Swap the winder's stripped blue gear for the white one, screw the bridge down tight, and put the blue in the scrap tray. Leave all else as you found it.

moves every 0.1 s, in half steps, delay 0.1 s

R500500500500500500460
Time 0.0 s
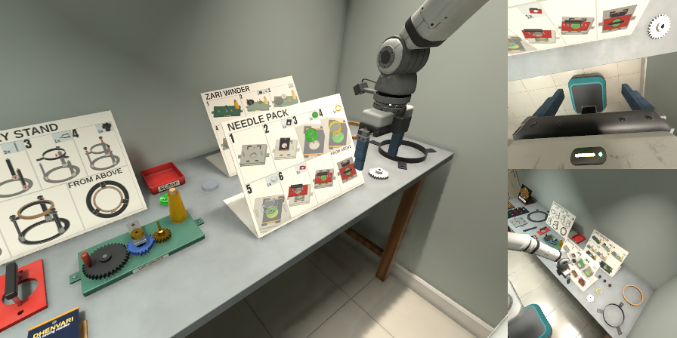C531 R568575378500600499587500550110e589453314

R490500492500504500460
R476500478501510502460
R455500458503516501460
R435502442501522502460
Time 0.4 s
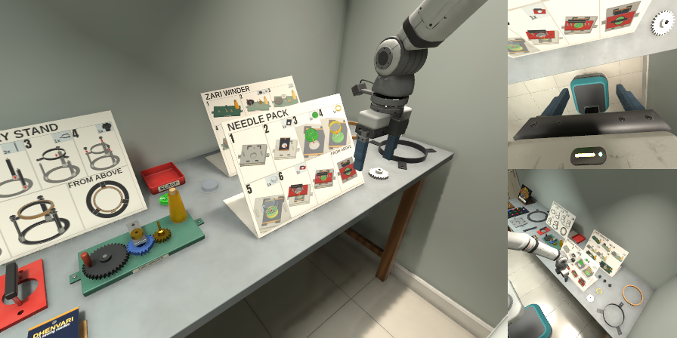C531 R563575373500600500590500544080e587452311

R424502433500526500462
R422502430498528501500
R422502430498530501500
R421502428498530501500
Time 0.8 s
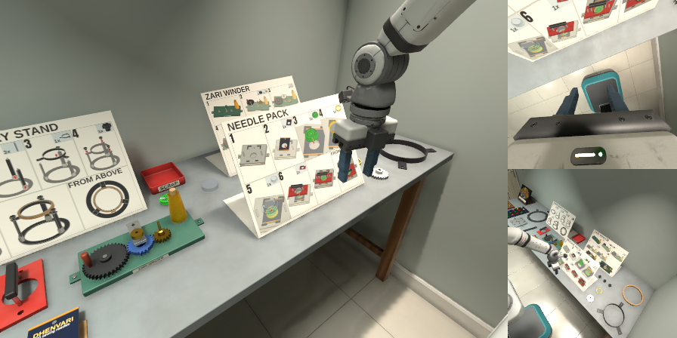C531 R547576359500600500597500525044e582450304

R419502429499530503500
R421502428499528503500
R421502428498528501500
R419504429498530501500
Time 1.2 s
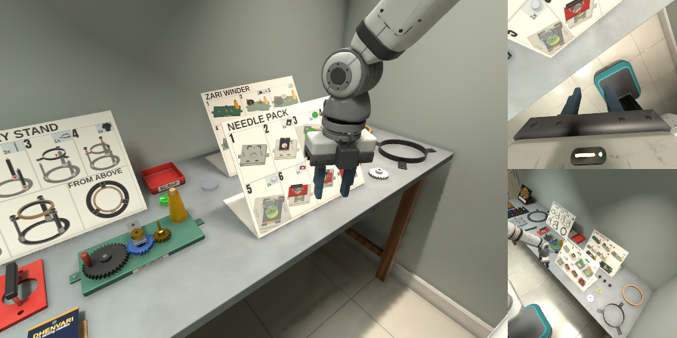C531 R530576343500600500600500503042e576450299

R419504429498530501500
R421502428498528501500
R421502428498528501500
R421502428498530501500
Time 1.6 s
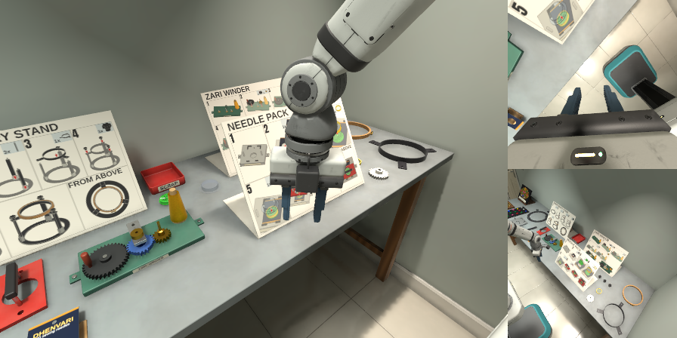C531 R513577328501600500598499482042e568452294

R419502429498530501500
R418502428499530503500
R419504426499528503500
R421502428498528501500
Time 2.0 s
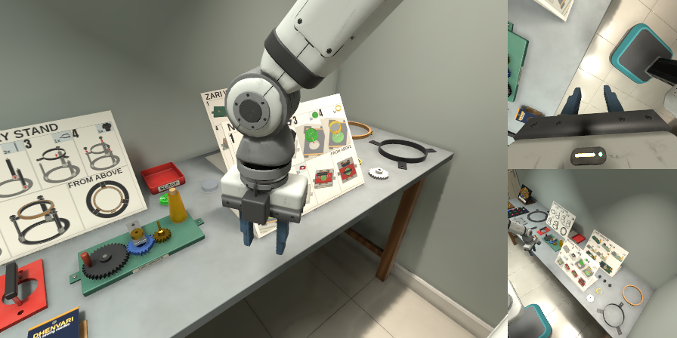C531 R496578313500600501592500461042e559454289

R420502431498528501500
R423502431498528501500
R435502442498524501500
R452502457498518501500
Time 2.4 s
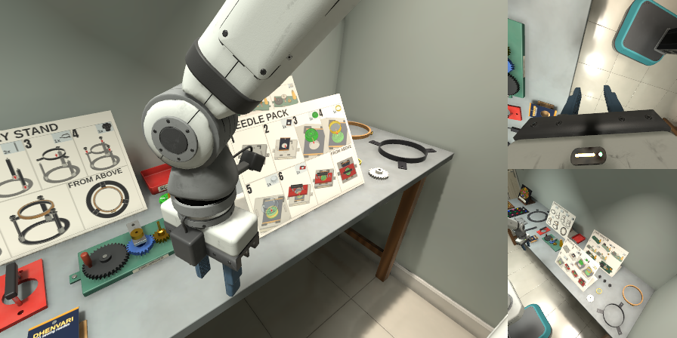C531 R480578299501600500582500443042e549459284

R472502476498510501500
R489500491
hold
hold
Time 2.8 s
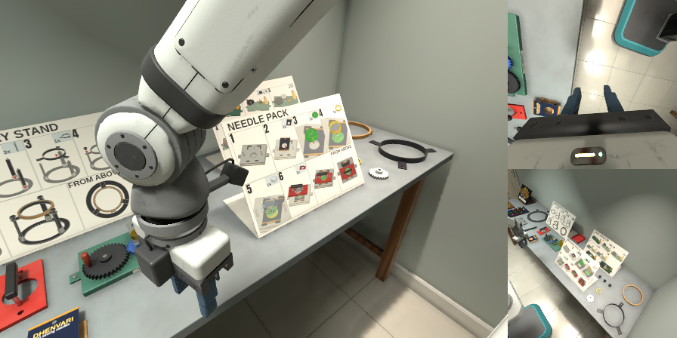C531 R477578296500600500580500440042e547460283

hold
B504500501
B511500502
B518500504
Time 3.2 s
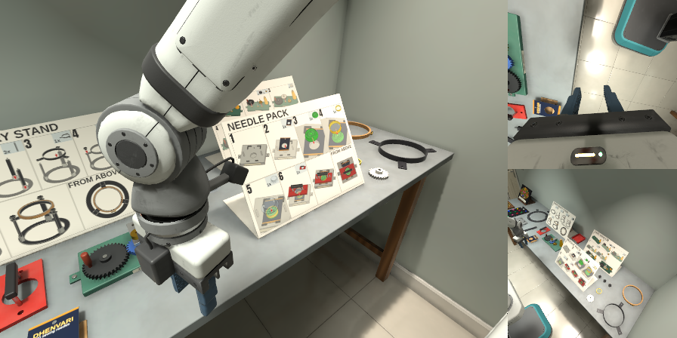C531 R476578297500600500580500440042e546460285

B525500506
B532500509
B538501513
B542501514
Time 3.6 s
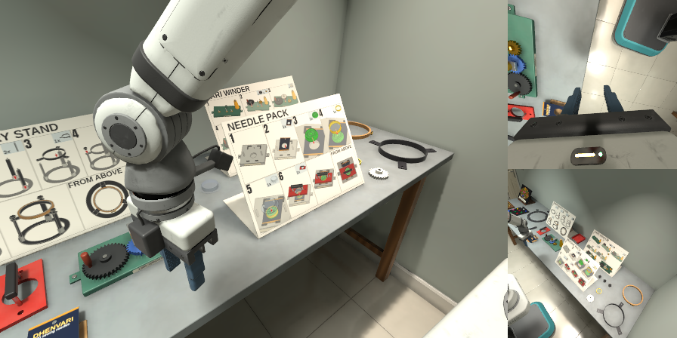C531 R469578307500600500580500441042e539460296

B546501514
B549501515
B551502515
B552502515
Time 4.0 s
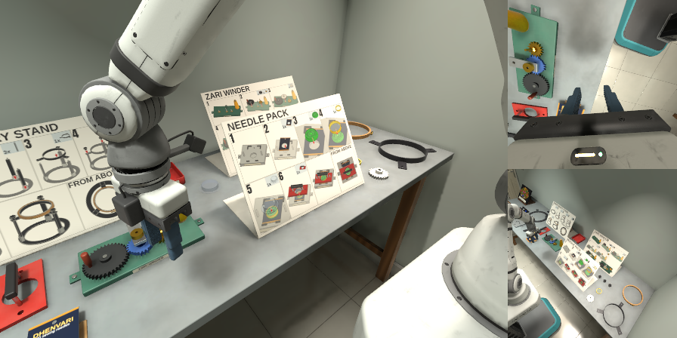C531 R457578321500600500582500443042e528460311

B551502513
B548502511
B545502509
B541502507
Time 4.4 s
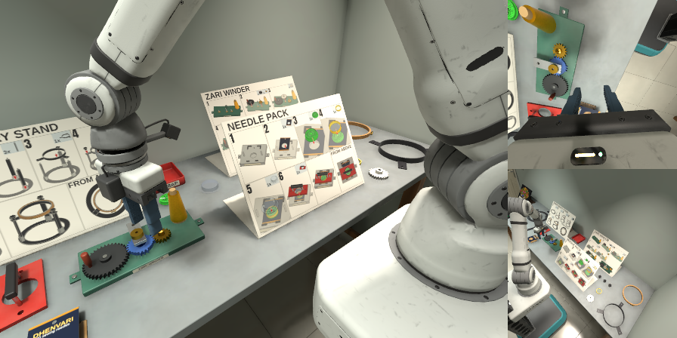C531 R445578333500600500584500446042e516460326

B536503505
B529503503
B523503498
B516503495
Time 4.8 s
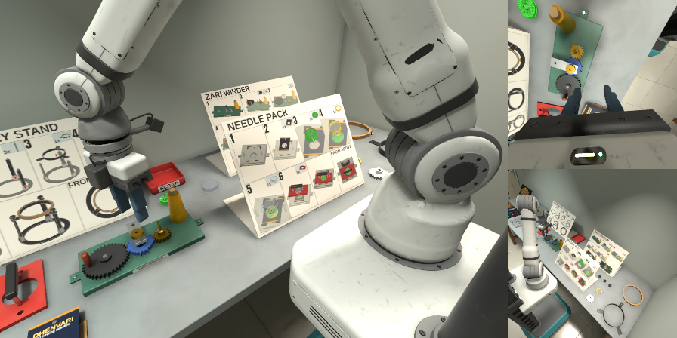C531 R437579341500600500586500448042e508460336

B508504495
hold
hold
hold
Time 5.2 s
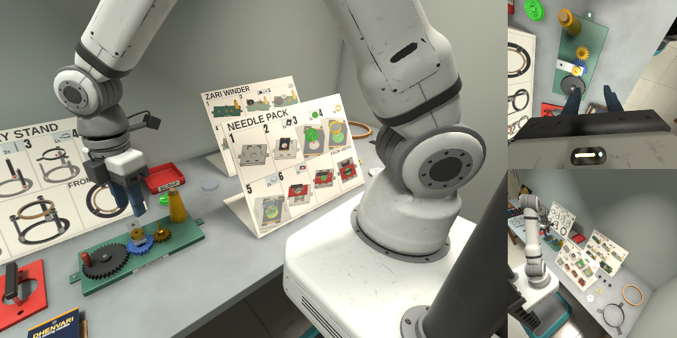C531 R436578342500600500586500448042e507460338

R492500506500516500500 B500500500
R482500512500536500500
R469502523500558500500
R460506530500576500500
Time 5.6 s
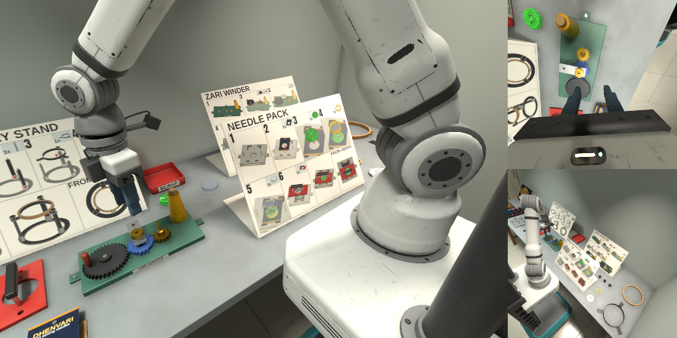C531 R432579345500600500570500429042e504462339

R456520532500582500500
R459534529500576500500
R474538519501552502500
R489534508501524502500
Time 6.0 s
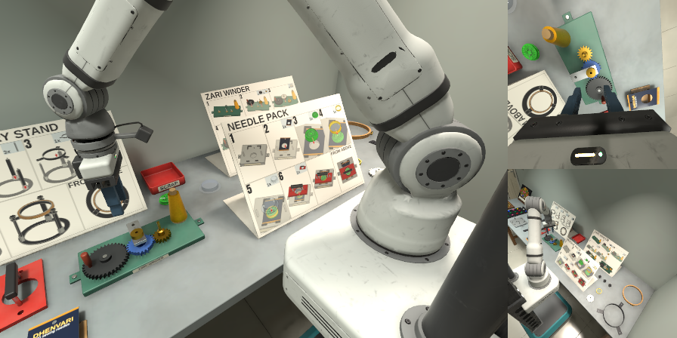C531 R424585351500600500525500403042e496469342

R498520501500508500500
hold
hold
hold
hold
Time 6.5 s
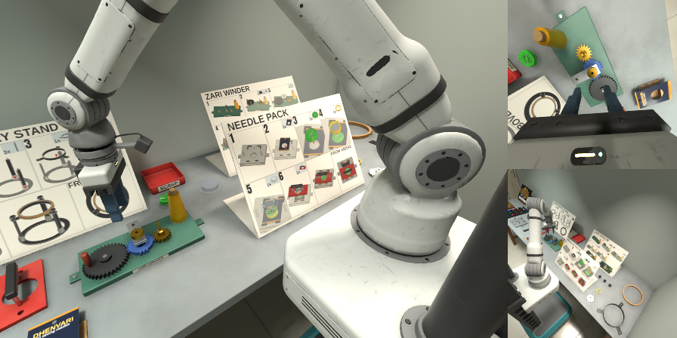C531 R423587351500600500522500402042e495470342

R505520502
R513542502
R520566503
R520578503499500503500
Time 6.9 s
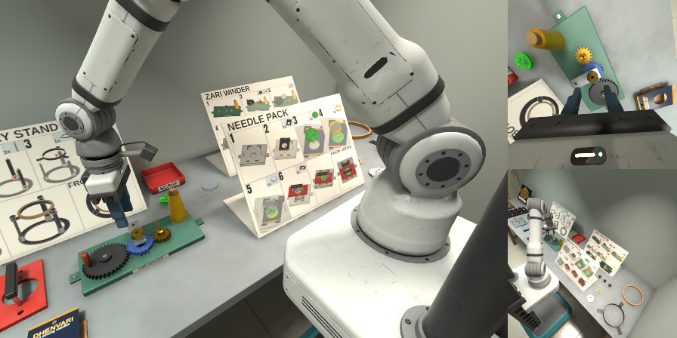C531 R426595352501600500522500402042e492472343

R514568501
R504544500
R500520500
R500506500
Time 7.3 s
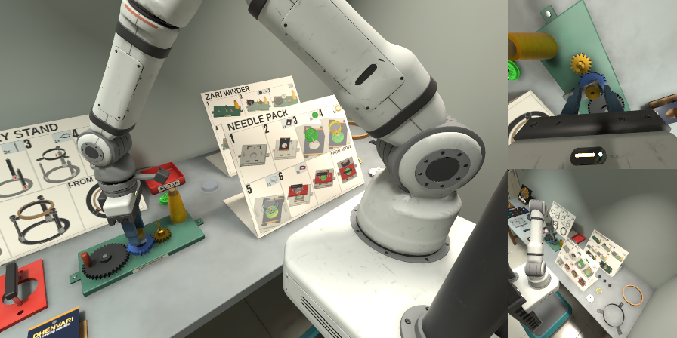C531 R428606352500600500522500402042e488477344

hold
R500500500500500500460
R500500500500500500460
R500500500500500500460
R500498500500500500460
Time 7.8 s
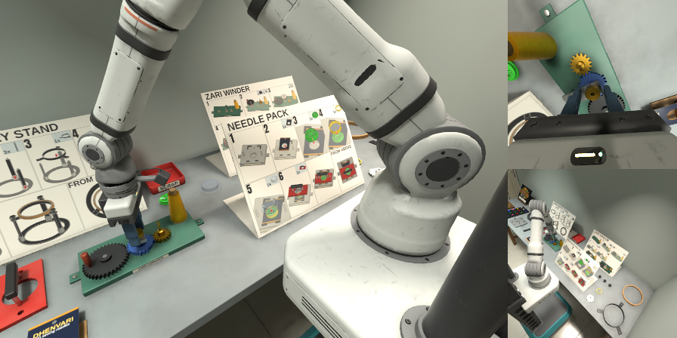C531 R427606352499600500522500402036e488477344

hold
hold
hold
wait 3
R500498500502454499500
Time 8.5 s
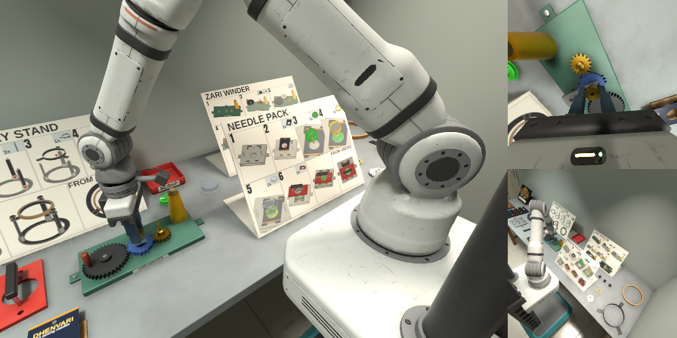C531 R428606352500600500522500402025e488477344

R500498500502408499500
R500498500503388501500
R500498500503388501500
R500498500503388501500
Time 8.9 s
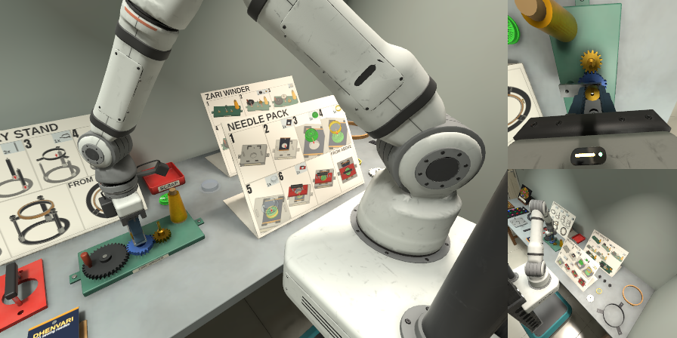C531 R428606352500600499576499435025e488477344

R500498500503388501500
R500498500503388501500
R500498500504388503500
R500498500504388503500
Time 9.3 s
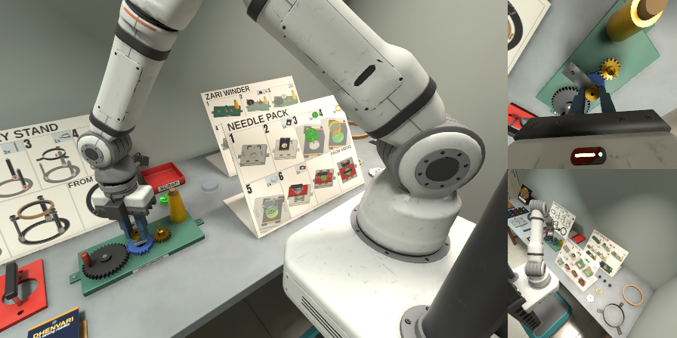C531 R428606352500600499599500512025e488477344

R500498500503388501500
R500498500503388501500
R500498500503388501500
R500498500503388501500
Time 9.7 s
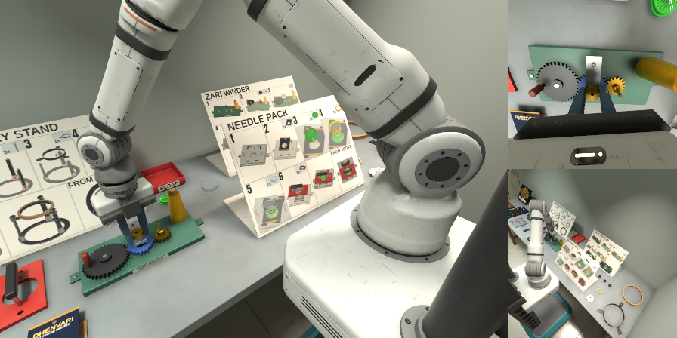C531 R428606352500600500558500582025e488477344

R500498500503388501500
R500498500503388501500
R500498500503388501500
R500498500503390501500
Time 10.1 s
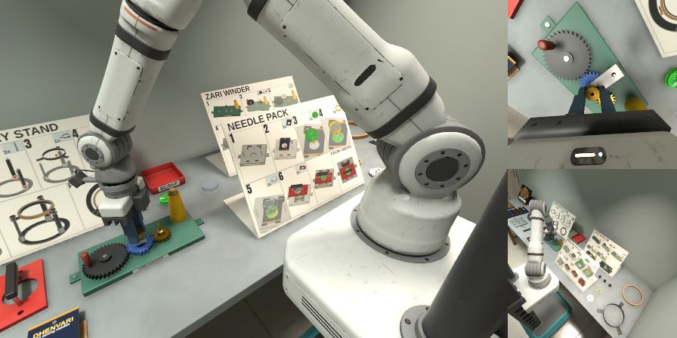C531 R428606352500600499479501598025e488477344

R500498500503390501500
R500498500504388503500
R500498500504388503500
R500498500504388503500
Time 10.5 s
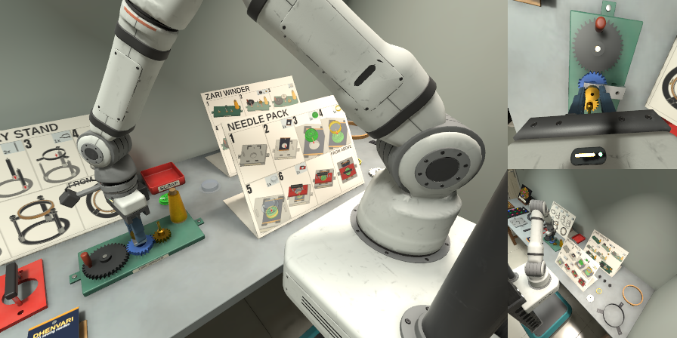C531 R428606352500600499414501551025e488477344

R500498500503388501500
R500498500503388501500
R500498500503388501500
R500498500503388501500
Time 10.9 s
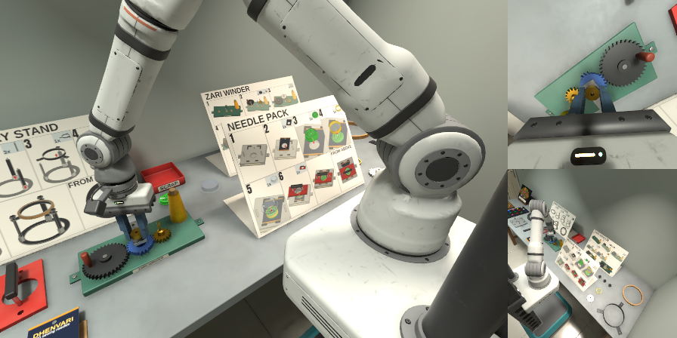C531 R428606352501600499404500471025e488477344

R500498500501390502500
R500498500501404502500
R500498500501426502510
R500498500501458502500
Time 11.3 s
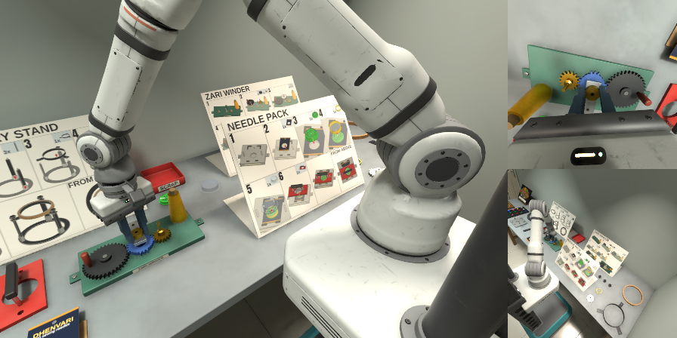C531 R428606352501600500450500413025e488477344

R500500500501484502500
hold
hold
hold
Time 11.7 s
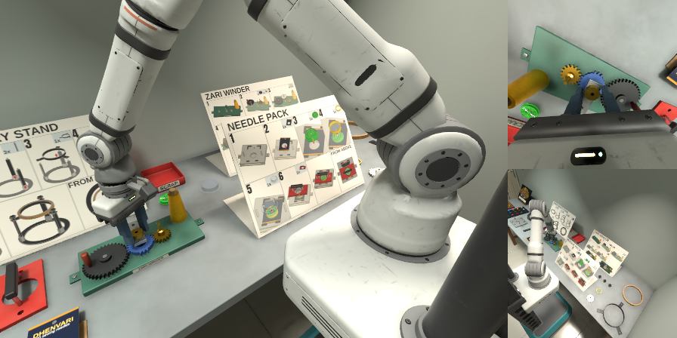C531 R427606352500600500461500408035e488477344

R500498500500546500500
R500498500500592500500
R500500500498612501500
R500500500498612501500
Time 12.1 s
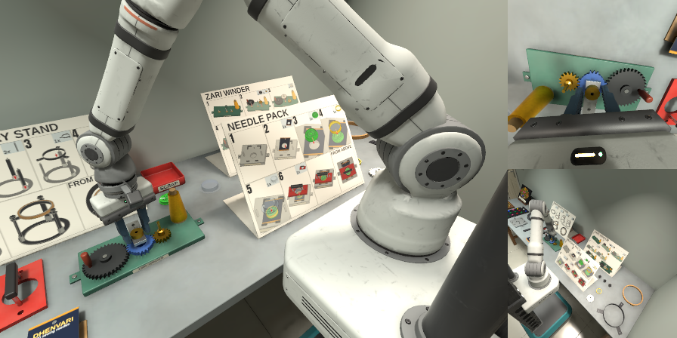C531 R427606352500600500419500441035e488477344

R501500502498612501500
R500500500499612498500
R502500499499612498500
R500500500498612501500
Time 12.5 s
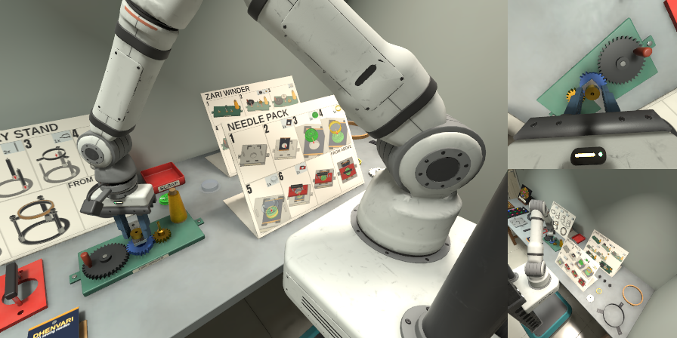C531 R428606352500600500402500520035e488477344

R500498500498612501500
R500498500498612501500
R500500500500610500500
R502500499499610498500
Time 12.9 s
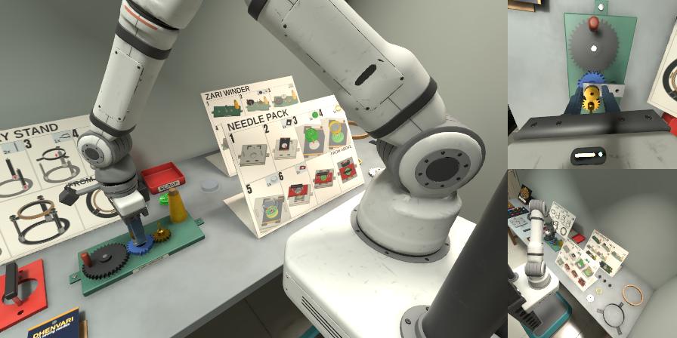C531 R428606352500600500448500585035e488477344

R500500500497612499500
R500500500498612501500
R500500500500612500500
R500498500500612500500
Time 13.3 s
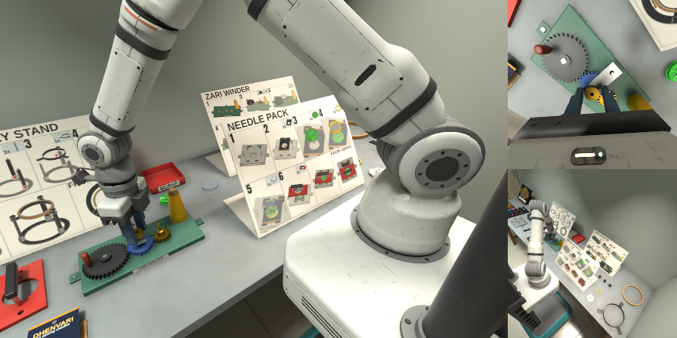C531 R428606352500600500528500596035e488477344

R500498500498612501500
R500500500498612501500
R500500500498612501500
R500500500498612501500
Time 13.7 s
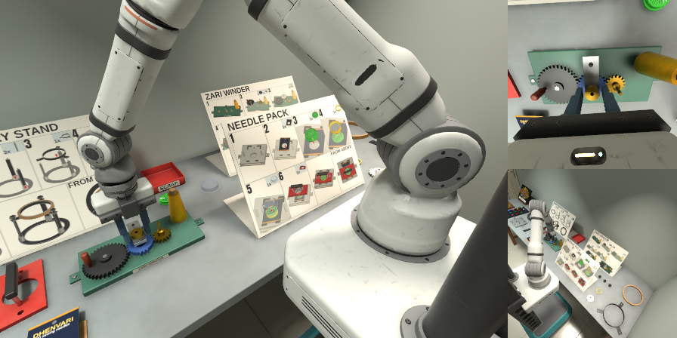C531 R428606352500600500590500544035e488477344

R500498500498612501500
R502500499498610501500
R500500500500610500500
R500500500499612498500
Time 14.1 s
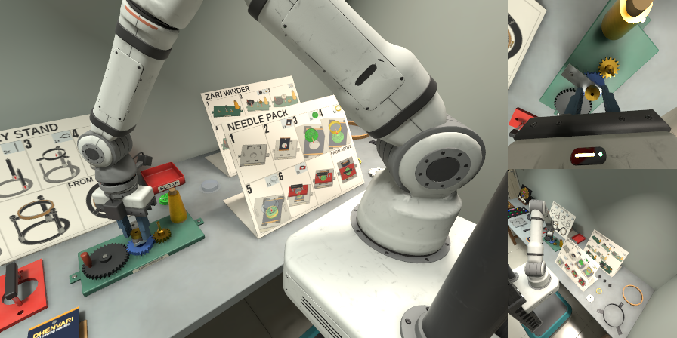C531 R428606352500600500593500464035e488477344

R500500500498612501500
R500500500498606501500
R502498499498578501500
R500498500500544500500
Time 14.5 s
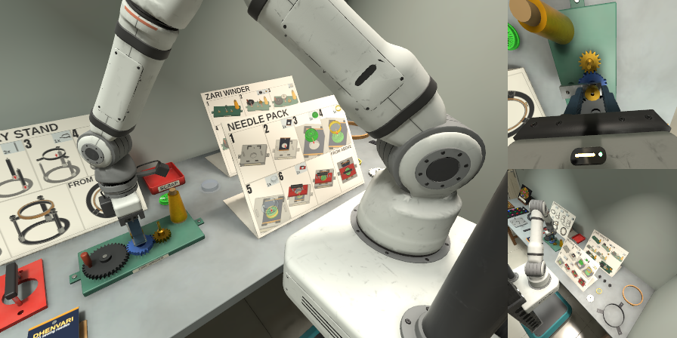C531 R428606352500600500545500411035e488477344

R500500500500518500500
hold
hold
R500498500500500500465
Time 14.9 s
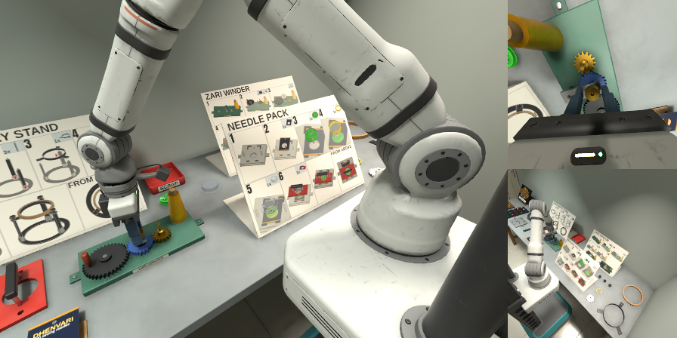C531 R428606352500600500538500407035e488477344

hold
hold
R500500500
hold
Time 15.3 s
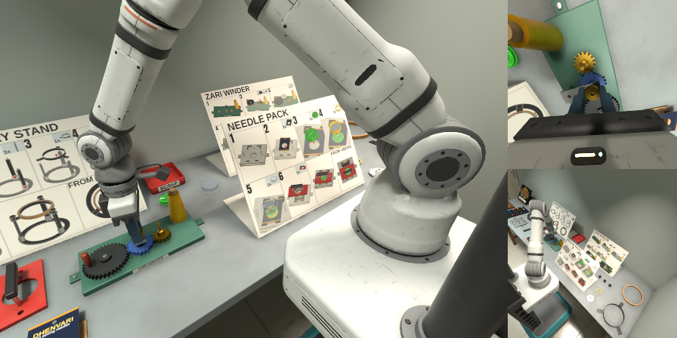C531 R428606352500600500537500407026e488477344

hold
R500500500500454500500
R500500500502408499500
R500500500503390501500
R500500500503388501500
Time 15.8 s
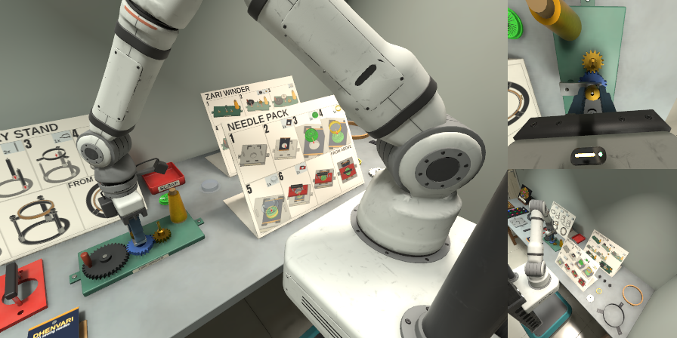C531 R428606352500600500579500439026e488477344

R500500500500388500500
R500500500500388500500
R500500500502388499500
R500500500503388501500
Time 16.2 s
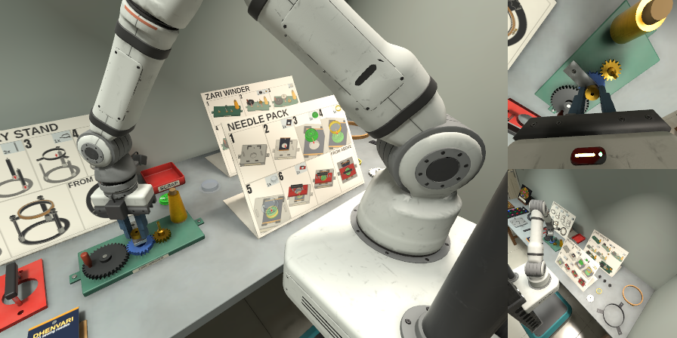C531 R428606352500600500598500518025e488477344

R500500500503388501500
R500500500502388499500
R500500500502388499500
R500500500502388499500
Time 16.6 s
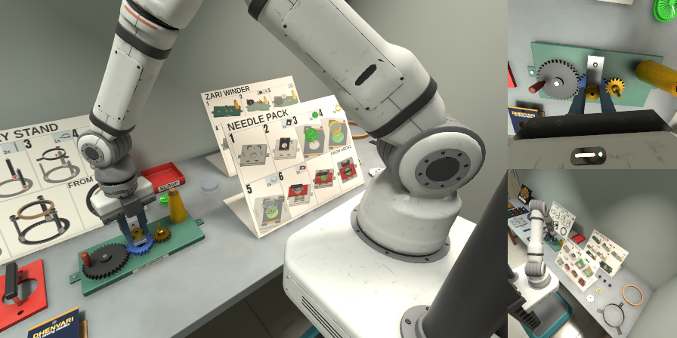C531 R428606352500600499553501585025e488477344

R500500500503388501500
R500500500503388501500
R500500500503388501500
R500500500503388501500
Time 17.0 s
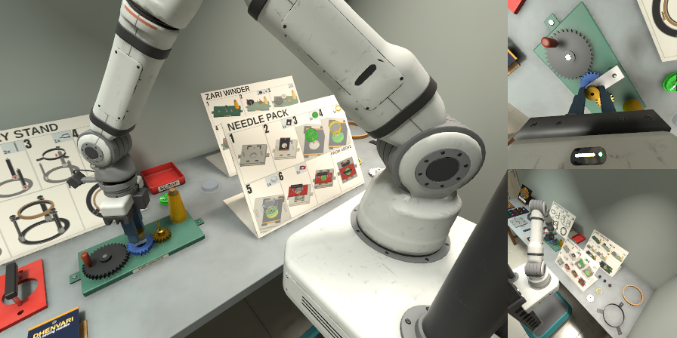C531 R428606352500600499473501596025e488477344

R500500500503388501500
R500500500504388503500
R500500500504388503500
R500500500504388503500
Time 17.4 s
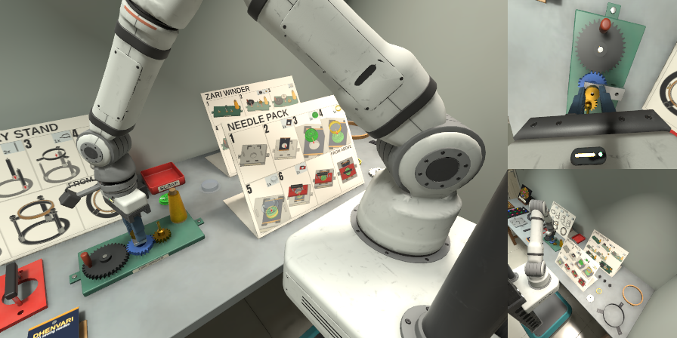C531 R428606352500600499411501545025e488477344

R500500500503388501500
R500500500503388501500
R500500500503390501500
R500500500501388502500
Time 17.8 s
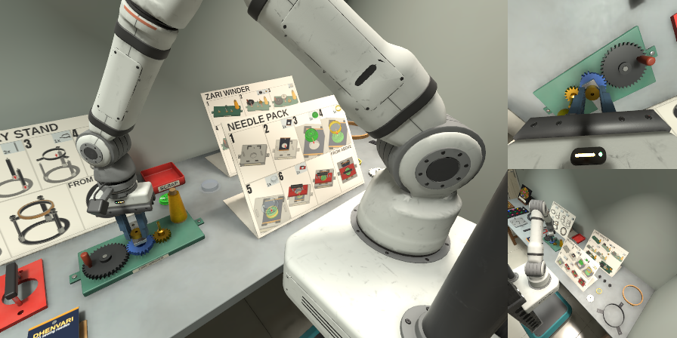C531 R428606352500600500406500465025e488477344

R500500500501388502500
R500500500501394502500
R500500500501424502500
R500500500501456502510
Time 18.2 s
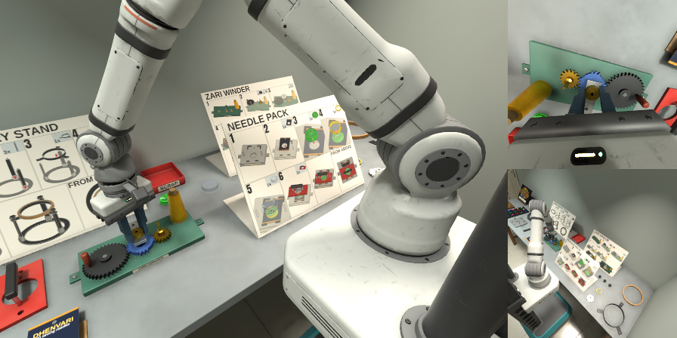C531 R428606352500600500453500412025e488477344

R500500500501480502500
hold
hold
hold
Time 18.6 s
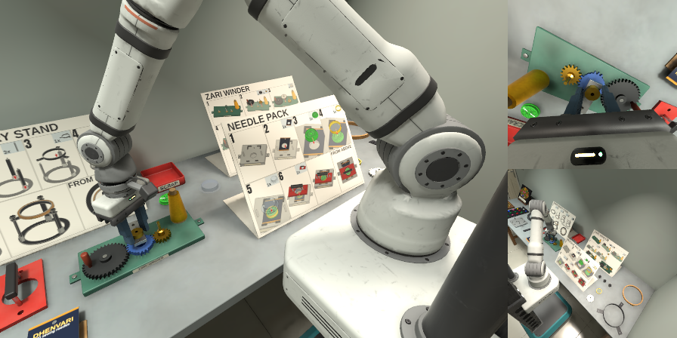C531 R428606352500600500461500408035e488477344

hold
R500500500500546500500
R500500500500592500500
R500500500500610500500
R500498500498612501500
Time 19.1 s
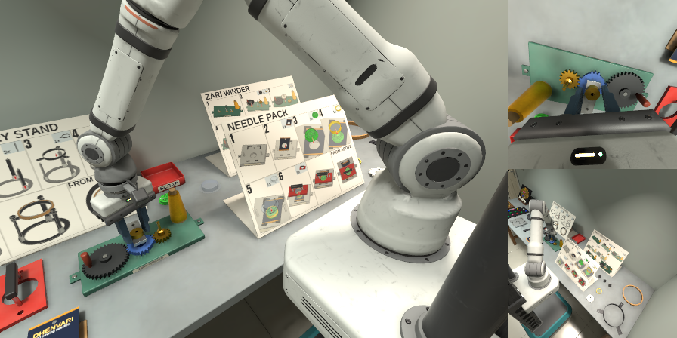C531 R428606352500600500426500433035e488477343

R500498500498612501500
R500500500497612499500
R500500500497612499500
R500500500500612500500
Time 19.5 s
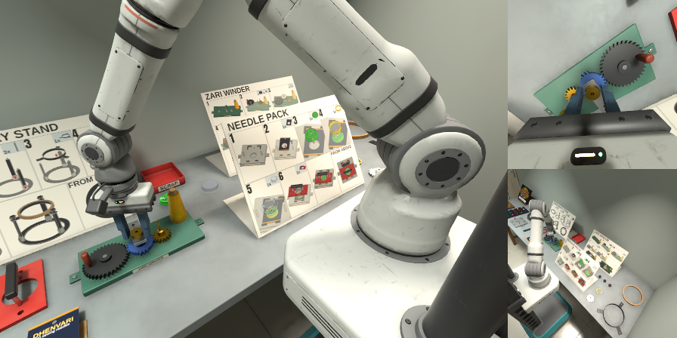C531 R428606352500600500400500509035e488477344

R500500500500610500500
R500500500498610501500
R500500500498612501500
R502498499498612501500
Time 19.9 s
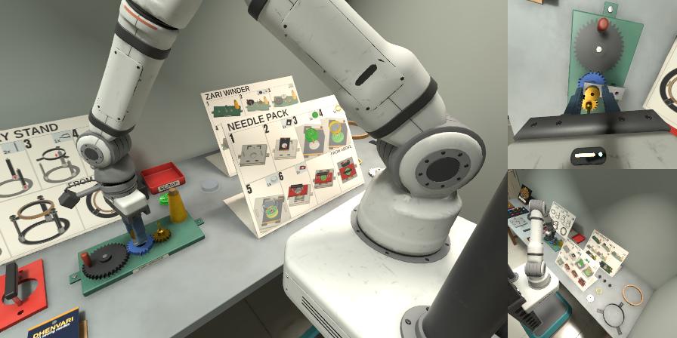C531 R427606352500600500439500579035e488477344

R502498499497612499500
R500500500497612499500
R500500500500612500500
R500500500500612500500
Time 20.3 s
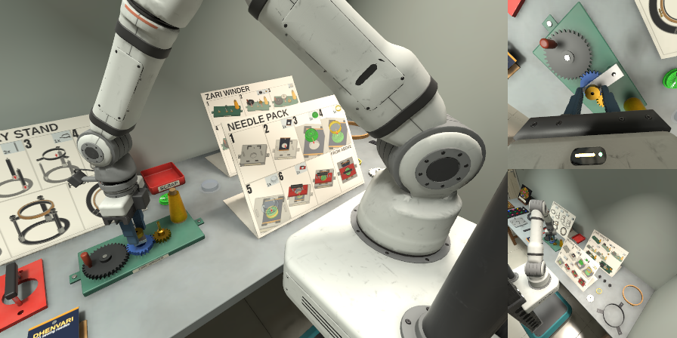C531 R428606352500600500518500598035e488477343

R500500500498612501500
R500500500498612501500
R500500500498612501500
R500498500498610501500
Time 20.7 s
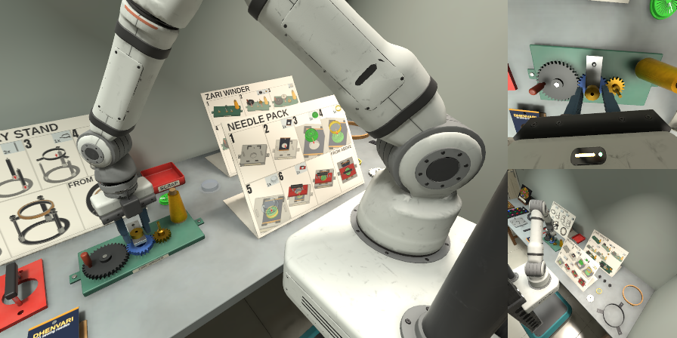C531 R428606352500600500585500553035e488477343

R500500500497610499500
R500500500497612499500
R500500500500612500500
R500498500500612500500
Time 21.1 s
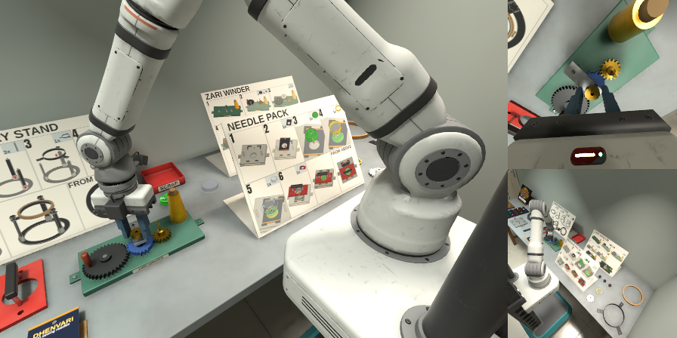C531 R428606352500600500596500473035e488477344

R500500500498612501500
R500500500498606501500
R502500499500576500500
R500498500500544500500
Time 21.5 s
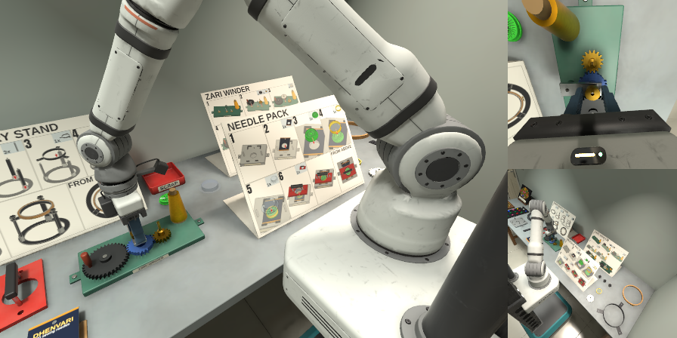C531 R428606352500600500550500413035e488477344

R500500500500520500500
R500500500
hold
R500498500500498500465
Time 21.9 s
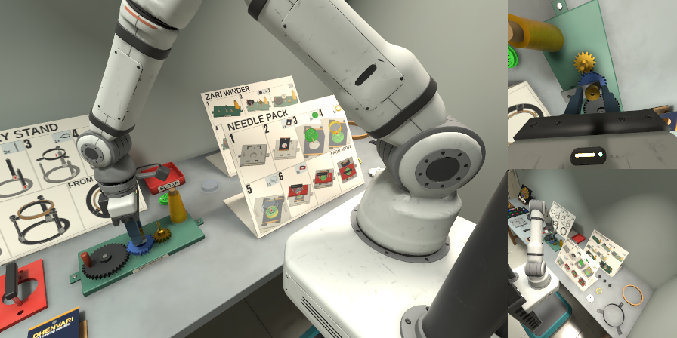C531 R428606352500600500537500407035e488477344

hold
R500500500
hold
hold
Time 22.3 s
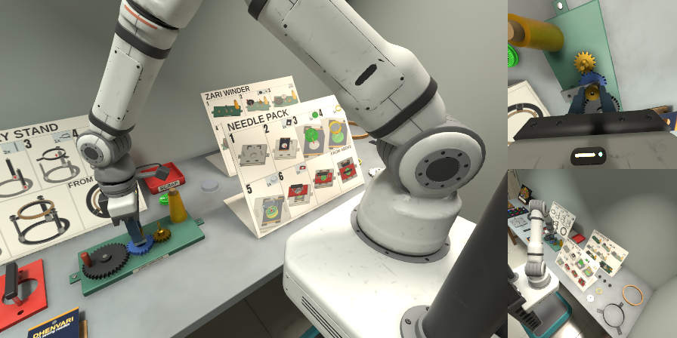C531 R428606352500600500538500408025e488477344

hold
R500500500500454500500
R500500500502408499500
R500500500503390501500
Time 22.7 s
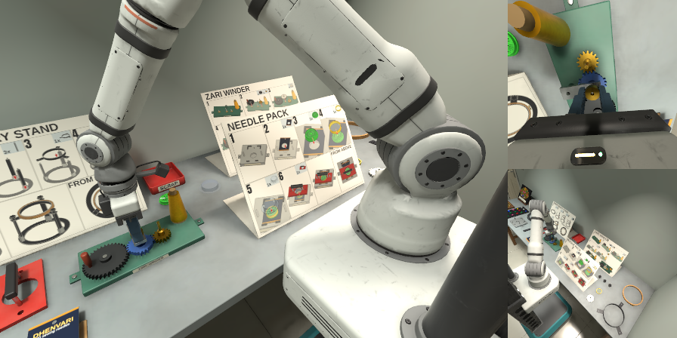C531 R428606352500600500566500425025e488477344

R500500500503390501500
R500500500503388501500
R500500500503388501500
R500500500503388501500
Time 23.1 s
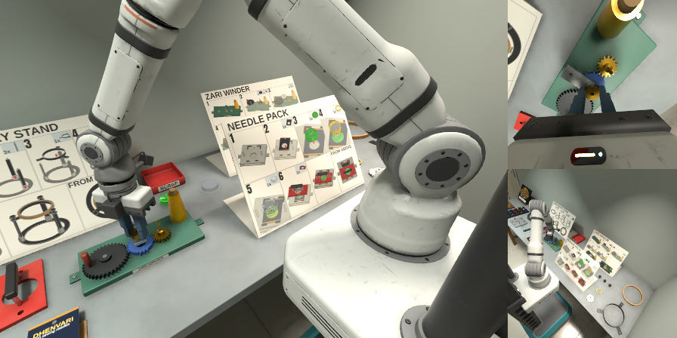C531 R428605352500600500600500498025e488477344

R500500500503388501500
R500500500503388501500
R500500500502388499500
R500500500502388499500
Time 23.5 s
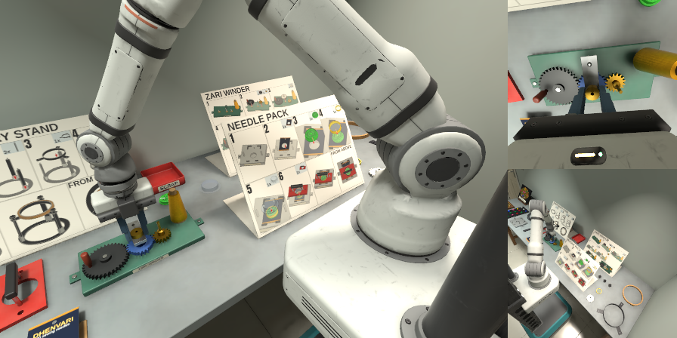C531 R428605352500600500569500572025e488477344

R500500500502388499500
R500500500503388501500
R500500500503388501500
R500500500503388501500
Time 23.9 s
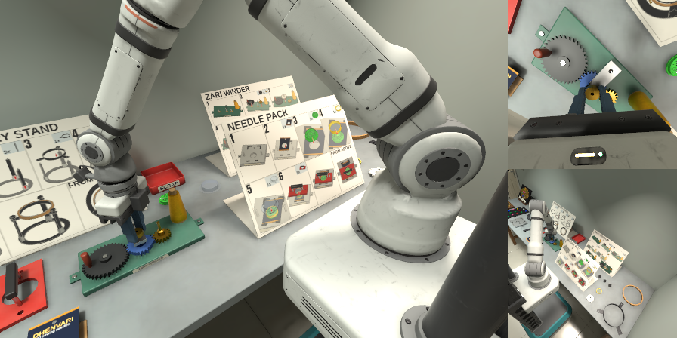C531 R428605352500600499493501600025e488477344

R500500500503388501500
R500500500503388501500
R500500500503388501500
R500500500504388503500
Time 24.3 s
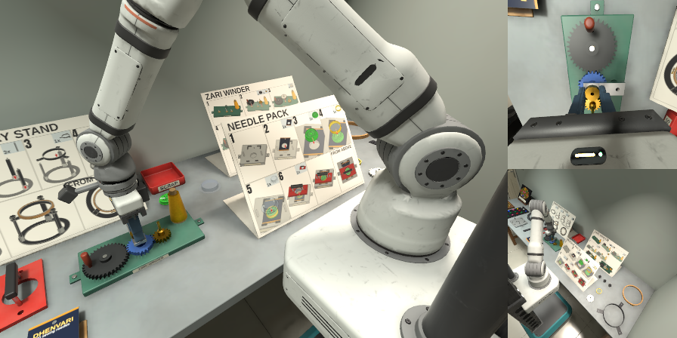C531 R428605352501600499422501562025e488477344

R500500500504388503500
R500500500503388501500
R500500500503388501500
R500500500503388501500
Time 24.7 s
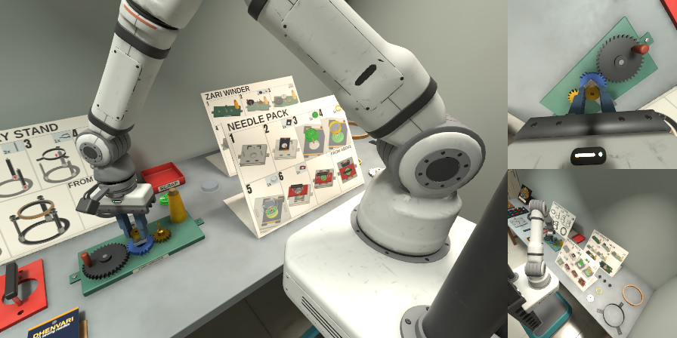C531 R428605352501600500401501484025e488477344

R500500500501388502500
R500500500501390502500
R500500500501394502500
R500500500501422502500
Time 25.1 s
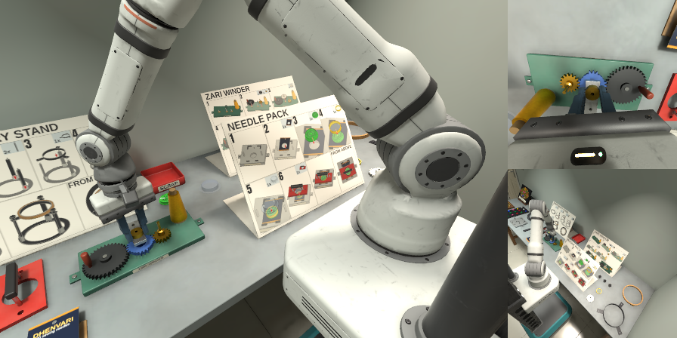C531 R428605352501600500444500417025e488477344

R500500500501456502510
R500500500501482502500
hold
hold
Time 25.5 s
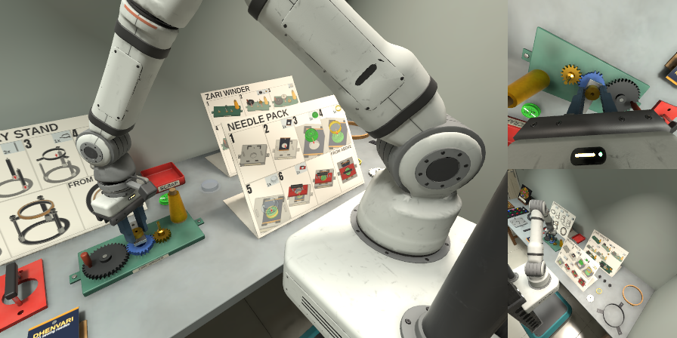C531 R428605352500600500461500408035e488477344

hold
hold
R500500500500546500500
R500500500500592500500
R500500500498610501500
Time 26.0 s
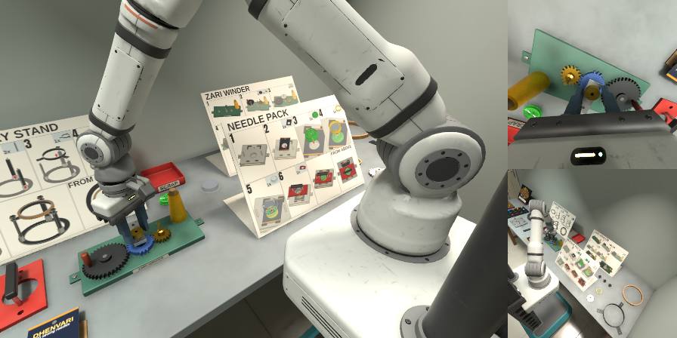C531 R428605352500600500441500419035e488477343

R500500500498612501500
R500500500498612501500
R500500500500612500500
R500498500499612498500
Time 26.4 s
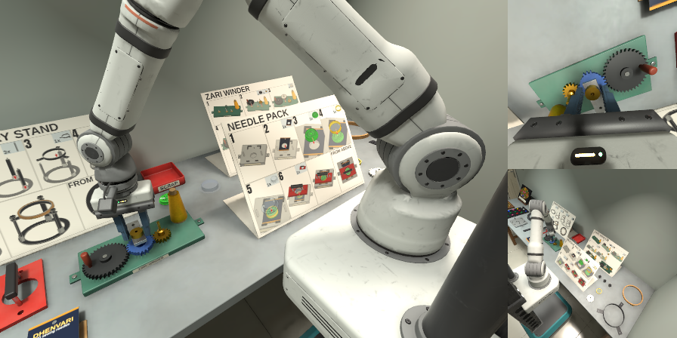C531 R428606352499600500401499488035e488476343

R500498500497612499500
R500500500498612501500
R500500500500612500500
R500500500500610500500
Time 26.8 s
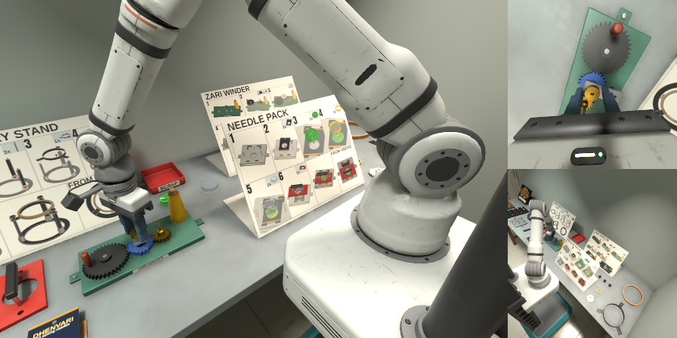C531 R428605352500600500425500566035e488477343

R500500500498610501500
R502500499498612501500
R500498500498612501500
R500500500498612501500
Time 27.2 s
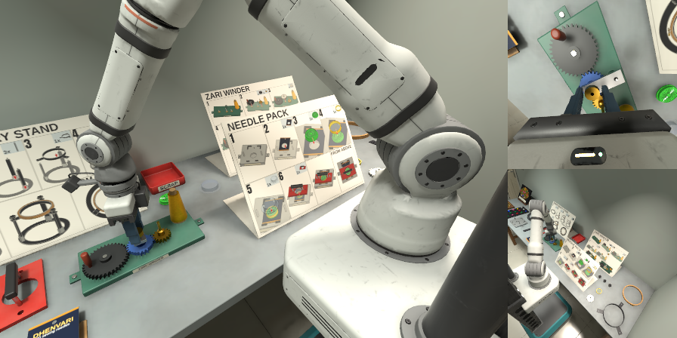C531 R428605352500600500497500600035e488476343

R500500500497612499500
R500500500497612499500
R500500500500612500500
R500500500500612500500
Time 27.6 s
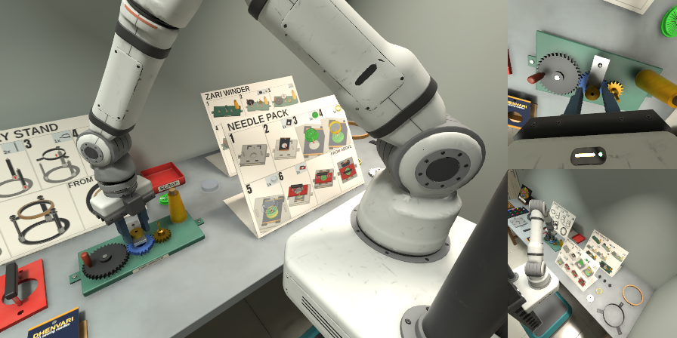C531 R427605352500600500572500569035e488477343

R500500500498612501500
R500500500498610501500
R502498499498610501500
R499498498498612501500
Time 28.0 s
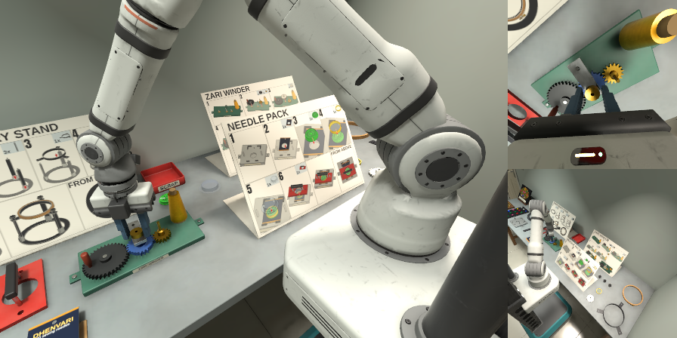C531 R428606352500600500600500494035e488477343

R500500500500612500500
R500500500500612500500
R500500500498606501500
R500500500498576501500
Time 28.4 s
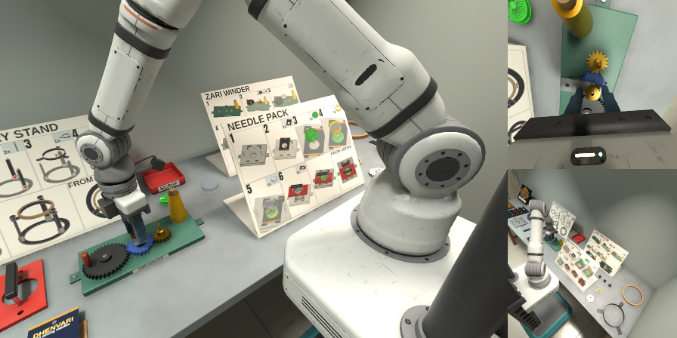C531 R427605352500600500563500422035e488477343

R500500500500544500500
R500500500500520500500
hold
hold
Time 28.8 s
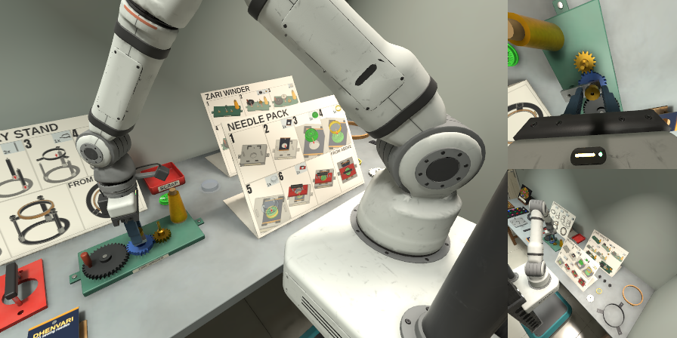C531 R427606352500600500537500407035e488477344

R500498500500500500465
hold
hold
hold
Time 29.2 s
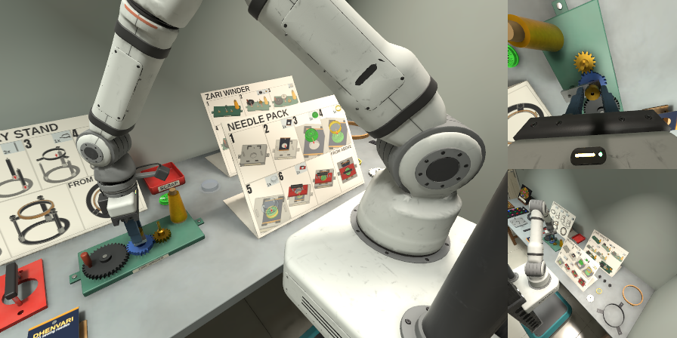C531 R428605352500600500537500407026e488477343

hold
hold
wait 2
R500500500500452500500
R500500500502406499500
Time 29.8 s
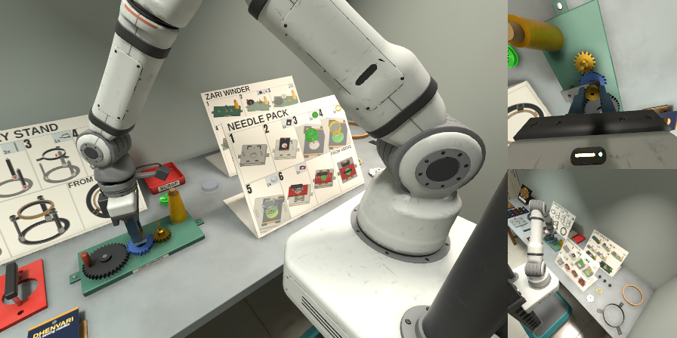C531 R428605352500600500549500413025e488477344

R500500500502390499500
R500500500502390499500
R500500500502388499500
R500500500503388501500
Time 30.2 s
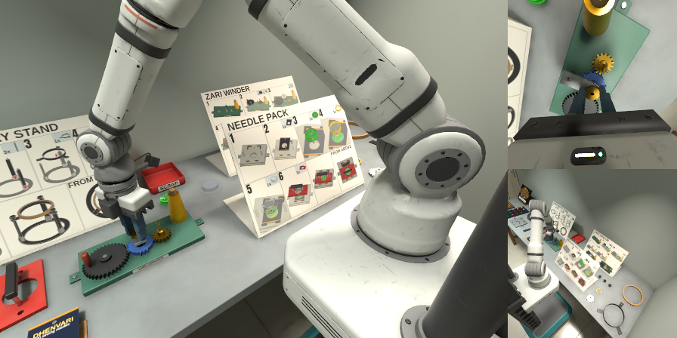C531 R428605352500600499597500477025e488477344

R500500500503388501500
R500500500503388501500
R500500500503388501500
R500500500503388501500
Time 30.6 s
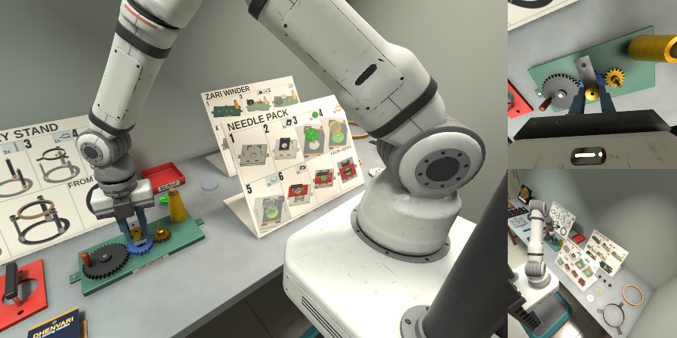C531 R428605352500600500583500556025e488477344

R500500500503388501500
R500500500503388501500
R500500500503388501500
R500500500503388501500
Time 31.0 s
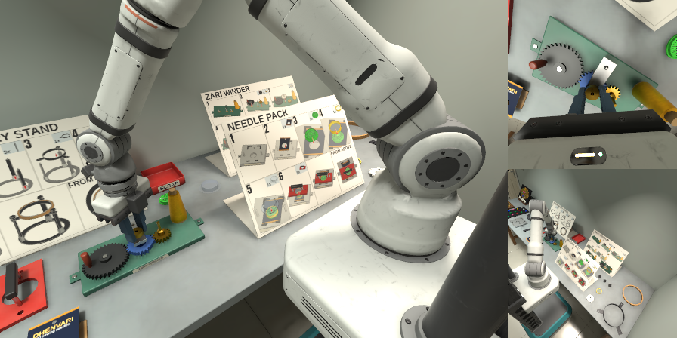C531 R428605352500600499514500599025e488476344

R500500500503388501500
R500500500503388501500
R500500500503388501500
R500500500503388501500
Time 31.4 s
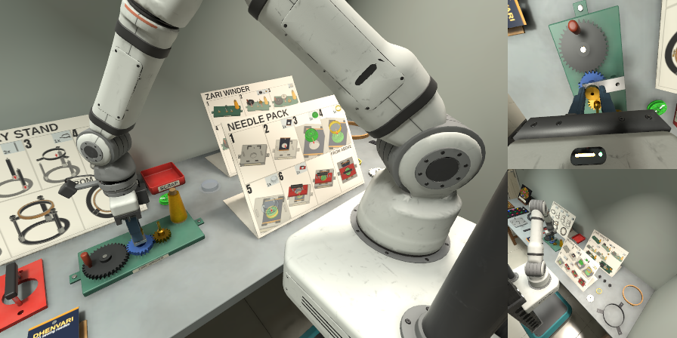C531 R428605352500600499436501577025e488477344

R500500500503388501500
R500500500504388503500
R500500500504388503500
R500500500503388501500
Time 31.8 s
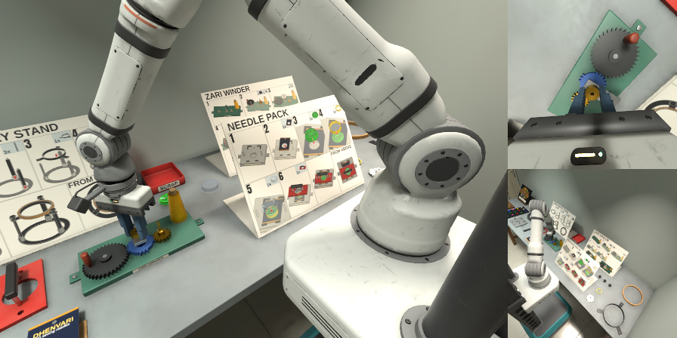C531 R428605352501600500400501505025e488477344

R500500500501390502500
R500500500501390502500
R500500500501388502500
R500500500501392502500
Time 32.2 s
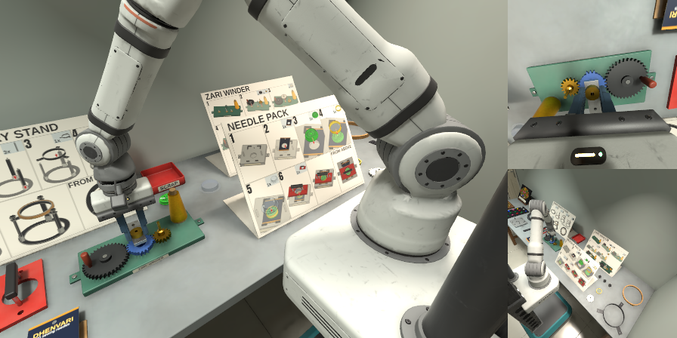C531 R428605352501600500429500430025e488477344

R500500500501422502500
R500500500501454502510
R500500500501480502500
R500500500501494502500
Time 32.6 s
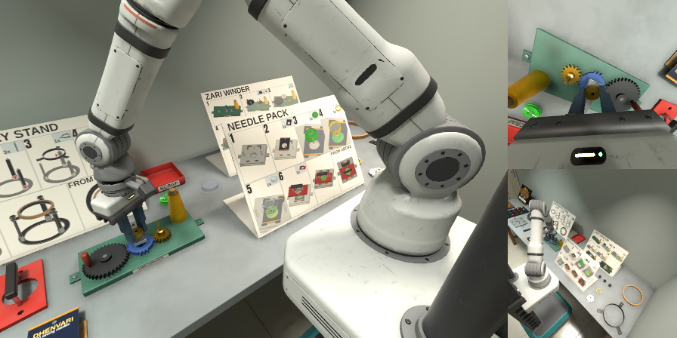C531 R428605352501600500462500408025e488477344

hold
hold
hold
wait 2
R500500500500546500500
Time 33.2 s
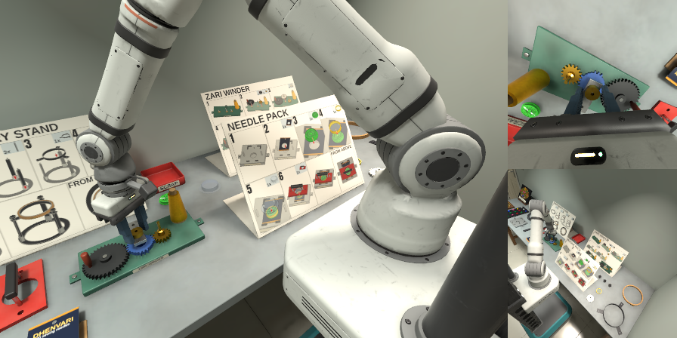C531 R428605352500600500462500407035e488476343

R500500500500592500500
R500500500498610501500
R500500500498612501500
R500498500498612501500
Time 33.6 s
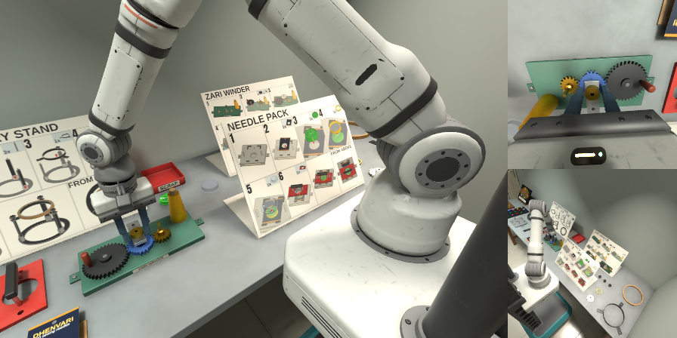C531 R428605352500600500409500458035e488476344

R500498500500612500500
R500500500499612498500
R500500500497612499500
R500500500498612501500
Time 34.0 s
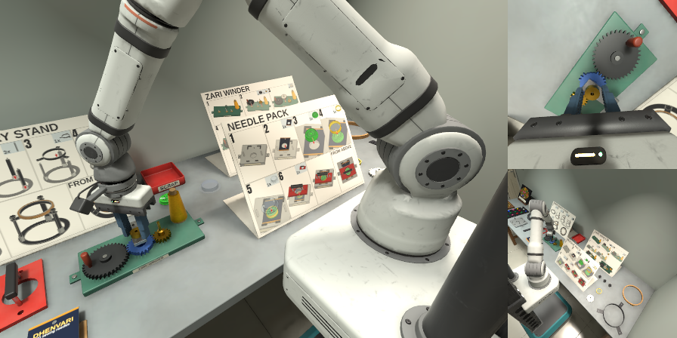C531 R427605352500600500408500538035e488477344

R502500499500612500500
R502500499500610500500
R500500500498610501500
R500500500498612501500
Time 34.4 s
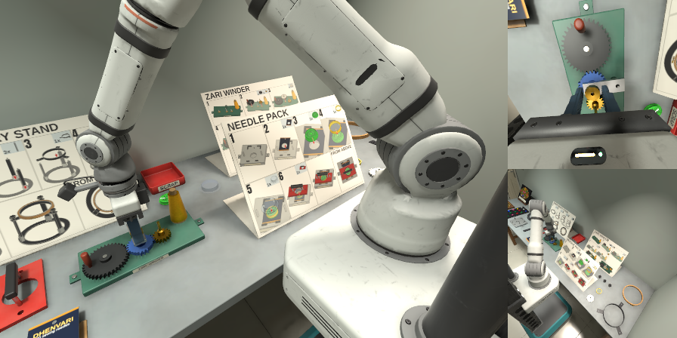C531 R428605352500600500466500594035e488476343

R500500500498612501500
R499500498498612501500
R500498500497612499500
R500498500497612499500
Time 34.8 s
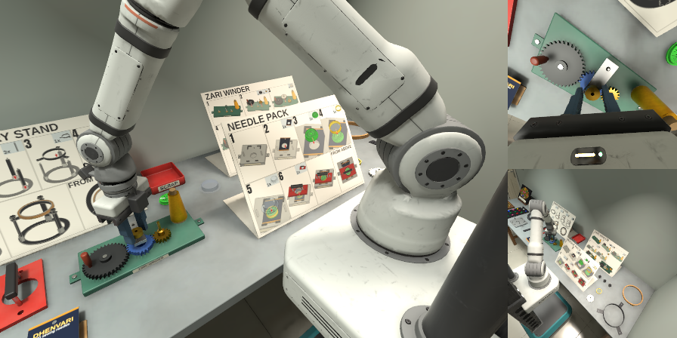C531 R428605352500600500546500589035e488476343

R500500500500608500500
R500500500500586500500
R500500500500560500500
R500500500500532500500
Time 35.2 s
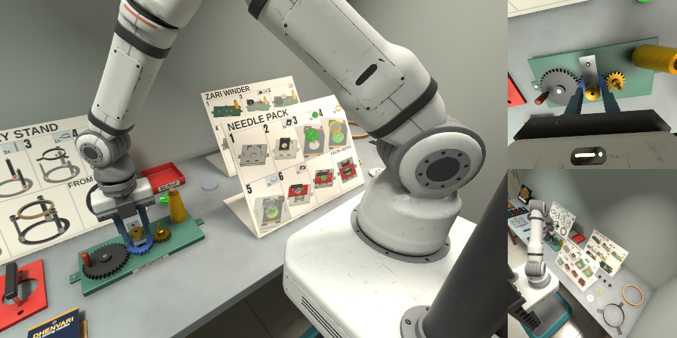C531 R427605352500600500590500543035e488477343

hold
hold
R500500500500500500465
hold
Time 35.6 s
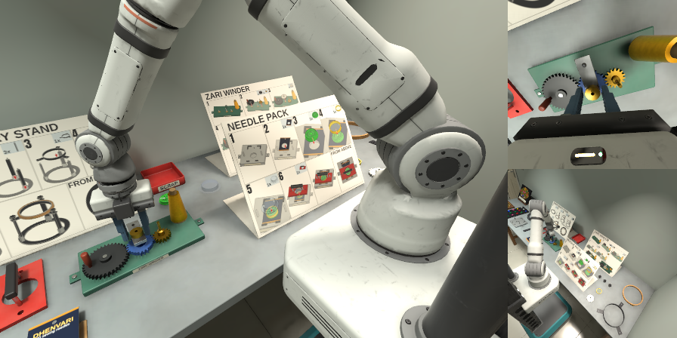C531 R427605352500600500592500539033e488477343

hold
R500498500
hold
hold
hold
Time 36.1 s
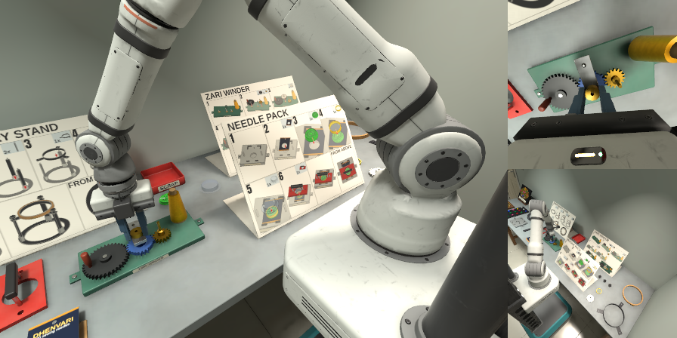C531 R428605352500600500592500539025e488477343

hold
hold
R500496500
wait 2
R500496500500454500500
R500496500500408500500
R500496500500390500500
R500496500500388500500
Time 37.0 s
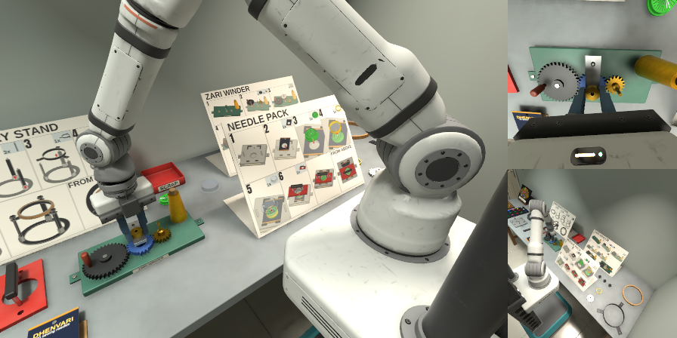C531 R428605352500600500560500580025e488476343

R500496500502388499500
R500496500503388501500
R500496500503388501500
R500496500503388501500
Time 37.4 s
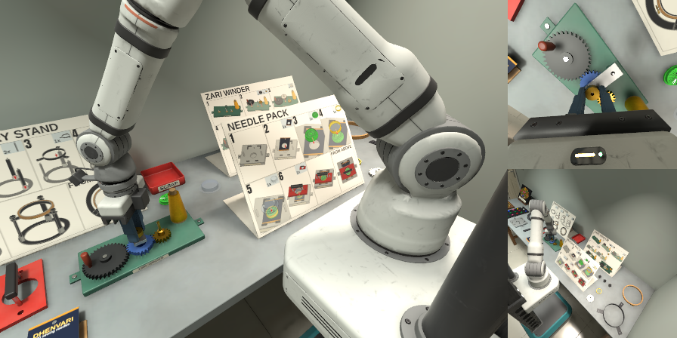C531 R428605352500600500481500598025e488476344

R500496500503388501500
R500496500503388501500
R500496500503388501500
R500496500503388501500
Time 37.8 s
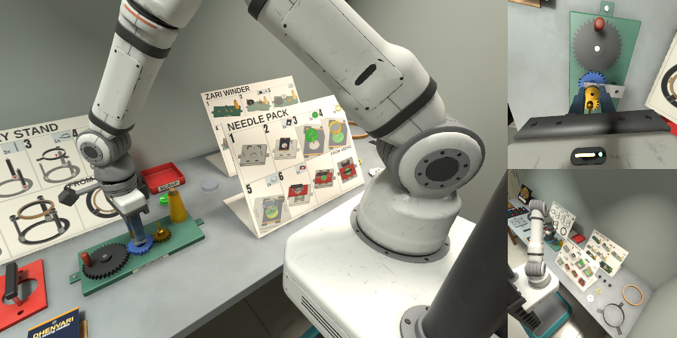C531 R428605352501600499415501552025e488477344

R500496500503388501500
R500496500503388501500
R500496500502388504500
R500496500501390502500
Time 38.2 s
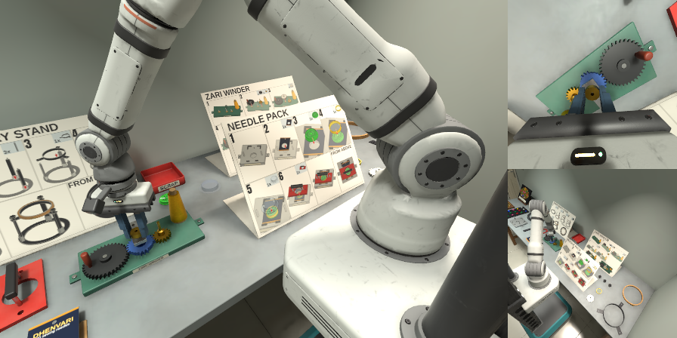C531 R428605352501600500404500472025e488477344

R502496499503396501500
R502500499503410501500
R500496500500444500500
R500490500
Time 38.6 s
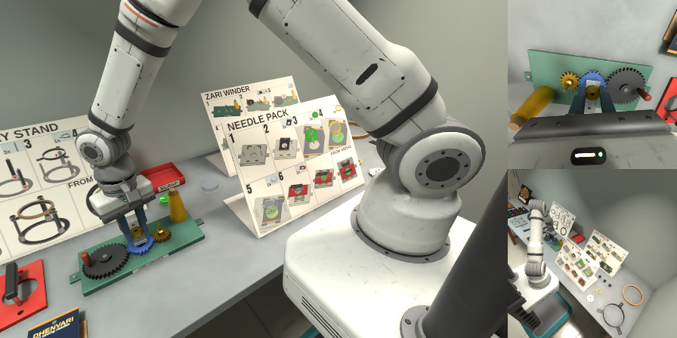C531 R428605352500600500439500421025e489476343

hold
hold
hold
R504482498500510500500
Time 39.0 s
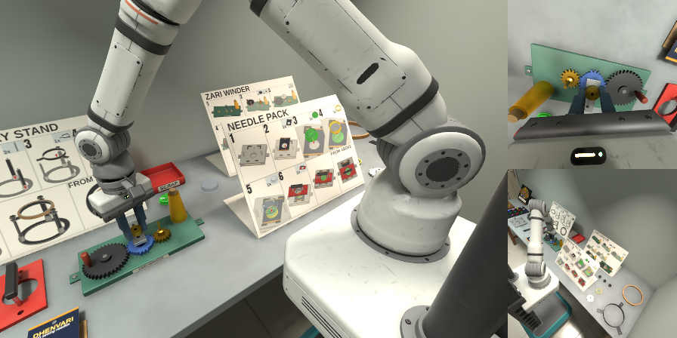C531 R428604352500600500440500420025e489476343

R509466495500524500500
R520466491500556500500
R532480488500586500500
R535492486498600501500
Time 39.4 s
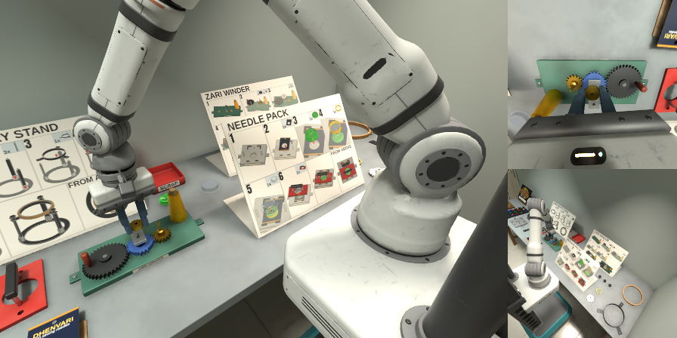C531 R432598350500600500414500450025e494471342

R535496486498602501500
R537500485499602498500
R535500484499602498500
R536500483497604499500
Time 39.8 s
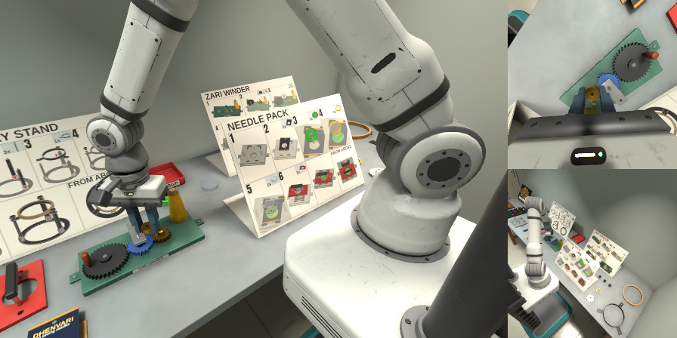C531 R439598347500600500403500523025e498467340

R535498486498604501500
R535498486500604500500
R537500485499604498500
R535502484497604499500
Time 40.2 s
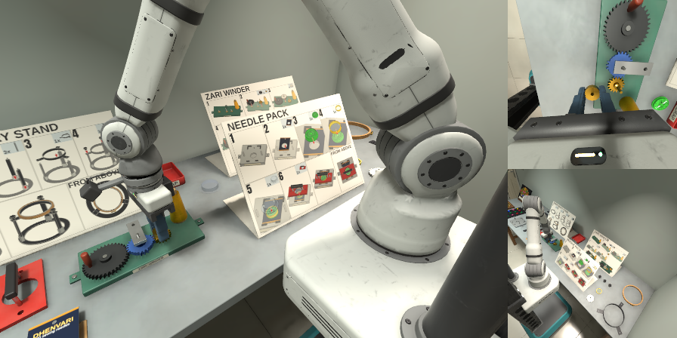C531 R447598344500600500446500584025e502464339

R535508486498602501500
R534530487500598500500
R529552487500586500500
R518558491498554501500
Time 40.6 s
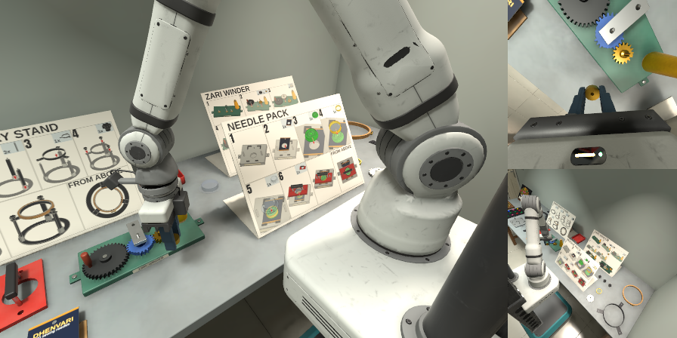C531 R454604341500600500514500599025e501465337

R510548497498524501500
R503526501500508500500
hold
hold
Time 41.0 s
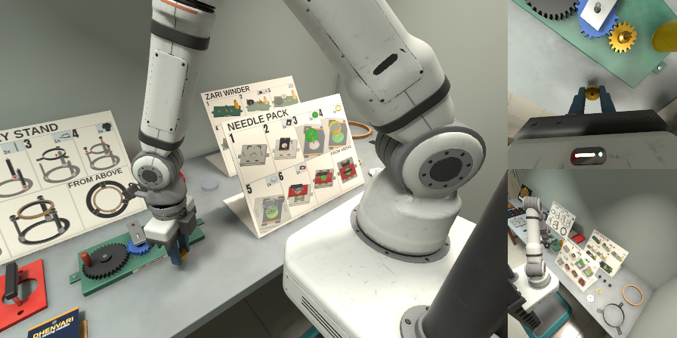C531 R455610340500600500525500597025e496468338

hold
R500518500
R500536500
R500538500
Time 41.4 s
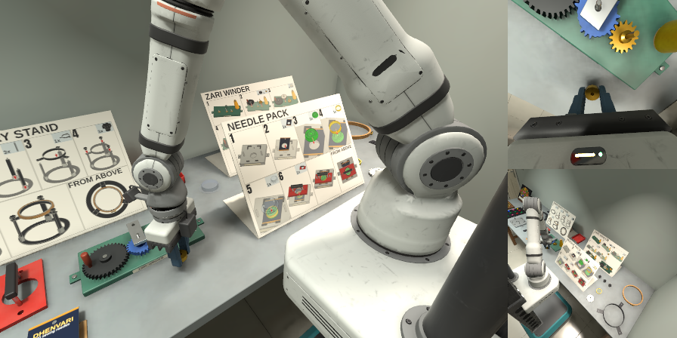C531 R455614340500600500525500597025e494471338

R500526500
R502512499
hold
R500500500
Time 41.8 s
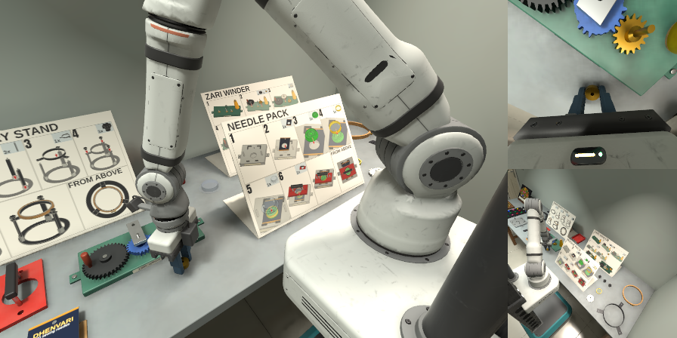C531 R455618340500600500525500597025e491473338

hold
hold
hold
R500500500500500500517
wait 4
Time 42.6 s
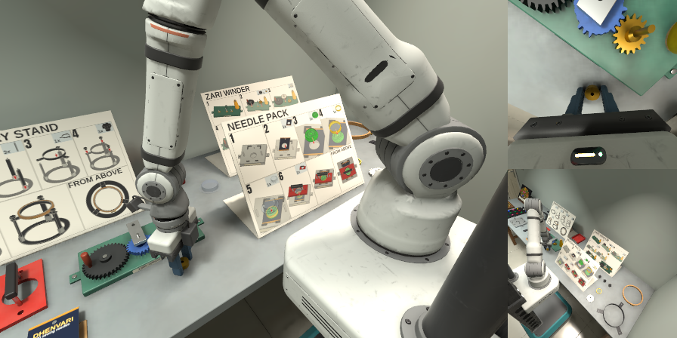C531 R455618340500600500525500597041e491473338

hold
R500490500
R500470500
R496444502500504500500
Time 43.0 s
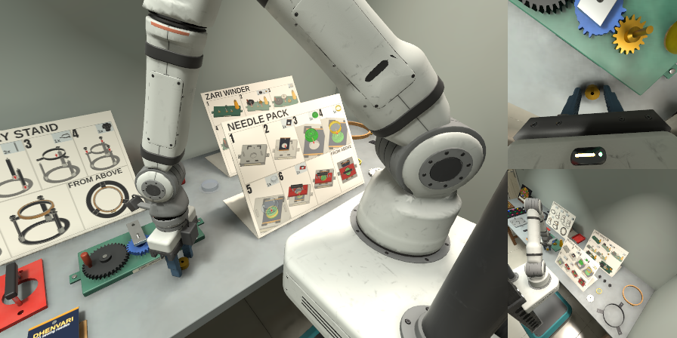C531 R455615340500600500525500597042e493471338

R491422505500508500500
R473414514500518500500
R453424527500532500500
R432448538499544498500
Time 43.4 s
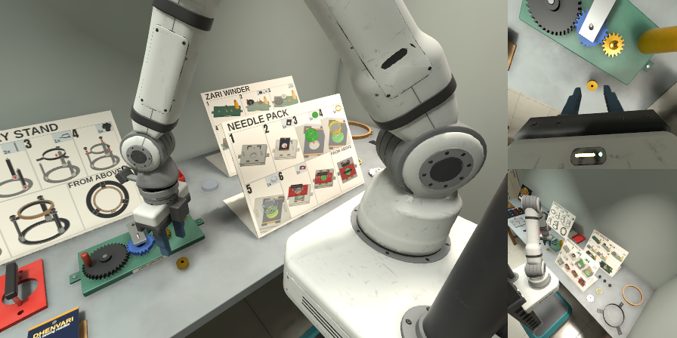C531 R449598343499600500538500592042e503463339

R417472544499554498500
R412494547500558500500
R412506547501556502500
R428516538499546503500
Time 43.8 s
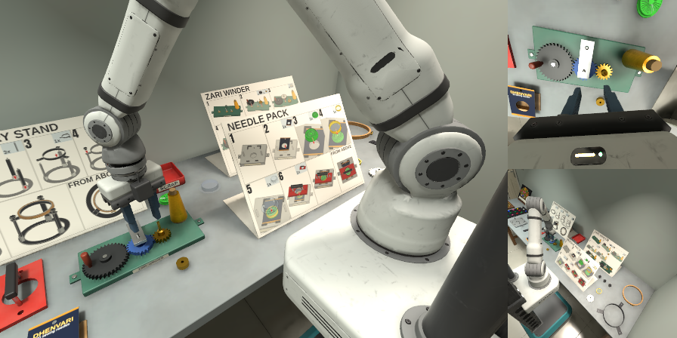C531 R431596353500600500572500569042e495470343

R452524525498532501500
R477522512500516500500
hold
R498502501501500502500
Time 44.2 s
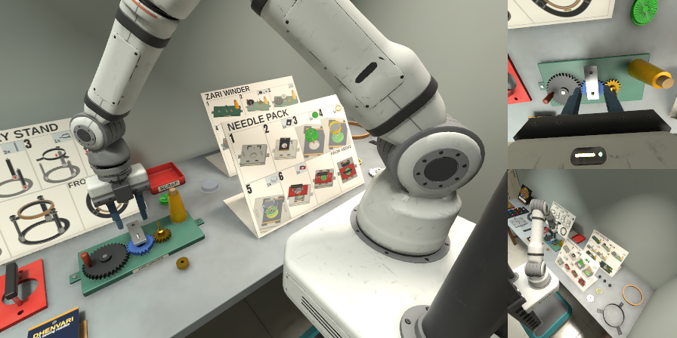C531 R424600356500600500582500558042e490476346

R500500500
hold
hold
R502518499
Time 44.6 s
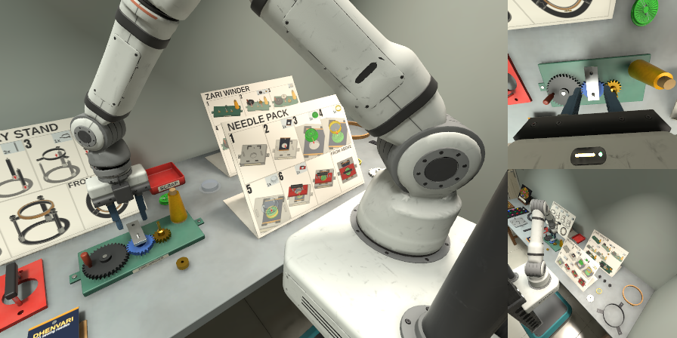C531 R424600356500600500582500558042e490475346

R500536500
R499542498
R499534498
R500520500
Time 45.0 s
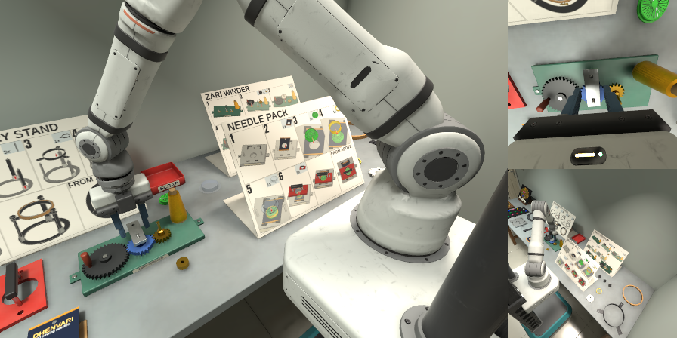C531 R424607356500600500582500558042e486480346

hold
hold
R502498499500500500460
R502498499500500500460
R500498500500500500460
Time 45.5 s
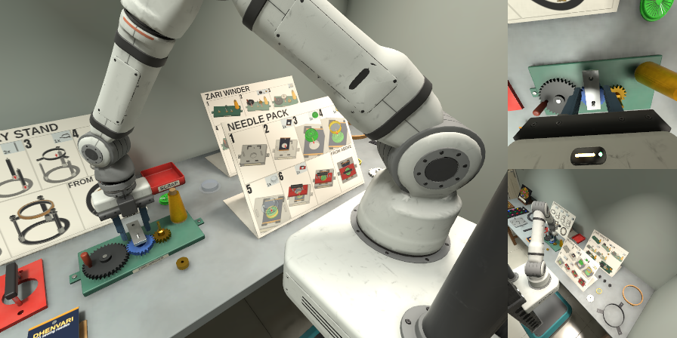C531 R424608356500600500582500558039e486480346

R500500500500500500460
R500500500
hold
hold
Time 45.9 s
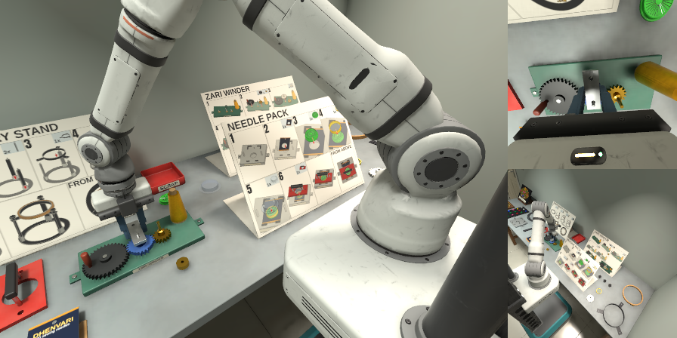C531 R424608356500600500582500558027e486480346

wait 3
R500502500
hold
hold
R500484500
R503466496
R517454477
R532454454
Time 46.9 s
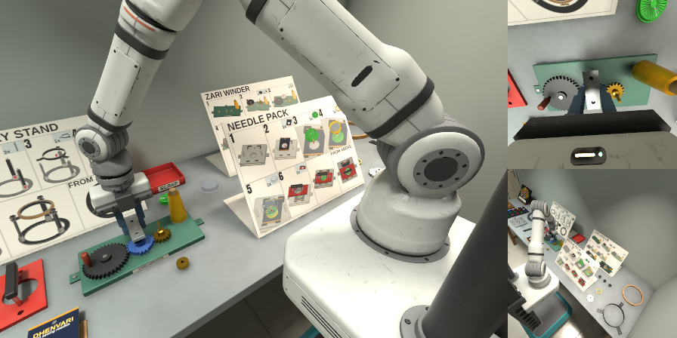C531 R425603355500600500582500558027e489476345

R548468432
R555486424
R555504421
R554514422
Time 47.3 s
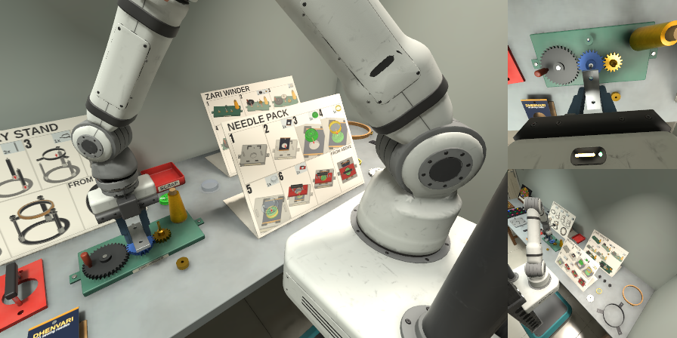C531 R436599339500600500582500558027e496468336

R549532431
R541550444
R523552467
R509542486
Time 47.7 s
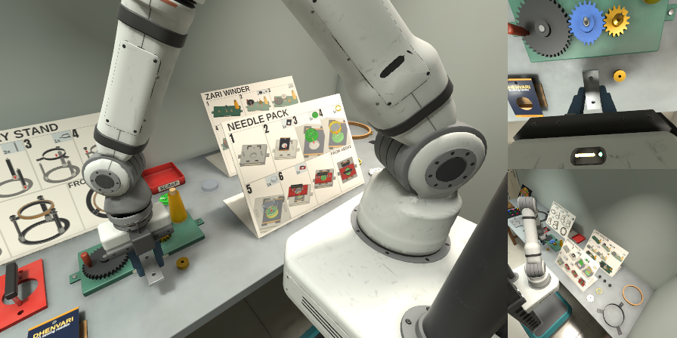C531 R445608327500600501582500558027e494470330

R503522496
hold
hold
hold
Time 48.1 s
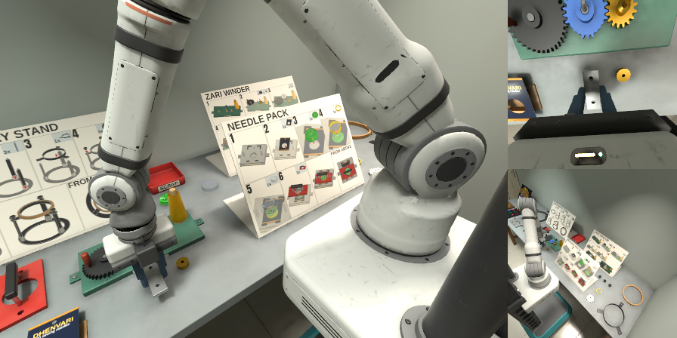C531 R445611327500600500582500558027e493472330

R500518500
R500536500
R500536500
R500526500
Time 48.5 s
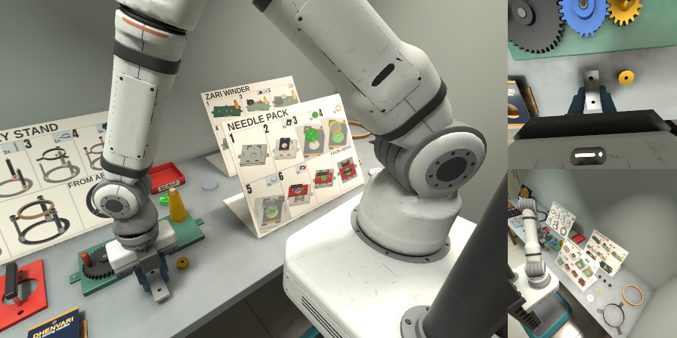C531 R445616327500600500582500558027e489475329

R500512500
R500504500
hold
hold
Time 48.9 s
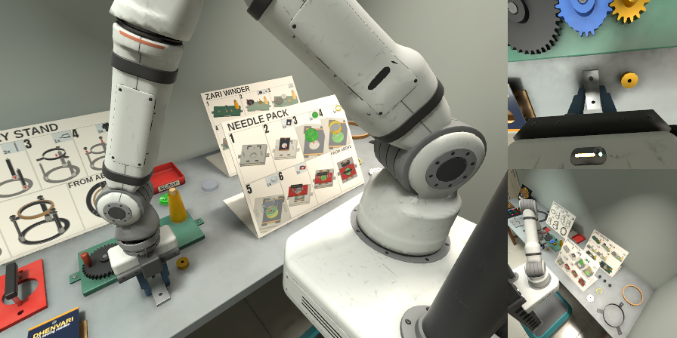C531 R445618327500600500582500558027e488476329

R500500500500500500515
hold
hold
hold
hold
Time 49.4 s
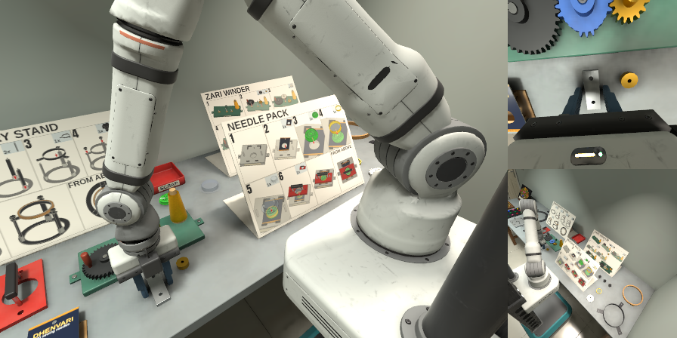C531 R445618327500600500582500558042e488476329

hold
R500488500
R500468500
R497444506500496500500
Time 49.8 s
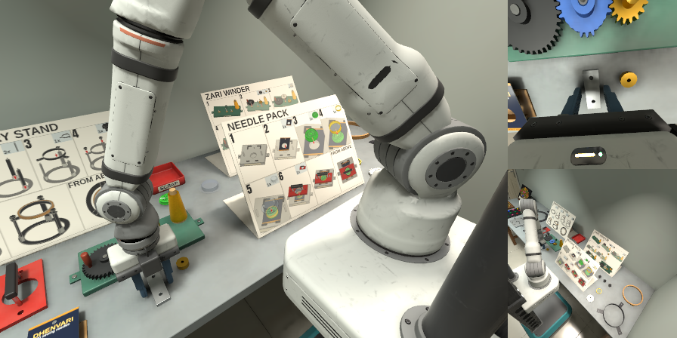C531 R445615327500600500582500558042e490474329

R487420518500492500500
R471422540500482500500
R457442564500472500500
R445470579500466500500
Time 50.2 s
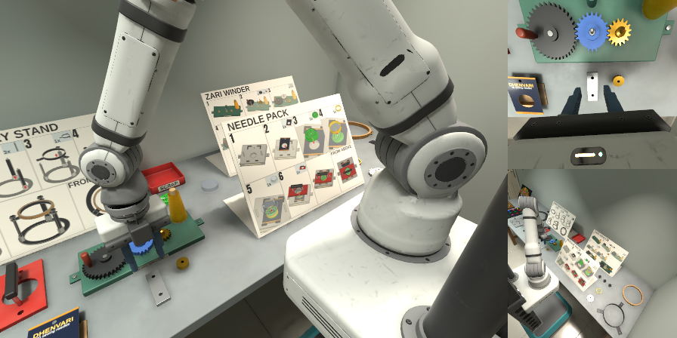C531 R439600335500600500574500568042e497468334

R441490585502462499500
R451504574502466499500
R465512553500476500500
R477510530501486502500
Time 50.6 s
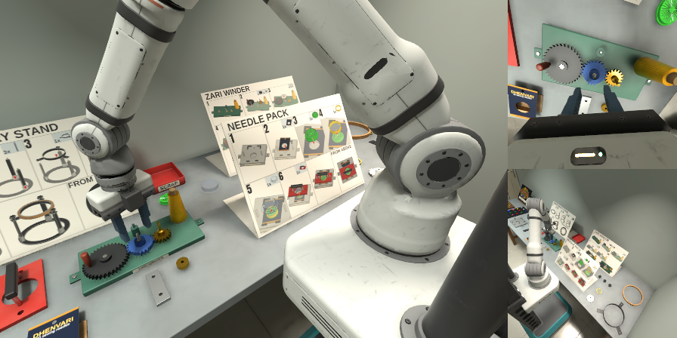C531 R429600350500600499556500583042e492473342

R490504512
R498500501
hold
hold
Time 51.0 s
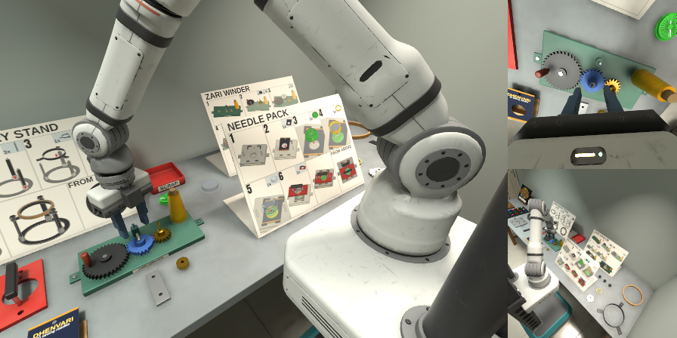C531 R428601352500600500553500585042e491474343

R500512500
R500526500
R500540500
R500544500
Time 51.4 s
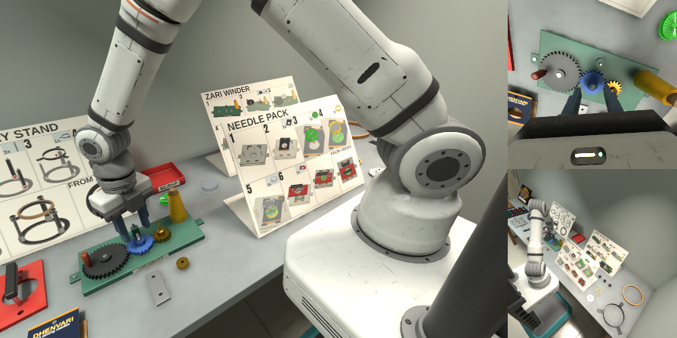C531 R428606352500600500554500584042e488477343

R500538500
R500524500
R500512500
hold
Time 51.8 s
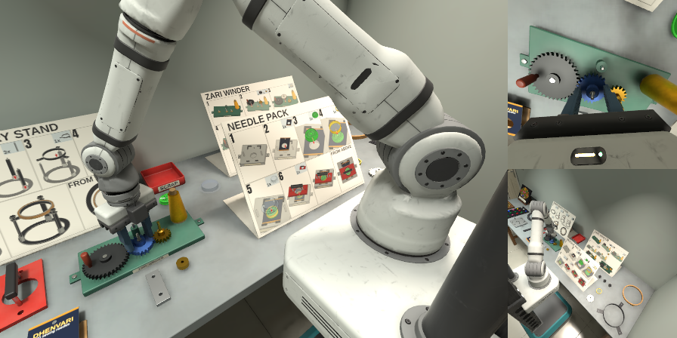C531 R428612352500600500554500584042e485480344

hold
R500498500500500500460
R500498500499500498460
R500500500500500500460
R500500500500500500463
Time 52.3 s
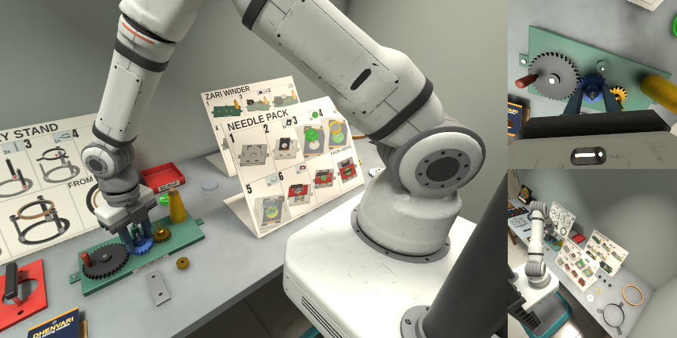C531 R427612352500600500554500584028e485480344

hold
hold
hold
hold
R502478499
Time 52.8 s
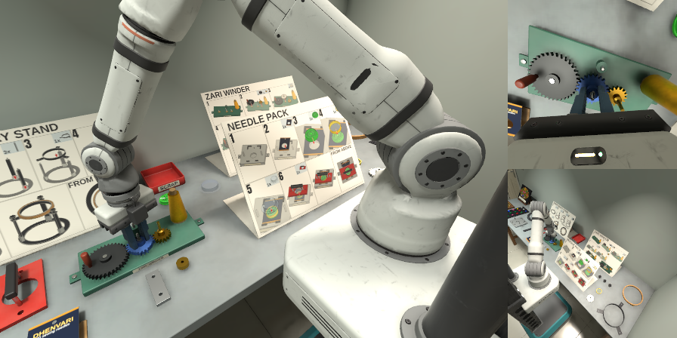C531 R428611352500600500554500584021e485480344

R502456499
R501430493
R500422479
R502444444
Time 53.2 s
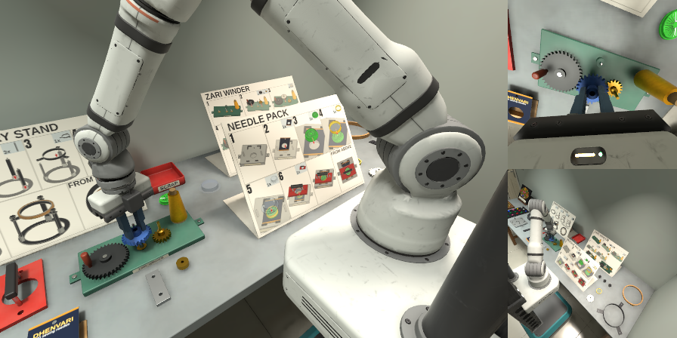C531 R428599350500600500554500584021e492473342

R504476410
R505498393
R506510395
R505530407
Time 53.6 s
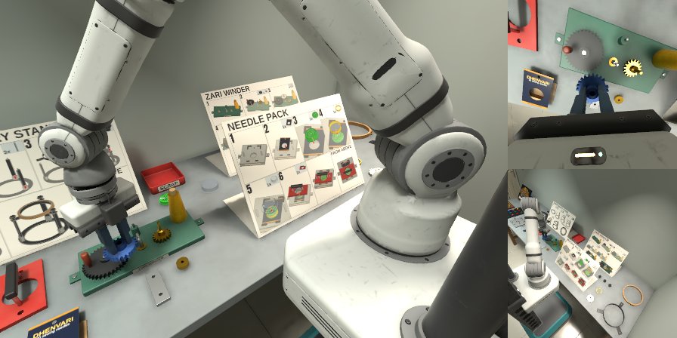C531 R429597329500600501554499584021e493471331

R502550422
R500556453
R500546479
R503524496
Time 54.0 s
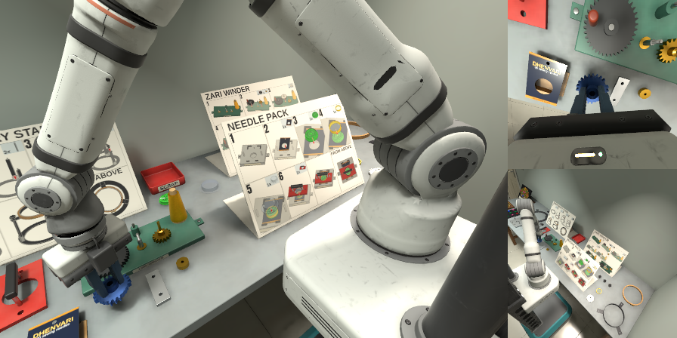C531 R429607318500600500554500584021e488477325

R502508499
hold
hold
R498518501
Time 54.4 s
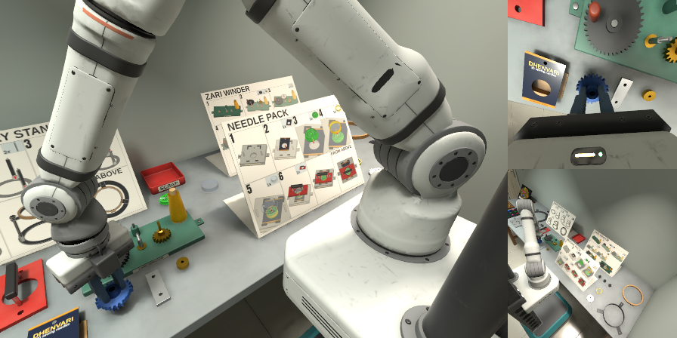C531 R429608318500600500554500584021e488477325

R501536502
R500538500
R500528500
R500514500
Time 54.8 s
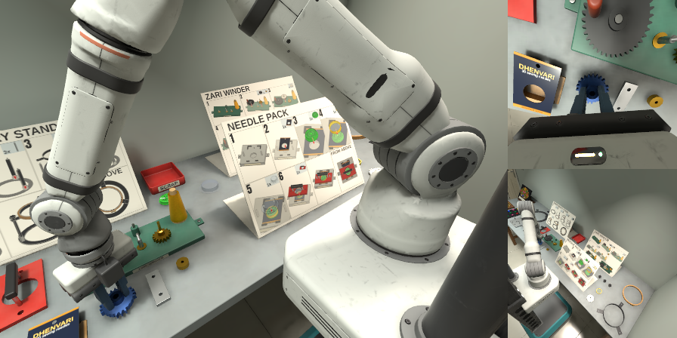C531 R429615318500600500554500584021e484482324

hold
hold
R500502500500500500521
hold
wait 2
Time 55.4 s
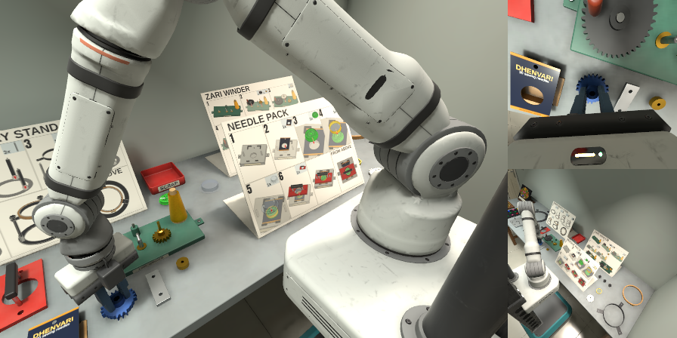C531 R429616318500600500554500584029e484482324

hold
hold
R500488500
R501466502
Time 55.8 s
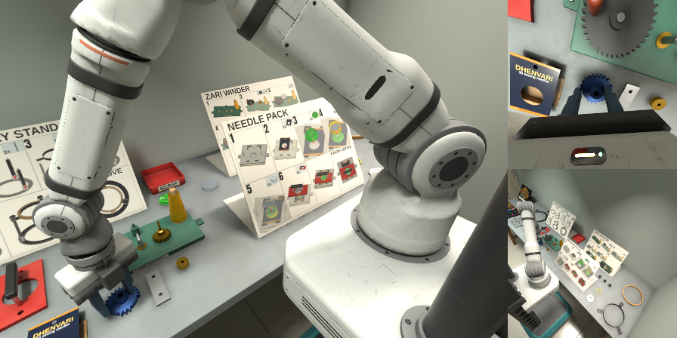C531 R429616318500600500554500584042e484482324

R507436505
R517412511
R531404524500502500500
R549412537
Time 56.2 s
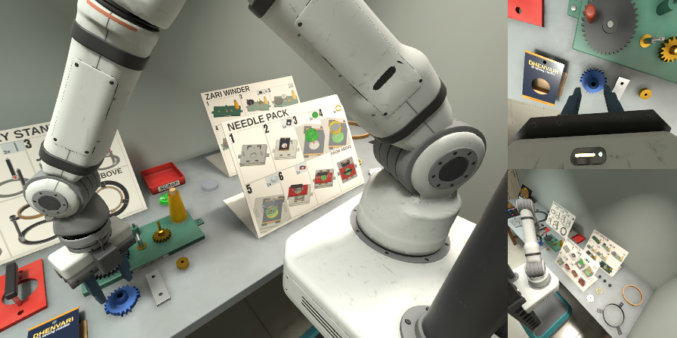C531 R431601320500600500554500584042e494470327

R565428549500502500500
R576442557500504500500
R581452563
R582456565501504497500
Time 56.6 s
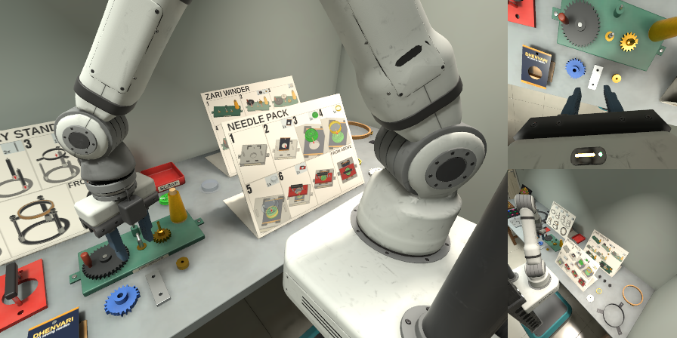C531 R446586331499600500556501583042e511458333

R584458564501504497500
R584458564502504499500
R584456564502504499500
R582456565
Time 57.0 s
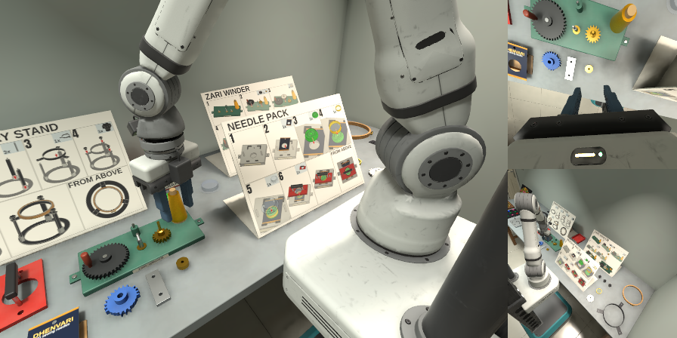C531 R463577344499600500558500582042e529449338

R582456565499504498500
R584456564
R584458564502504499500
R584460564504504498500
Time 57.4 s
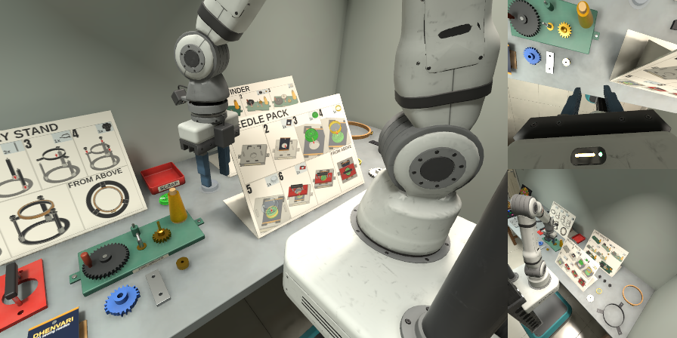C531 R481567358499600499560501580042e549445338

R586460563502504499500
R588464564502504499500
R594468561501504497500
R594474559501504497500
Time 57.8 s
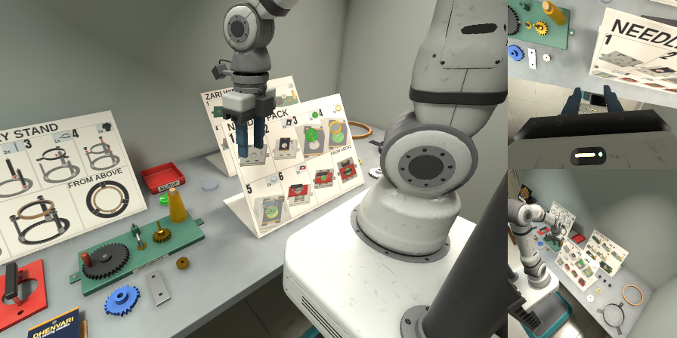C531 R500559371499600499562501578042e565444332

R595480560501504497500
R595484563503504496500
R594490566503504496500
R596496567502504499500
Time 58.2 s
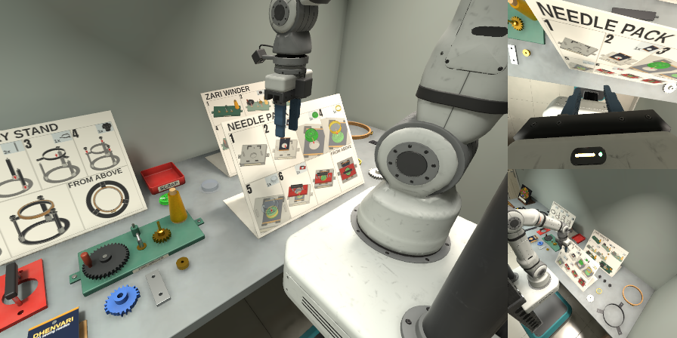C531 R520555384499600499565501576042e569444324

R602502564501504497500
R607508561503504496500
R610514555503504496500
R615520546501504497500
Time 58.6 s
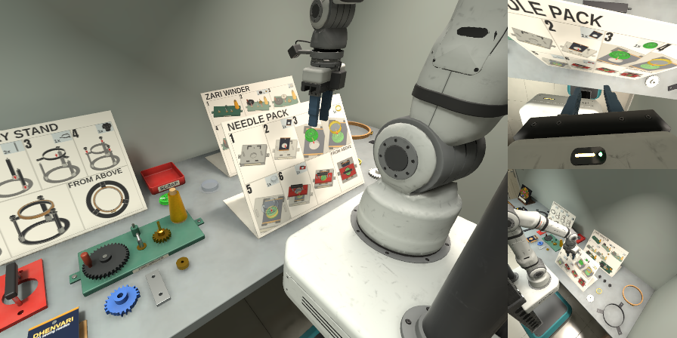C531 R541556396499600500567501574042e564444324

R613526538501504497500
R610532532501504497500
R605538528501504497500
R598544527503506496500
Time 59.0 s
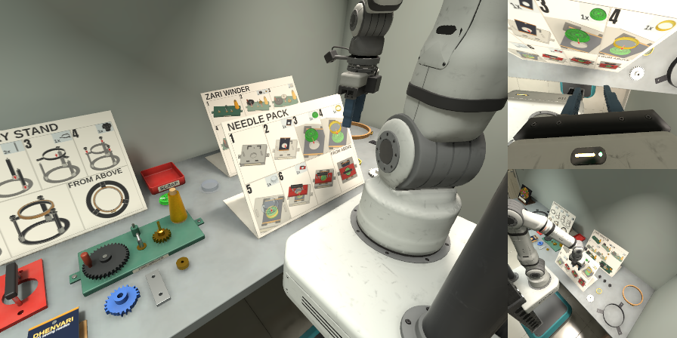C531 R564562403499600499569501572042e562444334

R588550535503506496500
R582558547501506497500
R576566557499506498500
R571570562499506498500
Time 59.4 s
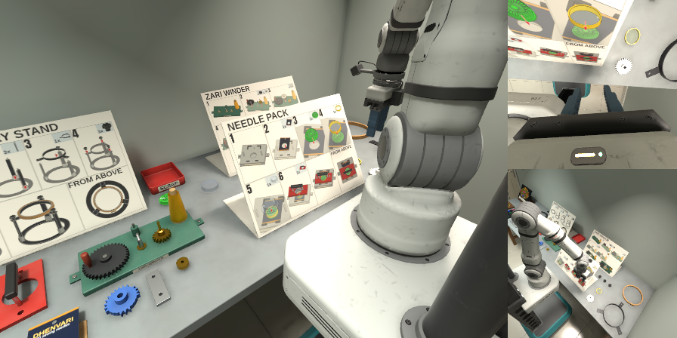C531 R582573411499600500573501569042e568446355

R567574562501506497500
R561578560501506497500
R554586555501506497500
R544594545502506499500
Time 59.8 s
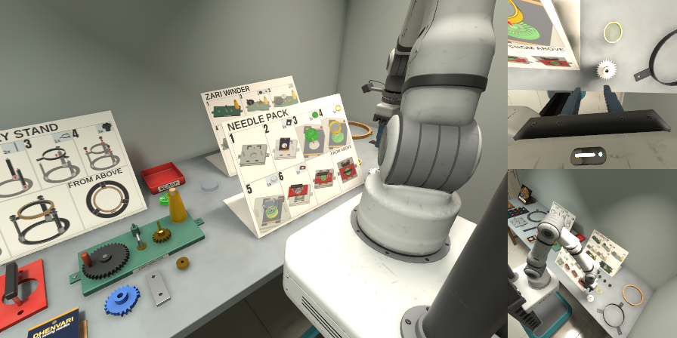C531 R596589424499600499575501566042e579455377

R532588531502504499500
R518570517
R506544508
R502520504
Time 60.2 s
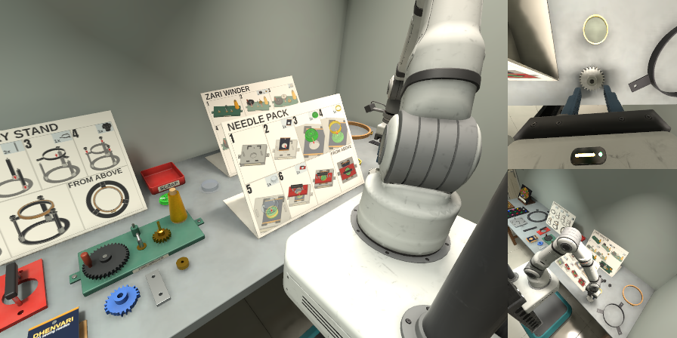C531 R601606429500600500577501564042e585465390

hold
hold
hold
R496518500500510500500
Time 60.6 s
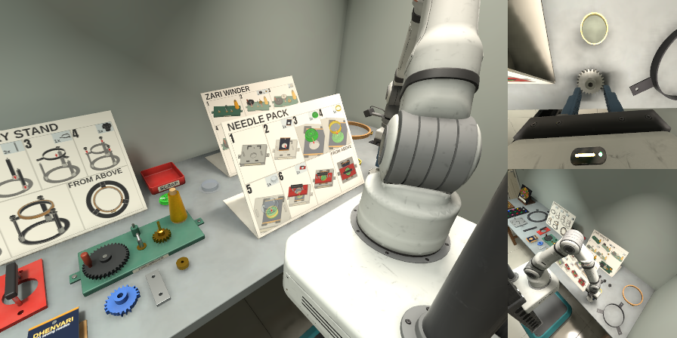C531 R601607429500600500577500564042e586465391

R491536500500518500500
R493540499500514500500
R497532499
R499518498
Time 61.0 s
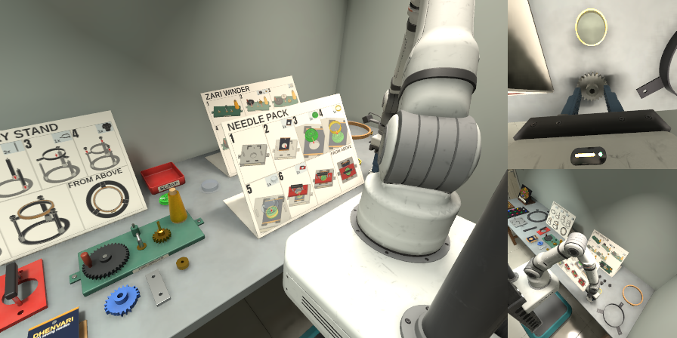C531 R600614429500600500582500557042e587470396

hold
R500500500
R500500500500500500460
R500500500500500500460
R500500500500500500460
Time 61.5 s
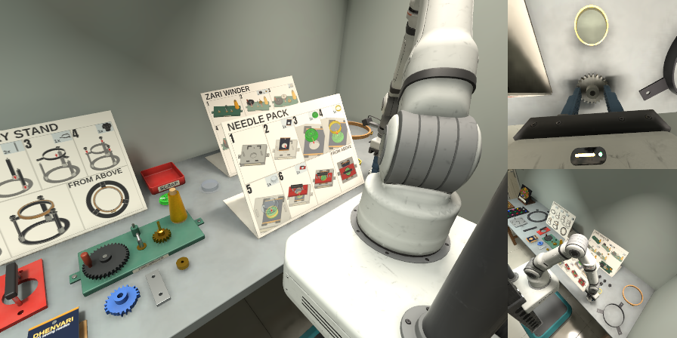C531 R600615429500600500582500557042e587470397

R500500500500500500460
hold
hold
hold
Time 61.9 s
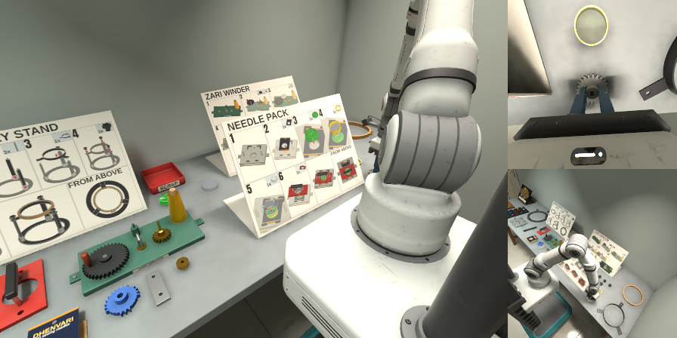C531 R600615429500600500582500557021e587470397

hold
R499476498
R499450498
R499420498
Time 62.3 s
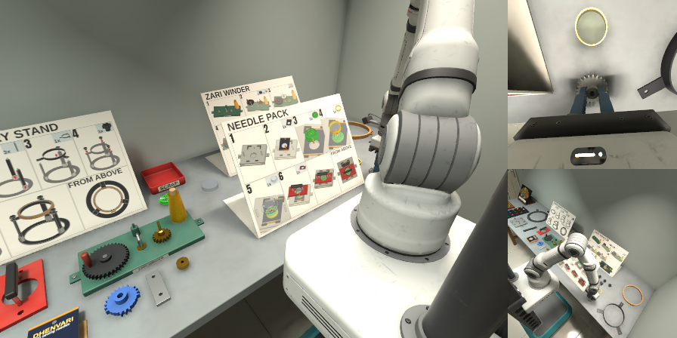C531 R600610429500600500582500557021e586467393

R496400497
R485392492
R470396482
R451410472498498501500
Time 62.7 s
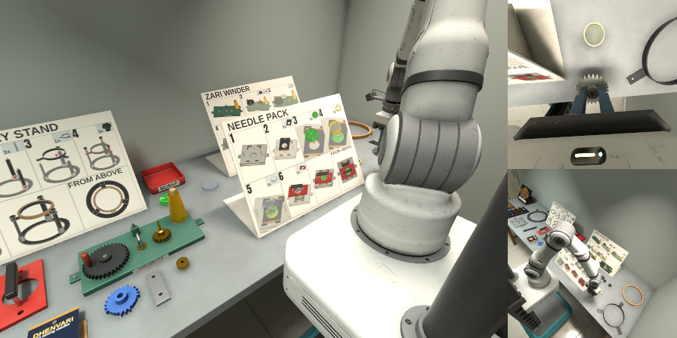C531 R597589427500600500582499557021e578454376

R434424460498496501500
R419438454500496500500
R413450451501496502500
R411456448499496503500
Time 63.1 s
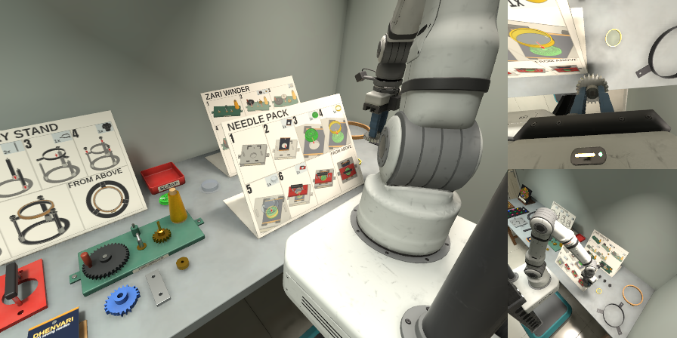C531 R581574418501600501581499559021e567447357

R409456448498494501500
R409456448
R409456448499496503500
R408458451499496503500
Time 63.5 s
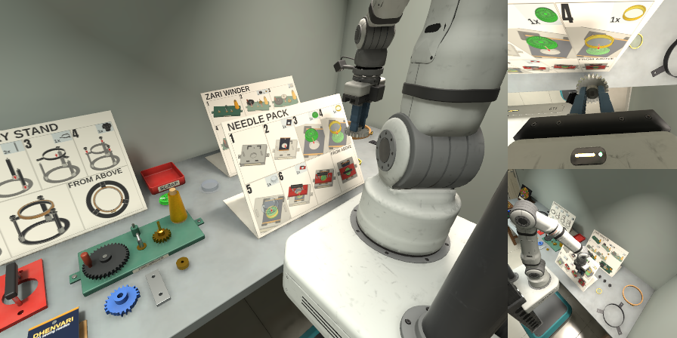C531 R562565407501600500579499561021e562444338

R406458455499496503500
R404460456499496503500
R404462451499494503500
R405468444
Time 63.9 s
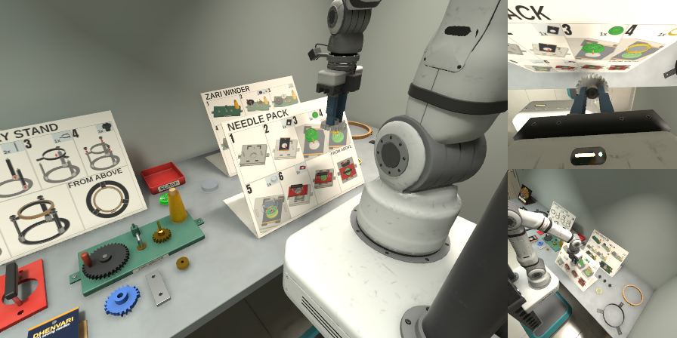C531 R542556397501600501577499564021e565444324

R403474441499496503500
R402482439
R401488441496496502500
R399496445
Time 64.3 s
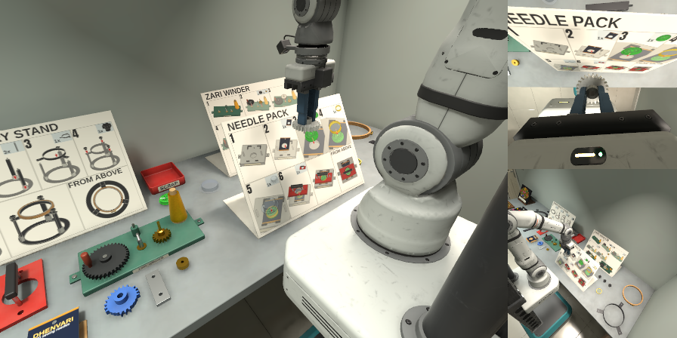C531 R522552384501600501575499566021e572445322

R397506446
R398514448499498503500
R398520448
R399528450
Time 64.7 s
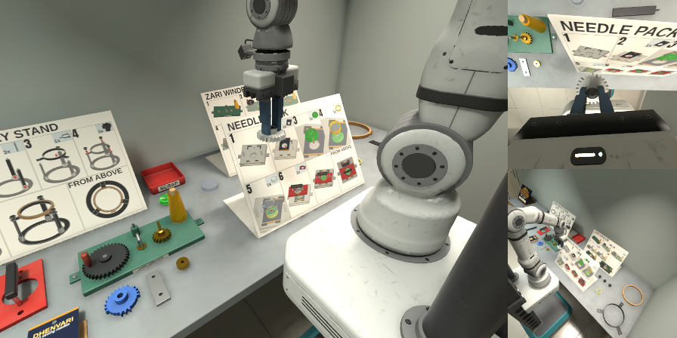C531 R501554373501600501574499567021e566444331

R400536451
R400540453
R401540455
R399540459
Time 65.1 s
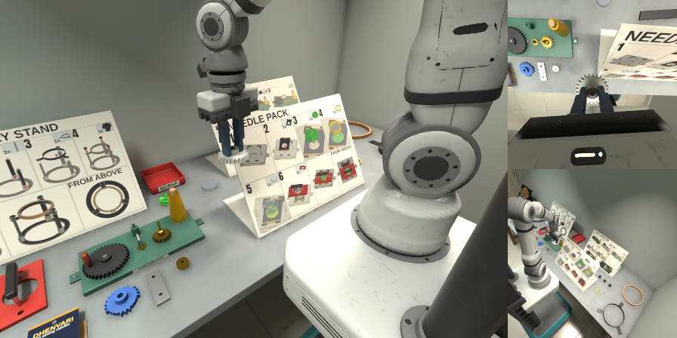C531 R480562363501600501574499567021e548445338

R398542461499498503500
R398544466
R396544469
R395544477498500501500
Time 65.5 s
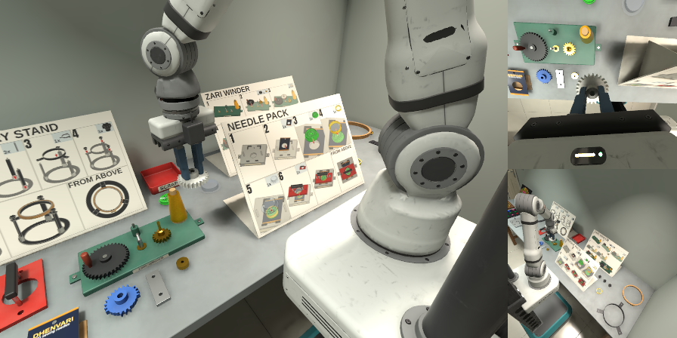C531 R459570355501600501574499568021e527450341

R394548484
R397552489
R400558492
R414572496
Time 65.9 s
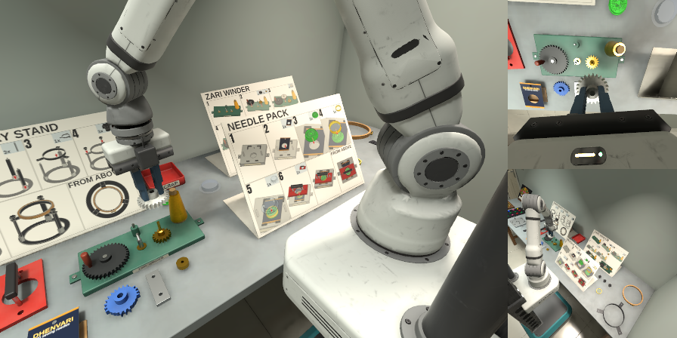C531 R438581352501600500574499568021e506461342

R431584498
R459576499
R479558500
R494532501
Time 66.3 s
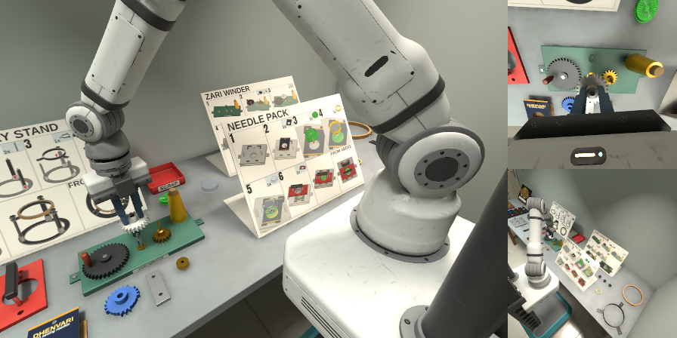C531 R428596352501600500574499568021e493472343

hold
hold
hold
R500514500
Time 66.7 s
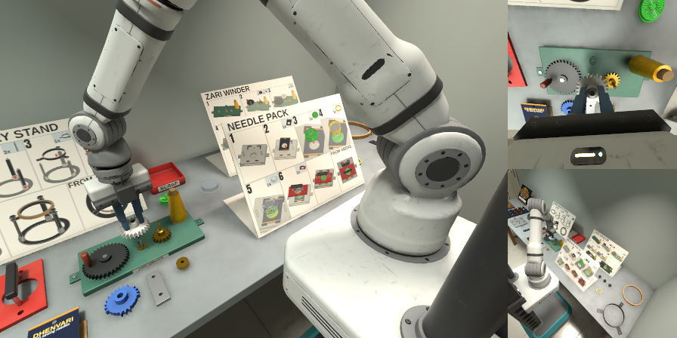C531 R428597352500600500574500568021e492472343

R501528497
R501536497
R500536500
R501530502
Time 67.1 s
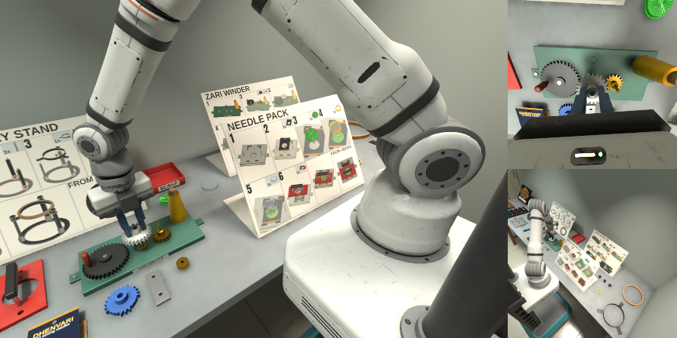C531 R428604352500600500574500568021e489476343

R500520500
hold
hold
hold
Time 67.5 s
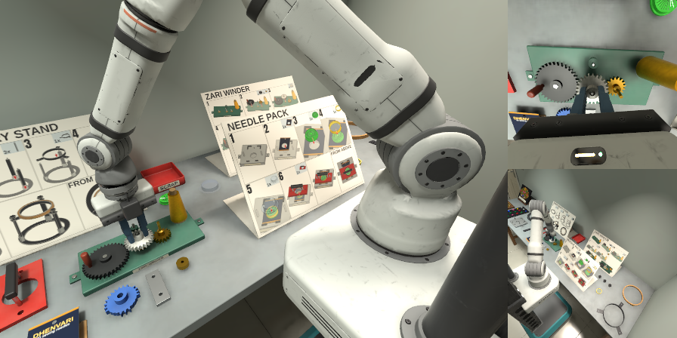C531 R428607352500600500574500568021e488477344

hold
R500510500
R500520500
R500524500
R500520500
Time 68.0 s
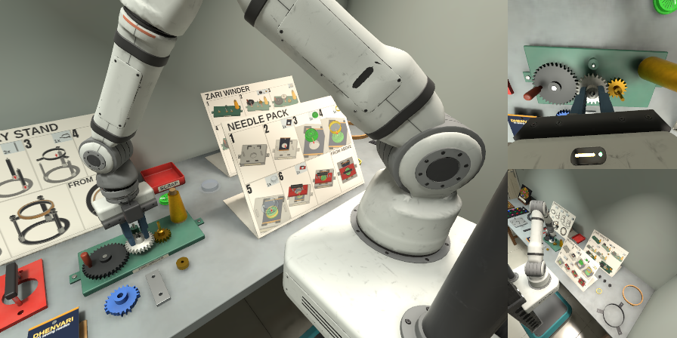C531 R428610352500600500574500568021e486479344

R500512500
hold
hold
R500502500500500500521
hold
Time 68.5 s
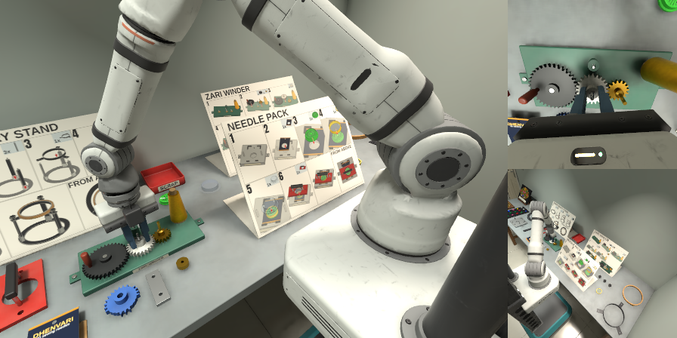C531 R428612352500600500574500568021e485480344

hold
hold
hold
hold
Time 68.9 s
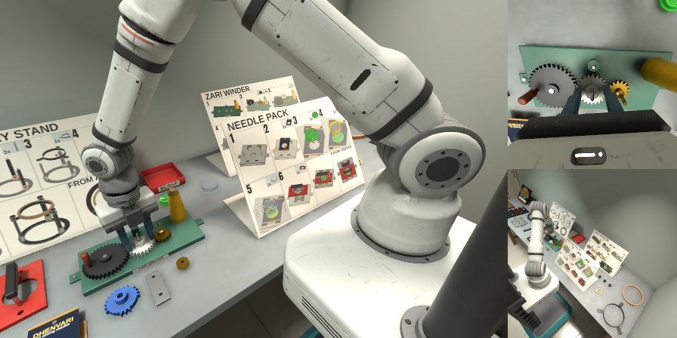C531 R428612352500600500574500568042e485480344

R500488500
R500468500
R510448485
R528438463500506500500
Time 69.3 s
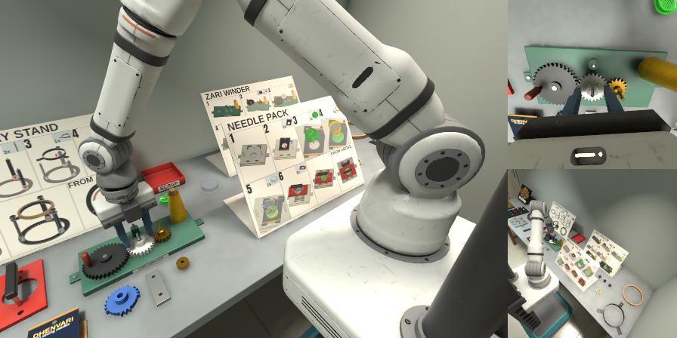C531 R428606351500600500574500568042e488476343

R544448438500510500500
R555474421500512500500
R557506415500512500500
R554532422498512501500
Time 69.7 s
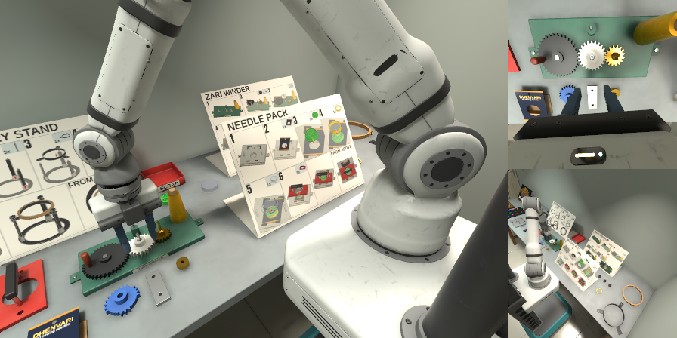C531 R439600335500600501579500561042e497468334

R542546442497508499500
R524550469499504498500
R508538489
R501516497
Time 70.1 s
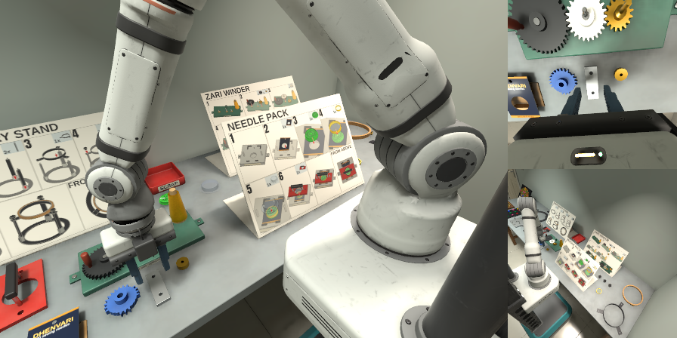C531 R445609327500600500582500558042e493471330

hold
hold
R500500500
R500510500
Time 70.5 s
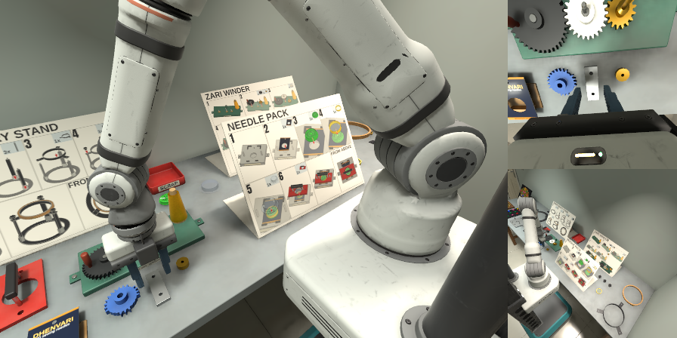C531 R445609327500600500581500558042e493471330

R500528500
R499540498
R500540500
R502528499
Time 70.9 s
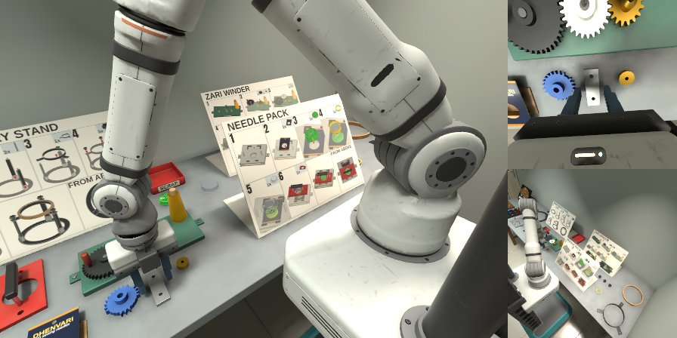C531 R445617327500600500581500558042e489476329

R500512500
hold
hold
R500500500500502500460
R500500500500502500460
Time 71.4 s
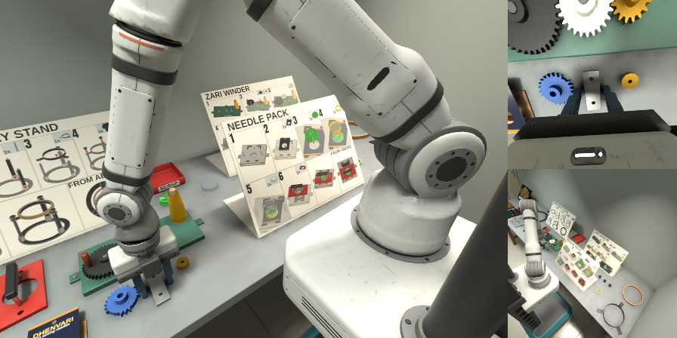C531 R445618327500600500582500558041e488477329

R500500500500500500460
hold
hold
hold
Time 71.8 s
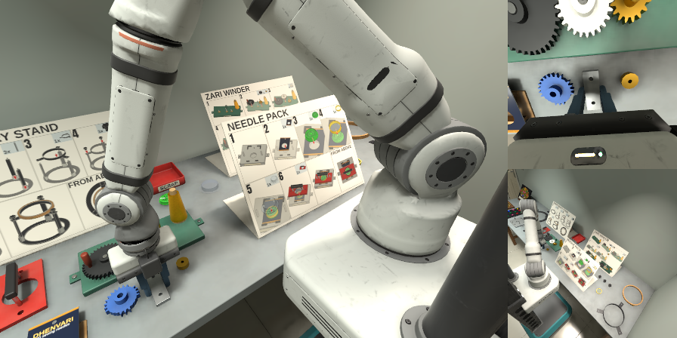C531 R445618327500600500582500558027e488477329

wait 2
R502480499
R501454502
R497426506
R489412517
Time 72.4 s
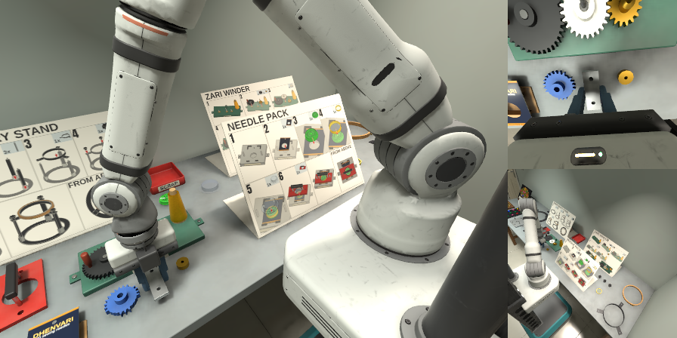C531 R445609328500600500582500558027e493471330

R473416539
R459434560
R447462575
R442484583
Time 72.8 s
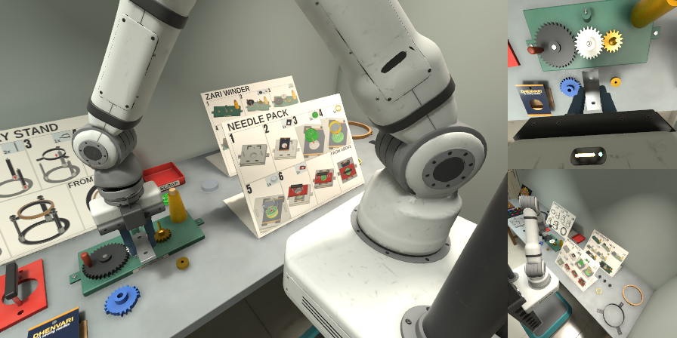C531 R437595339500600500582500558027e498467336

R441502585
R445514579
R460524557
R478528532
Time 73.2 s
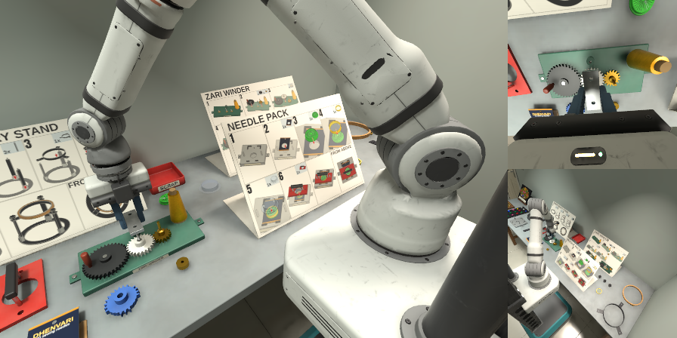C531 R426598355501600499582500558027e491474345

R490518512
hold
hold
hold
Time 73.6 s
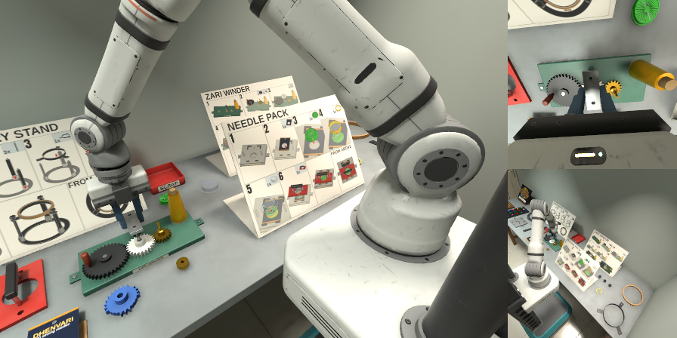C531 R424600356500600500582500558027e489476346

R500500500
R500502500
R500512500
R500524500
R500528500
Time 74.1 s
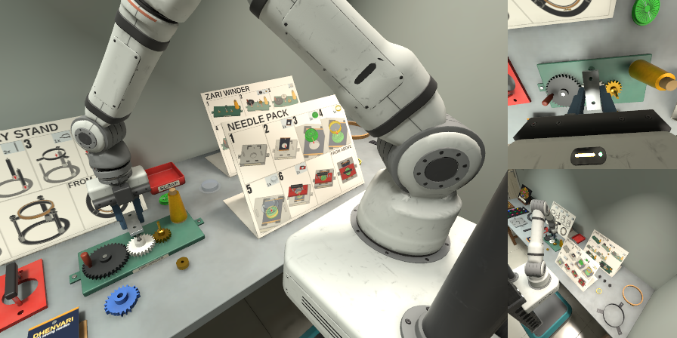C531 R424602356500600500582500558027e488477346

R500526500
R502522499
R500520500
R500512500
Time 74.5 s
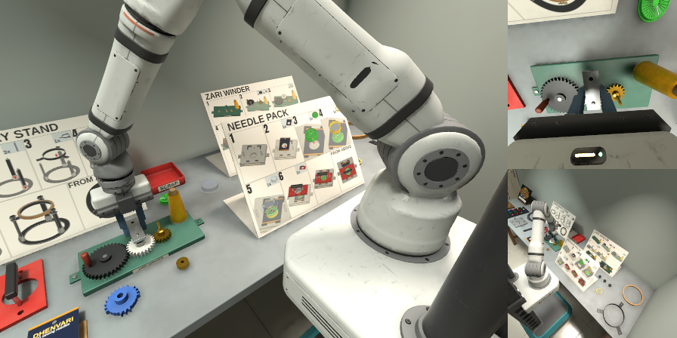C531 R424608356500600500582500558027e486480346

hold
hold
R500500500500500500515
hold
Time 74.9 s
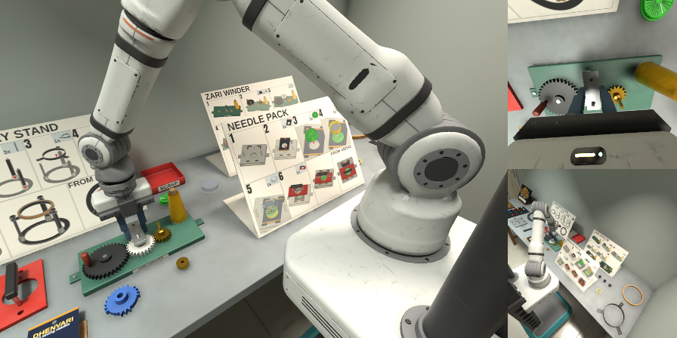C531 R424609356500600500582500558027e485480346

hold
hold
hold
hold
R502488499
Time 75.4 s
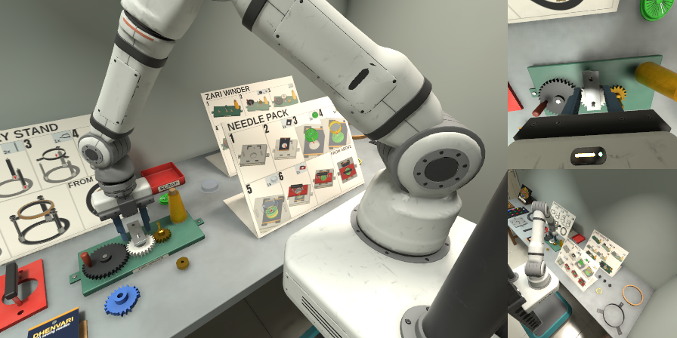C531 R424609356500600500582500558042e485480346

R502466499
R521452489500502500500
R557454470500504500500
R585468455500506500500
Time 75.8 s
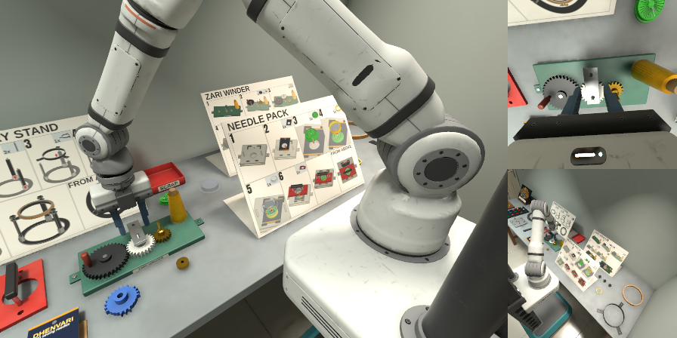C531 R428602355500600500582500557042e492473344

R595486449500508500500
R595510449500508500500
R590532452500506500500
R569544463499504498500
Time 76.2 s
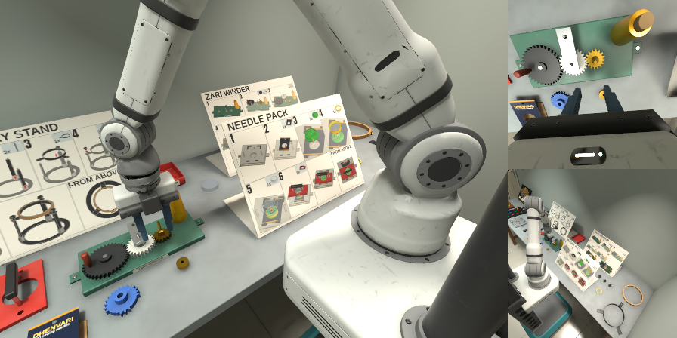C531 R448601344499600500585500552042e501465339

R539548479499504498500
R514538493
R504520498
hold
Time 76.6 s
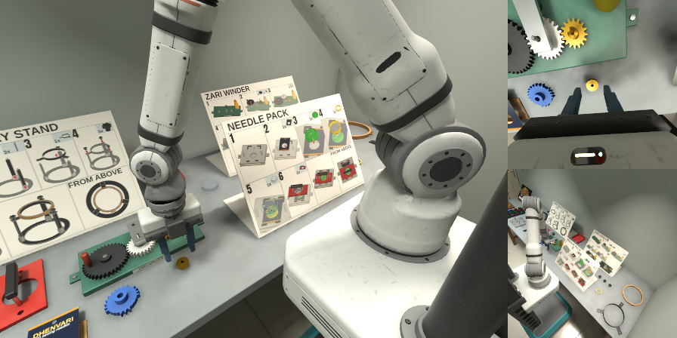C531 R455609340500600500586500550042e497467338

hold
hold
R500518500
R500536500
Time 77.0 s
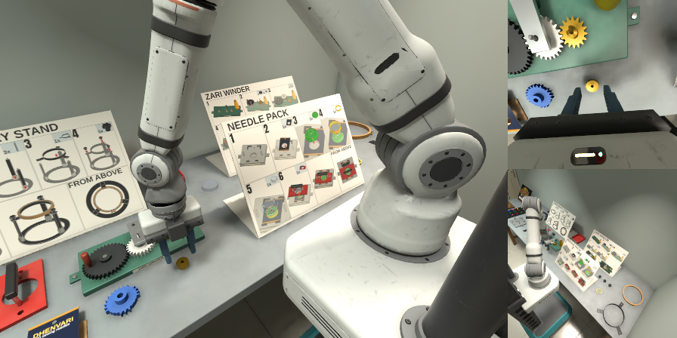C531 R455611340500600500586500550042e496468338

R499540498
R500534500
R500518500
R500506500
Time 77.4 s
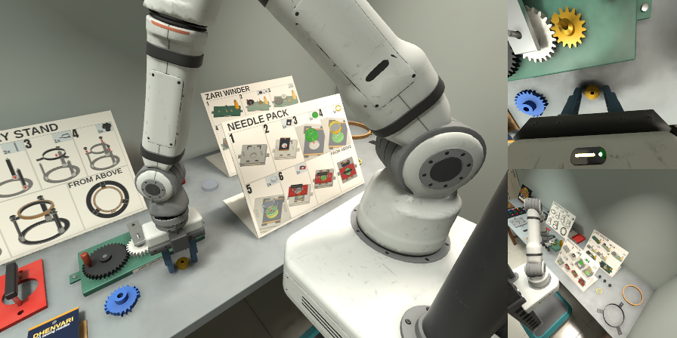C531 R455618340500600500586500550042e491473338

hold
R502500499500500500460
R500500500500500500460
R500500500500500500460
hold
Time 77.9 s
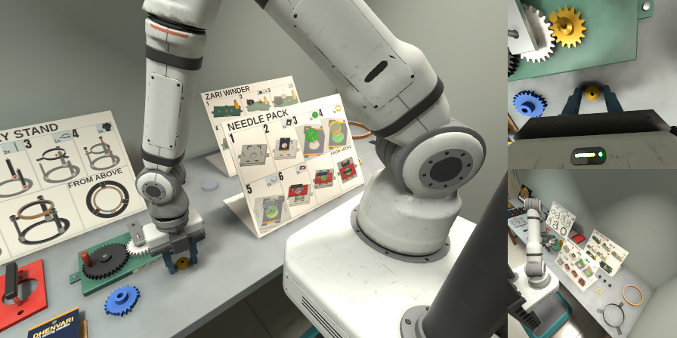C531 R455618340500600500586500550032e491473338

R500498500500500500468
hold
hold
R500500500
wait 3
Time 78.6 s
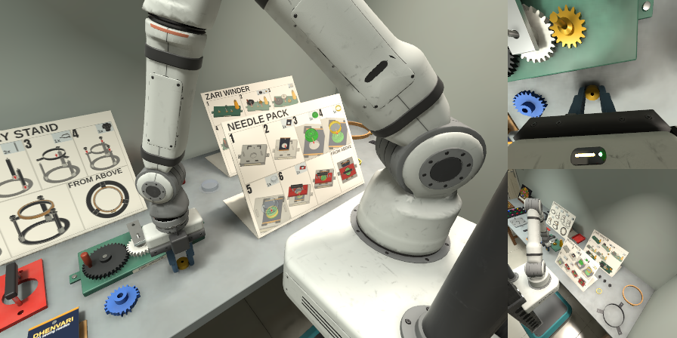C531 R455618340500600500586500550025e491473338

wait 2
R500478500
R500454500500496500500
R496426502500480500500
R491412505500458500500
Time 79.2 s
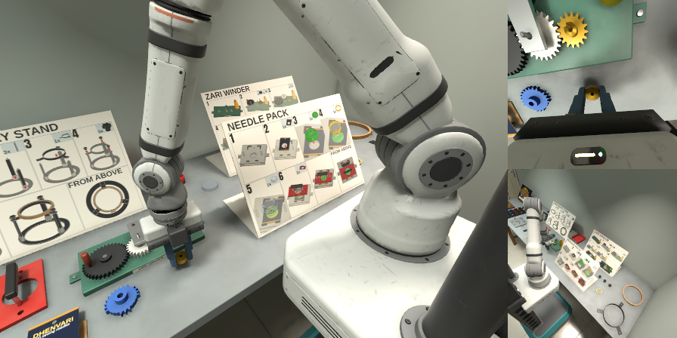C531 R455609340500600500583500556025e497467338

R481426508500432500500
R478454509502410499500
R474480511502398499500
R473494512502396499500
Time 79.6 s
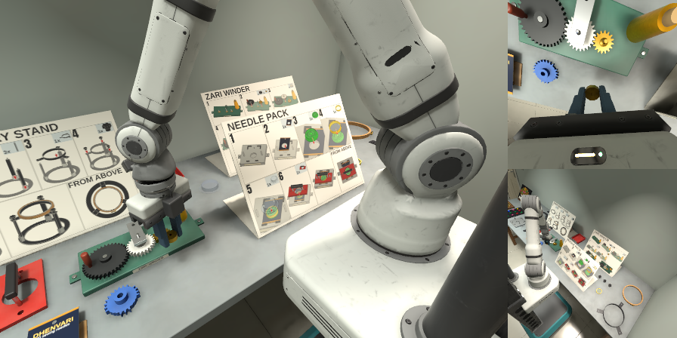C531 R450598342500600500535500594025e503463338

R474500511502396499500
R474500511501396502500
R474500511501398502500
R474500511502398499500
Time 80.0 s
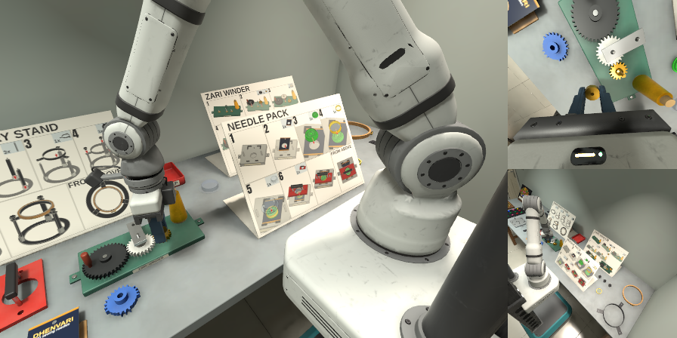C531 R445598345500600500461500592025e501465339

R473500510502396499500
R474500511501396502500
R474498511501396502500
R474498511503396501500
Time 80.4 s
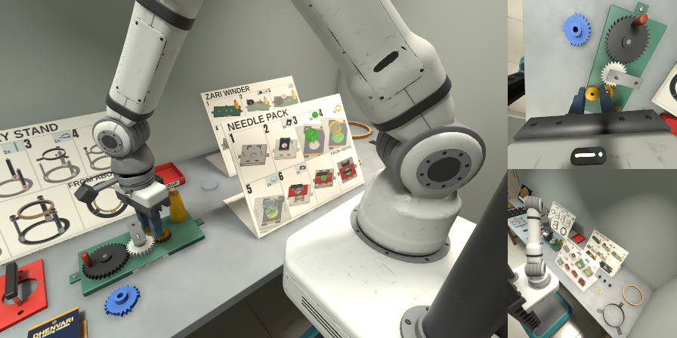C531 R439598347500600500408500538025e498467341

R474500511502396499500
R474500511502398499500
R474498511500398500500
R476498510501396502500
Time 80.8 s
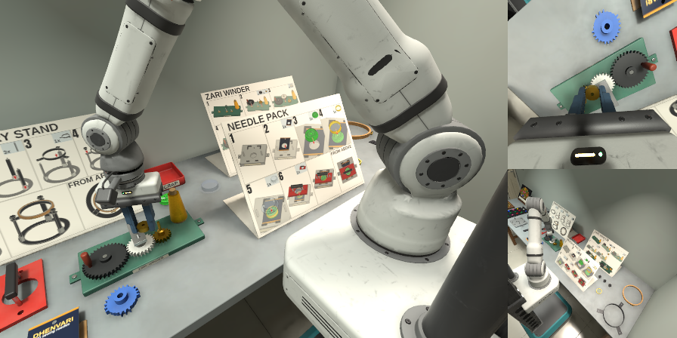C531 R433598349500600500407500464025e495470342

R476502510501398502500
R476504510502404499500
R480508509502424499500
R487510505500448500500
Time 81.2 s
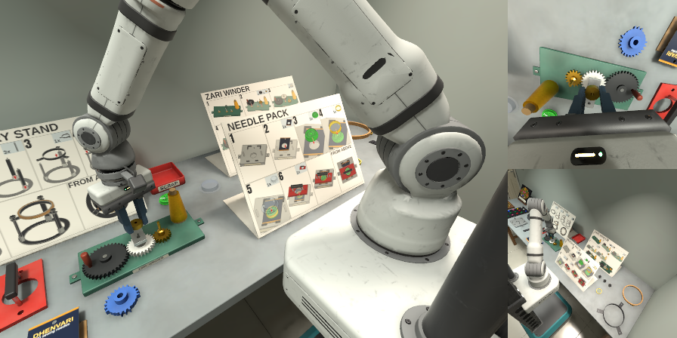C531 R428599352500600500451500413025e492473343

R494508501500472500500
hold
hold
hold
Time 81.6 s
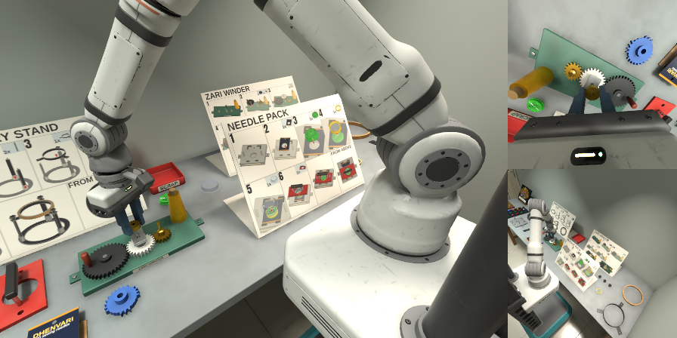C531 R427600352500600500462500408025e491474343

R501512502
R500524500
R500528500
R500522500
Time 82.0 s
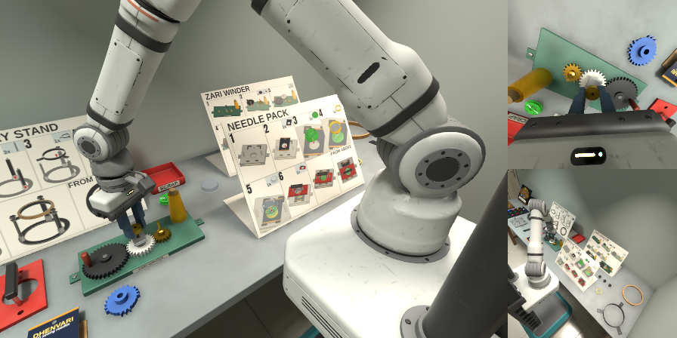C531 R427604352500600500462500408025e489476343

hold
hold
hold
R500502500498546501500
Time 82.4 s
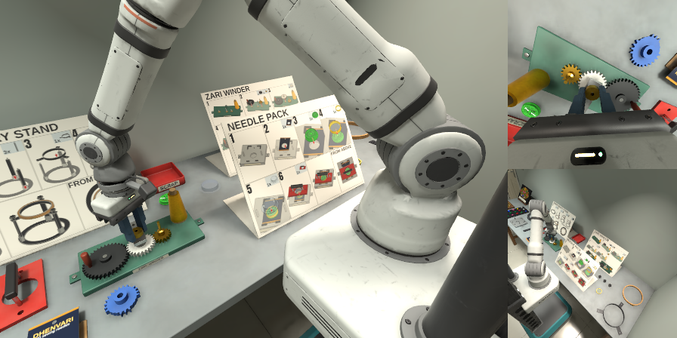C531 R427605352500600500462500408025e488477343

R500502500498592501500
R500502500498610501500
R500502500498612501500
R500502500498612501500
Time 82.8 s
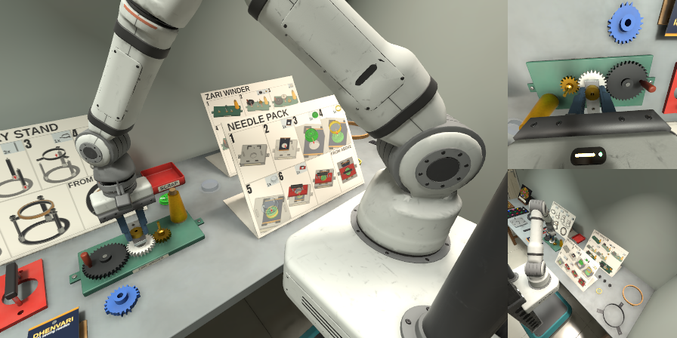C531 R428605352501600500409501458025e488477343

R500502500499612503500
R500502500499612503500
R500502500499614503500
R500502500499614503500
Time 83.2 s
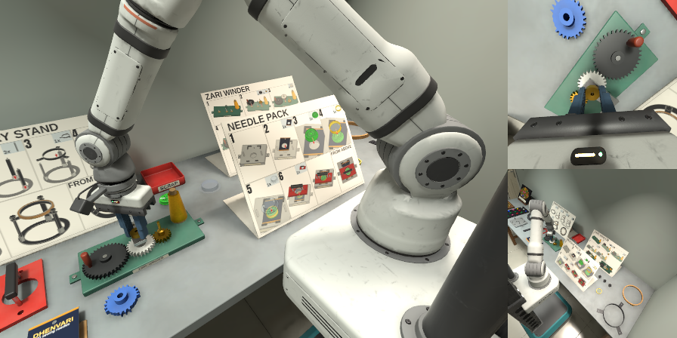C531 R428605352501600501408500538025e488477343

R500502500499612503500
R500502500499612503500
R500502500499612503500
R500502500499612503500
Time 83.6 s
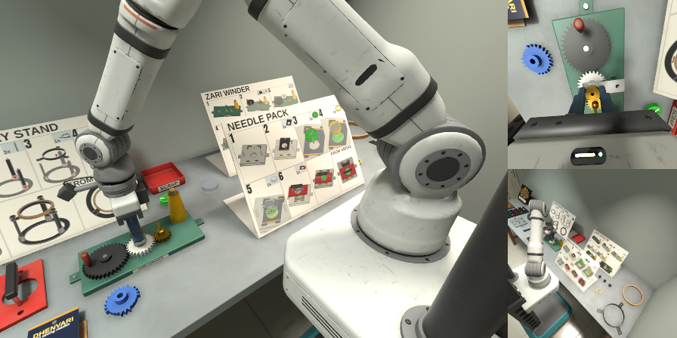C531 R428605352501600500466500594025e488477343

R500502500499612503500
R500502500498612501500
R500502500498614501500
R500502500499614503500
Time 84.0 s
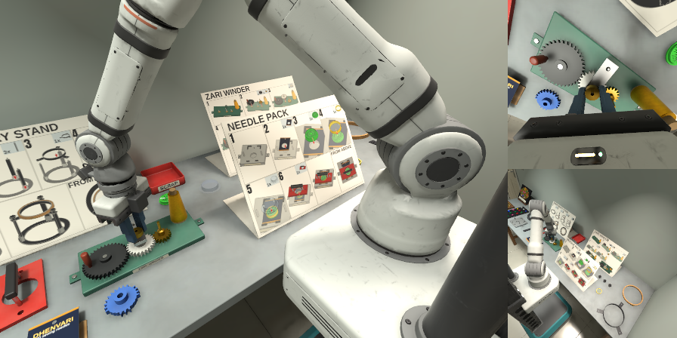C531 R428605352501600500546499589025e488477343

R500502500499612503500
R500502500498612501500
R500502500496612502500
R500502500497612504500
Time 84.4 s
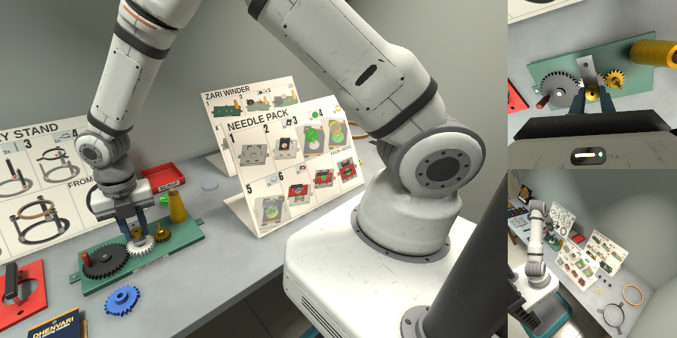C531 R428605352501600500597499525025e488477343

R500502500499612503500
R501502502498612501500
R501502502499610503500
R501502502499610503500
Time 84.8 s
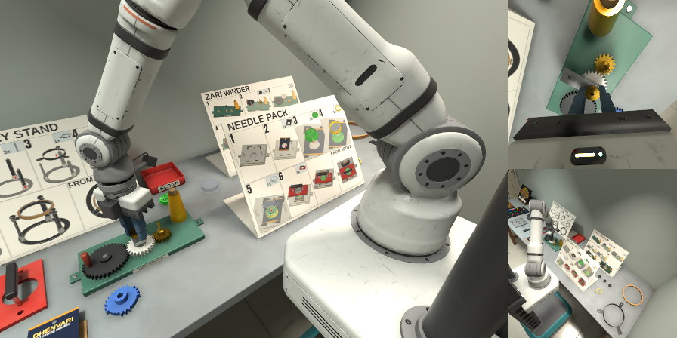C531 R428605352501600500584500446025e488477343

R501502502498612501500
R501502502498606501500
R501502502498594501510
R500502500498558501500
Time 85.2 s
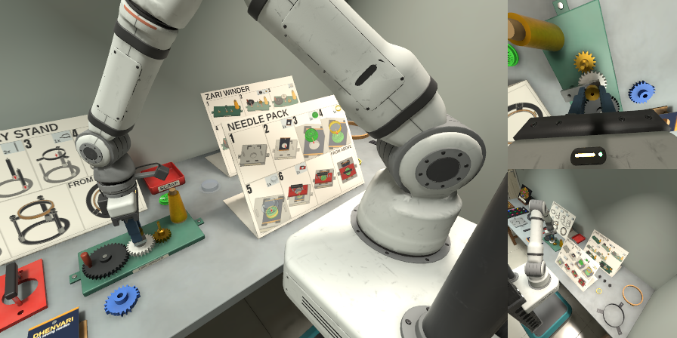C531 R427606352500600500523500403025e488477344

hold
R500500500501504502500
hold
hold
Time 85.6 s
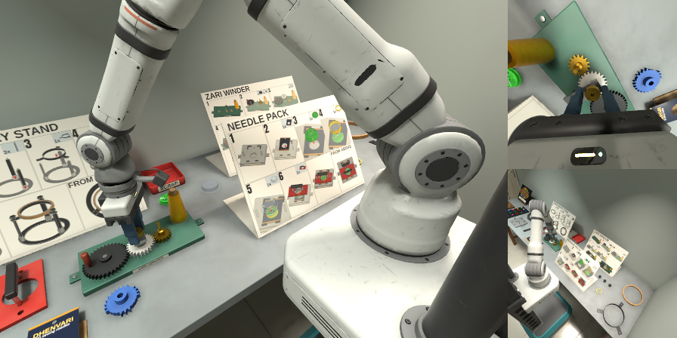C531 R428606352500600500513500401035e488477343

hold
R500500500500454500500
R500498500500408500500
R500498500502388499500
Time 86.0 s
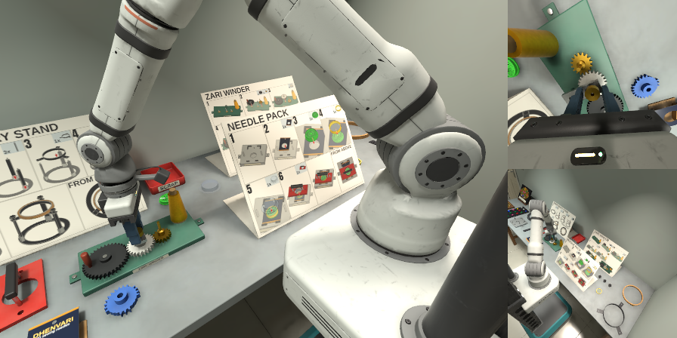C531 R428606352500600500545500410035e488477344

R500500500502388499500
R500500500502388499500
R500500500500388500500
R500498500500388500500
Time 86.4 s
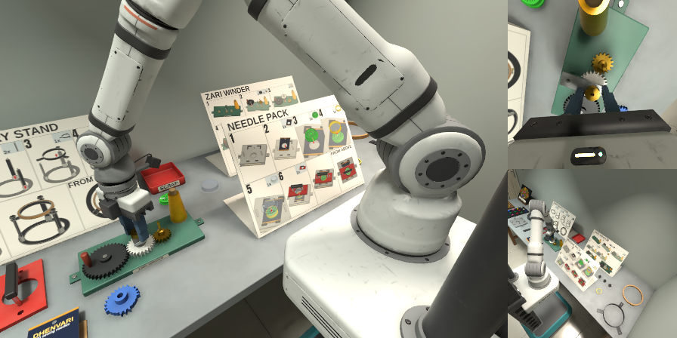C531 R427606352500600500596500473035e488477344

R500500500502388499500
R500500500502388499500
R502500499500388500500
R502498499500390500500
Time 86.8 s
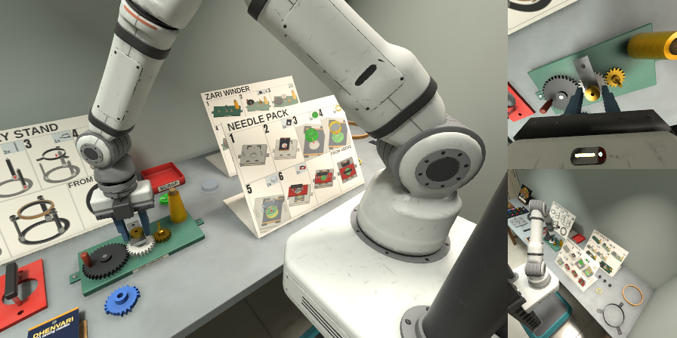C531 R428606352500600500585500553035e488477344

R500498500502390499500
R500500500502388499500
R500500500502388499500
R501500502500388500500
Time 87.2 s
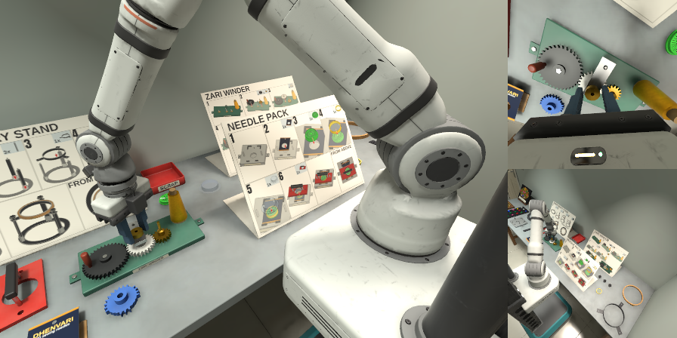C531 R428606352500600500519500598035e488477343

R500498500500388500500
R500500500501388502500
R500500500503388501500
R500500500502388499500
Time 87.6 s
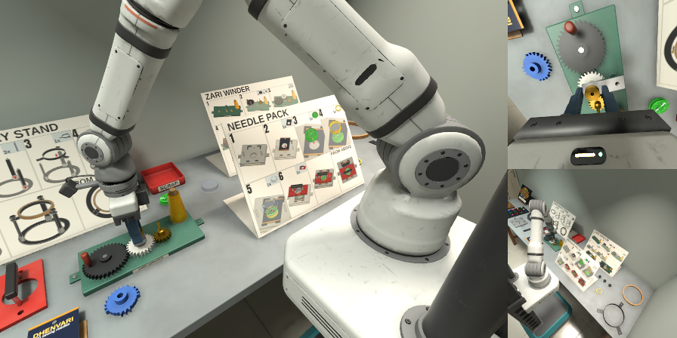C531 R428606352500600500440500580035e488477344

R500498500502388499500
R500498500500390500500
R502498499500390500500
R500500500503388501500
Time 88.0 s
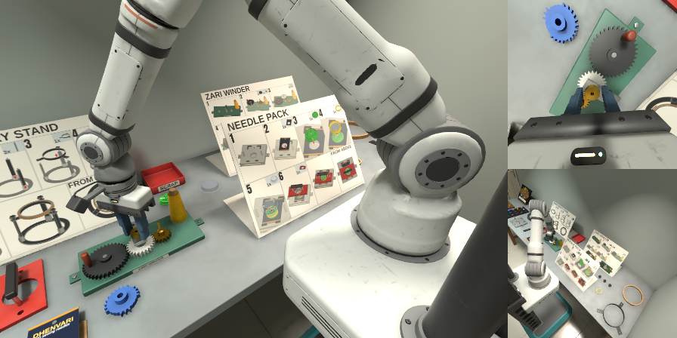C531 R428605352500600500401500510035e488477344

R500500500503388501500
R500500500500388500500
R500500500500394500500
R500500500500424500500
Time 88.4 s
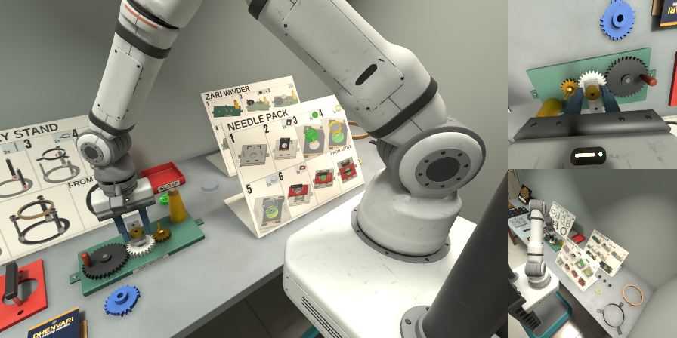C531 R428605352500600500425500434035e488477344

R502498499502456499500
R500498500500480500500
R500500500
hold
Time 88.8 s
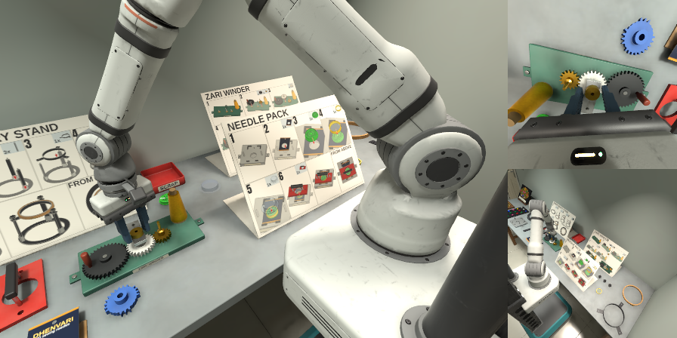C531 R428605352500600500440500420035e488477344

R500500500500500500465
hold
hold
hold
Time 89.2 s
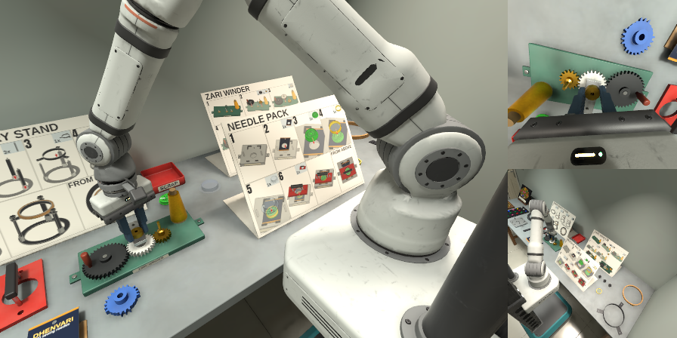C531 R427605352500600500440500420025e488477344

hold
hold
R500500500500546500500
R500500500500594500500
R500500500500612500500
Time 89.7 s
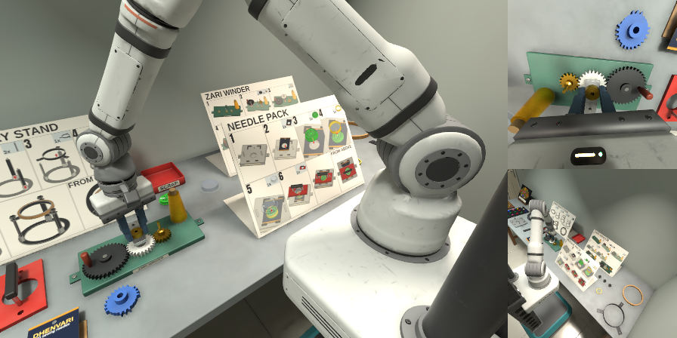C531 R428605352500600500417500444025e488477344

R500500500500612500500
R500500500498610501500
R500500500498610501500
R500500500498612501500
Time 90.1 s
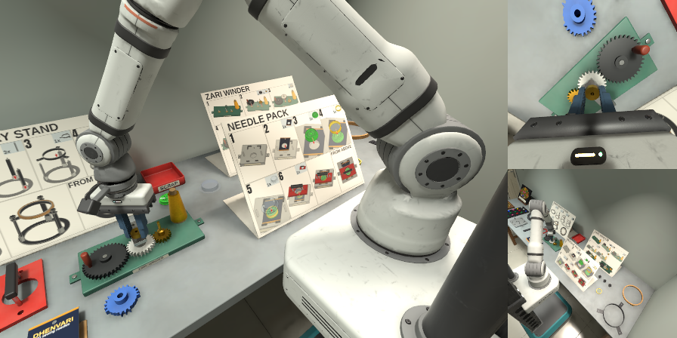C531 R428605352500600500403500523025e488477343

R500500500498612501500
R500500500498612501500
R500500500498612501500
R500500500498612501500
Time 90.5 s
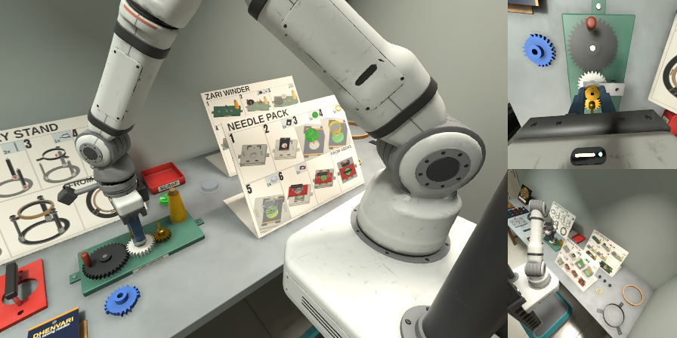C531 R428605352501600501452500587025e488477343

R500500500498612501500
R500500500499612503500
R500500500499612503500
R500500500497612504500
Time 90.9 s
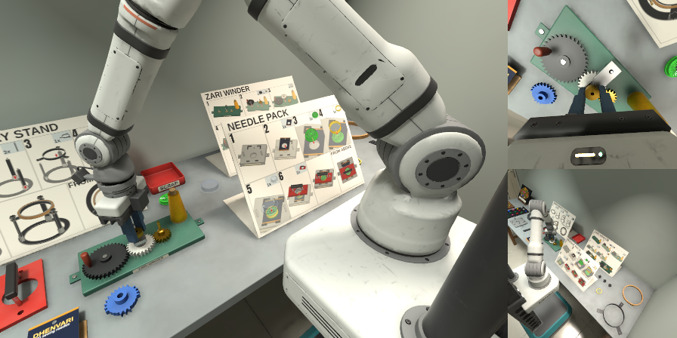C531 R428605352501600501532499595025e488477343

R500500500499612503500
R500500500498612501500
R500500500498612501500
R500500500498612501500
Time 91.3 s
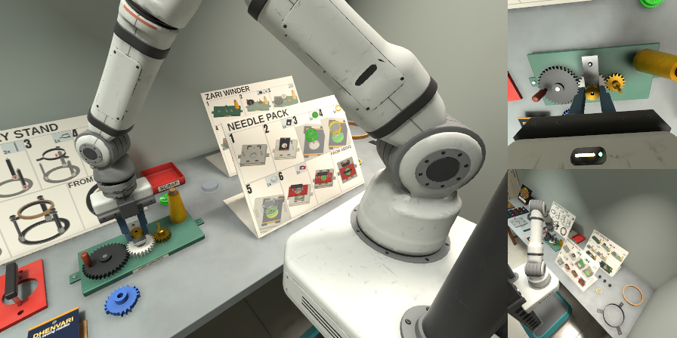C531 R428605352501600501592499540025e488477343

R501500502497612504500
R501500502499612503500
R501500502498612501500
R501500502498612501500
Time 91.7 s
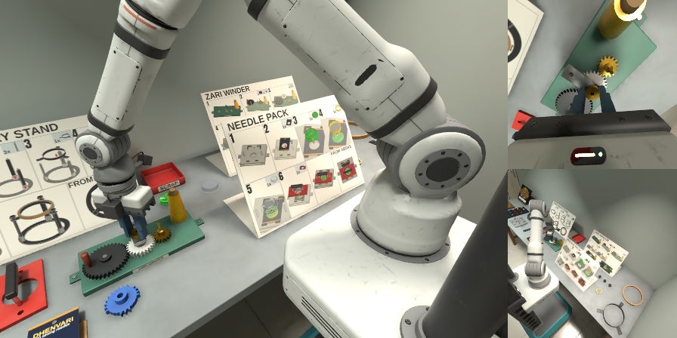C531 R428605352501600500591499459025e488477343

R501500502499612503500
R501500502499612503500
R501500502498606501500
R501500502498578501500
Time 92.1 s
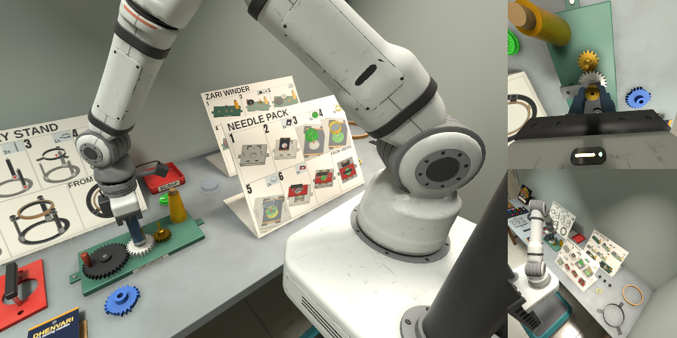C531 R427606352500600500533500406025e488477344

R501500502500548500510
R501500502500522500500
hold
hold
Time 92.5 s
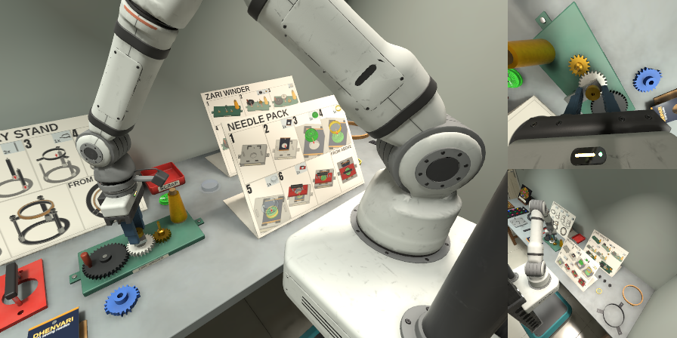C531 R428606352500600500512500401035e488477344

hold
hold
R499500498500456500500
R501500497500410500500
R502500499500390500500
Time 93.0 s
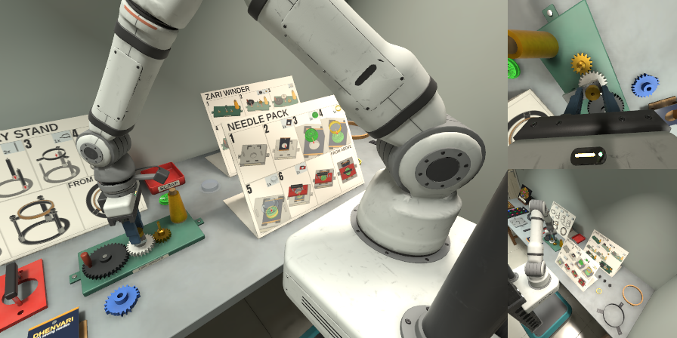C531 R428606352500600500543500410035e488477344

R500498500501388502500
R500498500501388502500
R500500500502388499500
R500500500502388499500
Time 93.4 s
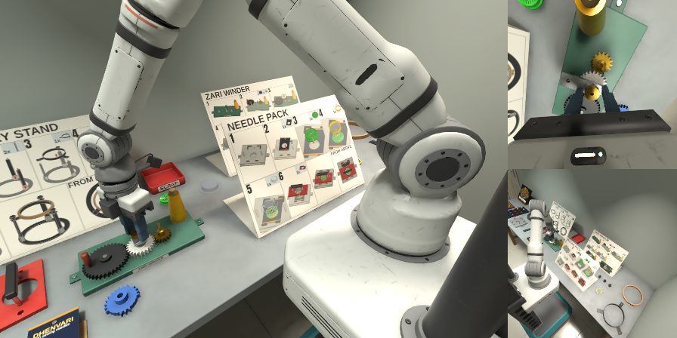C531 R428605352500600500596500471035e488477344

R500500500502388499500
R500500500500388500500
R500500500500388500500
R500500500502388499500
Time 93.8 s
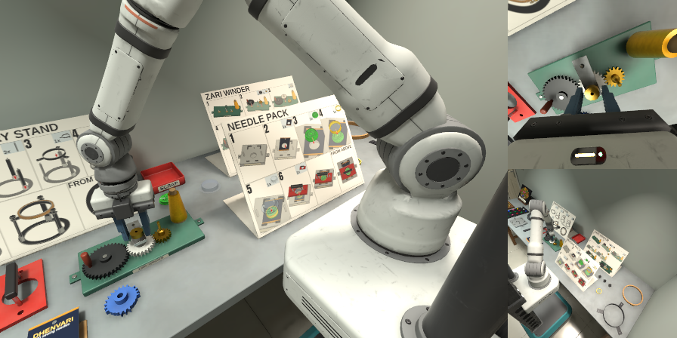C531 R428606352500600500586500551035e488477344

R500498500502388499500
R500498500502388499500
R500500500500390500500
R500500500500390500500
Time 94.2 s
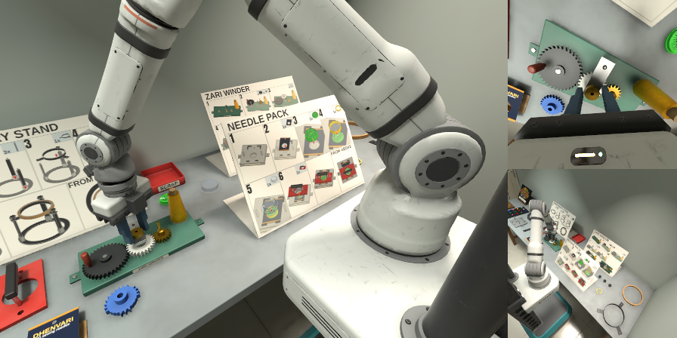C531 R428605352500600500521500598035e488477344

R500500500502388499500
R500500500503388501500
R502500499500388500500
R502498499500388500500
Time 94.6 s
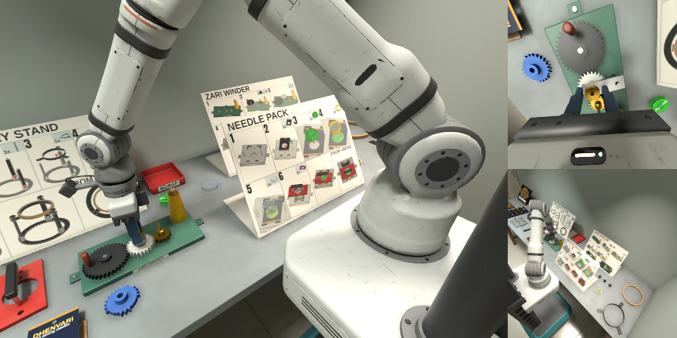C531 R428606352500600500442500581035e488477344

R500500500502388499500
R500500500503388501500
R500500500501388502500
R500498500500388500500
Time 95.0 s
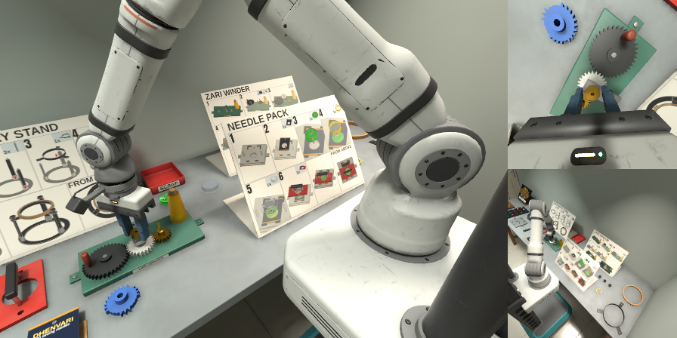C531 R428606352500600500401500511035e488476344

R500500500502390499500
R500500500502390499500
R500500500500394500500
R500500500500422500500
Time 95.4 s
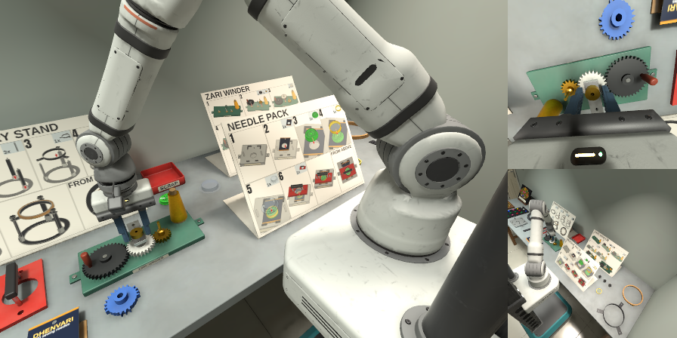C531 R428606352500600500423500436035e488477344

R500500500501456502500
R500498500501482502500
R500498500500494500500
hold
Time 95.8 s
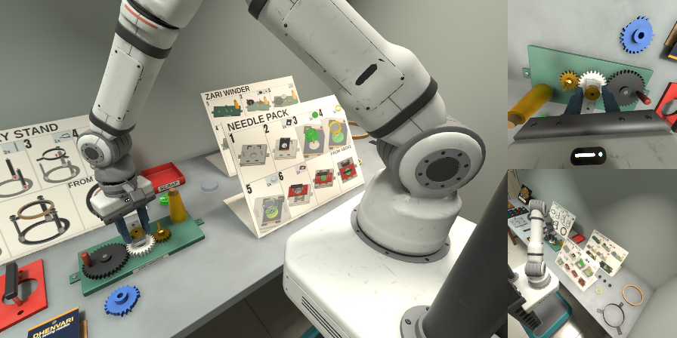C531 R428605352500600500438500421035e488477344

R500500500500500500465
hold
hold
hold
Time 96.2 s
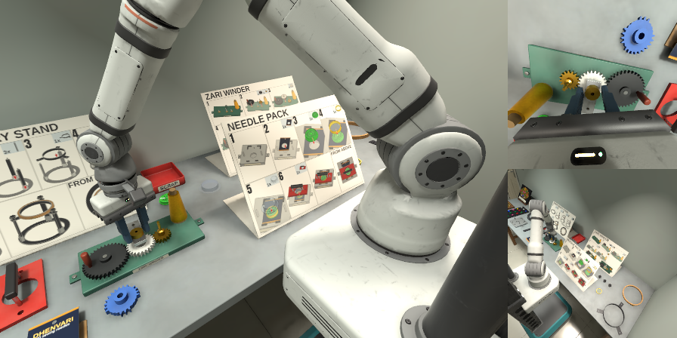C531 R428605352500600500438500421026e488477344

hold
hold
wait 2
R500500500500546500500
R500500500500592500500
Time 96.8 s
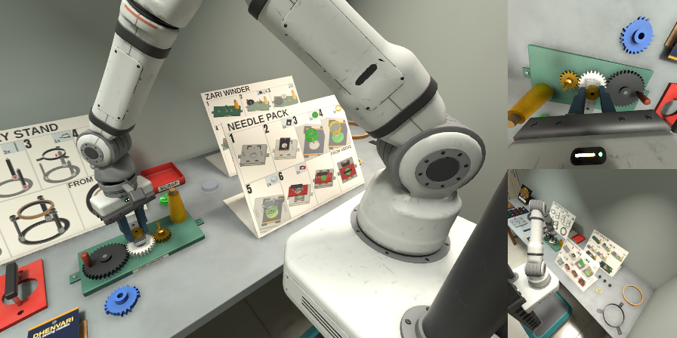C531 R428605352500600500435500424025e488477343

R500500500498610501500
R500500500498612501500
R500500500498612501500
R500500500498612501500
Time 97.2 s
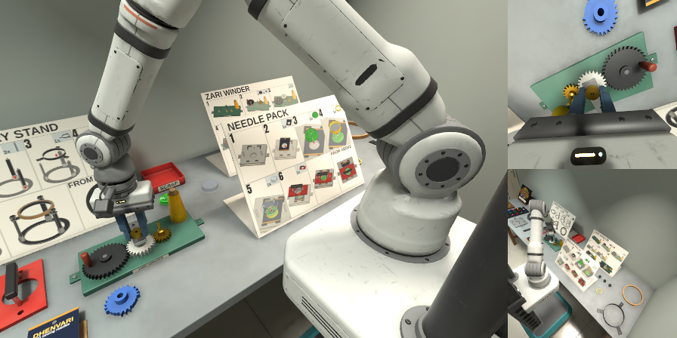C531 R428605352500600501400500494025e488477343

R500500500496612502500
R500500500496612502500
R500500500498612501500
R500500500498612501500
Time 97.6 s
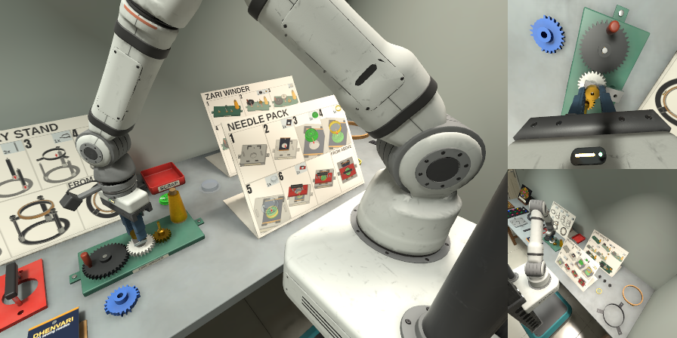C531 R428605352500600500428500570025e488477343

R500500500498612501500
R500500500498612501500
R500500500498612501500
R500500500498612501500
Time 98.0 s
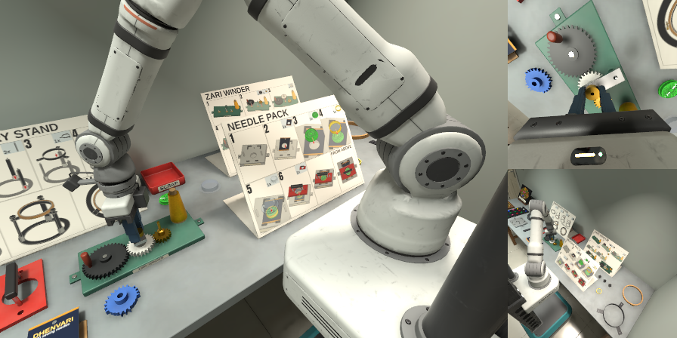C531 R428606352501600500503500600025e488477343

R500500500499612503500
R500500500499612503500
R500500500499610503500
R500500500496610502500
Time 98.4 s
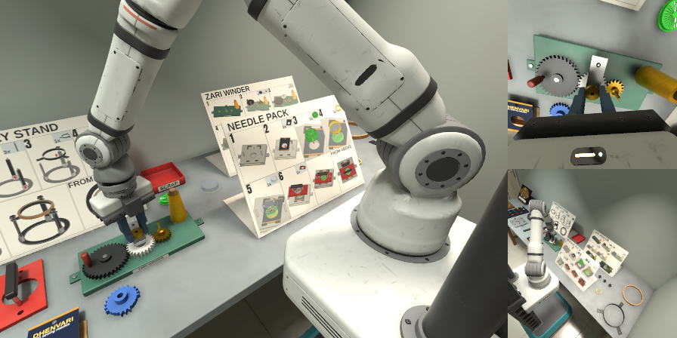C531 R428606352501600501576499565025e488477343

R500500500497612504500
R500500500499612503500
R500500500499612503500
R500500500499612503500
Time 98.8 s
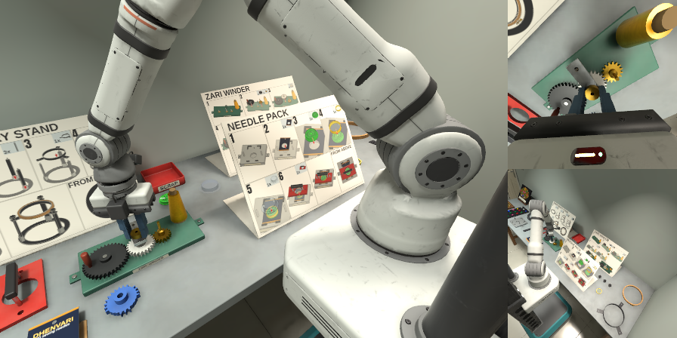C531 R428606352501600500599499488025e488477343

R500500500499612503500
R500500500499612503500
R500500500499612503500
R500500500499606503500
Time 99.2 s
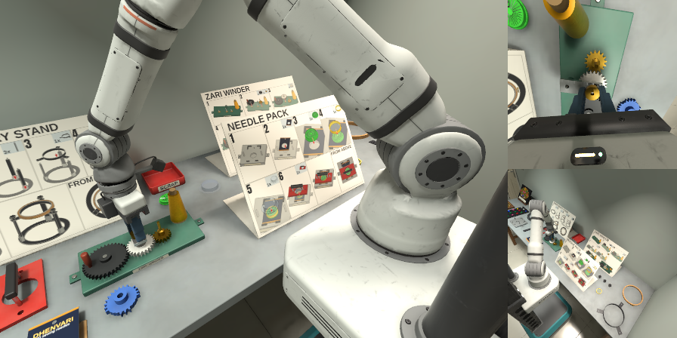C531 R428606352501600500558500419025e488477343

R500500500499576503500
R500500500499544503510
hold
R500500500500506500500
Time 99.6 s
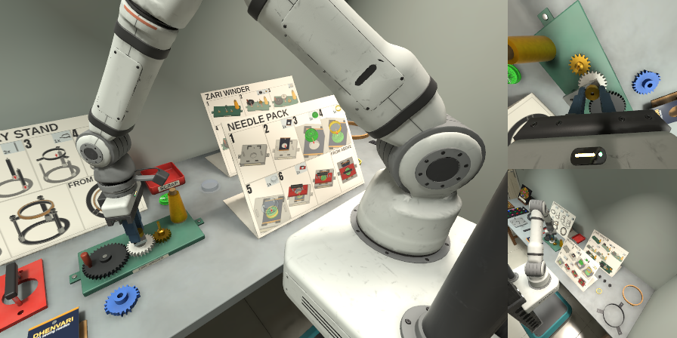C531 R428606352500600500513500401026e488477344

R500500500
hold
hold
hold
R500500500500454500500
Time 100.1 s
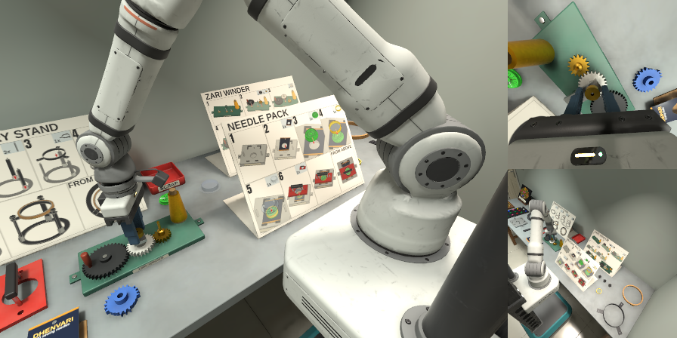C531 R428606352500600500512500401035e488477343

R500500500500406500500
R500500500500388500500
R500498500501390502500
R500498500501390502500
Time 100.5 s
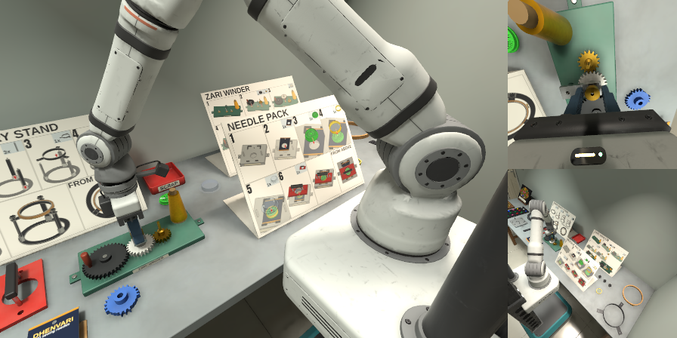C531 R428606352500600500569500428035e488477344

R500500500502388499500
R500500500502388499500
R500500500502388499500
R500500500500388500500
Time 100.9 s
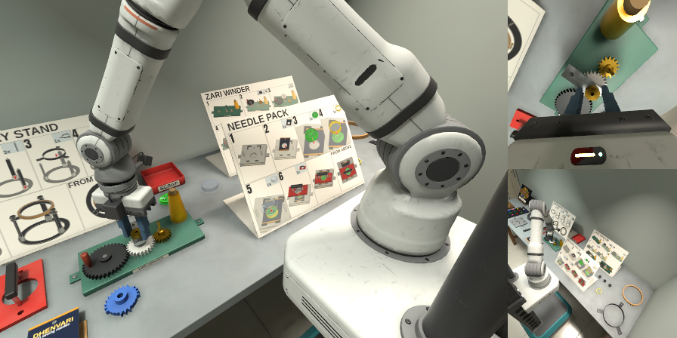C531 R428606352500600500600500502035e488477344

R500500500500388500500
R500500500502388499500
R502498499503388501500
R502500499500388500500
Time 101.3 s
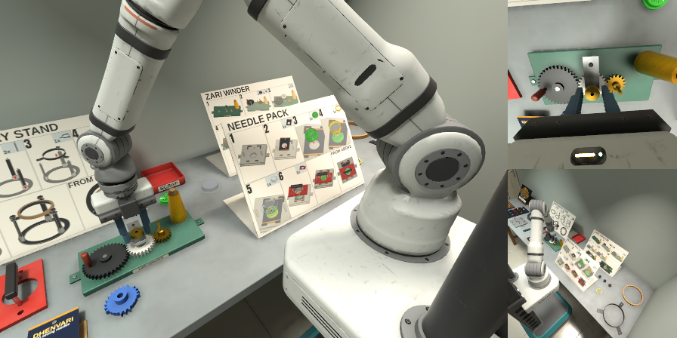C531 R428606352500600500566500575035e488477343

R500500500502388499500
R498500501502390499500
R500498500502390499500
R502500499500388500500
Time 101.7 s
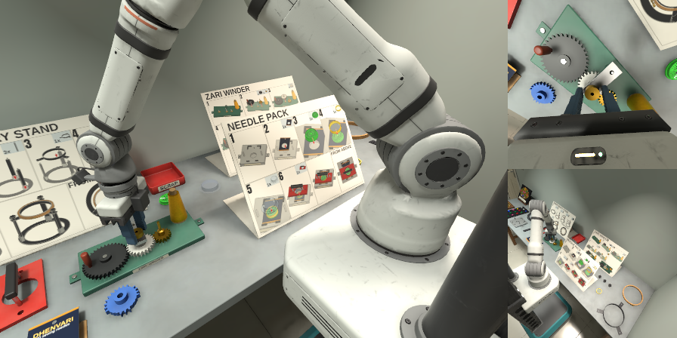C531 R427606352500600500489500599035e488477344

R500500500500388500500
R500500500503388501500
R500500500503388501500
R500498500500388500500
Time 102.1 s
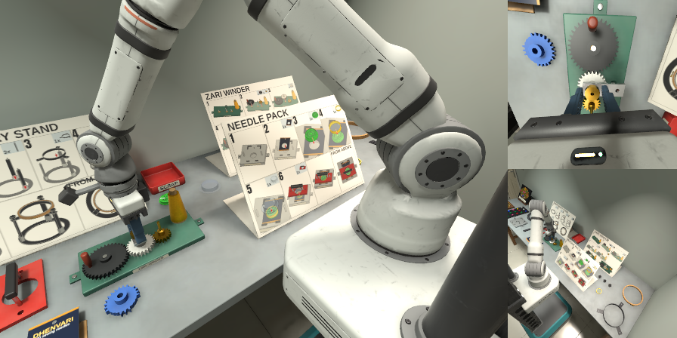C531 R428606352500600500419500559035e488477343

R500500500500388500500
R500500500502388499500
R502500499503388501500
R500498500501390502500
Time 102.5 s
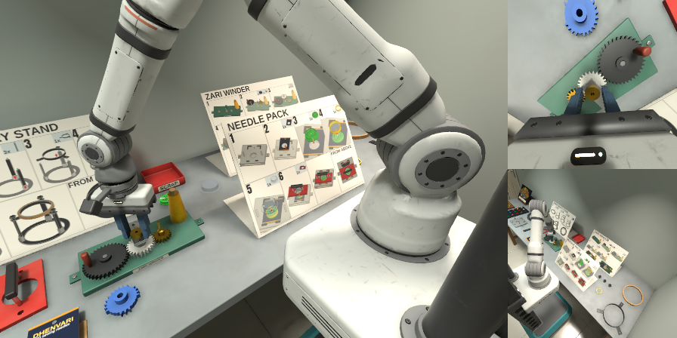C531 R428606352500600500402500480035e488477343

R500498500500394500500
R500500500502422499500
R500502500502456499500
R500500500500482500500
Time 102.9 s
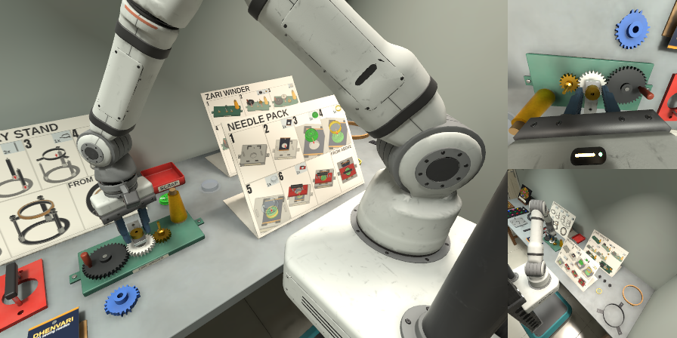C531 R428606352500600500435500424035e488477343

hold
hold
R500500500500500500465
hold
hold
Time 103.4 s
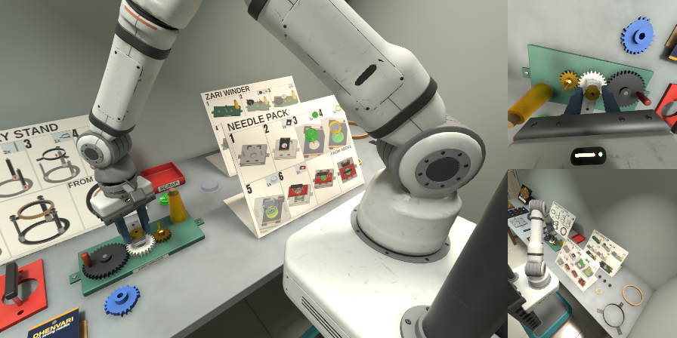C531 R428606352500600500439500421035e488477344

hold
hold
hold
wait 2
R502498499500546500500
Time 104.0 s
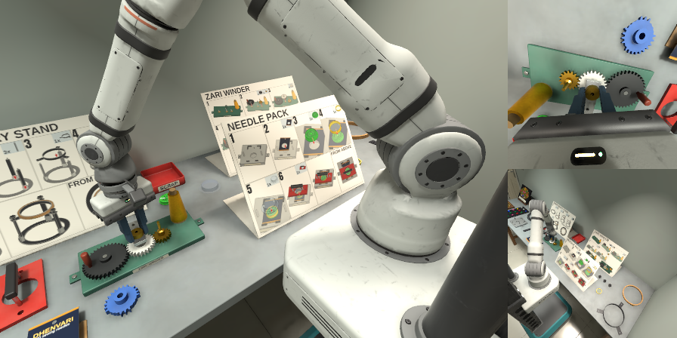C531 R428606352500600500439500421025e488477344

R502498499500592500500
R502498499498610501500
R502498499498612501500
R502498499498612501500
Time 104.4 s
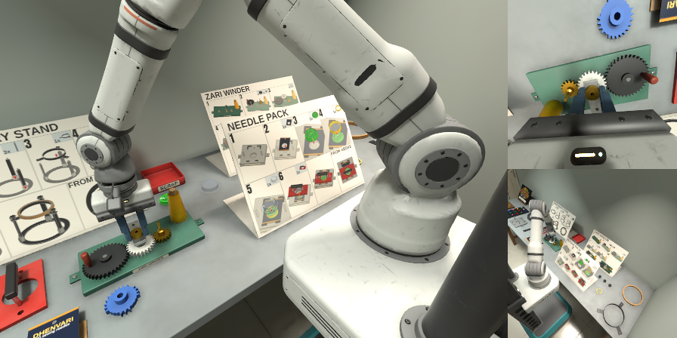C531 R428606352500600500404500473025e488477343

R500498500498612501500
R500498500498612501500
R500500500496612502500
R500498500497612504500
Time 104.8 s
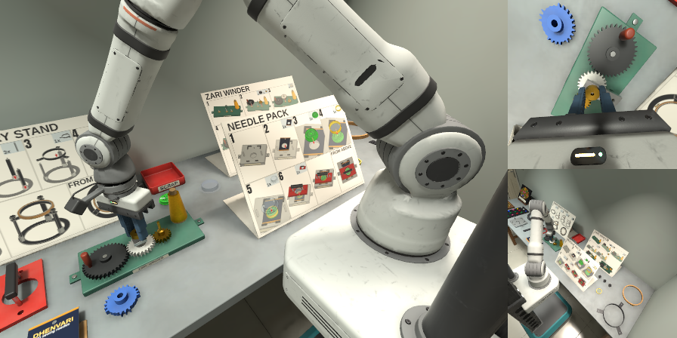C531 R428606352501600501415500553025e488477343

R500498500498612501500
R500498500498612501500
R500498500498612501500
R500498500498612501500
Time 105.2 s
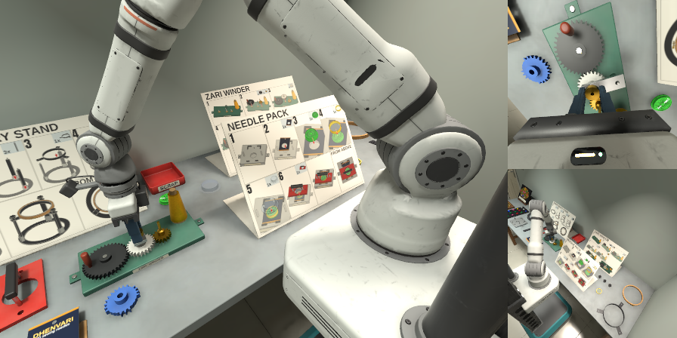C531 R428606352500600500482500598025e488477343

R500500500498612501500
R500498500498612501500
R500498500498612501500
R500498500497612504500
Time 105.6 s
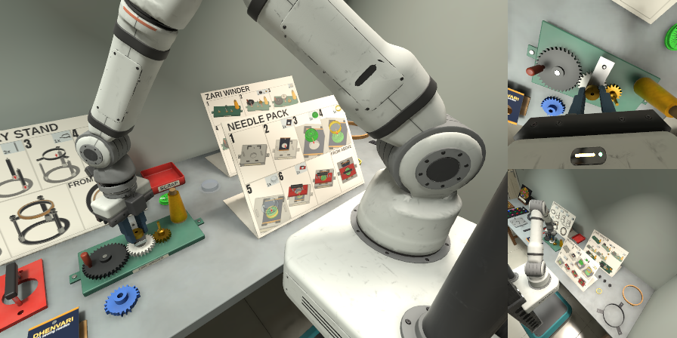C531 R428606352501600501561499579025e488477343

R500498500497612504500
R500500500498610501500
R500500500498610501500
R500500500499612503500
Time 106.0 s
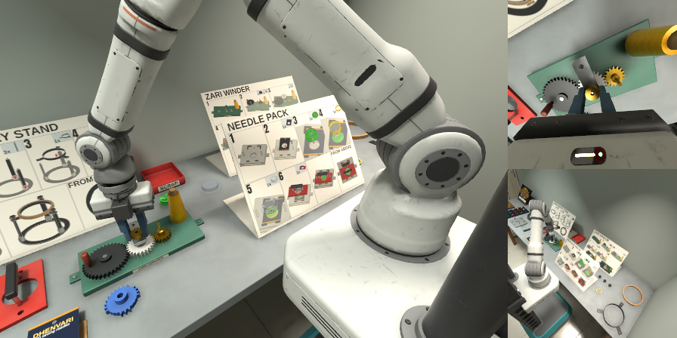C531 R428606352501600501600499509025e488477343

R500500500499612503500
R500500500497612504500
R500500500497612504500
R500500500499612503500
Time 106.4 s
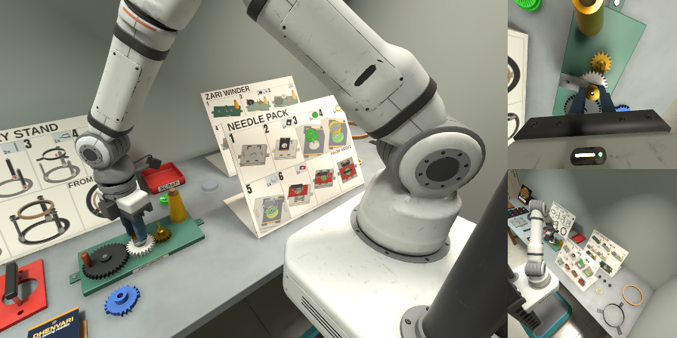C531 R428606352500600500574500433025e488477344

R500500500498606501500
R500500500498578501500
R500500500500544500510
R502498499500520500500
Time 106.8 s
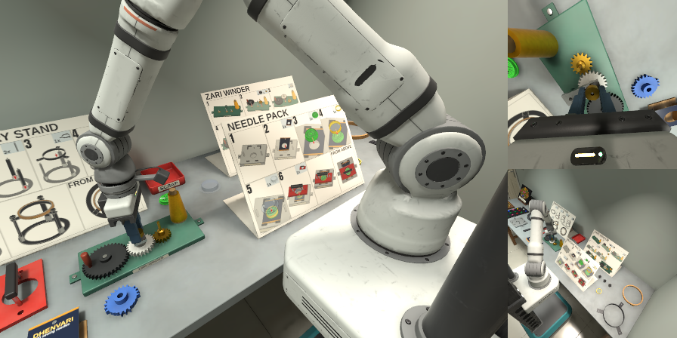C531 R428606352500600500517500401025e488477343

hold
R500500500
hold
hold
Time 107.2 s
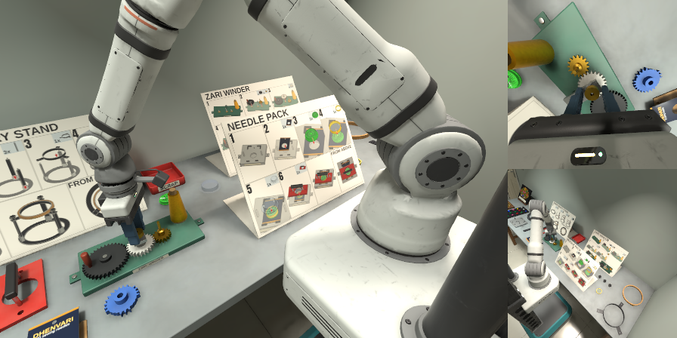C531 R428606352500600500512500401035e488477343

hold
R500498500500454500500
R500498500500408500500
R500500500500390500500
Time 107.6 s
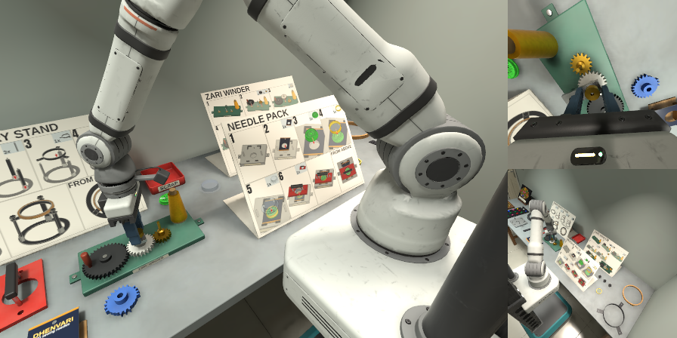C531 R428606352500600500543500410035e488477344

R500500500501388502500
R500500500501388502500
R500498500502388499500
R500500500502388499500
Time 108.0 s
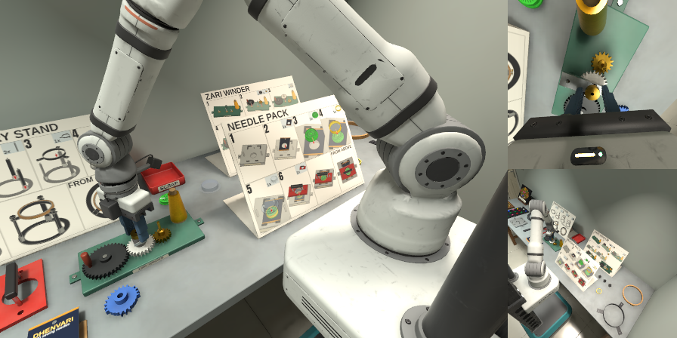C531 R428606352500600500596500471035e488477344

R500500500502388499500
R503500501502388499500
R500500500500388500500
R500500500500388500500
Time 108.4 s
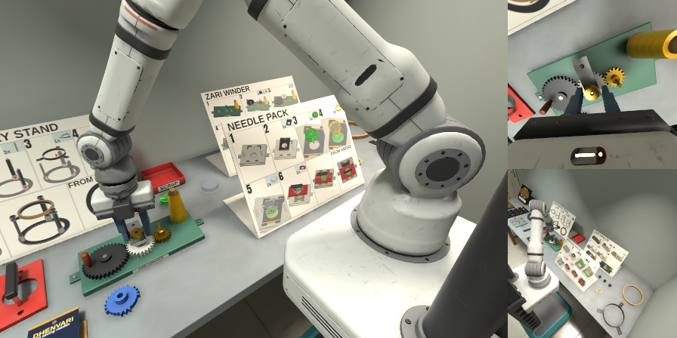C531 R428606352500600500586500552035e488477344

R500500500502388499500
R500498500502388499500
R500498500500388500500
R500500500500390500500
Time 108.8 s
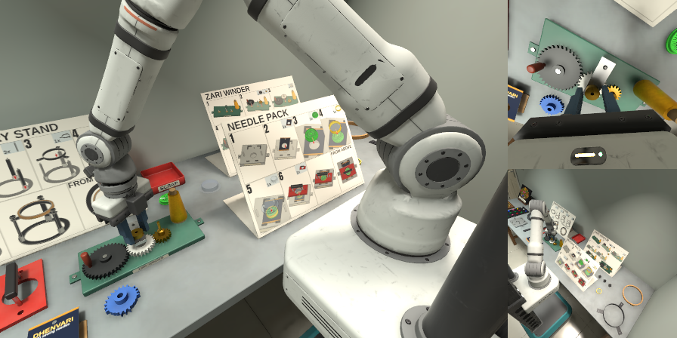C531 R428606352500600500519500598035e488477344

R500500500503390501500
R500500500503388501500
R502500499502388499500
R500500500502388499500
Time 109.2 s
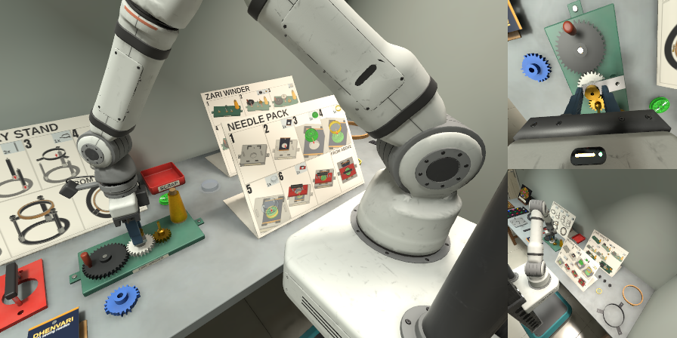C531 R428606352500600500441500581035e488477344

R500500500500388500500
R500498500500388500500
R500498500502394499500
R500500500503418501500
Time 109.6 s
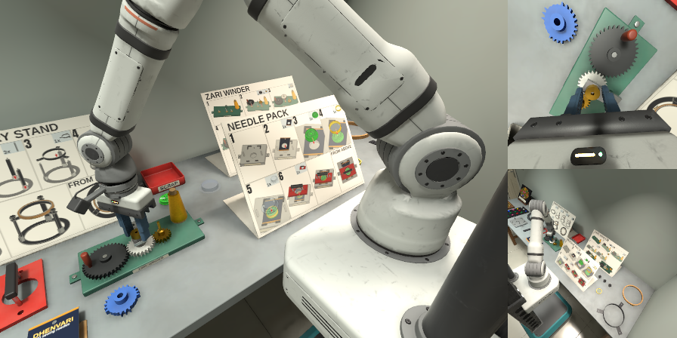C531 R428606352500600500401500512035e488477344

R500500500500448500500
R500500500500474500500
R500500500
hold
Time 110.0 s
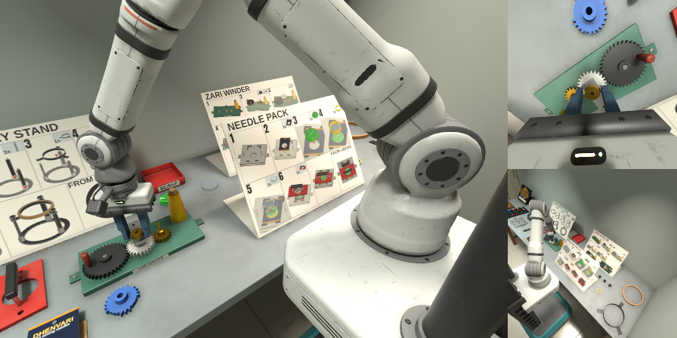C531 R428606352500600500401500487035e488477344

R500498500500502500465
hold
R500500500500500500500
hold
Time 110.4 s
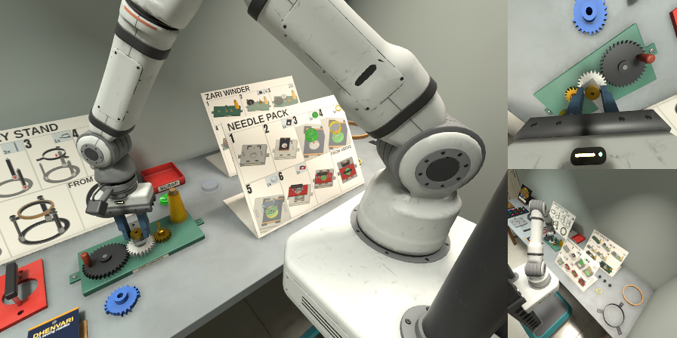C531 R428606352500600500401500488026e488477344

hold
hold
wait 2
R500500500498546501500
R500500500498592501500
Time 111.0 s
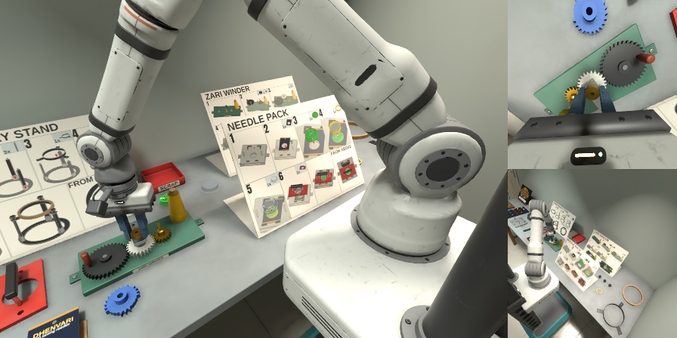C531 R428606352500600500400500500025e488477344

R500500500498610501500
R500500500498612501500
R500500500498612501500
R500500500498612501500
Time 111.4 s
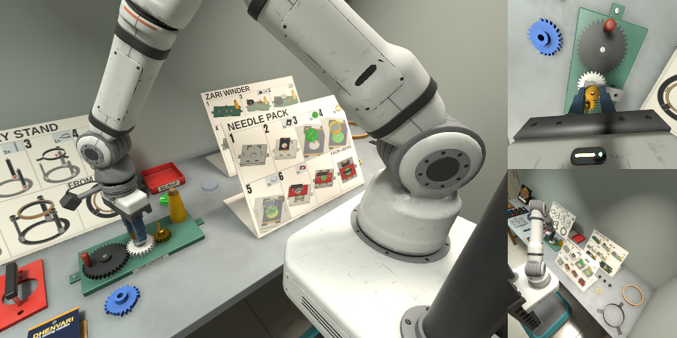C531 R428606352500600500432500574025e488477343

R500500500498612501500
R500500500498612501500
R500500500496612502500
R500500500496612502500
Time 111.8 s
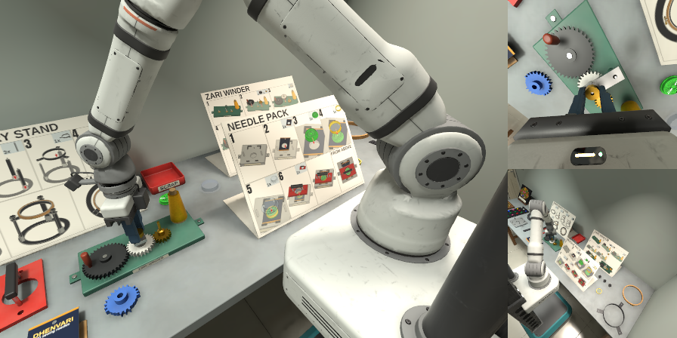C531 R428606352500600501509499600025e488477343

R500500500498612501500
R500500500498610501500
R500500500498608501500
R500500500496602502500
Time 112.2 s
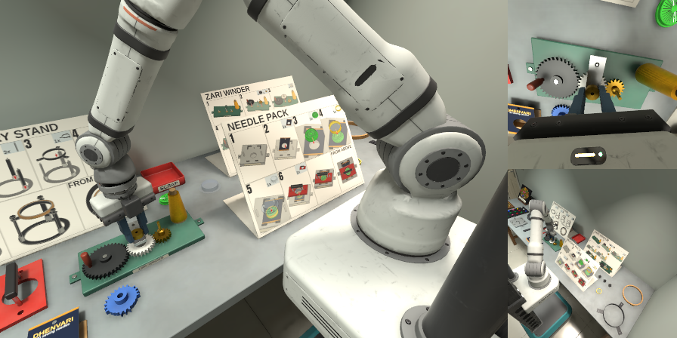C531 R428606352501600501579499562025e488477343

R500500500497582504500
R500500500499564503500
R501500502499556503500
R501500502499554503500
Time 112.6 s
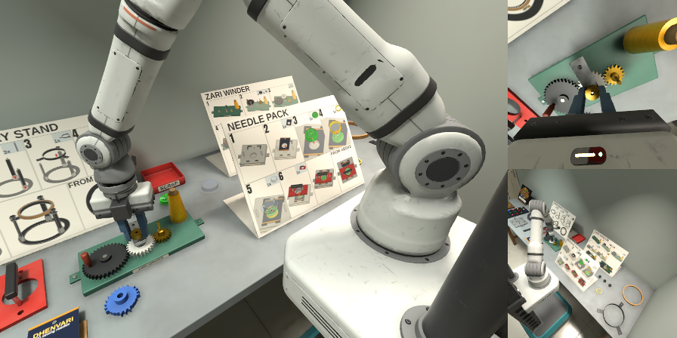C531 R428606352501600500599499514025e488477343

R501500502498554501500
R501500502498556501500
R501500502498556501500
R501500502500552500500
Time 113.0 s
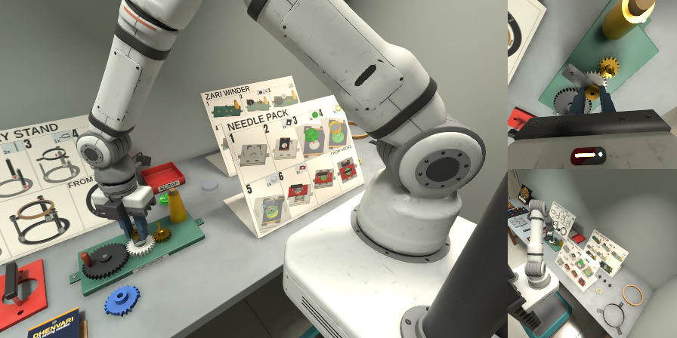C531 R428606352500600499597500475025e488477344

R501500502500536500500
hold
hold
R500500500501504502517
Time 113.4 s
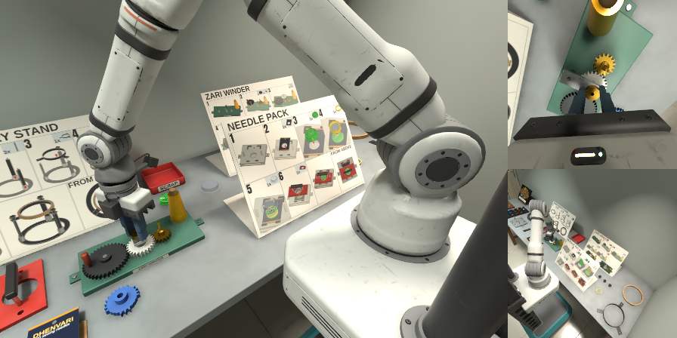C531 R428606352500600500593500462025e488477344

hold
hold
hold
R500500500500502500500
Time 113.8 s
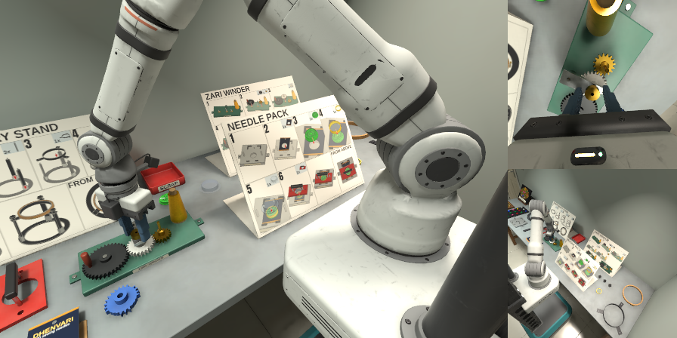C531 R428606352500600500592500461042e488477344

hold
R500496500
R500478500
R501462493500496500500
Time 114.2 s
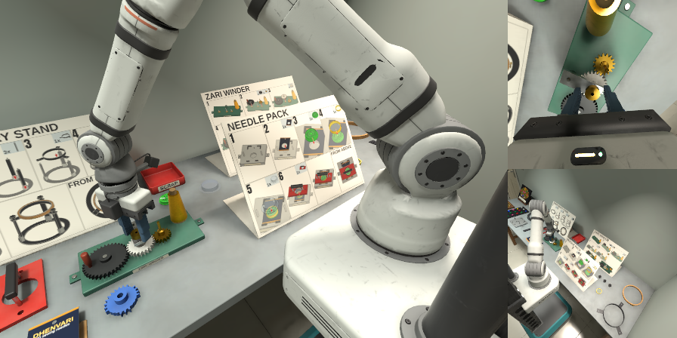C531 R428604352500600500592500461042e489476344

R503462458500478500500
R503474419500458500500
R505488398502446499500
R506498395502444499500
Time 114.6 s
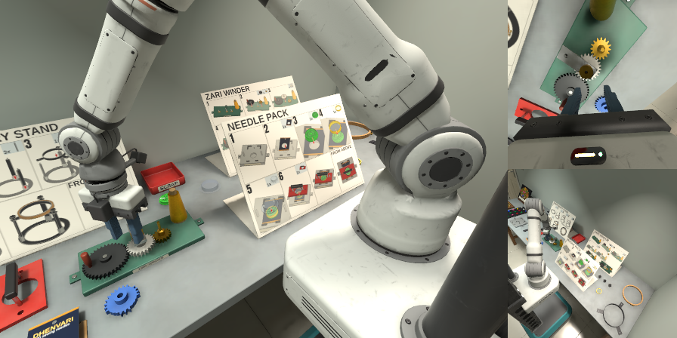C531 R428599338500600500599500486042e492472336

R506514400500446500500
R504530410498452501500
R502538440500468500500
R500536470500484500500
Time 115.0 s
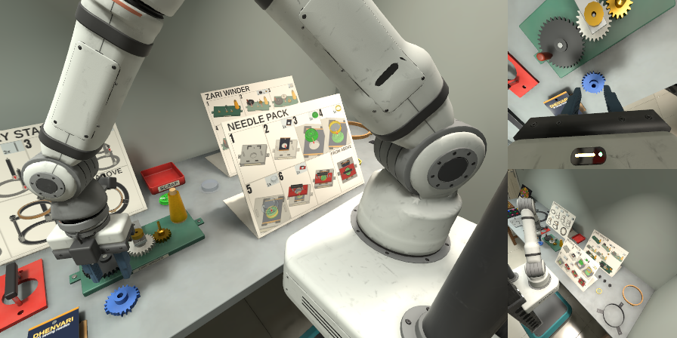C531 R429604319500600501598500520042e490475326

R500524491
R501508497
hold
hold
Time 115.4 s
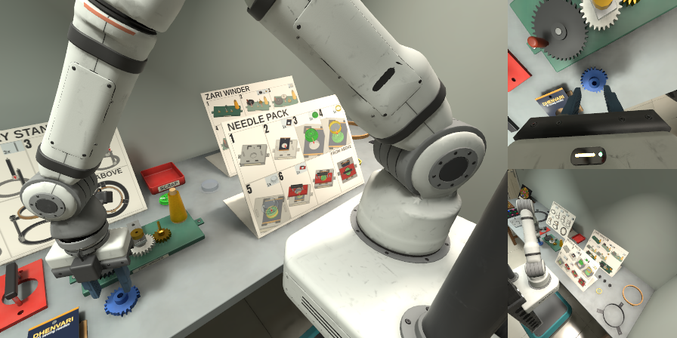C531 R429607318500600500598500522042e488476325

R503518505
R506536511
R505542509
R502534504
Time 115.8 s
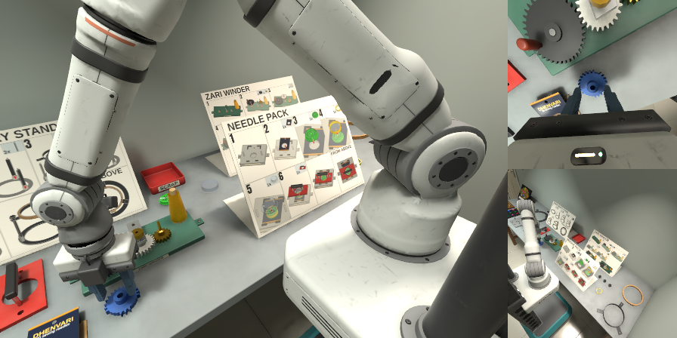C531 R430613320500600500598500522042e486480325

R501520502
hold
hold
R500500500500500500460
R500500500500500500460
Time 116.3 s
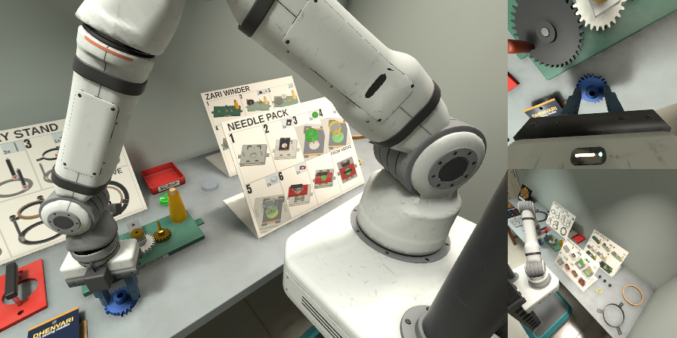C531 R430615320500600500598500522042e484481325

R500500500500500500460
R500498500500500500462
hold
hold
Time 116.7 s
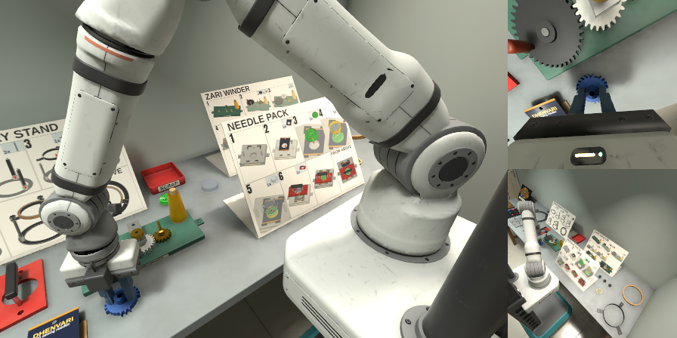C531 R430615320500600500598500522022e484481325

hold
hold
R500478500
R501454502
R502424508
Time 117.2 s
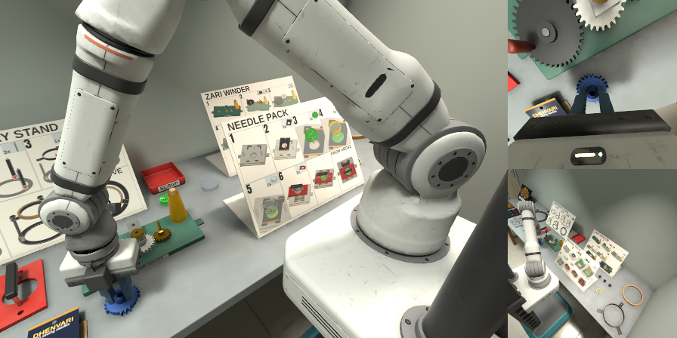C531 R430612320500600500598500522021e487478326

R501408520
R501412545
R502428572
R500452593
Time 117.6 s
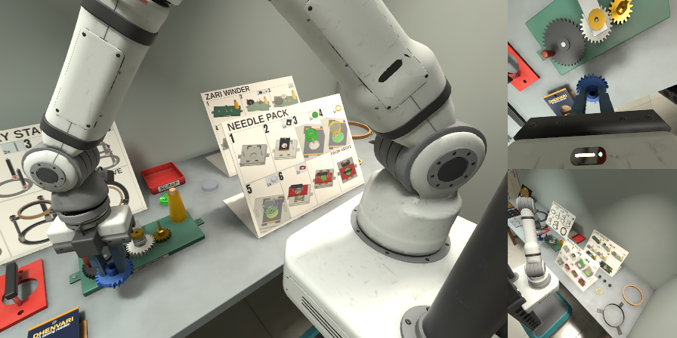C531 R430595327499600500598501522021e496468331

R500470602
R500482606
R499486609
R501488608
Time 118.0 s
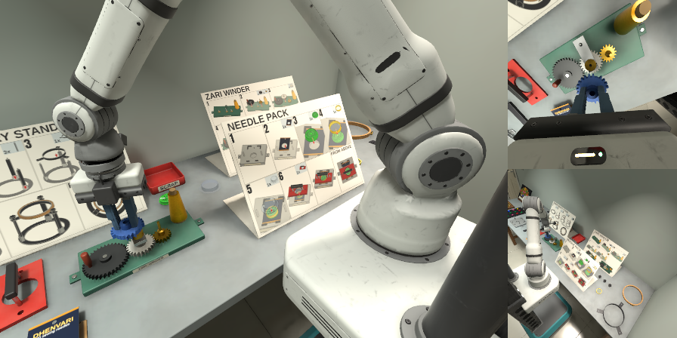C531 R430588348500600499598500522021e498467342

R501488608
R499490609
R497492610
R496496608
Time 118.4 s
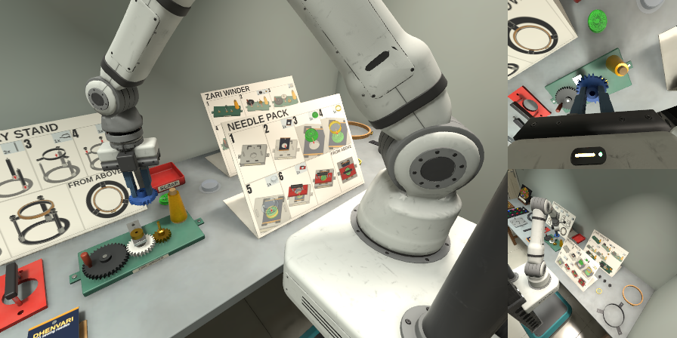C531 R430586372500600499598500522021e499469353

R496498608
R495502607
R494506608502500499500
R488514606
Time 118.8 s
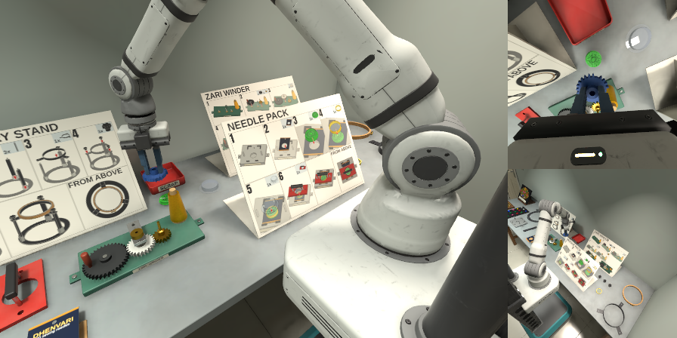C531 R429586395500600499598500522021e497474365

R483520604
R476524603
R469524600
R461532584
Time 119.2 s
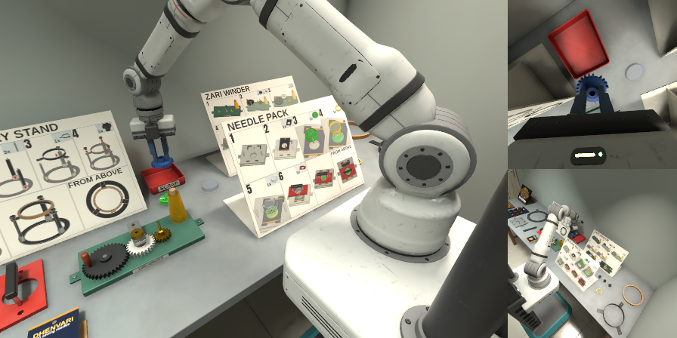C531 R424591418500600499598500522021e492487377

R456542566
R468546537
R487544514
R498524501
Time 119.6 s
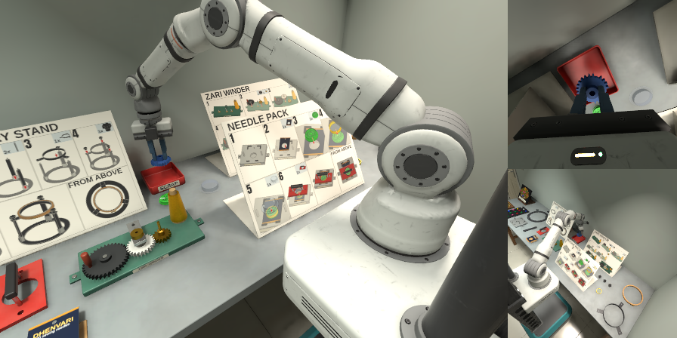C531 R417600430501600499598500522021e486501384

R499508498
hold
hold
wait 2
R498516496
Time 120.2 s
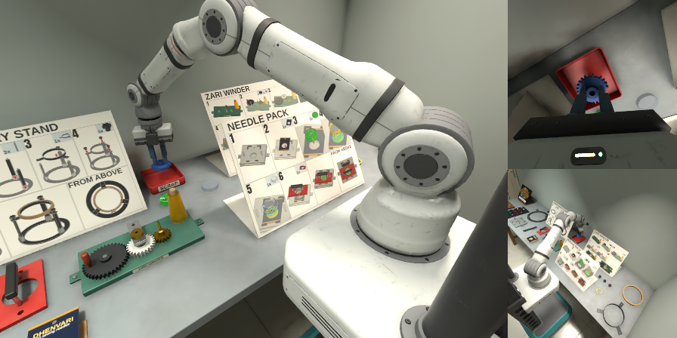C531 R417602429500600500598500522021e486501384

R496534493
R494550494
R495554496
R499542498
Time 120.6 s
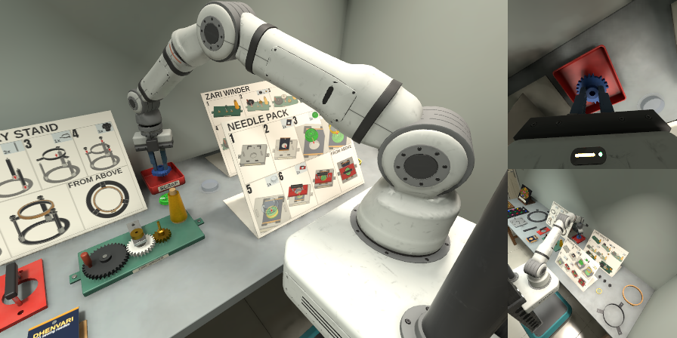C531 R416610428500600500598500522021e484507384

R500524500
R500510500
hold
hold
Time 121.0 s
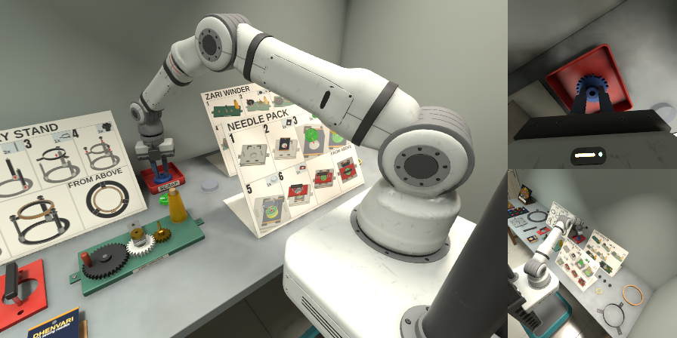C531 R416615428500600500598500522021e483509385

hold
R502500499500500500521
hold
hold
hold
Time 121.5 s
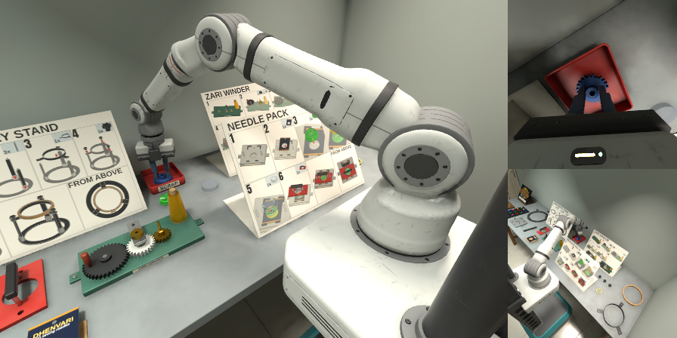C531 R416615428500600500598500522034e483508385

hold
hold
R500490500
R500474500
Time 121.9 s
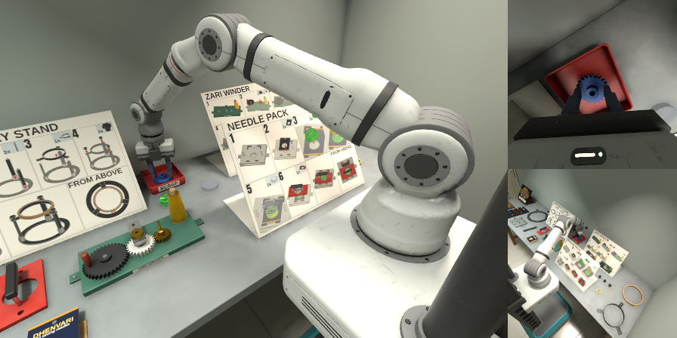C531 R416614428500600500598500522042e483508385

R504452498
R506430494
R517420489
R532420479
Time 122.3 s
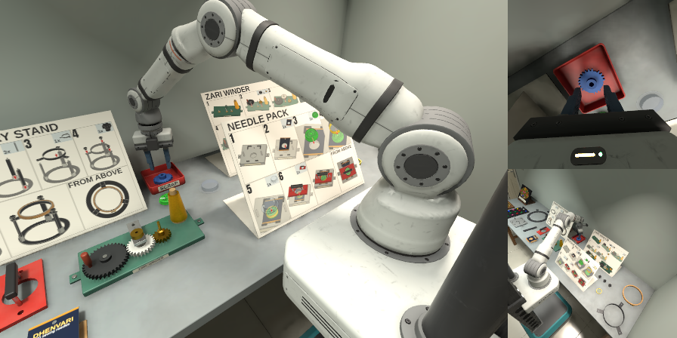C531 R418601427500600500598500522042e487499382

R546430471
R552440466
R548456468
R537470476
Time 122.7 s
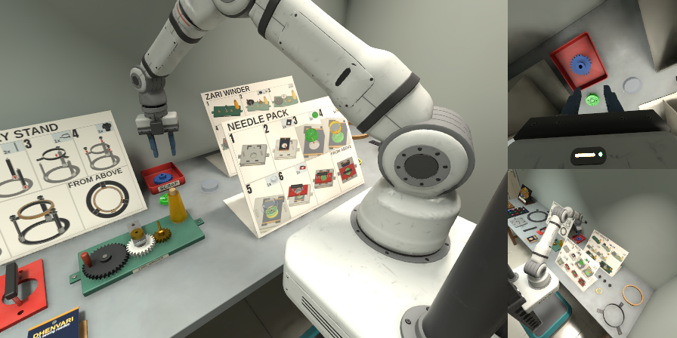C531 R428588421499600500598501522042e495482377

R524484485
hold
R502498499
hold
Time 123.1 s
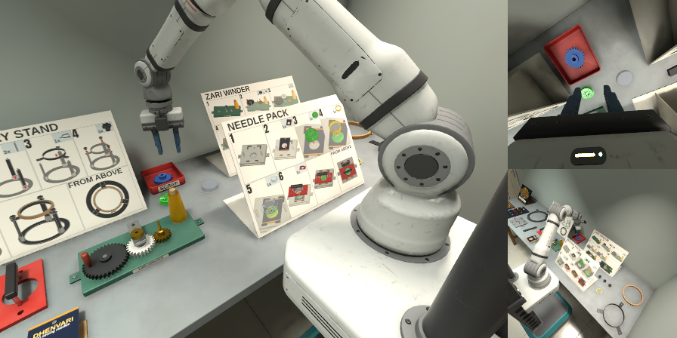C531 R431586419500600500598500522042e498479375

hold
hold
hold
hold
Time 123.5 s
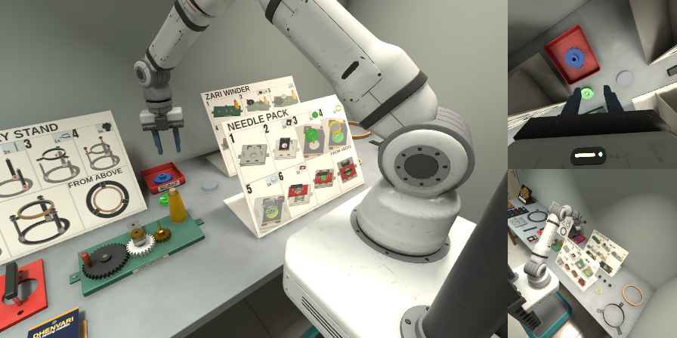C531 R431586419500600500598500522042e498479375

hold
hold
hold
hold
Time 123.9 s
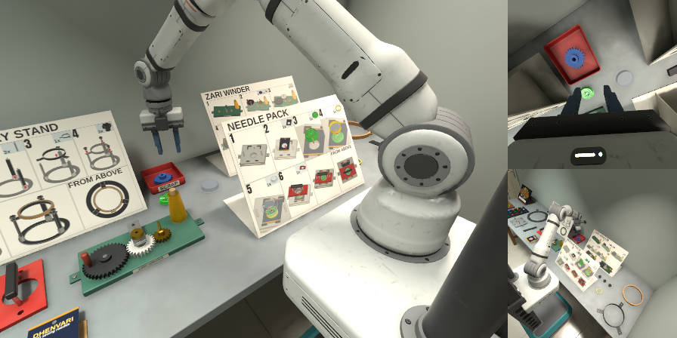C531 R431586419500600500598500522042e498479375

done
